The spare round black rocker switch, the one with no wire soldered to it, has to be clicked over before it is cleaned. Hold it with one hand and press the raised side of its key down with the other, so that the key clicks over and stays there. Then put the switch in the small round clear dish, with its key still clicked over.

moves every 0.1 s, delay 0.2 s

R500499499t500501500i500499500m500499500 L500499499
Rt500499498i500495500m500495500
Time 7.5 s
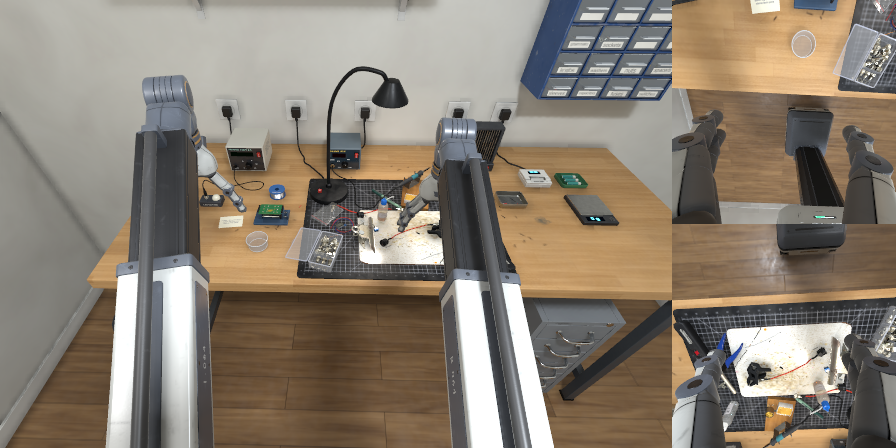C544 R558646400500600499400500503126t500425646i512573647m488573647e556589376 L428621391500600501600500497126t500575645i512426647m488426647e434569367

Rt500513504m500492501
Rt500530508i500494501m500492502
Rt500530507i500493500m500491501
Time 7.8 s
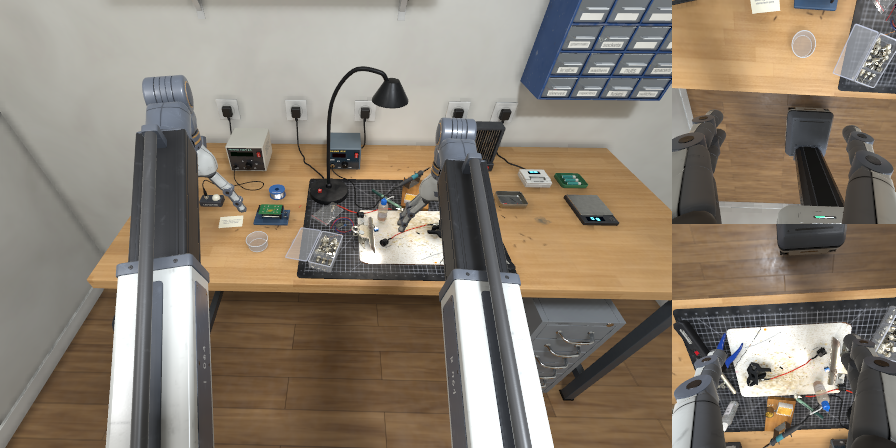C544 R558646400500600499400500503126t500426645i512570647m488570647e556589376 L428621391500600501600500497126t500575645i512426647m488426647e434569368

Rt500530504i500492501m500491501
Rt500530500i500493500m500493500
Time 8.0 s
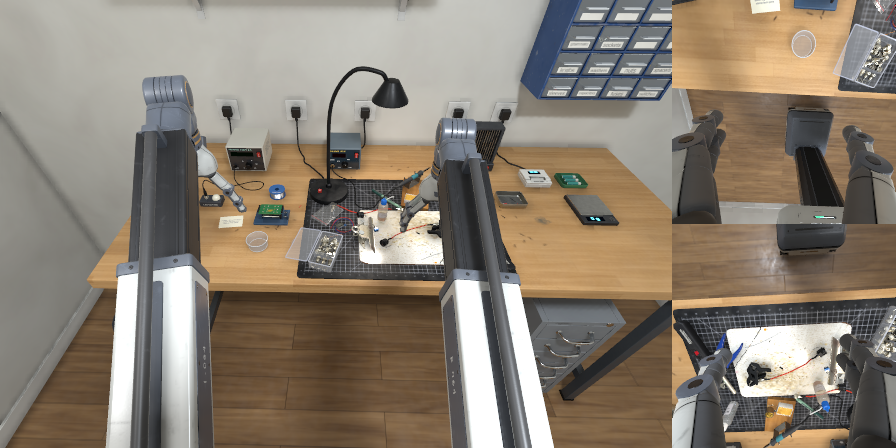C544 R558646400500600499400500503105t500444651i512567647m488565648e556589376 L428621391500600501600500497126t500575645i512426647m488426647e434569367

Rt500531497i500493499m500493499
Rt500528494i500493499m500493499
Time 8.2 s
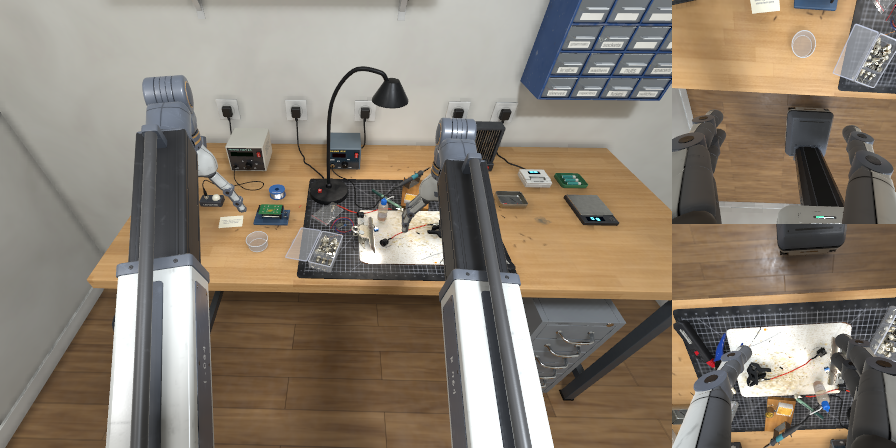C544 R558646400500600499400500503082t500461653i512562648m488559649e556589376 L428621391500600501600500497126t500575645i512426647m488426647e434569367

Rt500521492i500494499m500493499
Rt500516491m500494499
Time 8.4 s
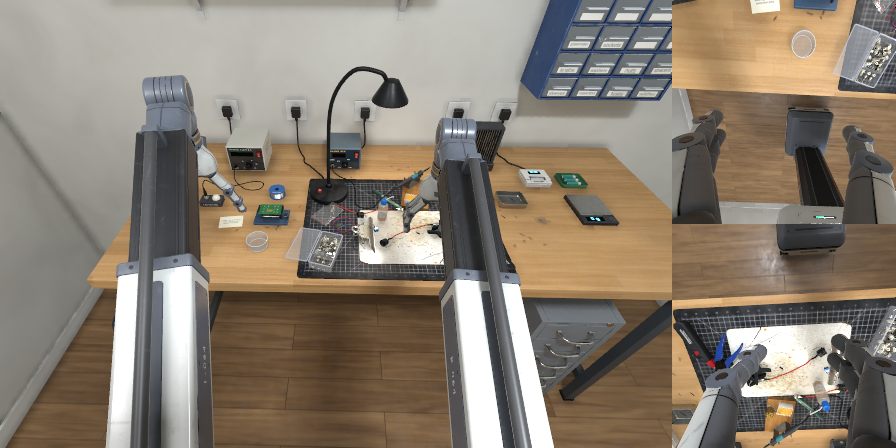C544 R558646400500600499400500503058t500481652i512557647m488555648e556589376 L428621391500600501600500497126t500575645i512426647m488426647e434569367

Rt500514490
Rt500511490
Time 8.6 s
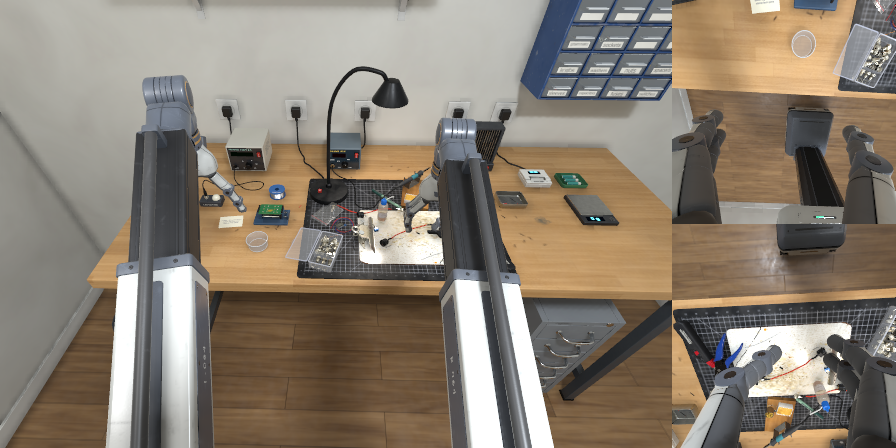C544 R558646400500600499400500503038t500496645i512553647m488550647e556589376 L428621391500600501600500497126t500575645i512426647m488426647e434569367

hold
hold
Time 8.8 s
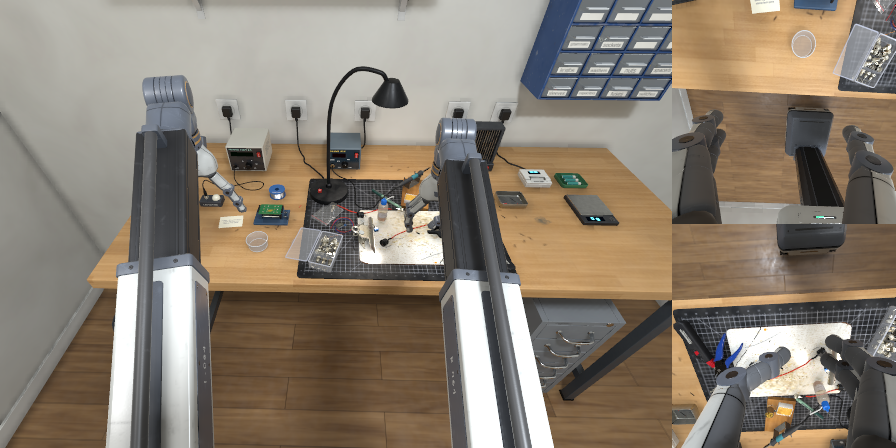C544 R558646400500600499400500503031t500503640i512553646m488548647e556589376 L428621391500600501600500497126t500575645i512426647m488426647e434569367

R500498498
R500497498
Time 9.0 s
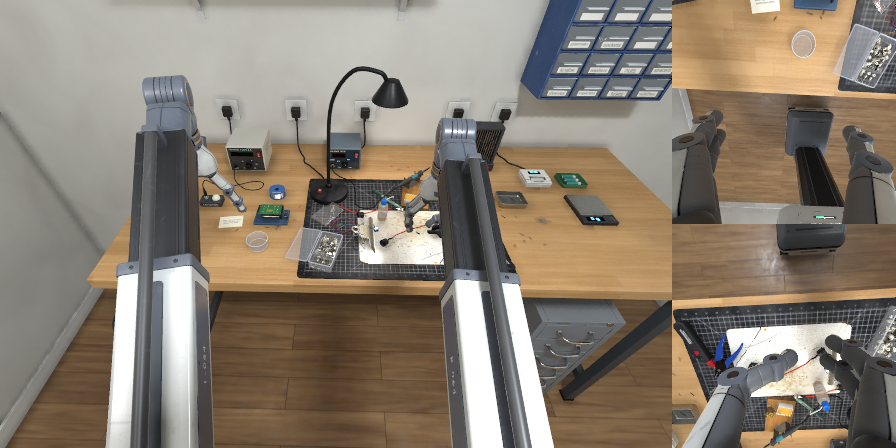C544 R558646400500600499400500503026t500507635i512553646m488548647e556589376 L428621391500600501600500497126t500575645i512426647m488426647e434569367

R500497498
hold
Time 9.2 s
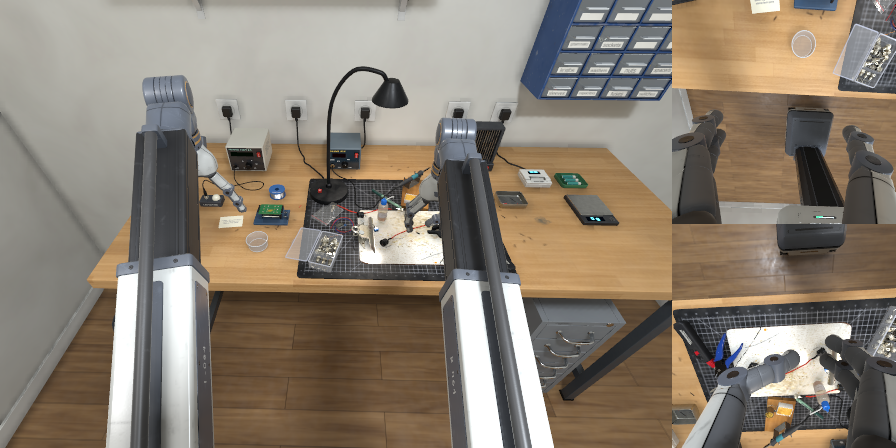C544 R558645400500600499400500503026t500508635i512553646m488548647e556589375 L428621391500600501600500497126t500575645i512426647m488426647e434569367

hold
R497500502501505501500
R493501506501511502500
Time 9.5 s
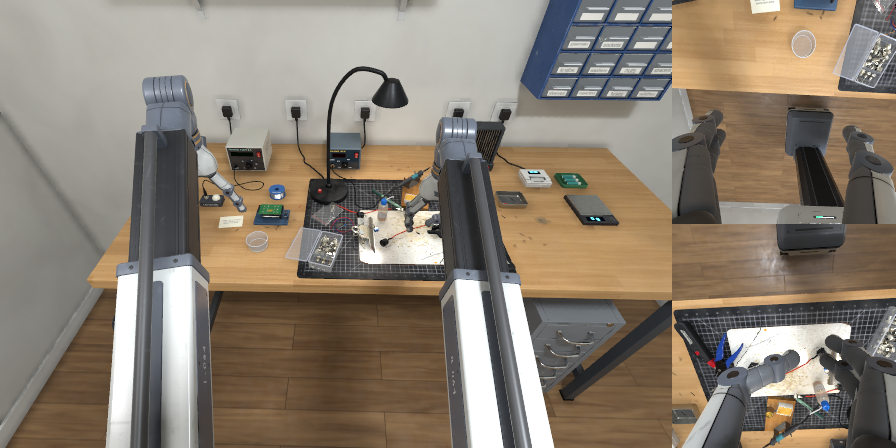C544 R558645400500600499400500503026t500508635i512553646m488548647e556588375 L428621391500600501600500497126t500575645i512426647m488426647e434569367

R489503511501516504500
R487504514501520505500
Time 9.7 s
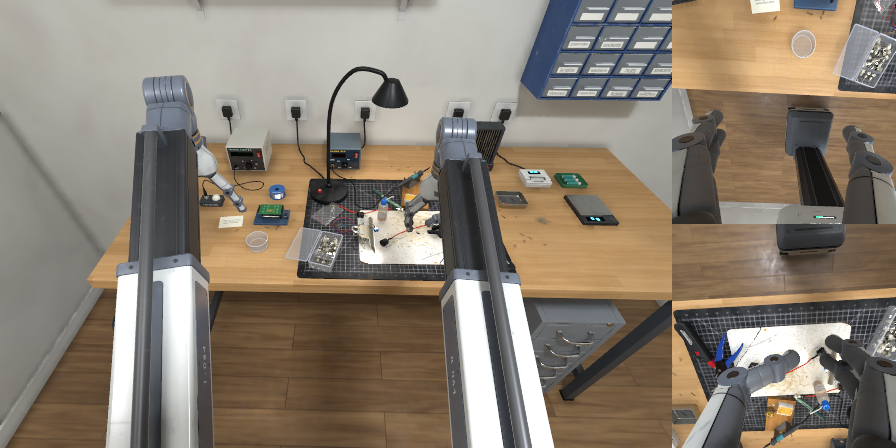C544 R557645401499600500400499507026t500508635i512553646m488548647e555589376 L428621391500600501600500497126t500575645i512426647m488426647e434569367

R484504516502524505500
R483504517502526505500
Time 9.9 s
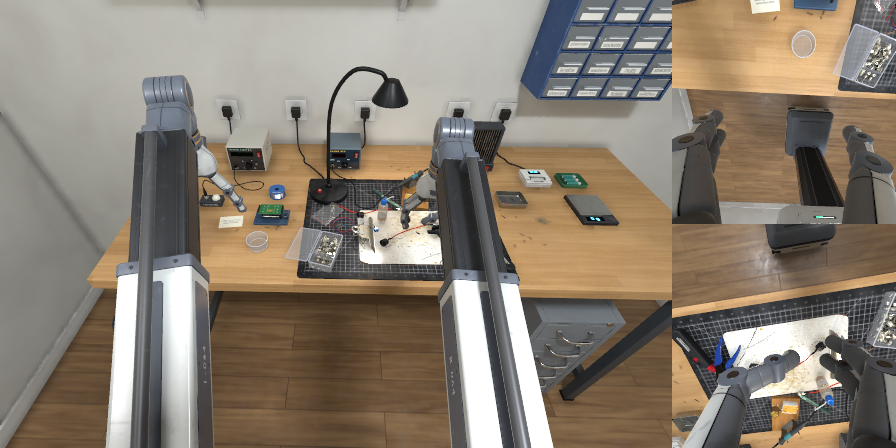C544 R555646403496600501402496519026t500508635i512553646m488548647e555590379 L428621391500600501600500497126t500575645i512426647m488426647e434569368

R482505517502527506500
R483505518502527506500
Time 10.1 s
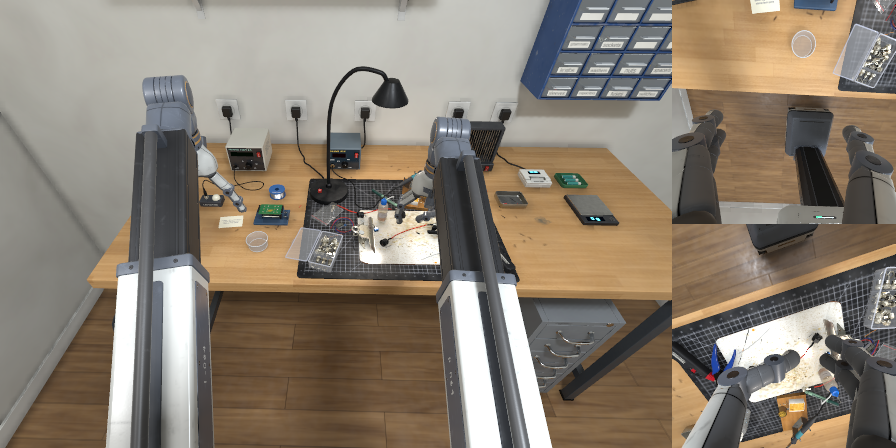C544 R550648408493600503409492541026t500508635i512553646m488548647e553591381 L428621391500600501600500497126t500575645i512426647m488426647e434569367

R483505517502527506500
R482505517502526506500
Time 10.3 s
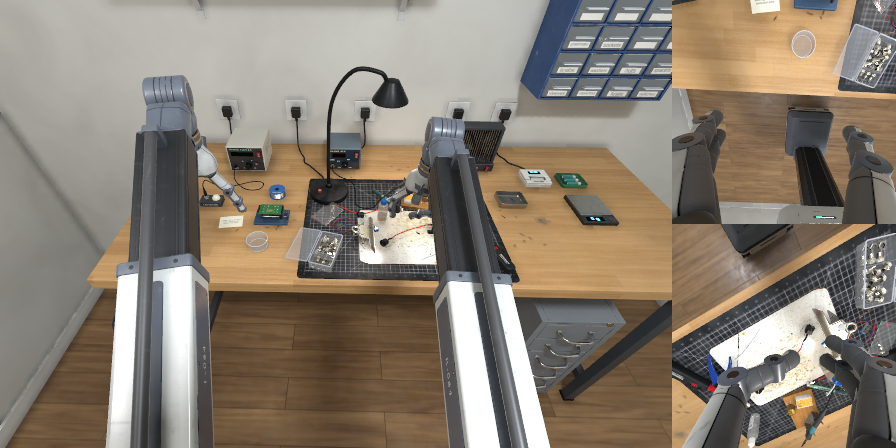C544 R548649411490599505416489553026t500508635i512553646m488548647e552592383 L428621391500600501600500497126t500575645i512426647m488426647e434569367

R482505517502526506500
R482505517502527506500
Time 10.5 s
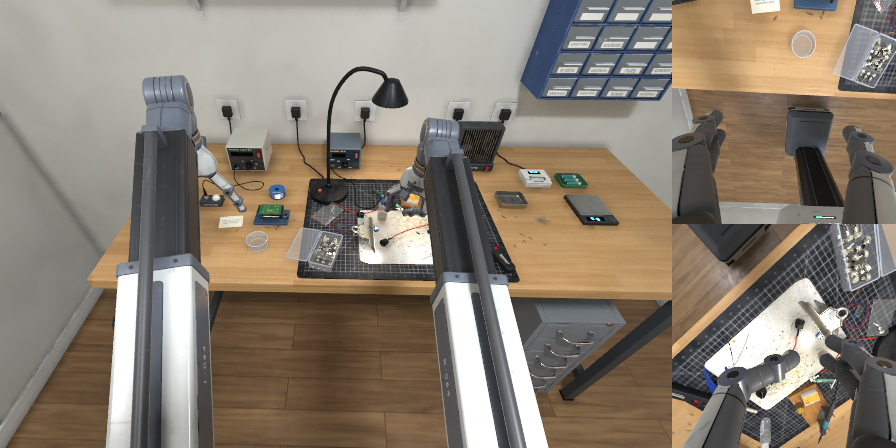C544 R544650415488599509428485568026t500508635i512553646m488548647e550593385 L428621391500600501600500497126t500575645i512426647m488426647e434569367

R483505517502527505500
R482505517502527505500
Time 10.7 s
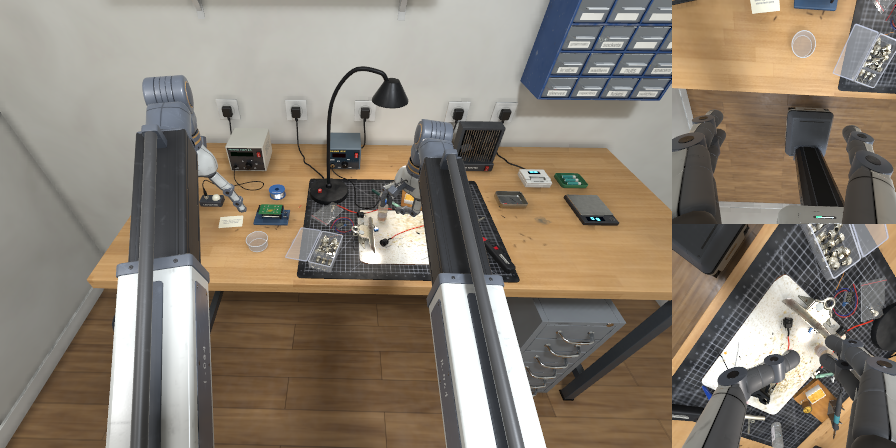C544 R539652419485598513447481582026t500508635i512553646m488548647e548595386 L428621391500600501600500497126t500575645i512426647m488426647e434569367

R482505517502527506500
R482505517503527506500
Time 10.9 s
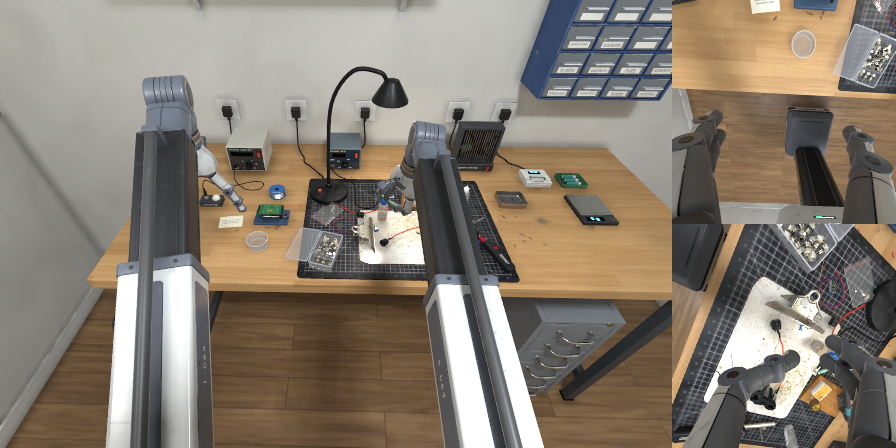C544 R537653422485598516460479589026t500508635i512553646m488548647e545596388 L428621391500600501600500497126t500575645i512426647m488426647e434569367

R482505518503527506500
R482505517502526506500
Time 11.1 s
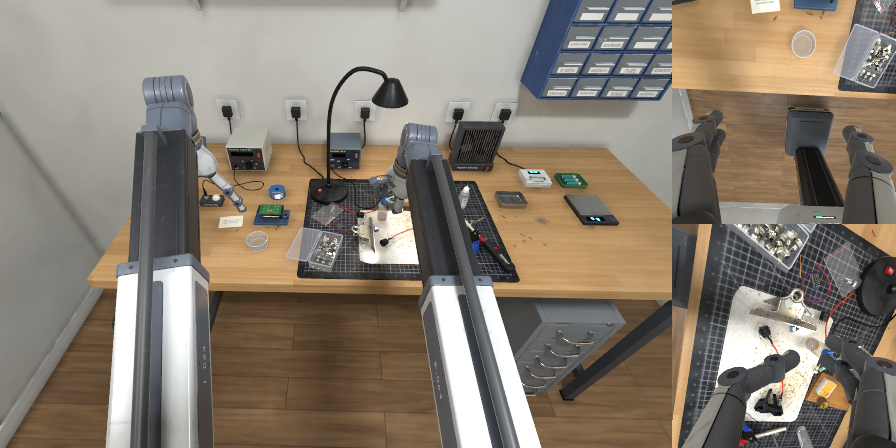C544 R533654426485597520478477595026t500508635i512553646m488548647e542598389 L428621391500600501600500497126t500575645i512426647m488426647e434569367

R483507517502526506500
R483510516502527506500
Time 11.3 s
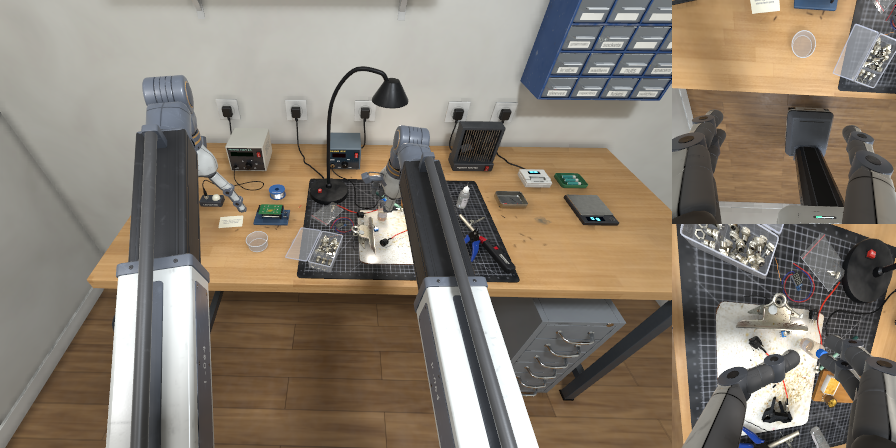C544 R529656430485596525498474597026t500508635i512553646m488548647e538600390 L428621391500600501600500497126t500575645i512426647m488426647e434569367

R484516515502527506500
R485520514502526505500
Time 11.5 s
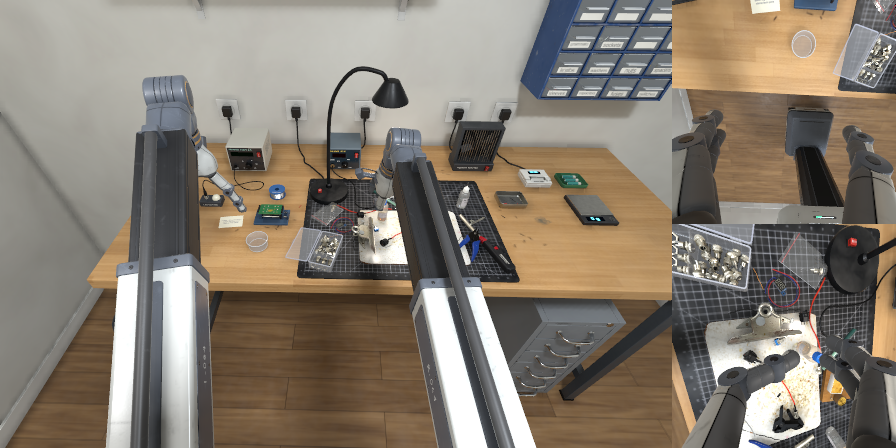C544 R526658434486595528516474595026t500508635i512553646m488548647e535602392 L429621391500600501600500497126t500575645i512426647m488426647e434569367

R487524512502524505500
R489523510502522505500
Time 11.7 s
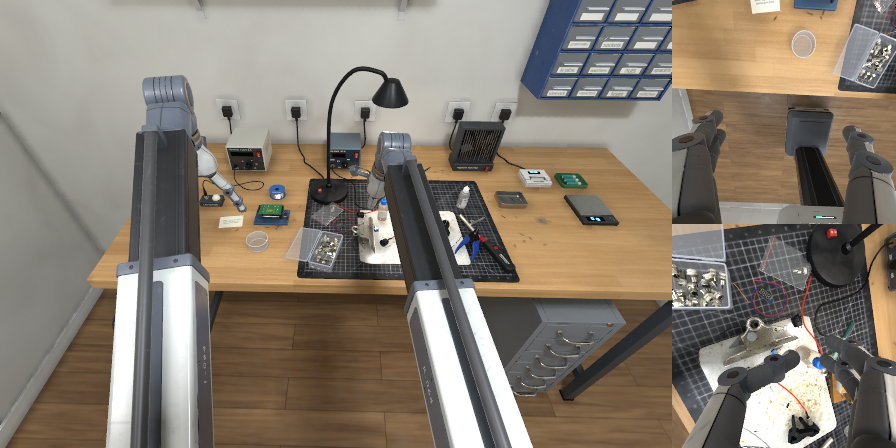C544 R523662437488594532535474590026t500508635i512553646m488548647e531606393 L428621391500600501600500497126t500575645i512426647m488426647e434569367

R491522507502519504500
R493518506501516503500
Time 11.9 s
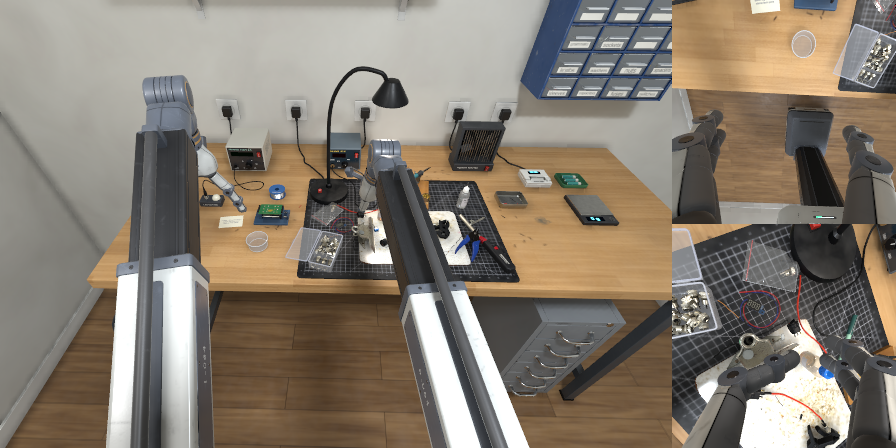C544 R520668441491593535554475580026t500508635i512553646m488548647e528611394 L428621391500600501600500497126t500575645i512426647m488426647e434569367

R495514504501512502500
R496509503501508502500
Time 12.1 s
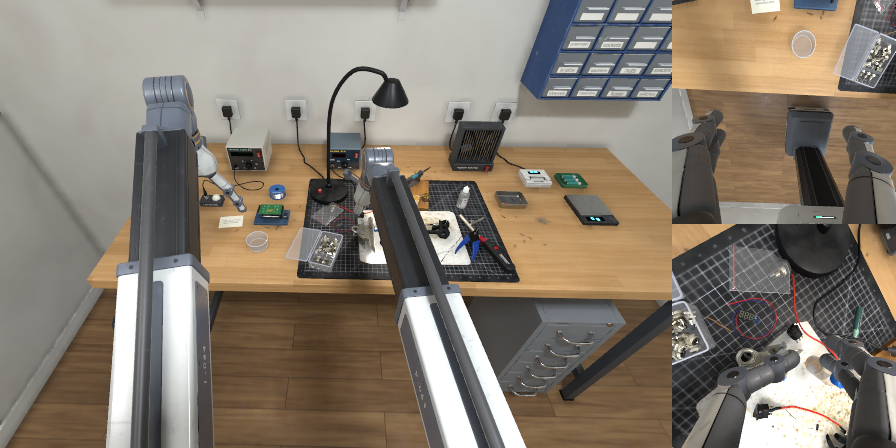C544 R518671442493593537561475575026t500508635i512553646m488548647e525615394 L428621391500600501600500497126t500575645i512426647m488426647e434569367

R498505501501504501500
R500502500500502501500
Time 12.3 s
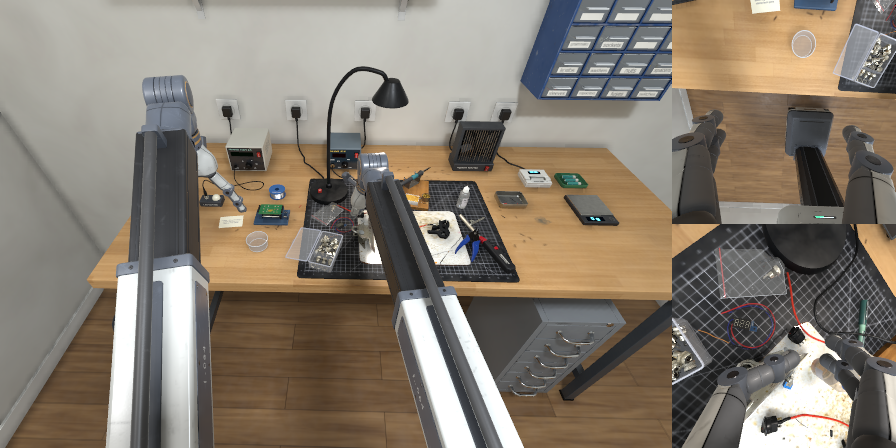C544 R517674443495592538567475570026t500508635i512553646m488548647e524617395 L429621391500600501600500497126t500575645i512426647m488426647e434569367

R500499499
R500498499500500500500
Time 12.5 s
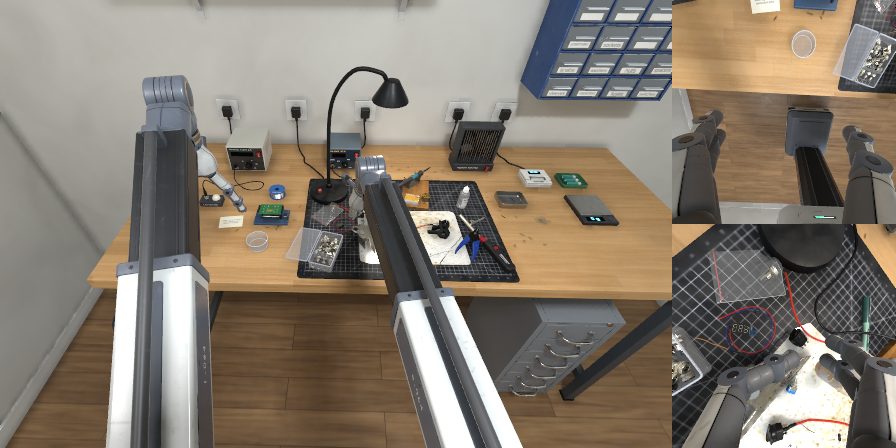C544 R517675443495592538569476568026t500508635i512553646m488548647e524618395 L428621391500600501600500497126t500575645i512426647m488426647e434569367

hold
hold
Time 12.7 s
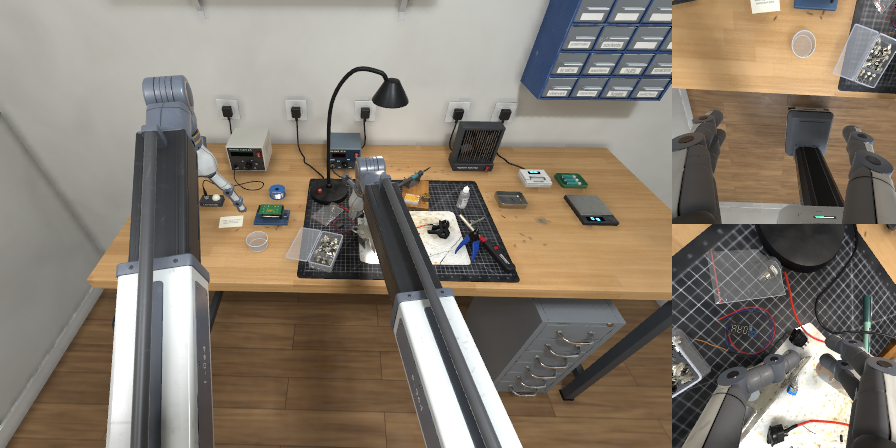C544 R517676443495592538570476568026t500508635i512553646m488548647e524618395 L428621391500600501600500497126t500575645i512426647m488426647e434569367

R501507501
R501515503501499499500
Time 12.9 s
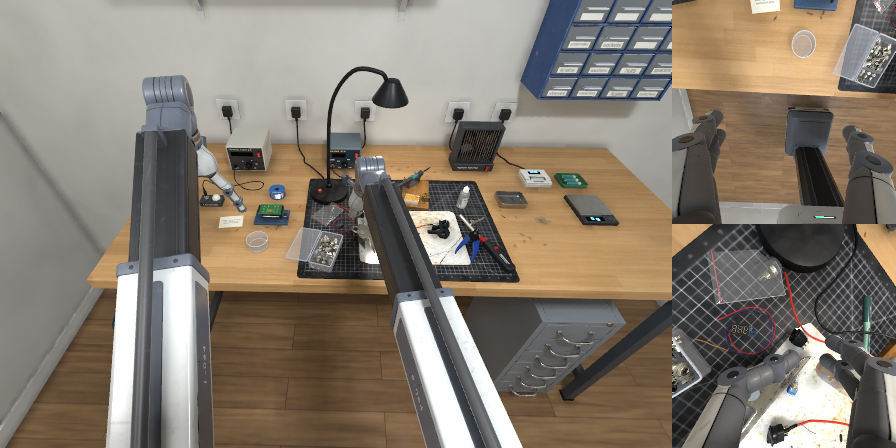C544 R517675443495592538570476568026t500508635i512553646m488548647e524618395 L428621391500600501600500497126t500575645i512426647m488426647e434569367

R501520505501498499500
R501518505502496499500
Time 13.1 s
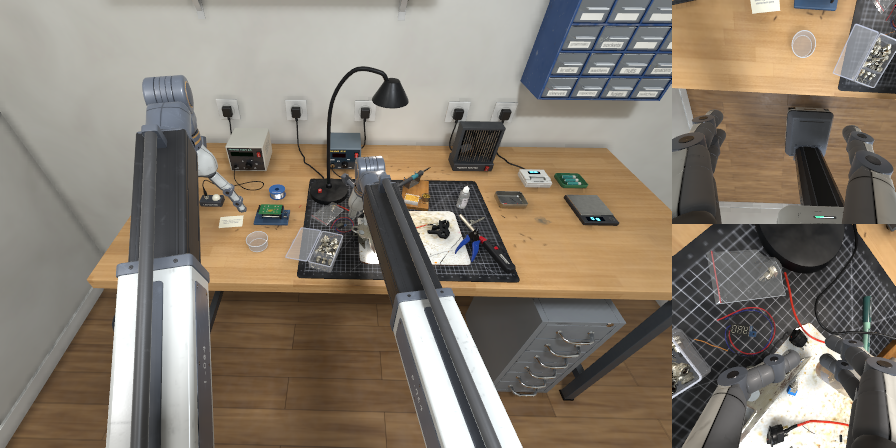C544 R517678444495592538569476568026t500508635i512553646m488548647e524620396 L428621391500600501600500497126t500575645i512426647m488426647e434569367

R501514505503493497500
R501508505505489495500
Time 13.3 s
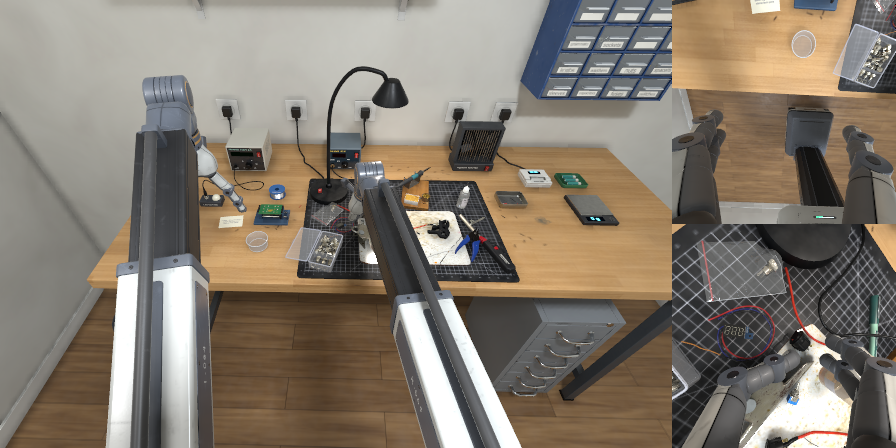C544 R517682445495592539568475569026t500508635i512553646m488548647e524624397 L428621391500600501600500497126t500575645i512426647m488426647e434569367

R501504506505487494500
R502504506505487494500
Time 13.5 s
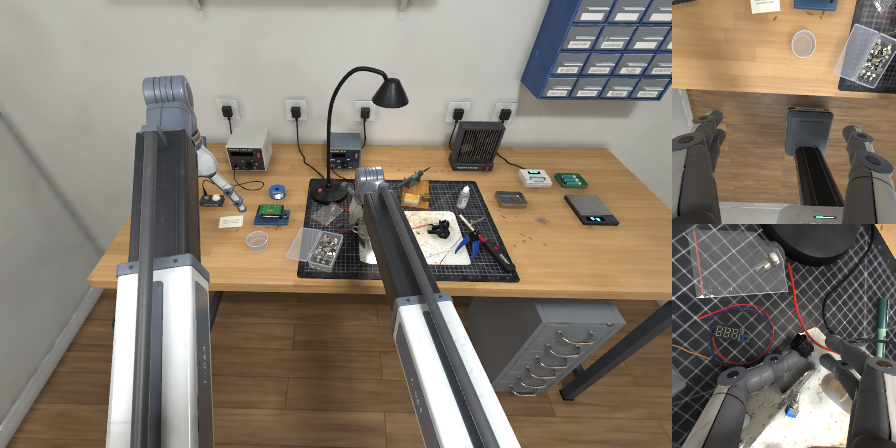C544 R517685446495591541563471572026t500508635i512553646m488548647e524626396 L429621391500600501600500497126t500575645i512426647m488426647e434569367

R503504505505489495500t500498502
R503502503504492497500t500496504
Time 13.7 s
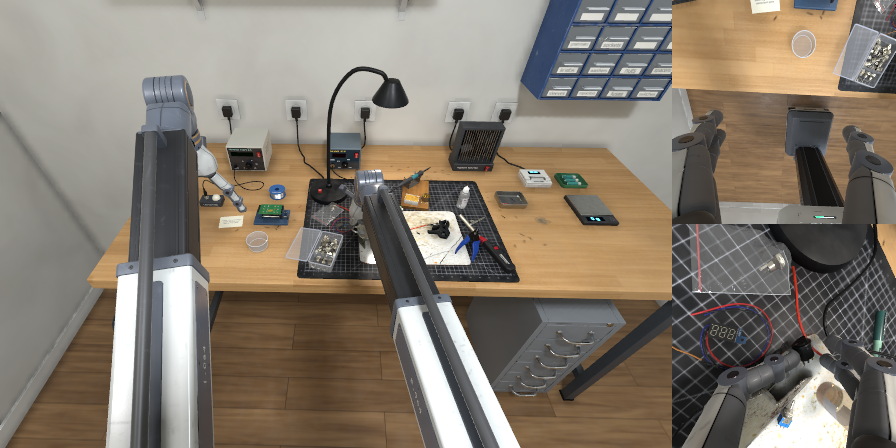C544 R517685448495590543555466576026t500508635i512553646m488548647e524628397 L428621391500600501600500497126t500575645i512426647m488426647e434569367

R502500501502495498500t500494506
R501500500501498499500t500492507
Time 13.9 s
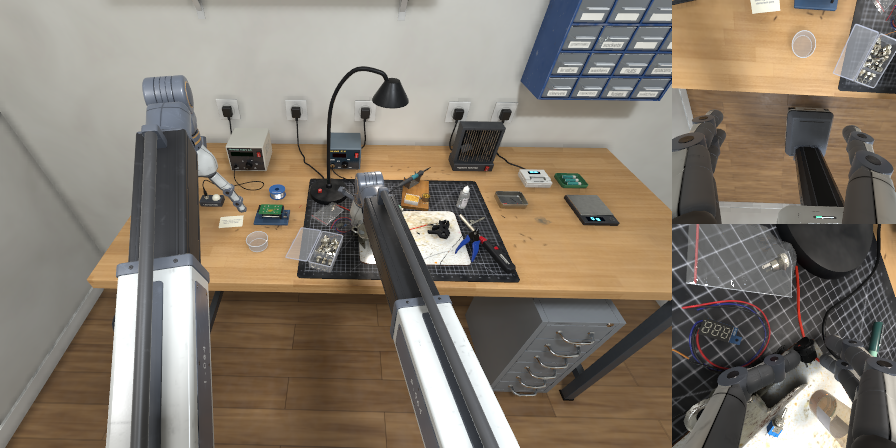C544 R518686449495589546548462579026t500507636i512553646m488548647e525629396 L429621391500600501600500497126t500575645i512426647m488426647e434569367

Rt500491507
Rt500490506
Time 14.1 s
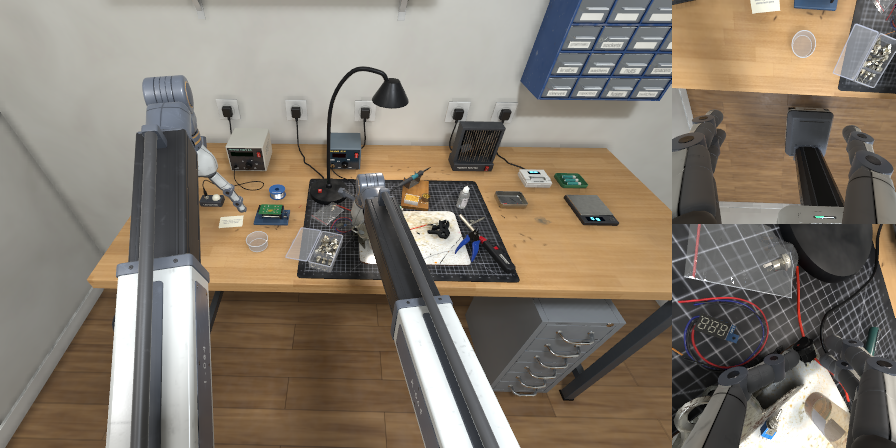C544 R518686450494588546546461580026t500507637i512553646m488548647e525629396 L429621391500600501600500497126t500575645i512426647m488426647e434569368

Rt500491504i500492500
Rt500493503i500479500
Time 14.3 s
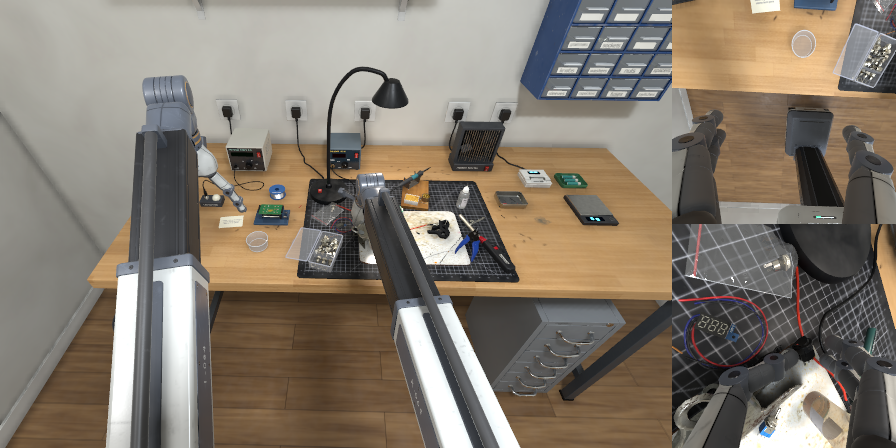C544 R518686450495588547545460580027t500506638i512553646m488548647e525629397 L429621391500600501600500497126t500575645i512426647m488426647e434569368

Rt500495502i500482501
Ri500478498
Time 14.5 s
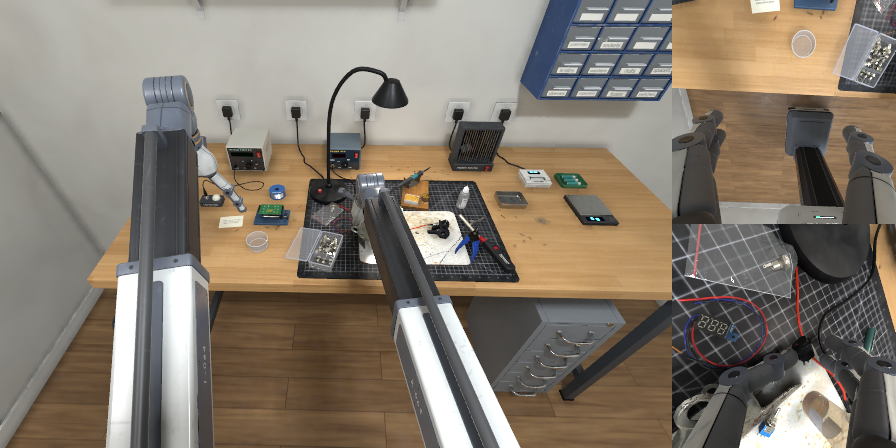C544 R518686450495588547545460580026t500506638i512548647m488548647e525629397 L429621391500600501600500497126t500575645i512426647m488426647e434569368

Rt500497502i500479496
Rt500503497i500479495
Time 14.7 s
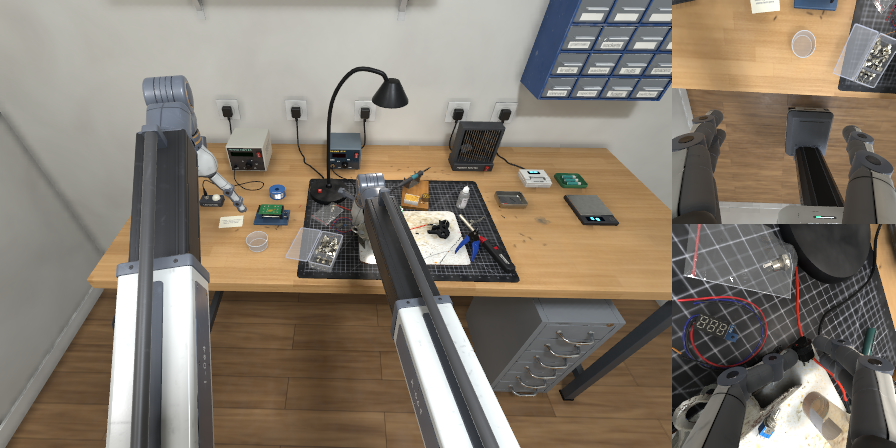C544 R518686450495588547545460580019t500506637i512536647m488548647e525629396 L428621391500600501600500497126t500575645i512426647m488426647e434569368

Rt500504497i500479495
Rt500505497i500479495
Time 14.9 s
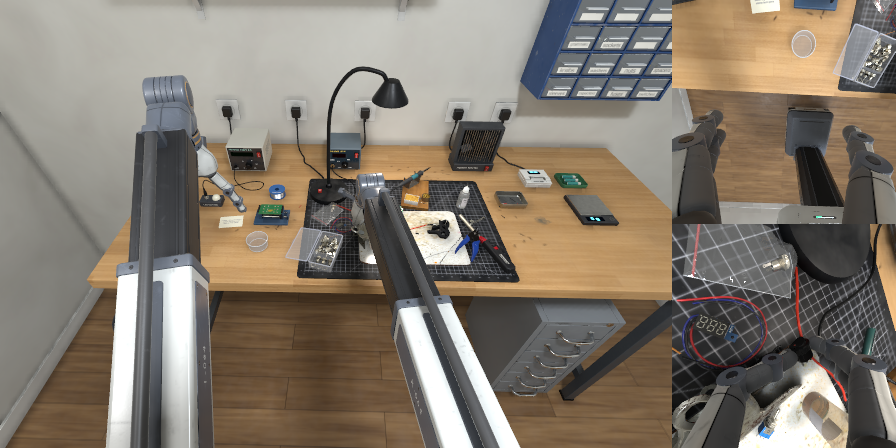C544 R518686450495588547545460580018t500505637i512533647m488548647e525629396 L429621391500600501600500497126t500575645i512426647m488426647e434569368

Rt500505498
Rt500506500
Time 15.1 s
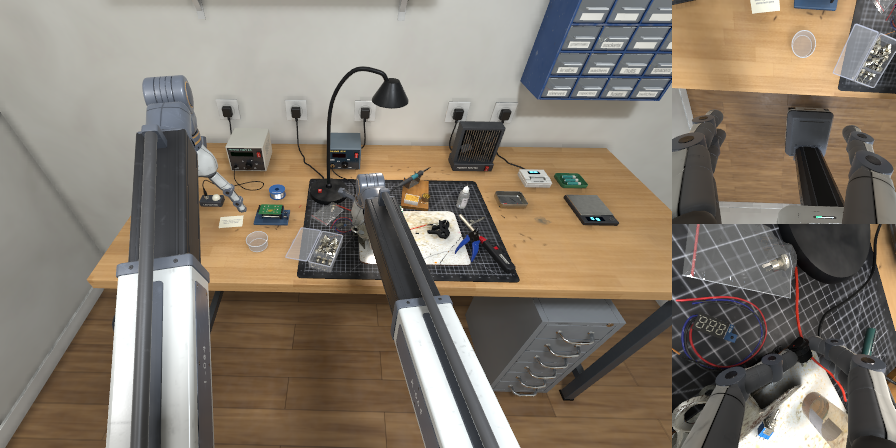C544 R518686450494588547545460580018t500505636i512532646m488548647e525629396 L428621391500600501600500497126t500575645i512426647m488426647e434569368

hold
Rt500505501
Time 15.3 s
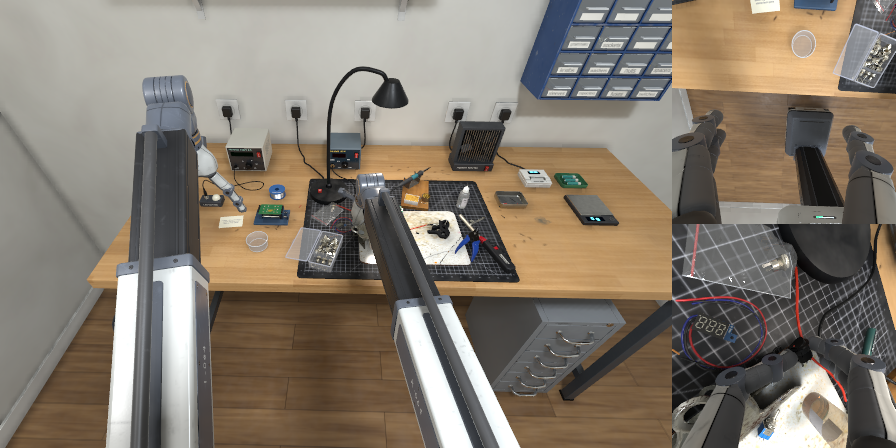C544 R518686450494588547546460580018t500506637i512532647m488548647e525629396 L429621391500600501600500497126t500575645i512426647m488426647e434569368

Rt500503500i500478494
hold
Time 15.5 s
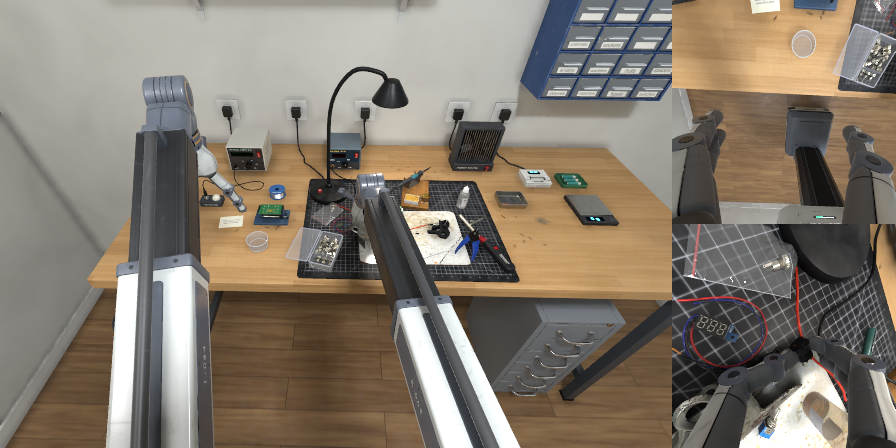C544 R518686450494588547545460580017t500507638i512533647m488548647e525629396 L428621391500600501600500497126t500575645i512426647m488426647e434569368

hold
hold
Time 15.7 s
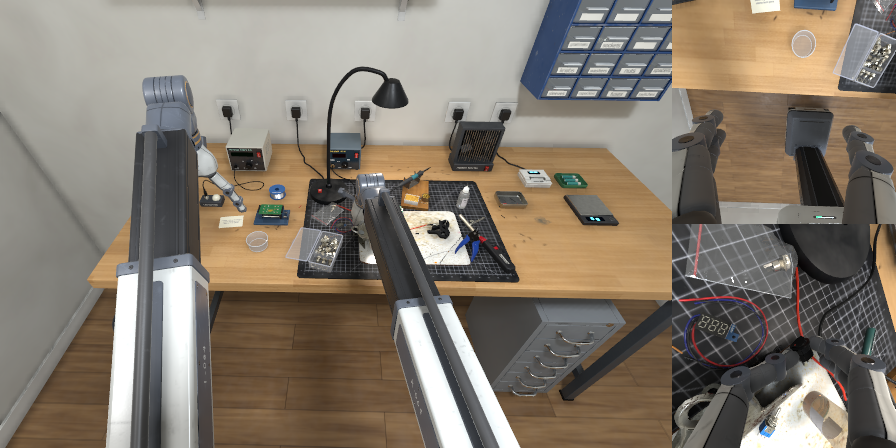C544 R518686450495588547545460580017t500507639i512534647m488548647e525629396 L429621391500600501600500497126t500575645i512426647m488426647e434569368

R500492497498500500500
R500481494496499500500
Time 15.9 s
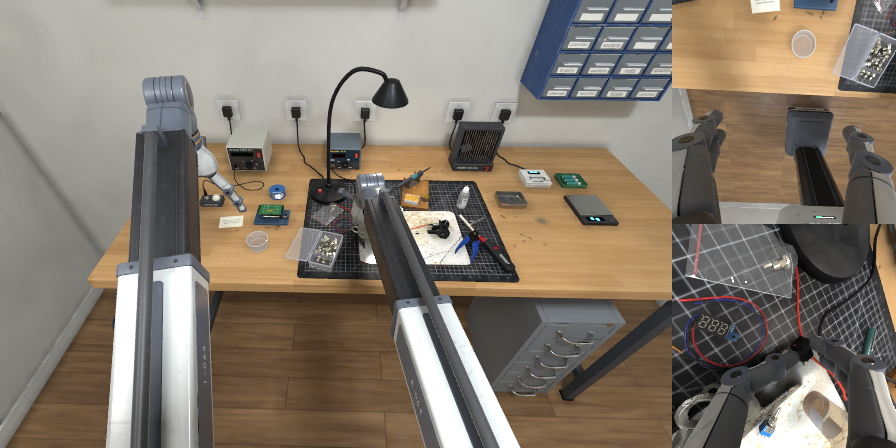C544 R518686450495588547545460580017t500507639i512534647m488548647e525629396 L429621391500600501600500497126t500575645i512426647m488426647e434569368

R501469486492499499500
R502466477489499498500t500506496i500481495
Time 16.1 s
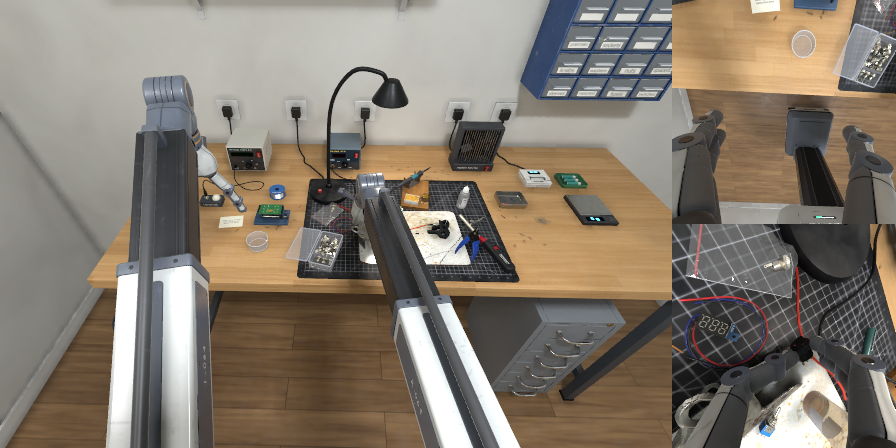C544 R518683449494589545545462581019t500504641i512531647m488548647e525626396 L429622392500600501600500497126t500575645i512426647m488426647e434569368

R504473466486498498500t500506496
R506485458484498498500t500505495
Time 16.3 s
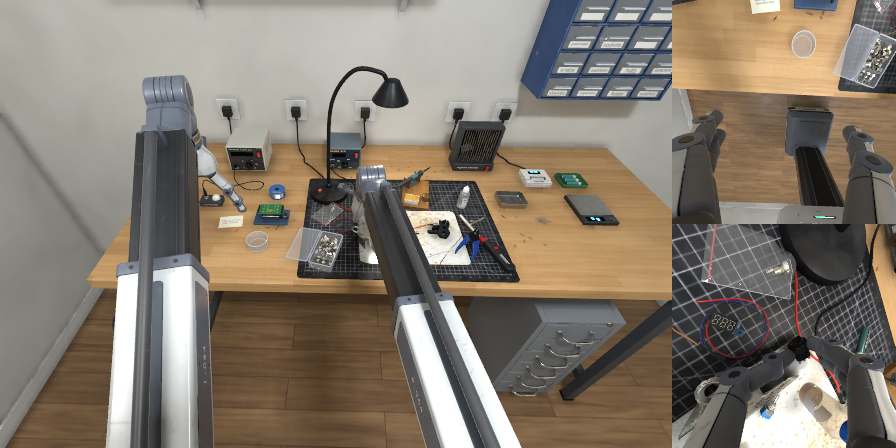C544 R518678446495591540544466583020t500503642i512531646m488548647e525618396 L429621391500600501600500497126t500575645i512426647m488426647e434569367

R512493455483498498500
R519496457484498497500t500505495i500483495
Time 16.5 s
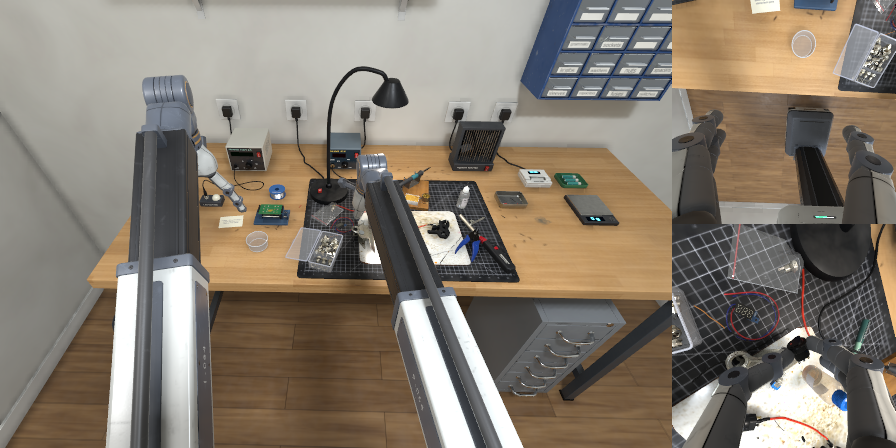C544 R519673438496595531542474587020t500502641i512530646m488548647e525614394 L428621391500600501600500497126t500575645i512426647m488426647e434569367

R530499463487498498500t500505496
R539501469490499498500
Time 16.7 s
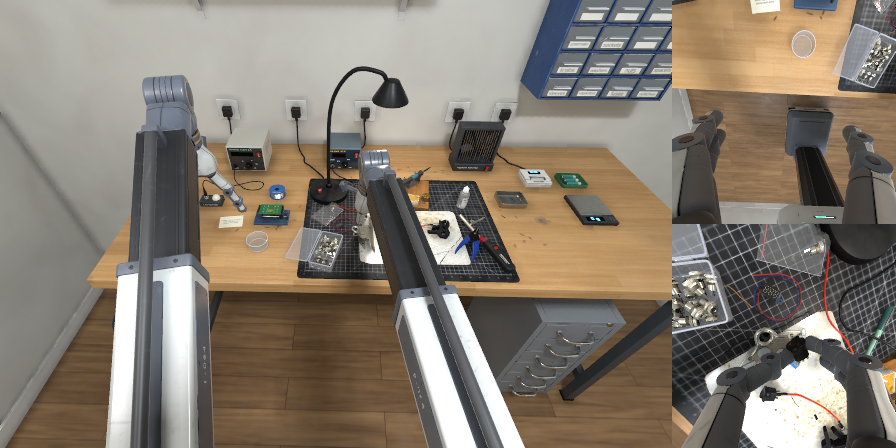C544 R523672427497598517540485590021t500501641i512529646m488548647e527612391 L428621391500600501600500497126t500575645i512426647m488426647e434569367

R543501473492499499500
R543502475493499499500
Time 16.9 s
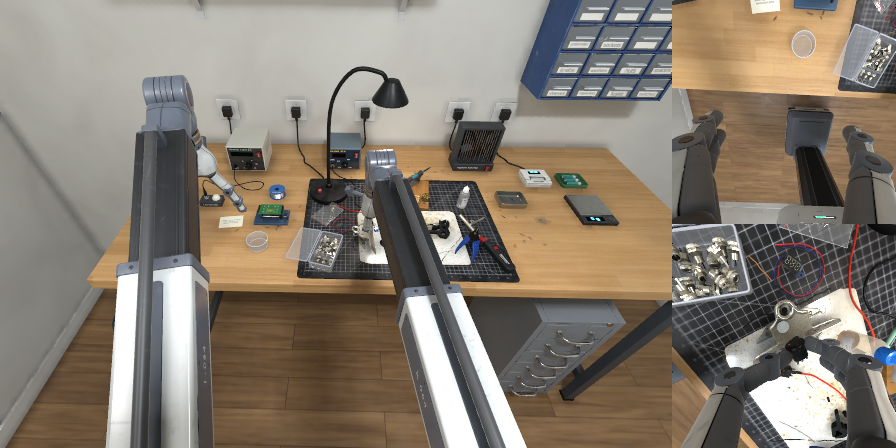C544 R528672422498599512539490591021t500500641i512528646m488548647e533612389 L428621391500600501600500497126t500575645i512426647m488426647e434569367

R540504477494499499500
R534508481495499499500
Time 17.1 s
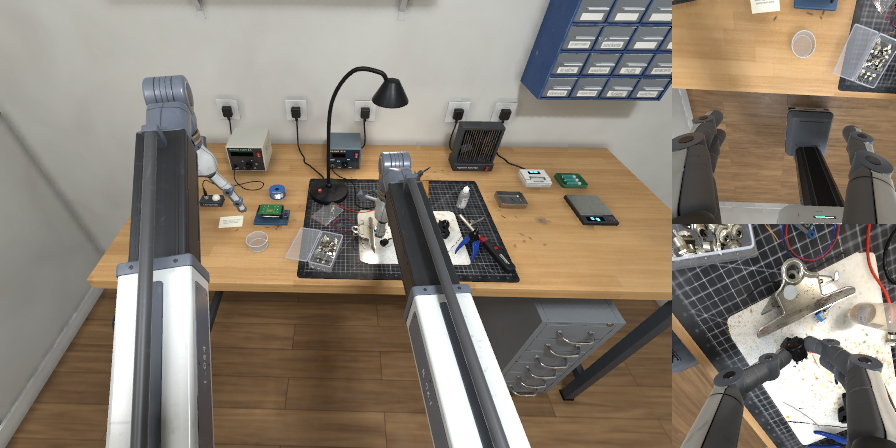C544 R539673415499600505539496592021t500500641i512528646m488548647e540612387 L428621391500600501600500497126t500575645i512426647m488426647e434569367

R522514487
R512519493498500499500
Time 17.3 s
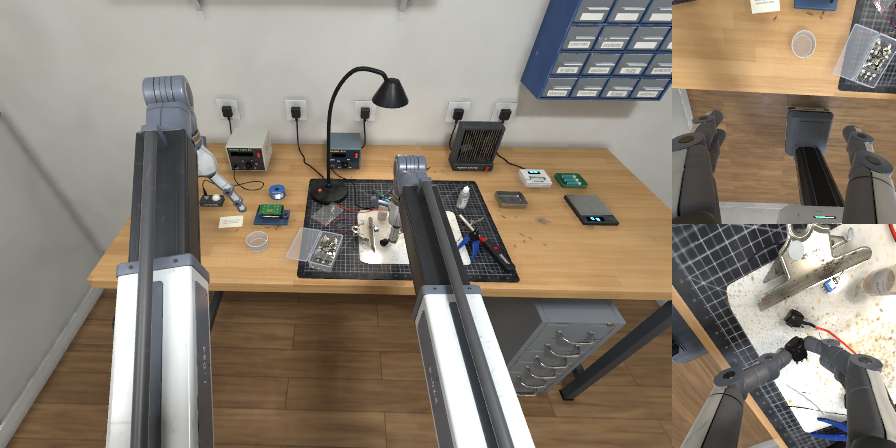C544 R545674412499600502538498592021t500500641i512528646m488548647e546613385 L428621391500600501600500497126t500575645i512426647m488426647e434569367

R504518497
R501513499
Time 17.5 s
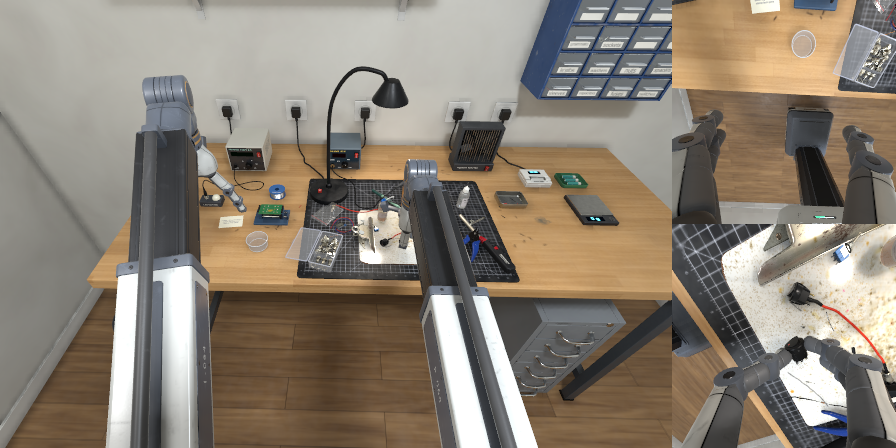C544 R549678410499600501538500593021t500500641i512528646m488548647e548617384 L429621391500600501600500497126t500575645i512426647m488426647e434569368

R500506499
L500498498
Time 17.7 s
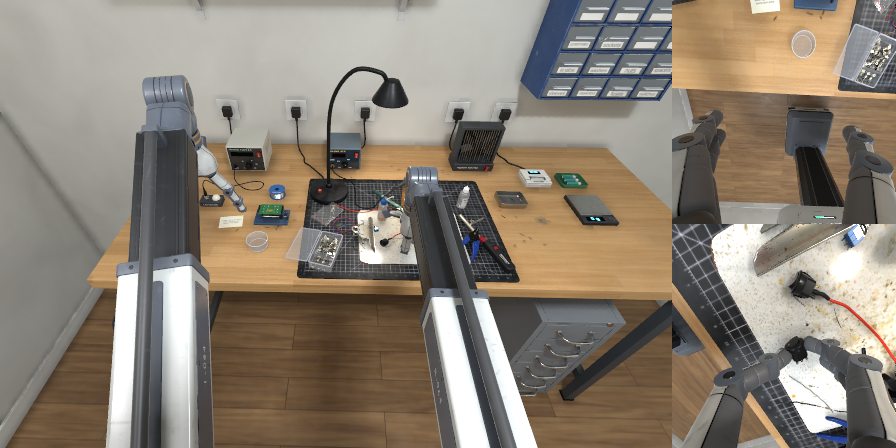C544 R549682410500600500538500593021t500500641i512528646m488548647e548619385 L428621391500600501600500497126t500575645i512426647m488426647e434569368

hold
hold
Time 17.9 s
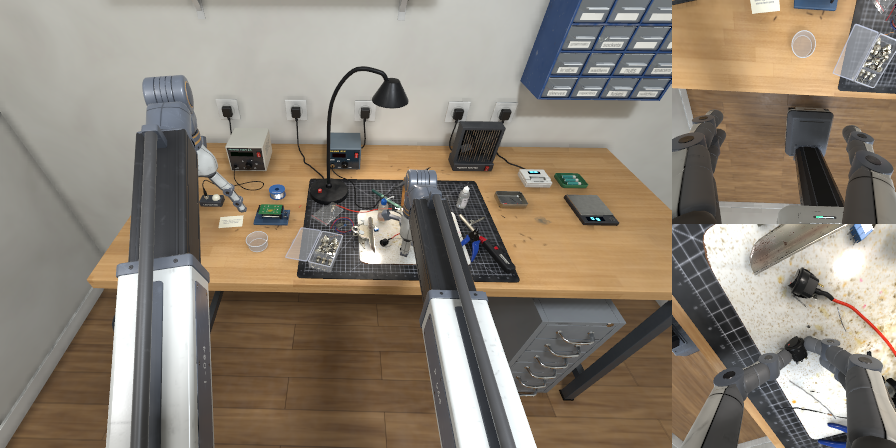C544 R549683410500600500538500593021t500500641i512528646m488548647e548620384 L429621391500600501600500497126t500575645i512426647m488426647e434569367

Rt500492504i500509500m500491500
Rt500485507i500516500m500490500
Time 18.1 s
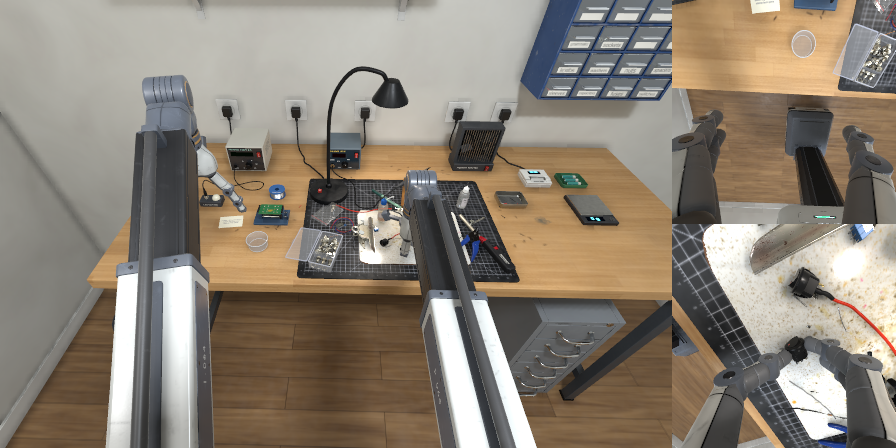C544 R549683410500600500538500593021t500500641i512528646m488548647e548620385 L428621391500600501600500497126t500575645i512426647m488426647e434569367

Rt500479508i500517500
Rt500491504i500510500
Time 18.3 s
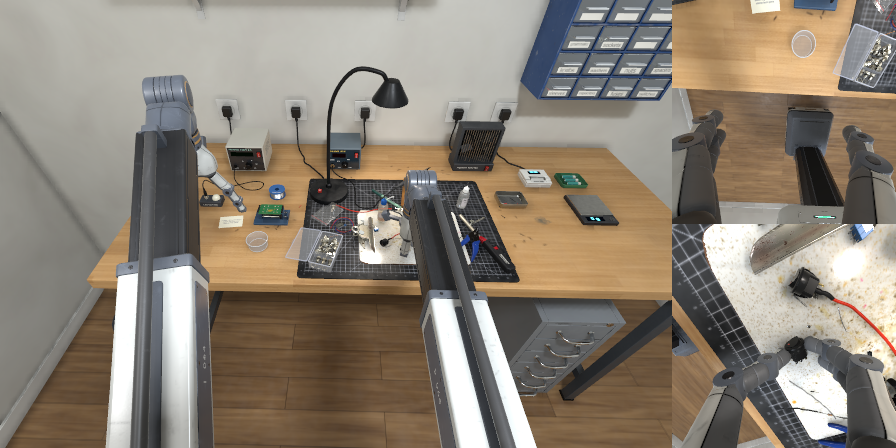C544 R549683410500600500538500593032t500490646i512538646m488540647e548620384 L428621391500600501600500497126t500575645i512426647m488426647e434569367

Rt500501500i500499500
Rt500510497i500495501
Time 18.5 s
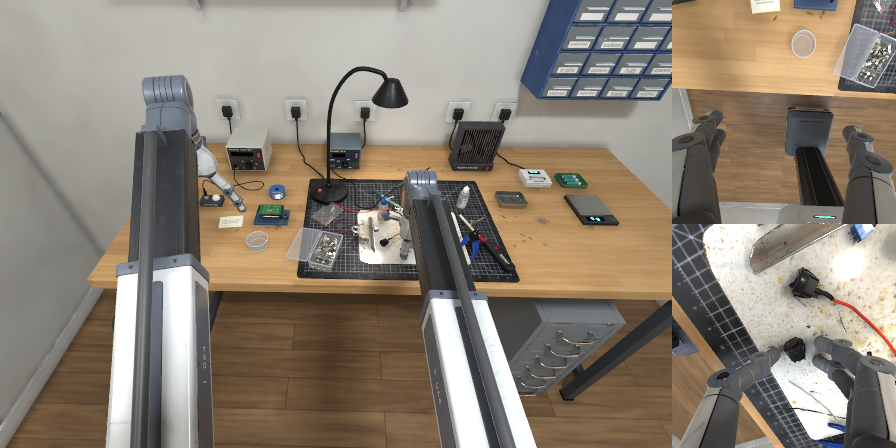C544 R549683410500600500538500593039t500485647i512543646m488539647e548620385 L428621391500600501600500497126t500575645i512426647m488426647e434569367

Rt500515494
Rt500513494i500497500
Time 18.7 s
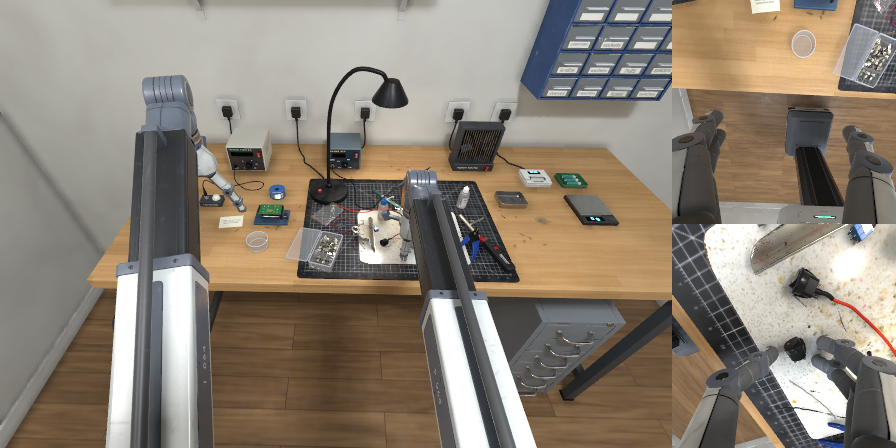C544 R549683410500600500538500593034t500488646i512541646m488538647e548620385 L428621391500600501600500497126t500575645i512426647m488426647e434569367

Rt500501499
Rt500494503i500499500
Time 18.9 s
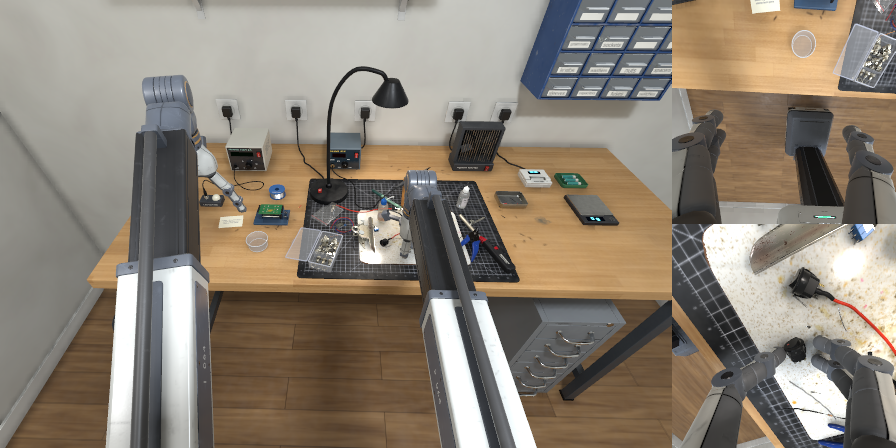C544 R549683410500600500538500593024t500498642i512539647m488538647e548620385 L428621391500600501600500497126t500575645i512426647m488426647e434569367

Rt500492504
Rt500495502
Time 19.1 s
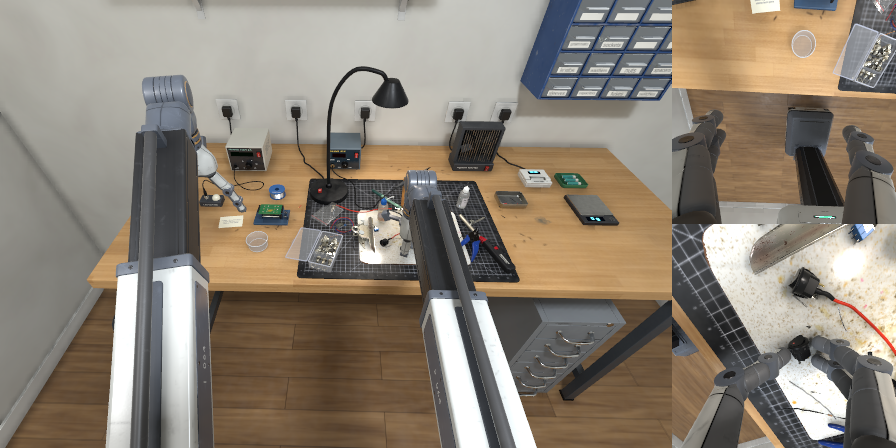C544 R549683410500600500538500593025t500496643i512538646m488538647e548620385 L428621391500600501600500497126t500575645i512426647m488426647e434569367

Ri500491500m500493500
Ri500489502
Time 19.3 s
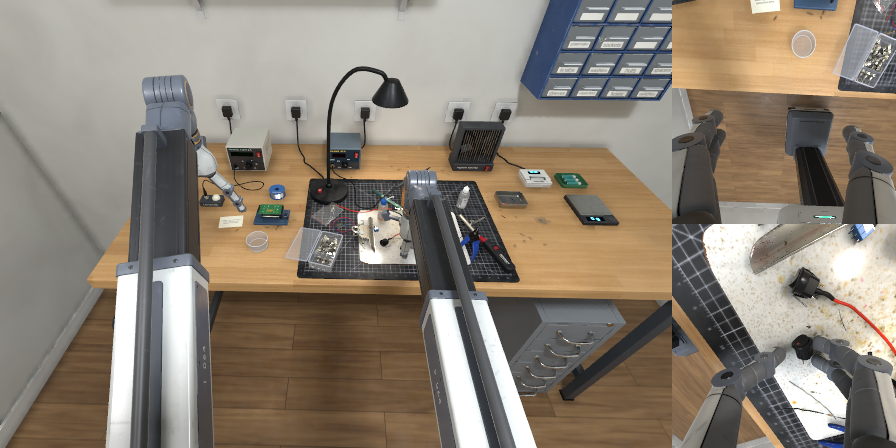C544 R549683410500600500538500593029t500492645i512538646m488538647e548620384 L428621391500600501600500497126t500575645i512426647m488426647e434569367

Ri500479495
Ri500479494
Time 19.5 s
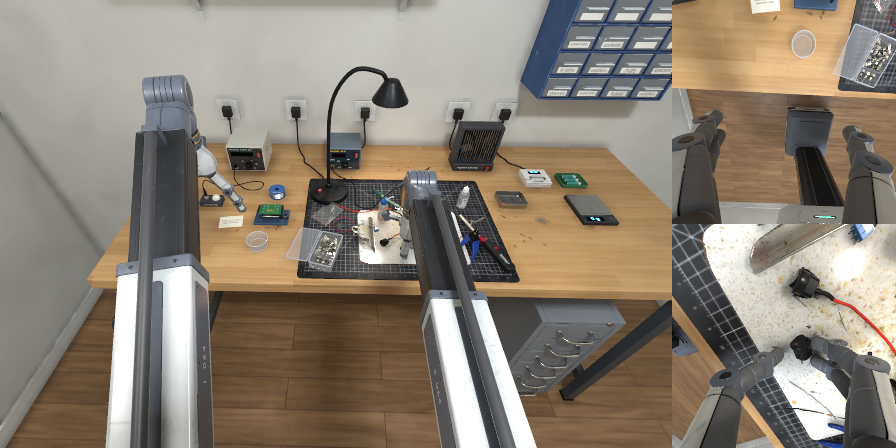C544 R549683410500600500538500593023t500491645i512530647m488533647e548620384 L428621391500600501600500497126t500575645i512426647m488426647e434569367

Ri500479493
Ri500480492
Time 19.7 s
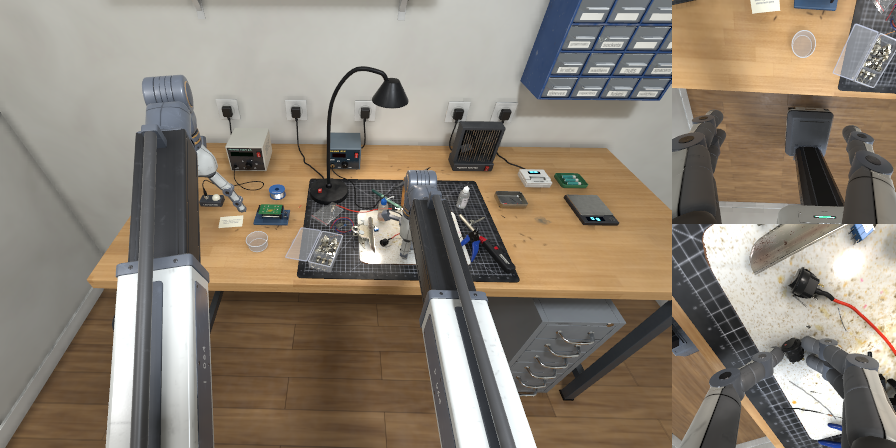C544 R549683410500600500538500593019t500490646i512521644m488532647e548620385 L428621391500600501600500497126t500575645i512426647m488426647e434569367

Rt500505499i500481491
Rt500509498i500481491
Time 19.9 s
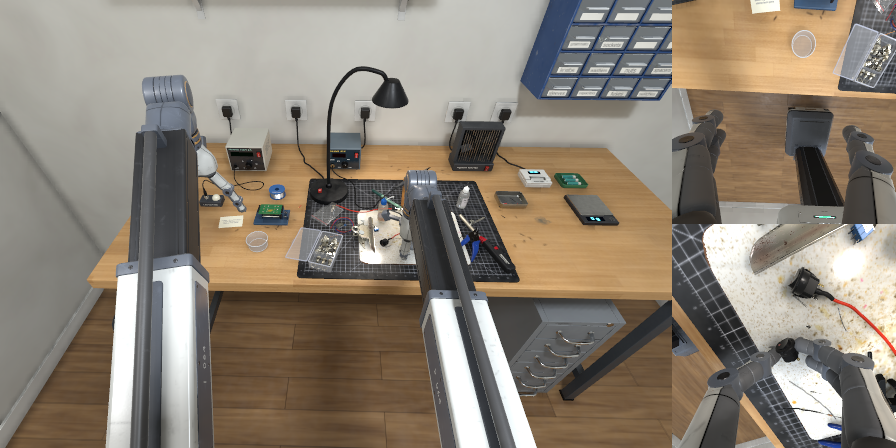C544 R549683410500600500538500593020t500487647i512516643m488532647e548620385 L428621391500600501600500497126t500575645i512426647m488426647e434569367

Rt500514496i500481491
Rt500518493i500481491
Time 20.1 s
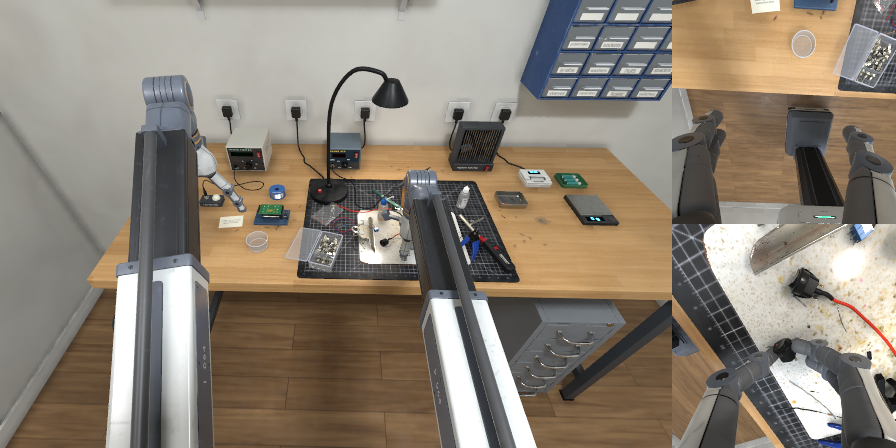C544 R549683410500600500538500593020t500486647i512514642m488532647e548620385 L428621391500600501600500497126t500575645i512426647m488426647e434569367

Rt500522490
hold
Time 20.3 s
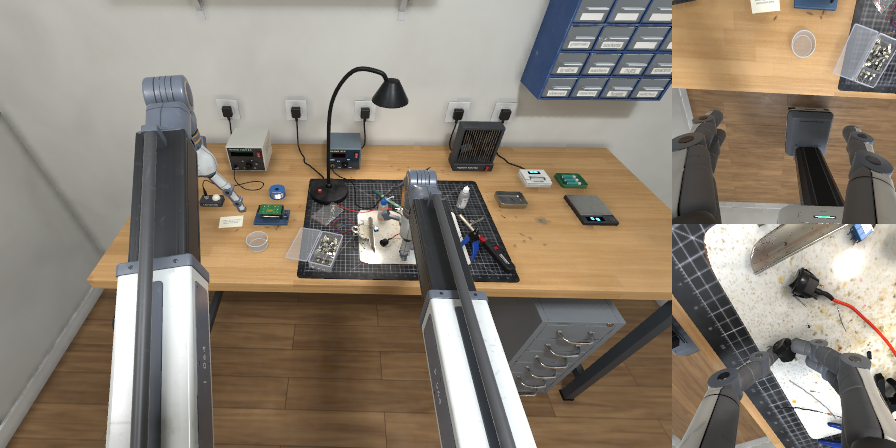C544 R549683410500600500538500593019t500487648i512514642m488532647e548620385 L428621391500600501600500497126t500575645i512426647m488426647e434569367

hold
hold
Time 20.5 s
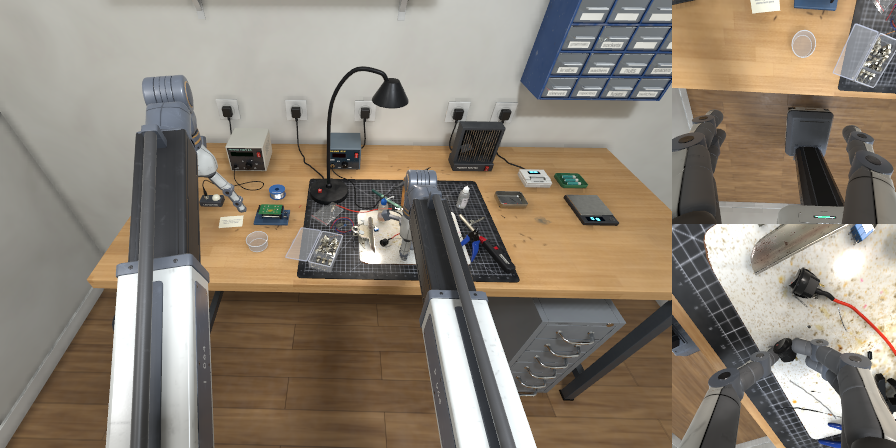C544 R549683410500600500538500593018t500488647i512516642m488532647e548620385 L428621391500600501600500497126t500575645i512426647m488426647e434569367

hold
hold
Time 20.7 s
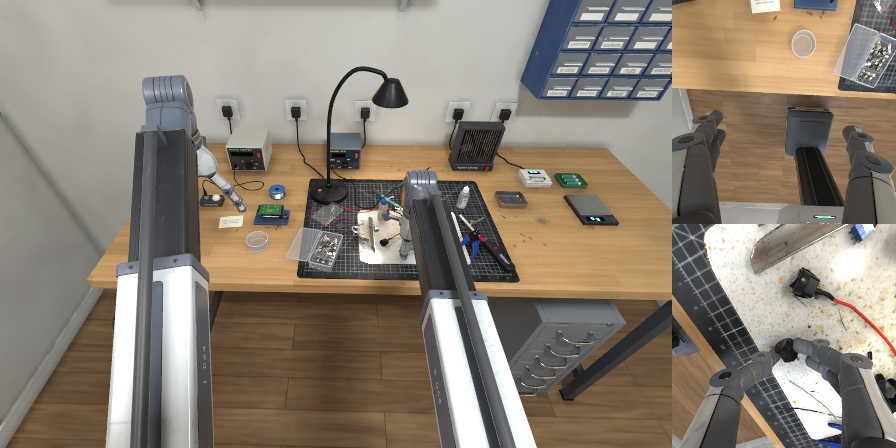C544 R549683410500600500538500593018t500489647i512516643m488532647e548620385 L428621391500600501600500497126t500575645i512426647m488426647e434569367

R500488499501500501500 L503501502501500497500
R500475499501500503500 L505504505501500493500
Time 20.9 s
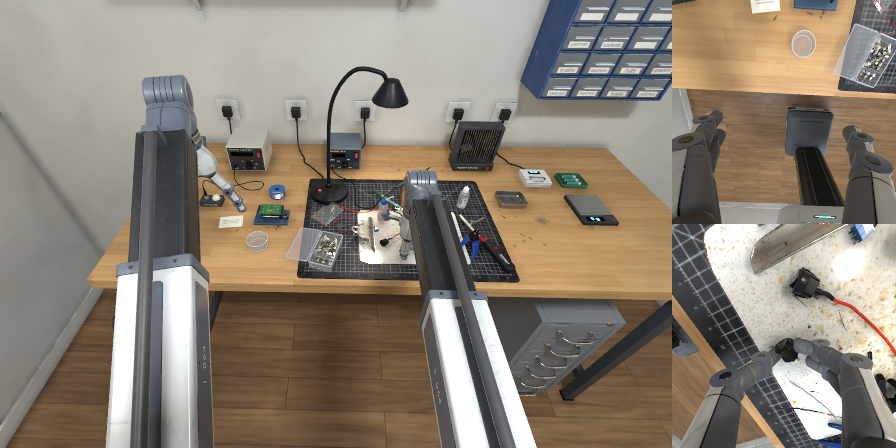C544 R549683410500600500538500593018t500489647i512516643m488532647e548620385 L428621391500600501600500497126t500575645i512426647m488426647e434569367

R499461499500500504500 L507507508501501489500
R495454499499499506500 L509508510501501487500
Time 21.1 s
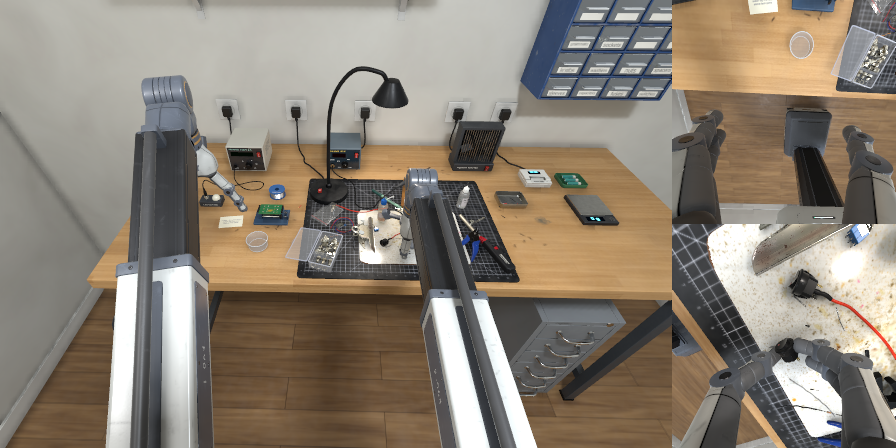C544 R549677410498600500538501593018t500489647i512517643m488532647e549616384 L430623393506600501600494497126t500575645i512426647m488426647e433570368

R483455499499498509500 L511510512501501485500
R471461499500498511500 L512511513501501483500
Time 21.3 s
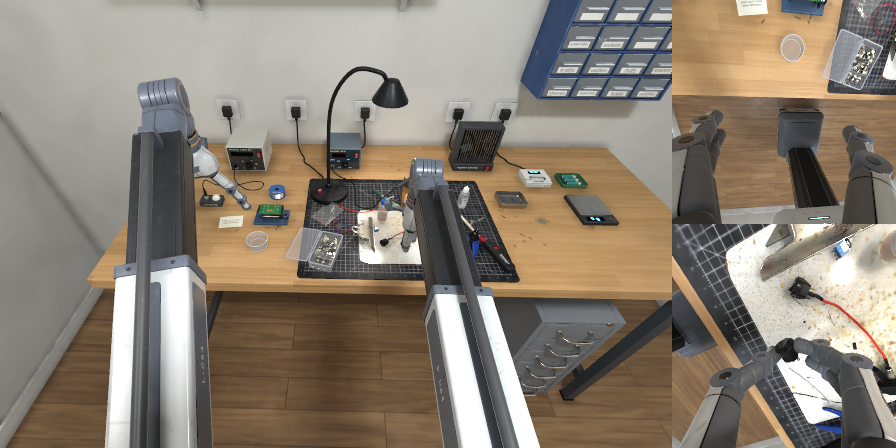C544 R548667410493600500537503593018t500489647i512517643m488532647e550609384 L432625395516599502599484496126t500575645i512426647m488426647e430572370

R459471500500498513500 L511511513502501483500
R453480500499498514500 L511511513502500483500
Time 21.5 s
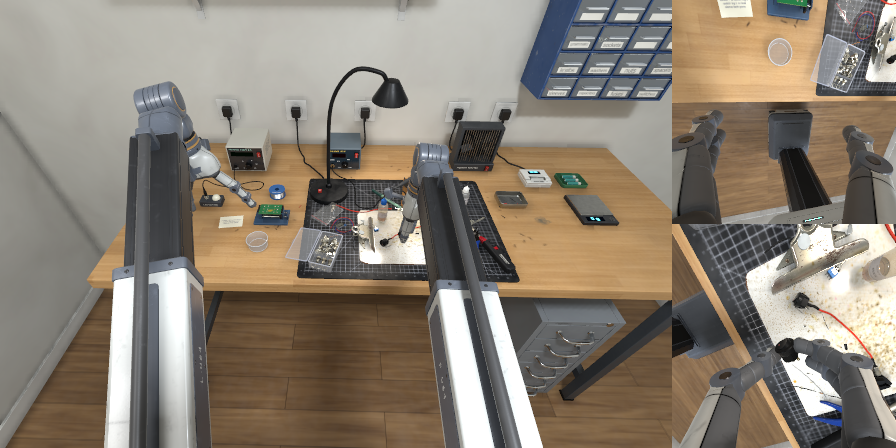C544 R543661410487599500536505593018t500489647i512517643m488532647e549602385 L434627398525597502597475495126t500575645i512426647m488426647e426575373

R451485500499498514500 L512511513502500483500
R450486500499498514500 L512512513501501483500
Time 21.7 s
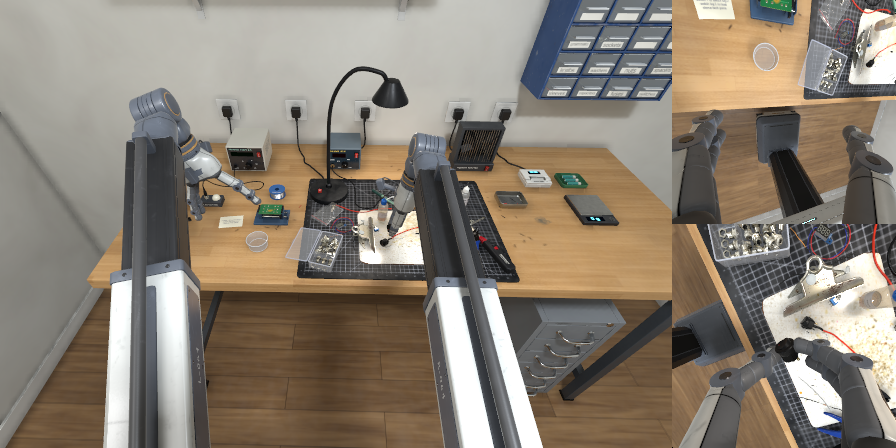C544 R533657410478597499534509594018t500489647i512517643m488532647e546600385 L437629401536593503593464495126t500575645i512426647m488426647e422579375

R450486500499499514500 L512512513502501484500
R449486500500498515500 L512512513502501484500
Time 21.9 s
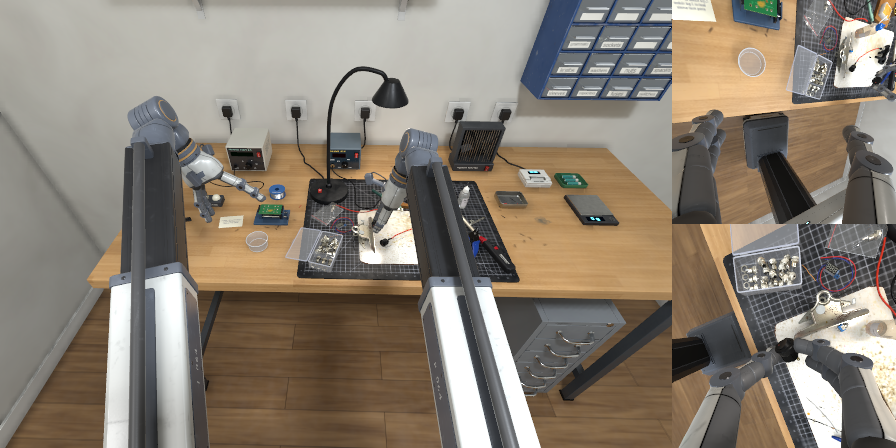C544 R522655410469595498532513594018t500489647i512517643m488532647e542599386 L440632404547588504588453494126t500575645i512426647m488426647e419584377

R450486500500498515500 L512512513502501483500
R451486500500498514500 L513512513501501483500
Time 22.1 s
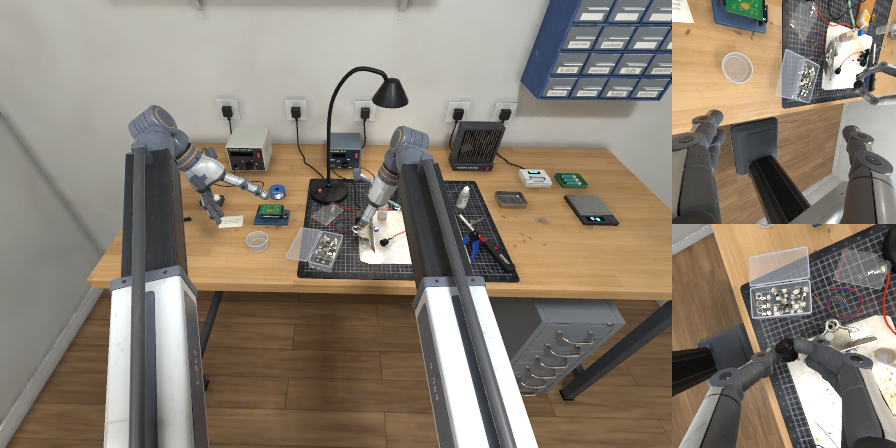C544 R509651410457590497528517594018t500489647i512517643m488532647e538598387 L443635407559581504581441492126t500575645i512426647m488426647e416589380

R453487500499499514500 L516516513501501485500
R455488500499498513500 L519519511501500487500
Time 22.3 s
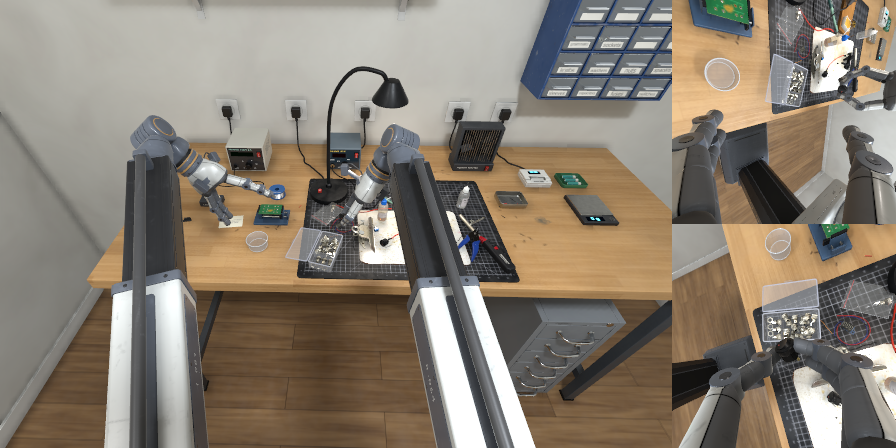C544 R501649411451587496526519595018t500489647i512517643m488532647e533598388 L445637410566575504575434492126t500575645i512426647m488426647e413595383

R461489500500499512500 L520520507501500491500
R467490500500499510500 L518518504
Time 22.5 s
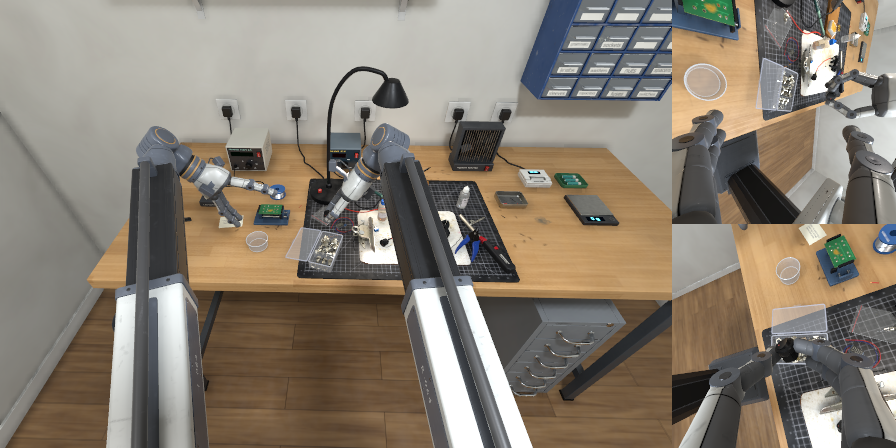C544 R492647411443582495523522595018t500489647i512517643m488532647e529599389 L449641412573568505568427491126t500575645i512426647m488426647e413602385

R475492499500499508500 L514514501501500499500
R482494499500499505500 L510510500
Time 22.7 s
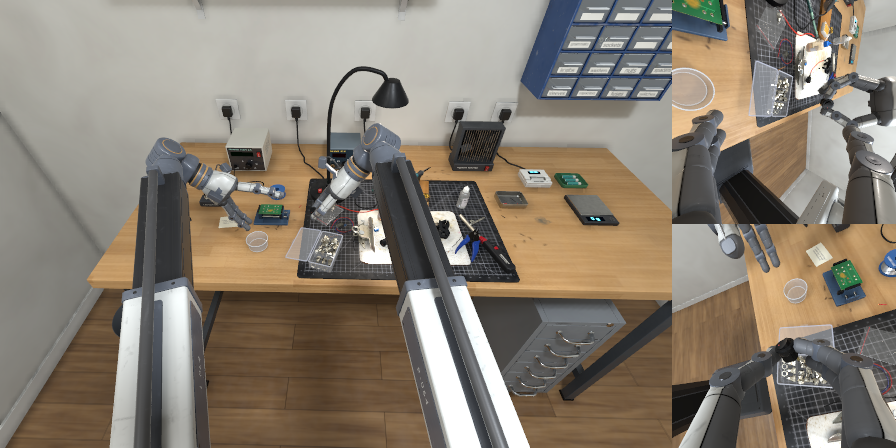C544 R484645411437578494521524595018t500489647i512517643m488532647e526599389 L453645413576565505565425491126t500575645i512426647m488426647e415607386

R490496499500500503500 L506505499
hold
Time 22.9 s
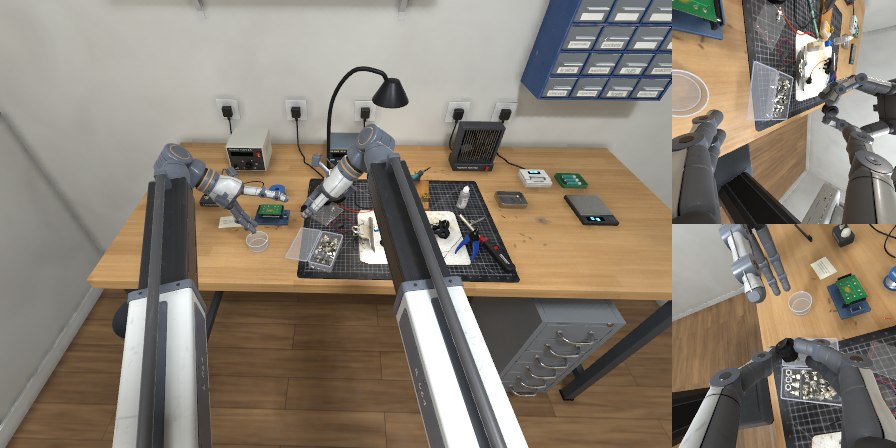C544 R480644411434575494519525595018t500489647i512517643m488532647e524600390 L455648414576565505565425490126t500575645i512426647m488426647e417609386

hold
hold
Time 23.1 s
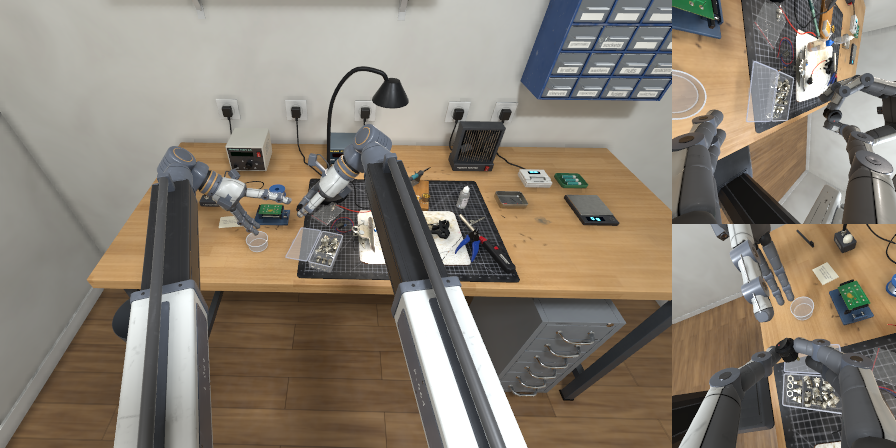C544 R479643411434574494519525595018t500489647i512517643m488532647e523600390 L456648414576565505565425490126t500575645i512426647m488426647e417609386

hold
hold
R501499499 L501497498
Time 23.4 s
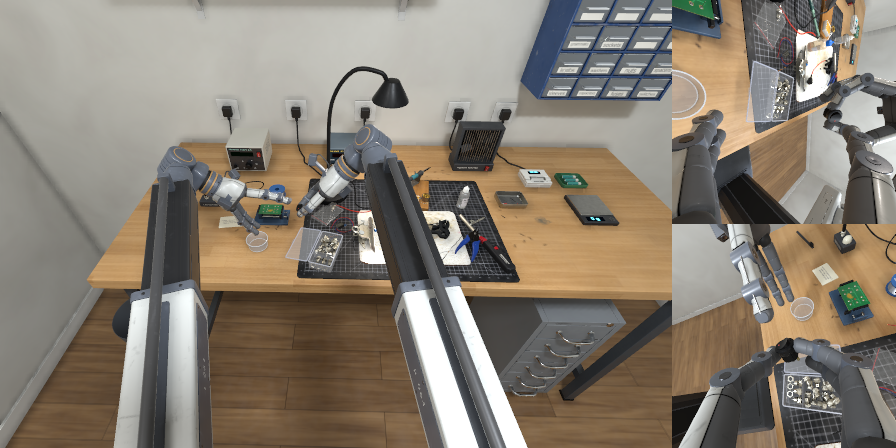C544 R479644411433574494519525595018t500489647i512517643m488532647e524600390 L455648414576565505565425490126t500575645i512426647m488426647e417609386

hold
hold
hold
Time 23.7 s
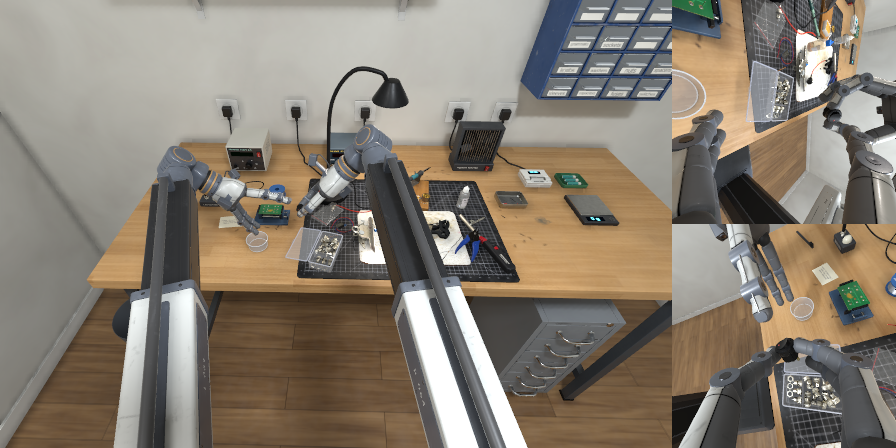C544 R479644411433574494519525595018t500489647i512517643m488532647e524600390 L456648413576565505565425490126t500575645i512426647m488426647e418609386

L506502502
L511505505
L512507506
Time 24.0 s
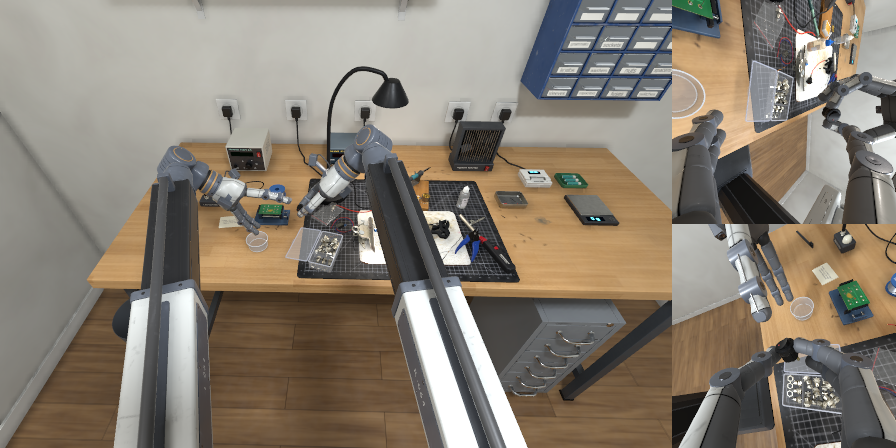C544 R479644411433574494519525595018t500489647i512517643m488532647e524600390 L456648414576565505565425490126t500575645i512426647m488426647e418609386

L509507504
L507506501
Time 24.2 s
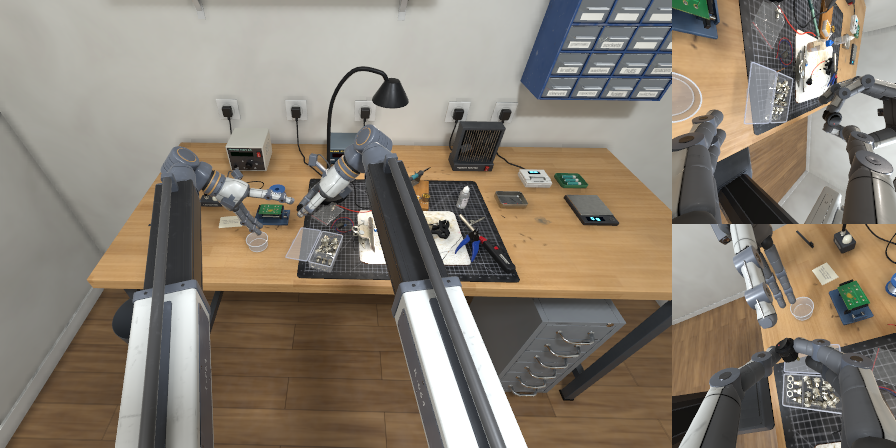C544 R479644411433574494519525595018t500489647i512517643m488532647e524600390 L459650415576565505565425490126t500575645i512426647m488426647e420611388

L506504500
L504503500
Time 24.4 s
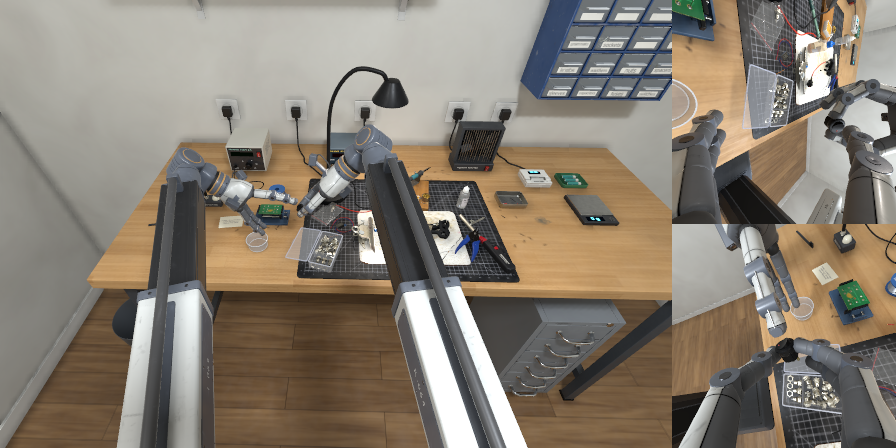C544 R479644411433574494519525595018t500489647i512517643m488532647e524600390 L460651416576565505565425490126t500575645i512426647m488426647e421612388

L504503500
L504503500
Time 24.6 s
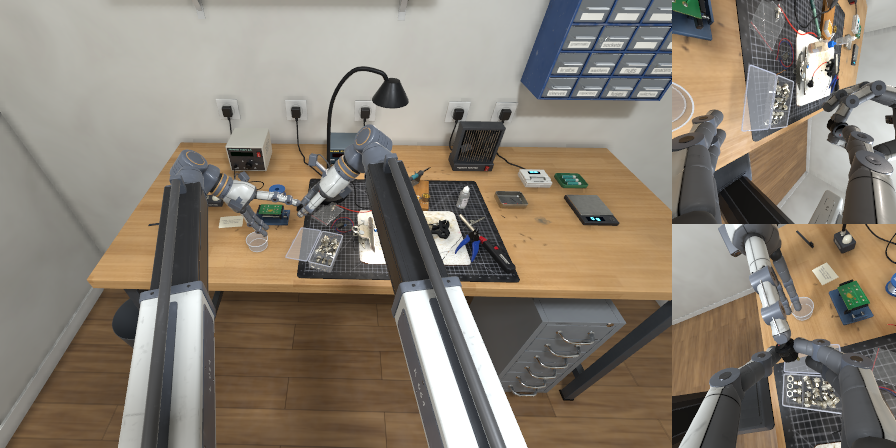C544 R479644411434574494519525595018t500489647i512517643m488532647e524600390 L461652416576565505565425490126t500575645i512426647m488426647e422613388

L504502500
L505503500t500498501
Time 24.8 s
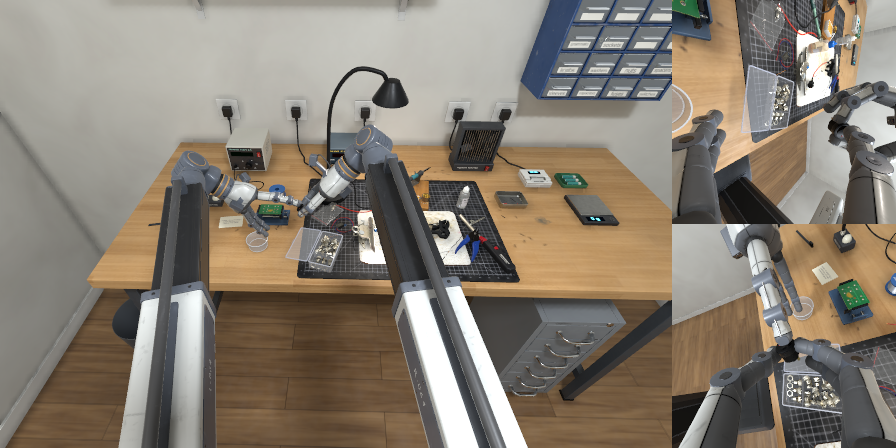C544 R480644411434575494519525595018t500490646i512518643m488532647e524600390 L461653416576565505565425490126t500577645i512426647m488426647e422614388

L505503500t500497501
L503502499
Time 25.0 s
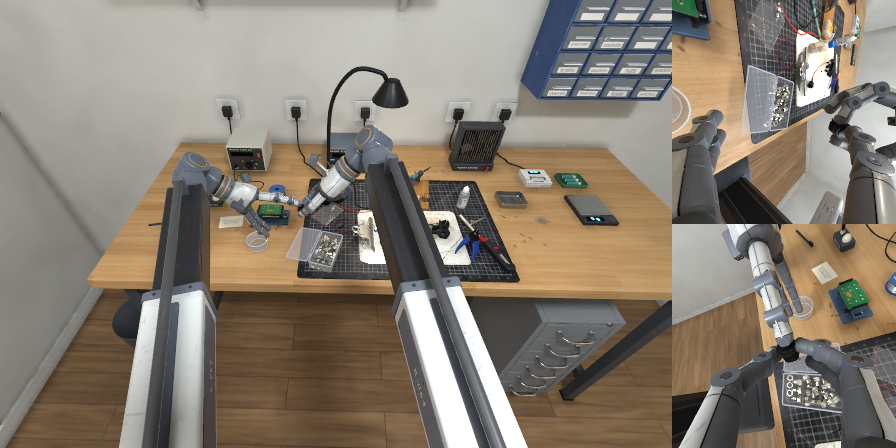C544 R480644411434574494519525595017t500490646i512518643m488532647e524600390 L462654417576564505565424490126t500577645i512426647m488426647e423614389

Lt500496502
Lt500495502
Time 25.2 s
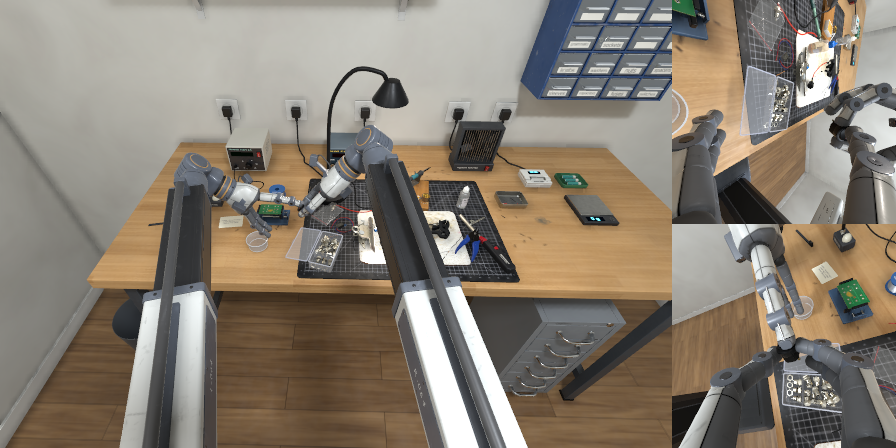C544 R480644411434575494520525595017t500490646i512518643m488532647e524600390 L462654417577564505564424490126t500578644i512426647m488426647e423615389

hold
L501499499t500494503
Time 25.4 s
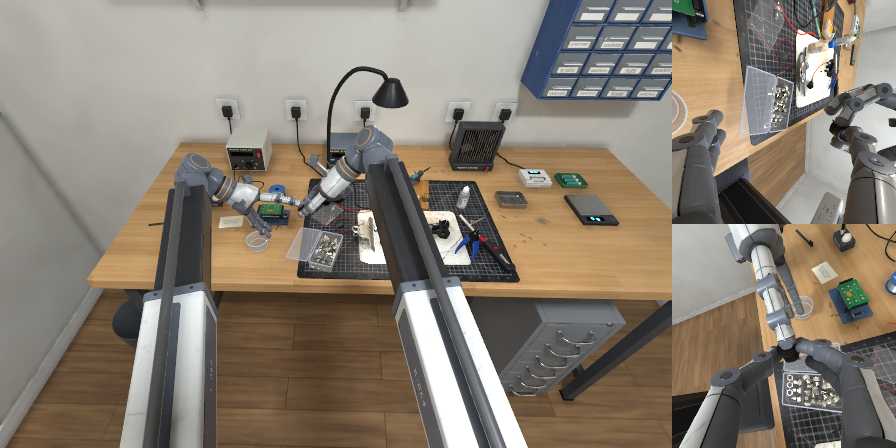C544 R480644411434575494520525595017t500490646i512518643m488532647e524600390 L462654417577564505564424490126t500578644i512426647m488426647e423615389

L496492498
R498497499 L488484497
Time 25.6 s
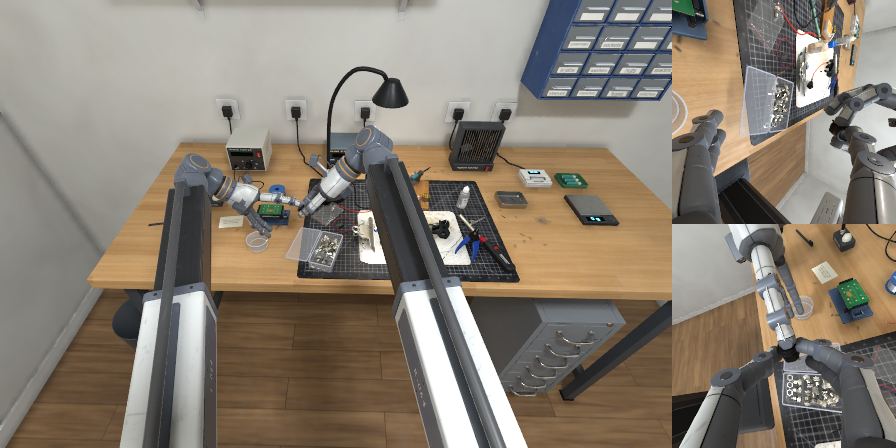C544 R480644411434575494520525595017t500491646i512518643m488532647e524600390 L462654417577564505564424490126t500577644i512426647m488426647e423615389

R493501501502502497500 L475478495500498501500t500496502
R486506503505504494500 L465477494500497501500t500501499
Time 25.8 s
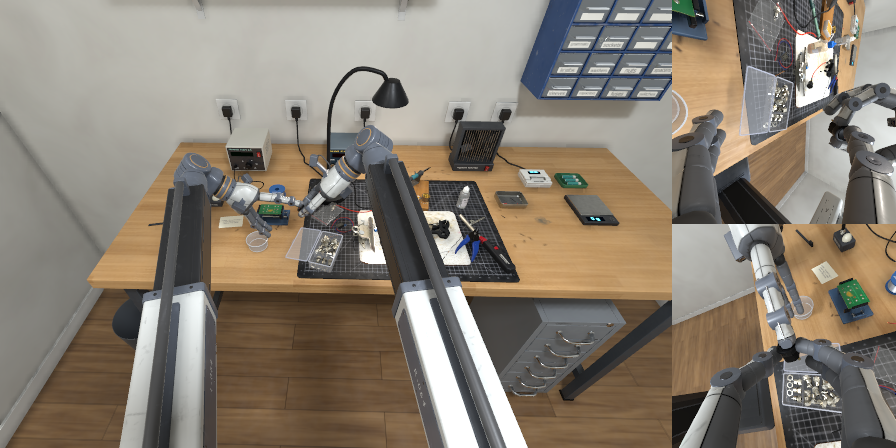C544 R479644411433574494519525595017t500490646i512518643m488532647e524600390 L461652416576564505564424490126t500574646i512426647m488426647e421612388

R477510505507507492500 L457482494500495501500t500503498
R472513506509509490500 L454488494500493500500
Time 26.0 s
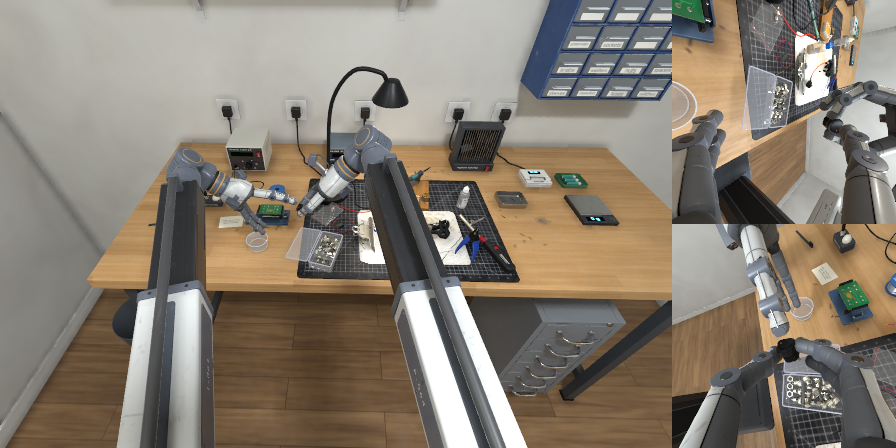C544 R478645412435576496522523595017t500490646i512518643m488532647e520600388 L456648416576565506565424491126t500572647i512426647m488426647e415608387

R469516508510510488500 L453493494500491500500
R467516508510511487500 L453494493500491500500
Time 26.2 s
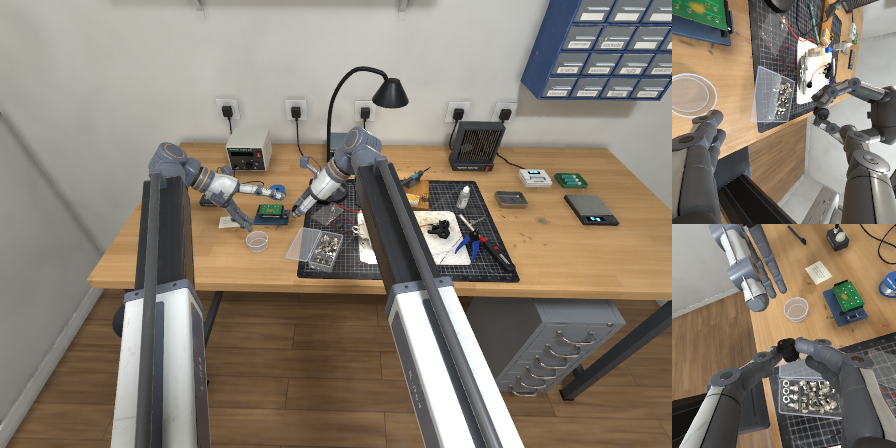C544 R473647413440580503528517595017t500490646i512518643m488532647e513600385 L446645415575565509566425494126t500574646i512426647m488426647e408606384

R467517508510511487500 L453494491500492500500
R467517508510511488500 L454494490500492500500
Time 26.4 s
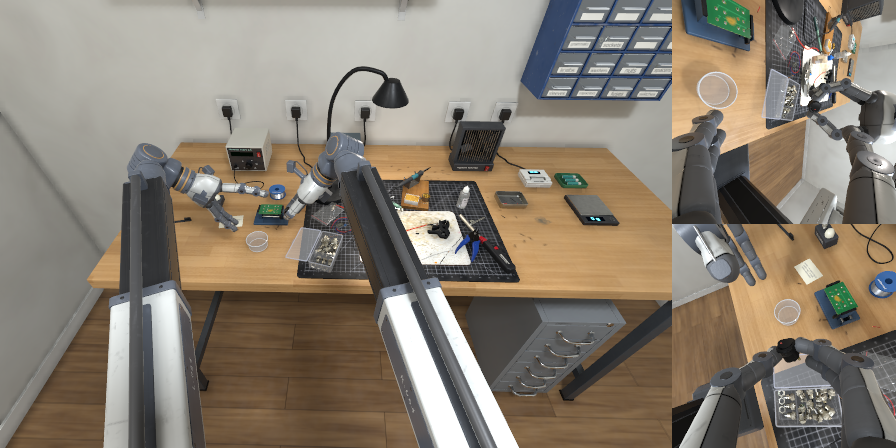C544 R466651415448584513535507593017t500490646i512518643m488532647e503601382 L437644414575565514566425498126t500575645i512426647m488426647e400605381

R467521508510510488500 L457494489500492501500
R468524508509510489500 L461494489500493501500
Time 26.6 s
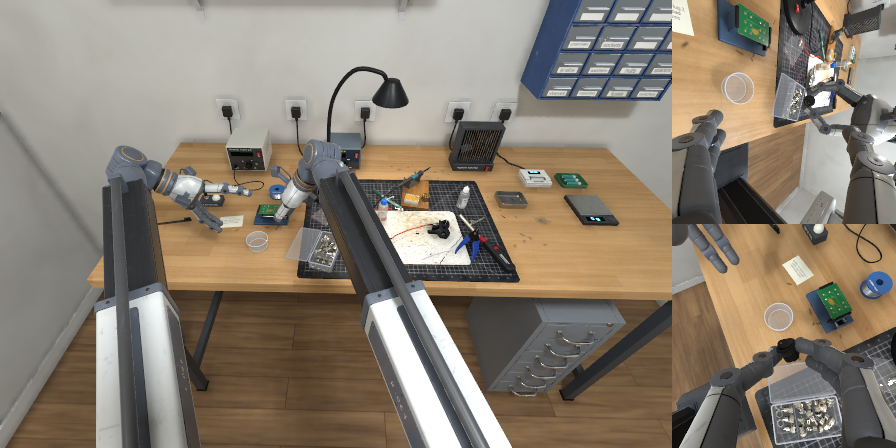C544 R460655417457588523543497590017t500490646i512518643m488532647e492603379 L427643412574565518566424502126t500575645i512426647m488426647e392605377

R473525507508508491500 L467495489500494500500
R479524505506506493500 L472496491500495500500
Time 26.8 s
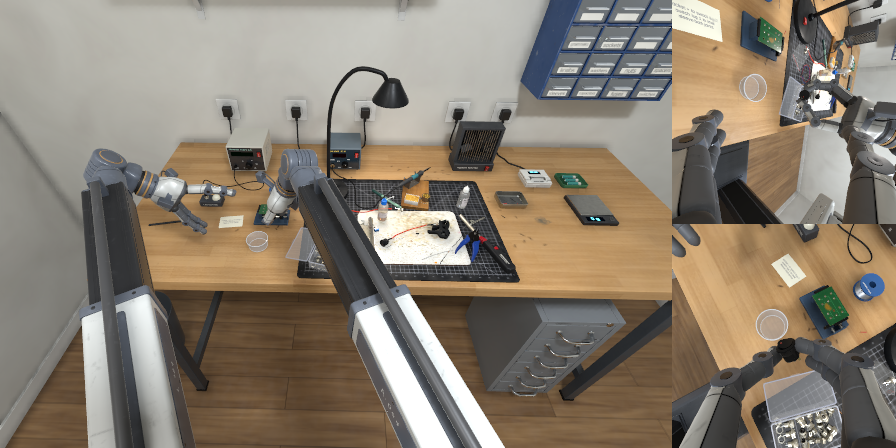C544 R453660420467589531548488587017t500490646i512518643m488532647e482607377 L418642410572565523566425506126t500575645i512426647m488426647e386604374

R486520503504504495500 L479496493500496500500
R490514502502503497500 L485496495500497500500
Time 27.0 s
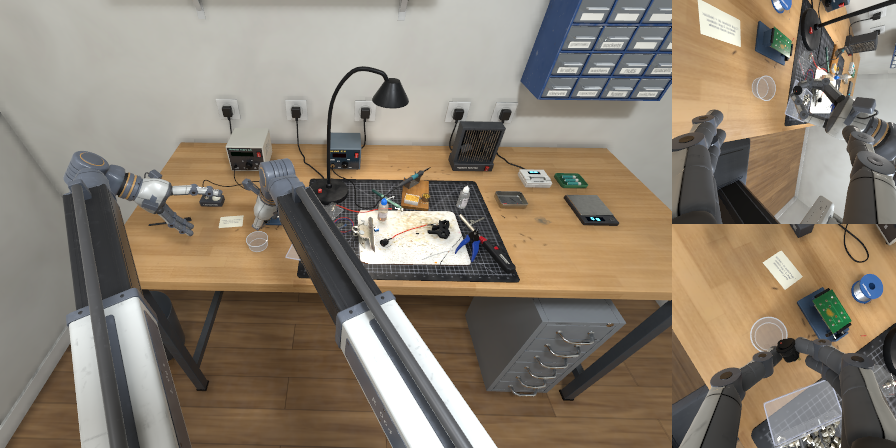C544 R448665421474589537552480583017t500490646i512518643m488532647e475612376 L411641408572565525565425508126t500575645i512426647m488426647e381603371

R495507501 L493497497
L498498498
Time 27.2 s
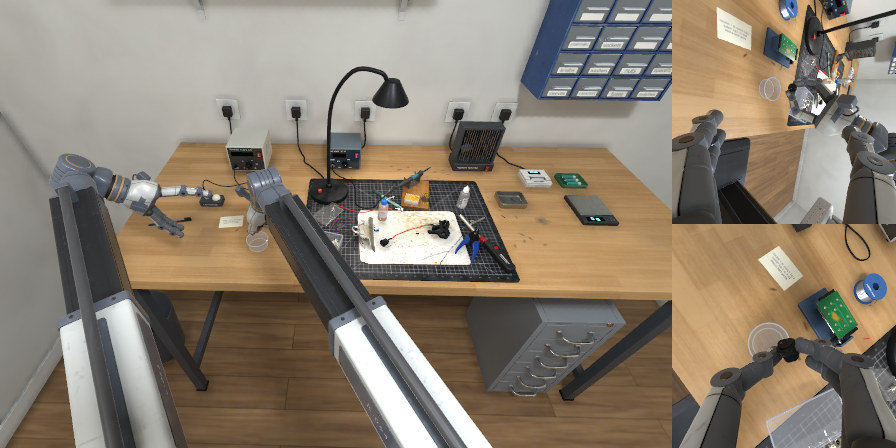C544 R445670422478589540553477581017t500490646i512518643m488532647e471615376 L407641407571565527565425510126t500575645i512426647m488426647e378603369

R502499499501500500500
hold
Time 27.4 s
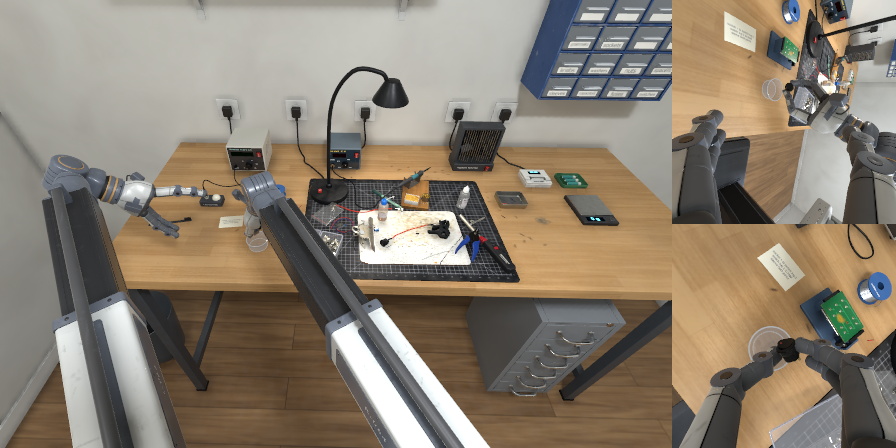C544 R444671423479589540554476581017t500490646i512518643m488532647e470616376 L406641407571565528565425511126t500575645i512426647m488426647e377603369

hold
hold
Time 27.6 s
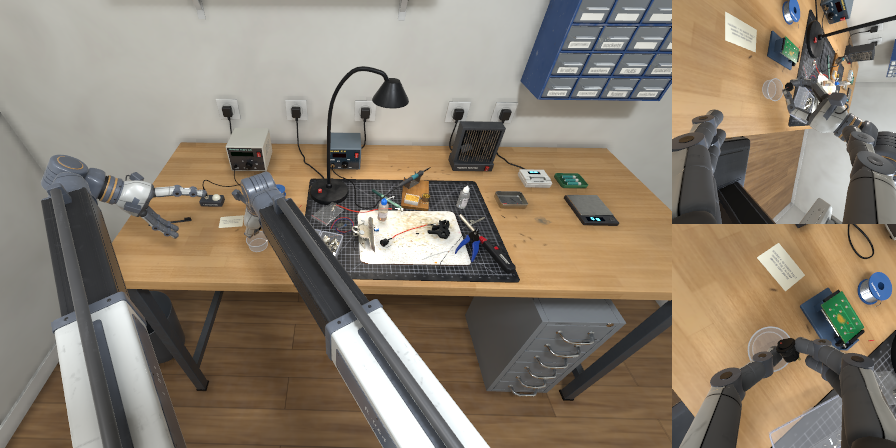C544 R444671423479589541554476581017t500490646i512518643m488532647e470616376 L406641407571565528565425511126t500575645i512426647m488426647e377603369

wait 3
L502499499
hold
hold
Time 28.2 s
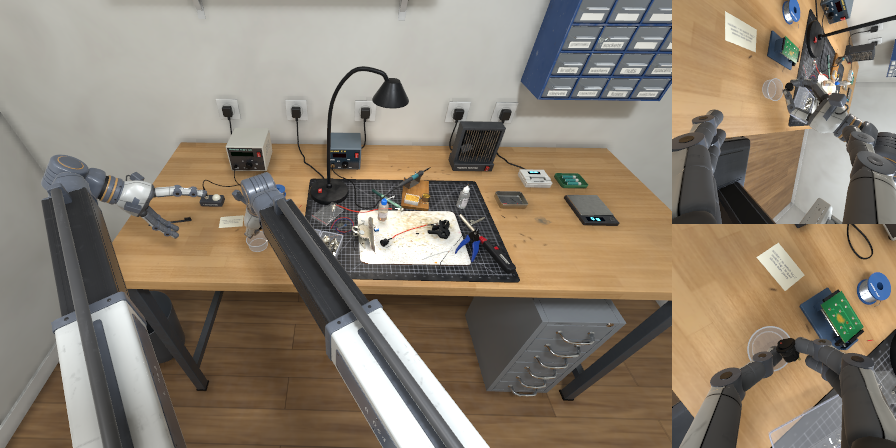C544 R444671423479589541554476581017t500490646i512518643m488532647e470616376 L406641407571565528565425511126t500575645i512426647m488426647e378603369

R500498499
R500499499
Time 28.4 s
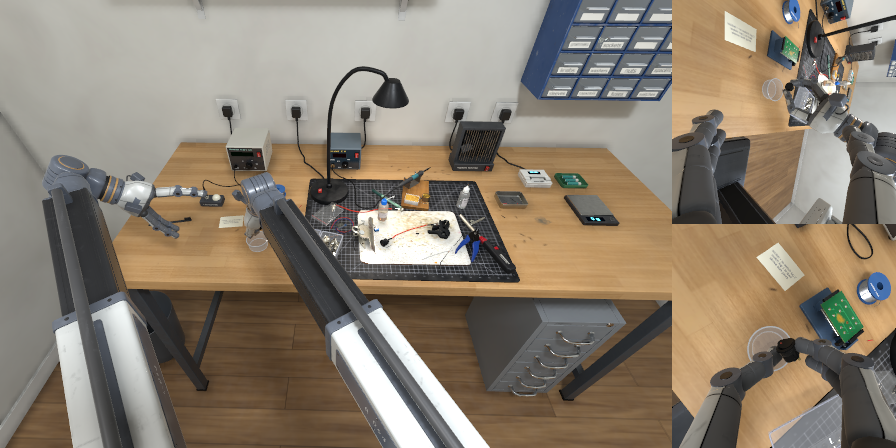C544 R444671423479589541554476581017t500490646i512518643m488532647e470616376 L406641407571565528565425511126t500575645i512426647m488426647e378603369

R500505497
R500511496
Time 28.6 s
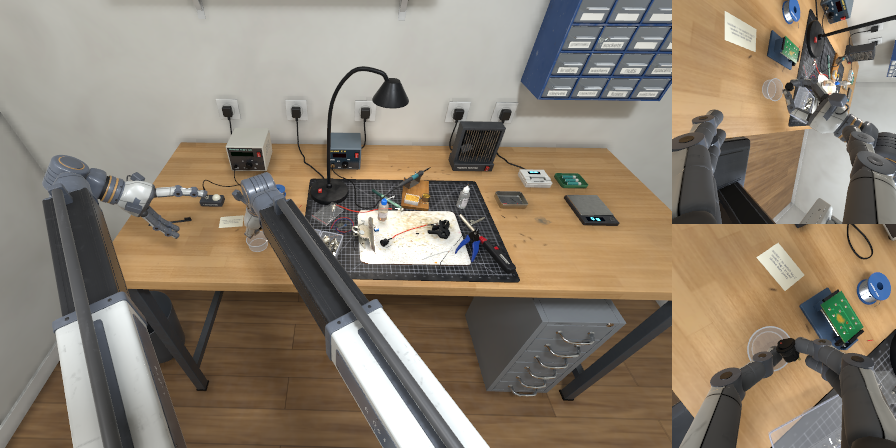C544 R444671423479589541554476581017t500490646i512518643m488532647e470616376 L406641407571565528565425511126t500575645i512426647m488426647e378603369

R500514496
R500513498
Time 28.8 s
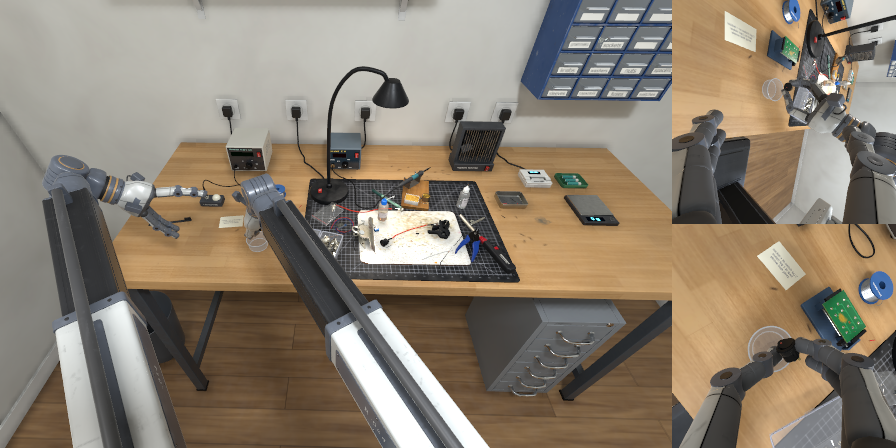C544 R444674422479589541554476581017t500490646i512518643m488532647e470618375 L406641407571565528565425511126t500575645i512426647m488426647e378603369

R500511498
R500508498
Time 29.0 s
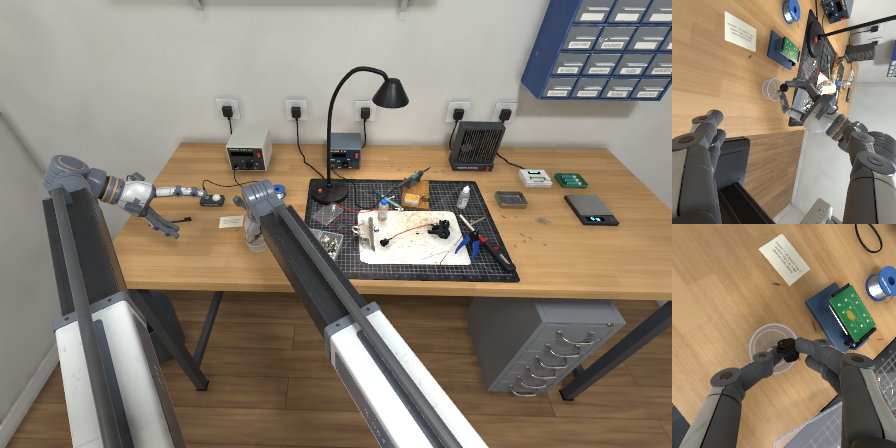C544 R444677422479589541554476581017t500490646i512518643m488532647e470621375 L406641407571565528565425511126t500575645i512426647m488426647e378603369

R501503499
hold
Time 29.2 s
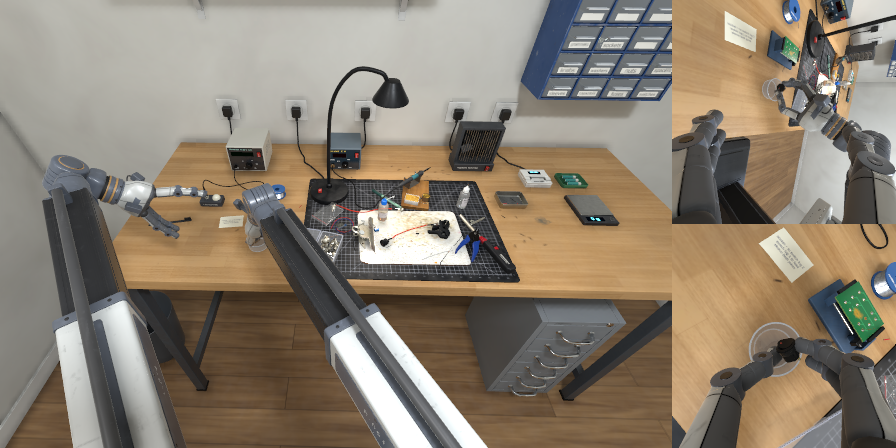C544 R444679422479589541554476581017t500490646i512518643m488532647e470622375 L406641407571565528565425511126t500575645i512426647m488426647e378603369

hold
hold
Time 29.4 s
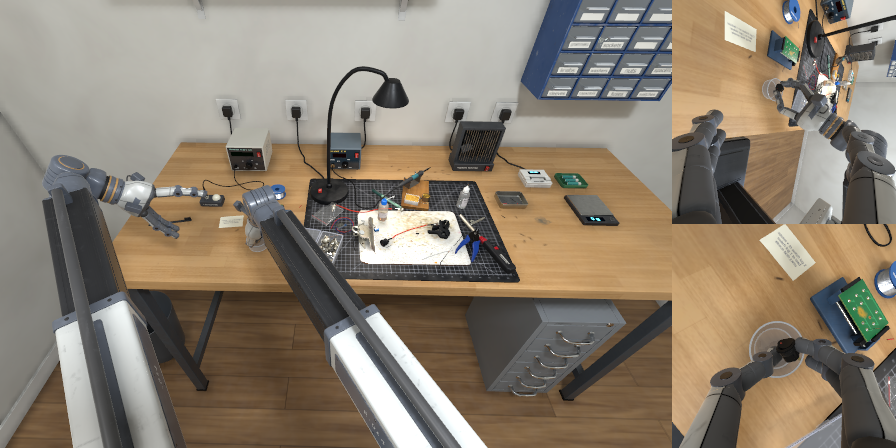C544 R444679422479589541554476581017t500490646i512518643m488532647e470623375 L406641407571565528565425511126t500575645i512426647m488426647e378603369

hold
Rt500496500i500498498
Rt500493500i500511499
Rt500491500i500510498
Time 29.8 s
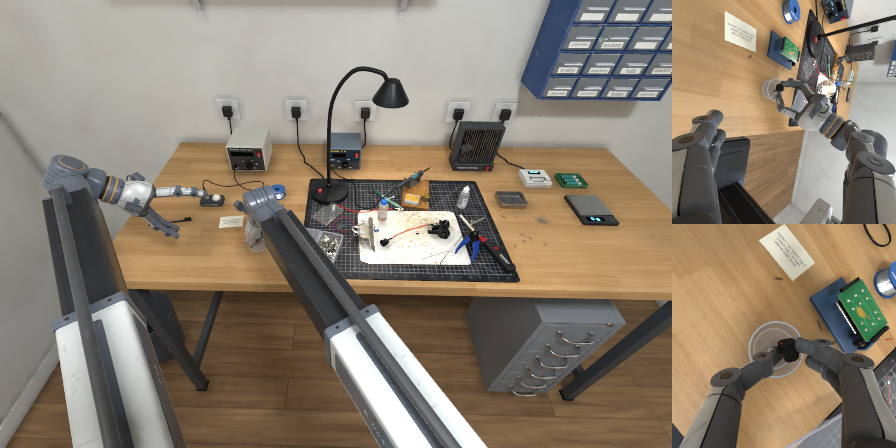C544 R444679422479589541554476581018t500489646i512518643m488532647e470623375 L406641407571565528565425511126t500575645i512426647m488426647e378603369

Rt500494499i500512498
Rt500501500i500506502
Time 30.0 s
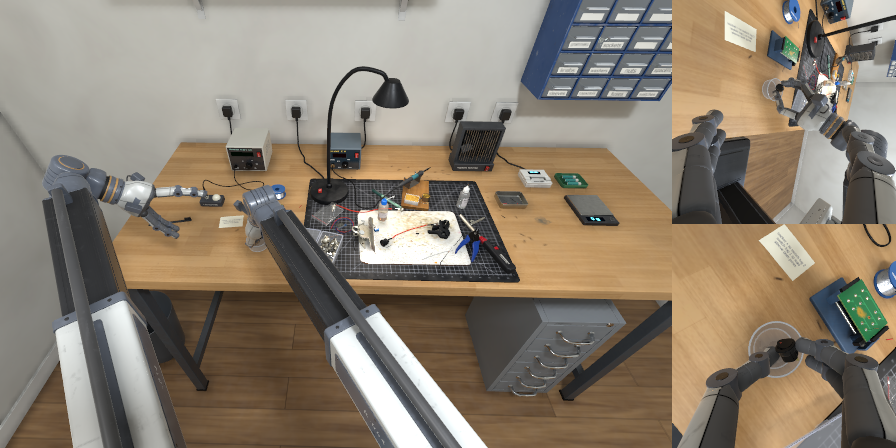C544 R444679422479589541554476581027t500484646i512525642m488532647e470623375 L406641407571565528565425511126t500575645i512426647m488426647e378603369

Rt500505500i500500504
Rt500505500i500496504
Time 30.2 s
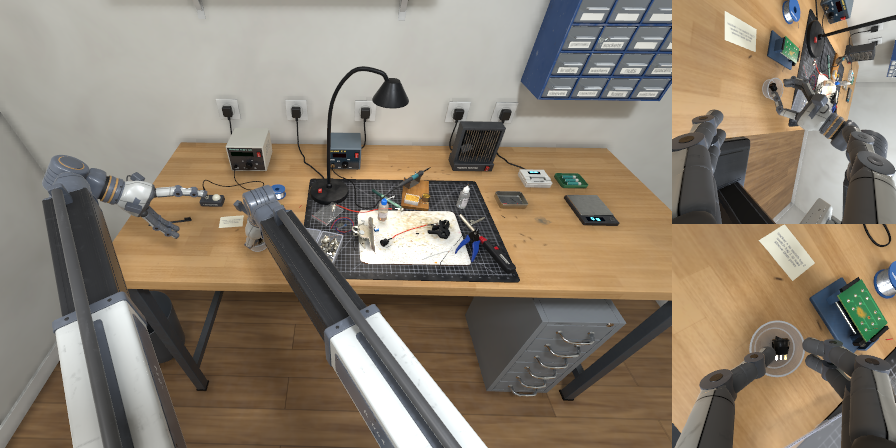C544 R444679422479589541554476581031t500483646i512531643m488532647e470623375 L406641407571565528565425511126t500575645i512426647m488426647e378603369

Ri500496503
hold
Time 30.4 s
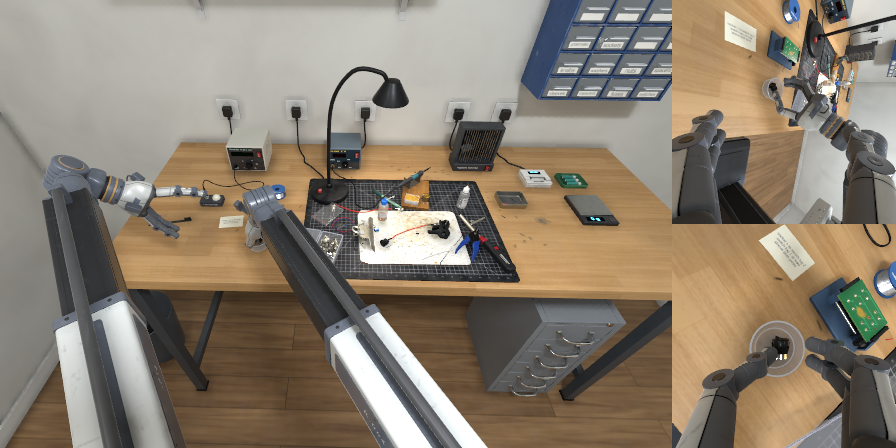C544 R444679422479589541554476581027t500486646i512529645m488532647e470623375 L406641407571565528565425511126t500575645i512426647m488426647e378603369

hold
hold
R502490500t500483500i500502500m500497500
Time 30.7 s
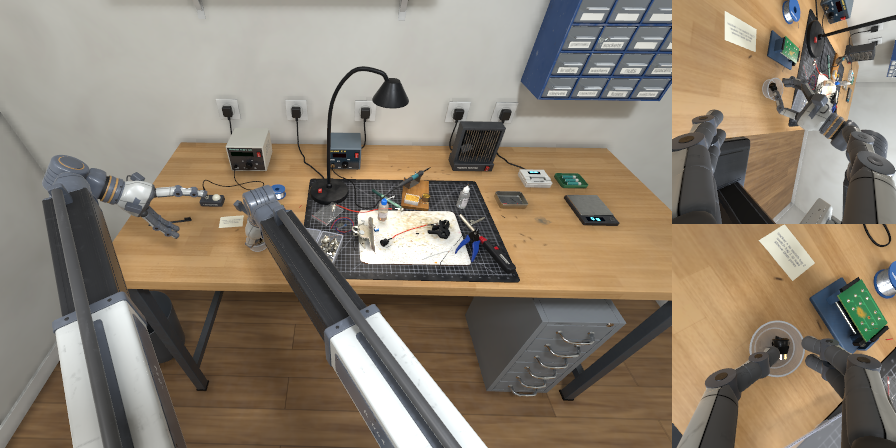C544 R444679422479589541554476581025t500487646i512527646m488532647e470623375 L406641407571565528565425511126t500575645i512426647m488426647e378603369

R503480501t500475500i500510500m500505500
R506469499t500474499i500514500m500510500
R507464494
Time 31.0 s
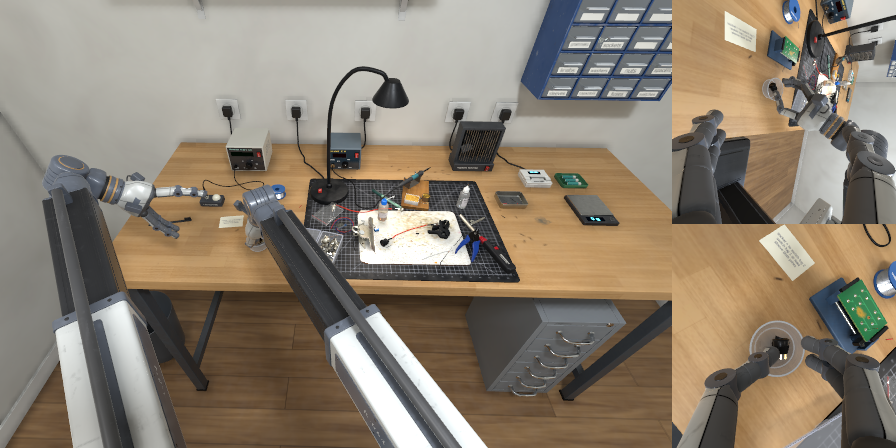C544 R444677422479589541554475581034t500479646i512528647m488531647e470620375 L406641407571565528565425511126t500575645i512426647m488426647e378603369

R508461488
R509462484t500498500
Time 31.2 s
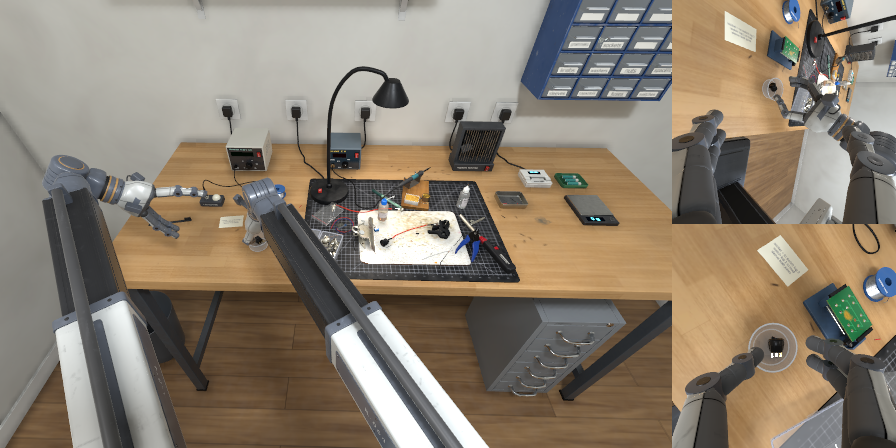C544 R445671422479589541554475581058t500462646i512537647m488537647e471614375 L406641407571565528565425511126t500575645i512426647m488426647e378603369

R508466482
R507470482
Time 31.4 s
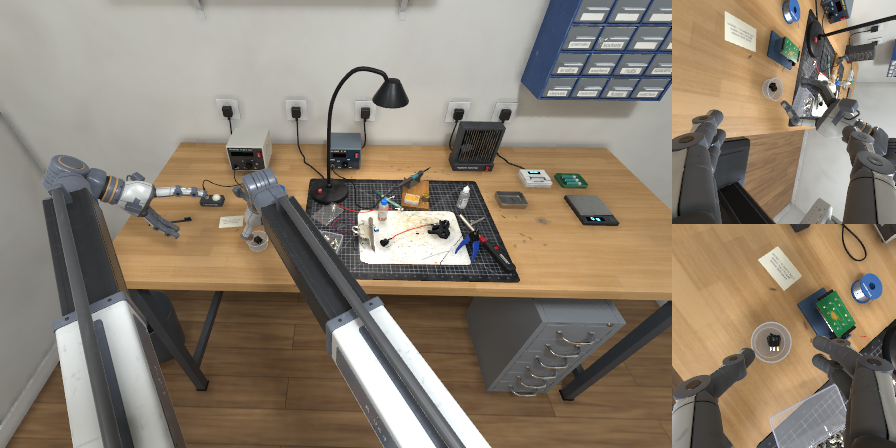C544 R447661418479589541554475581065t500458645i512540647m488541647e473607372 L406641407571565528565425511126t500575645i512426647m488426647e378603369

R506476485
R505481488
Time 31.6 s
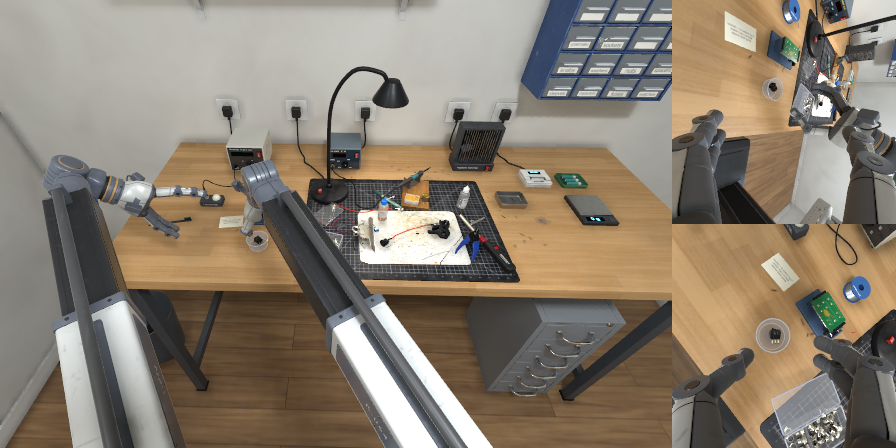C544 R448655415479589541554475581066t500458646i512540646m488541647e474602368 L406641407571565528565425511126t500575645i512426647m488426647e378603369

R503488493
hold
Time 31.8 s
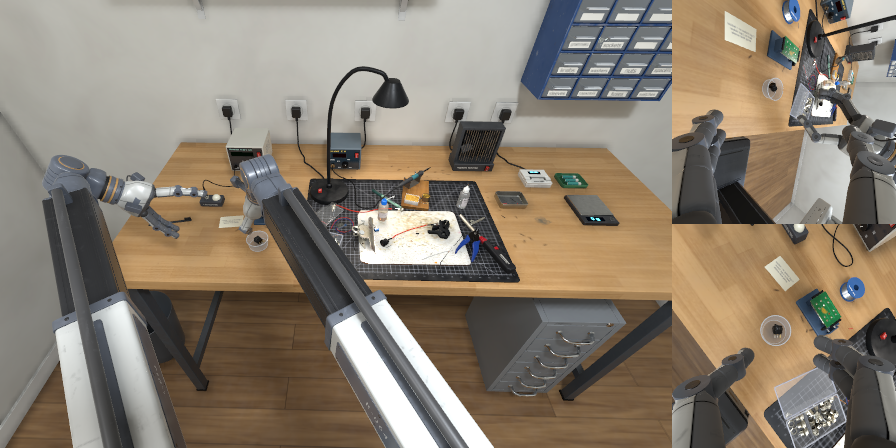C544 R449652413479589541554475581066t500458646i512540646m488541647e475599366 L406641407571565528565425511126t500575645i512426647m488426647e378603369

R501498498
hold
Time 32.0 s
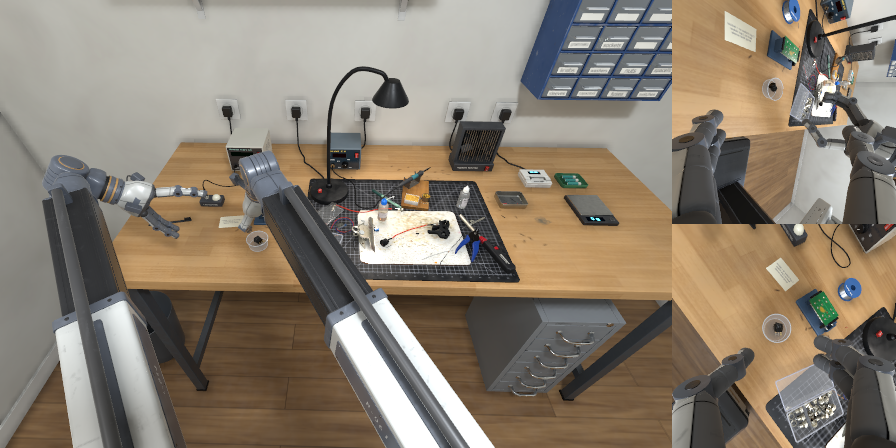C544 R450650412479589541554475581066t500458646i512540646m488541647e475598365 L406641407571565528565425511126t500575645i512426647m488426647e378603369

hold
hold
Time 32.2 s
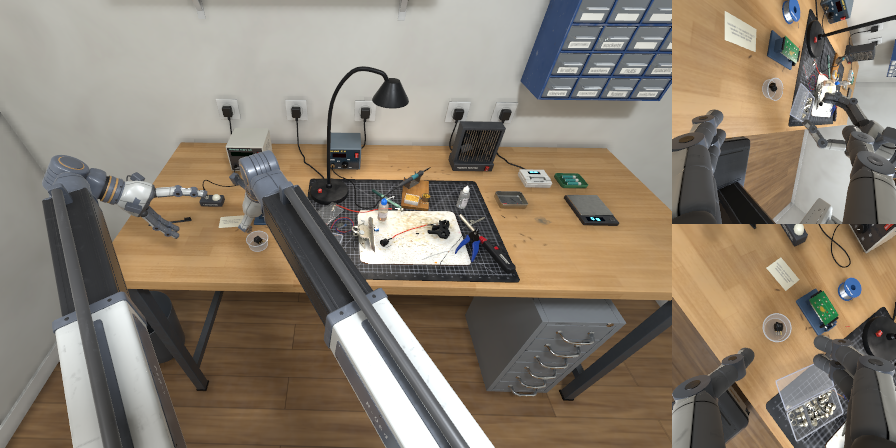C544 R450650412479589541554476581066t500458646i512540646m488541647e475598365 L406641407571565528565425511126t500575645i512426647m488426647e378603369

hold
hold
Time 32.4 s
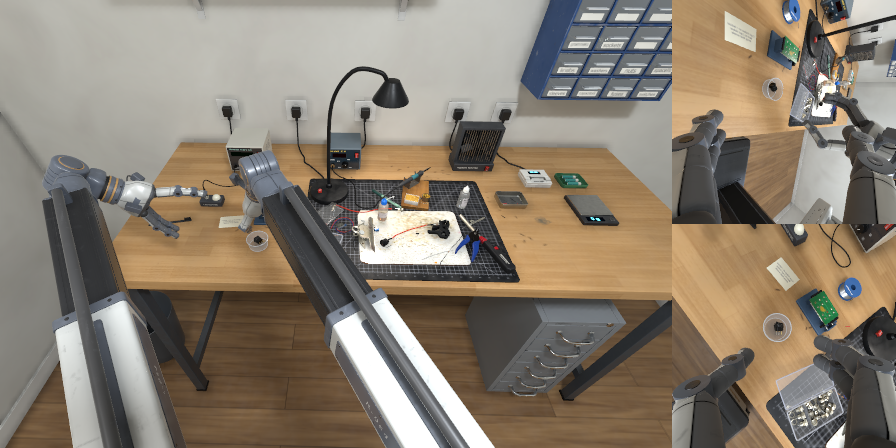C544 R450650412479589541554476581066t500458646i512540646m488541647e475598365 L406641407571565528565425511126t500575645i512426647m488426647e378603369

hold
hold
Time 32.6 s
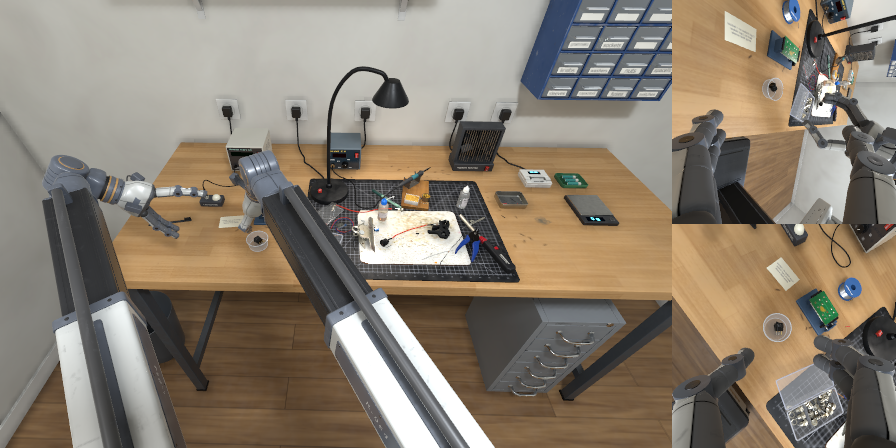C544 R450650412479589541554476581066t500458646i512540646m488541647e475598365 L406641407571565528565425511126t500575645i512426647m488426647e378603369

hold
hold
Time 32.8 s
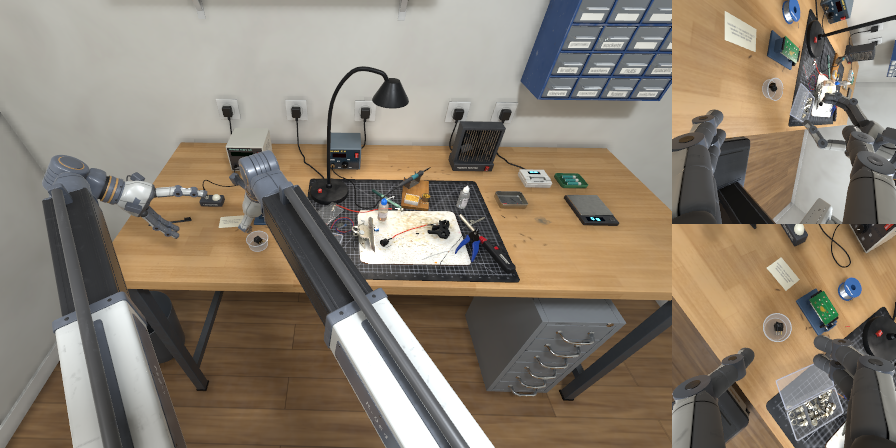C544 R450650412479589541554476581066t500458646i512540646m488541647e475598365 L406641407571565528565425511126t500575645i512426647m488426647e378603369

done
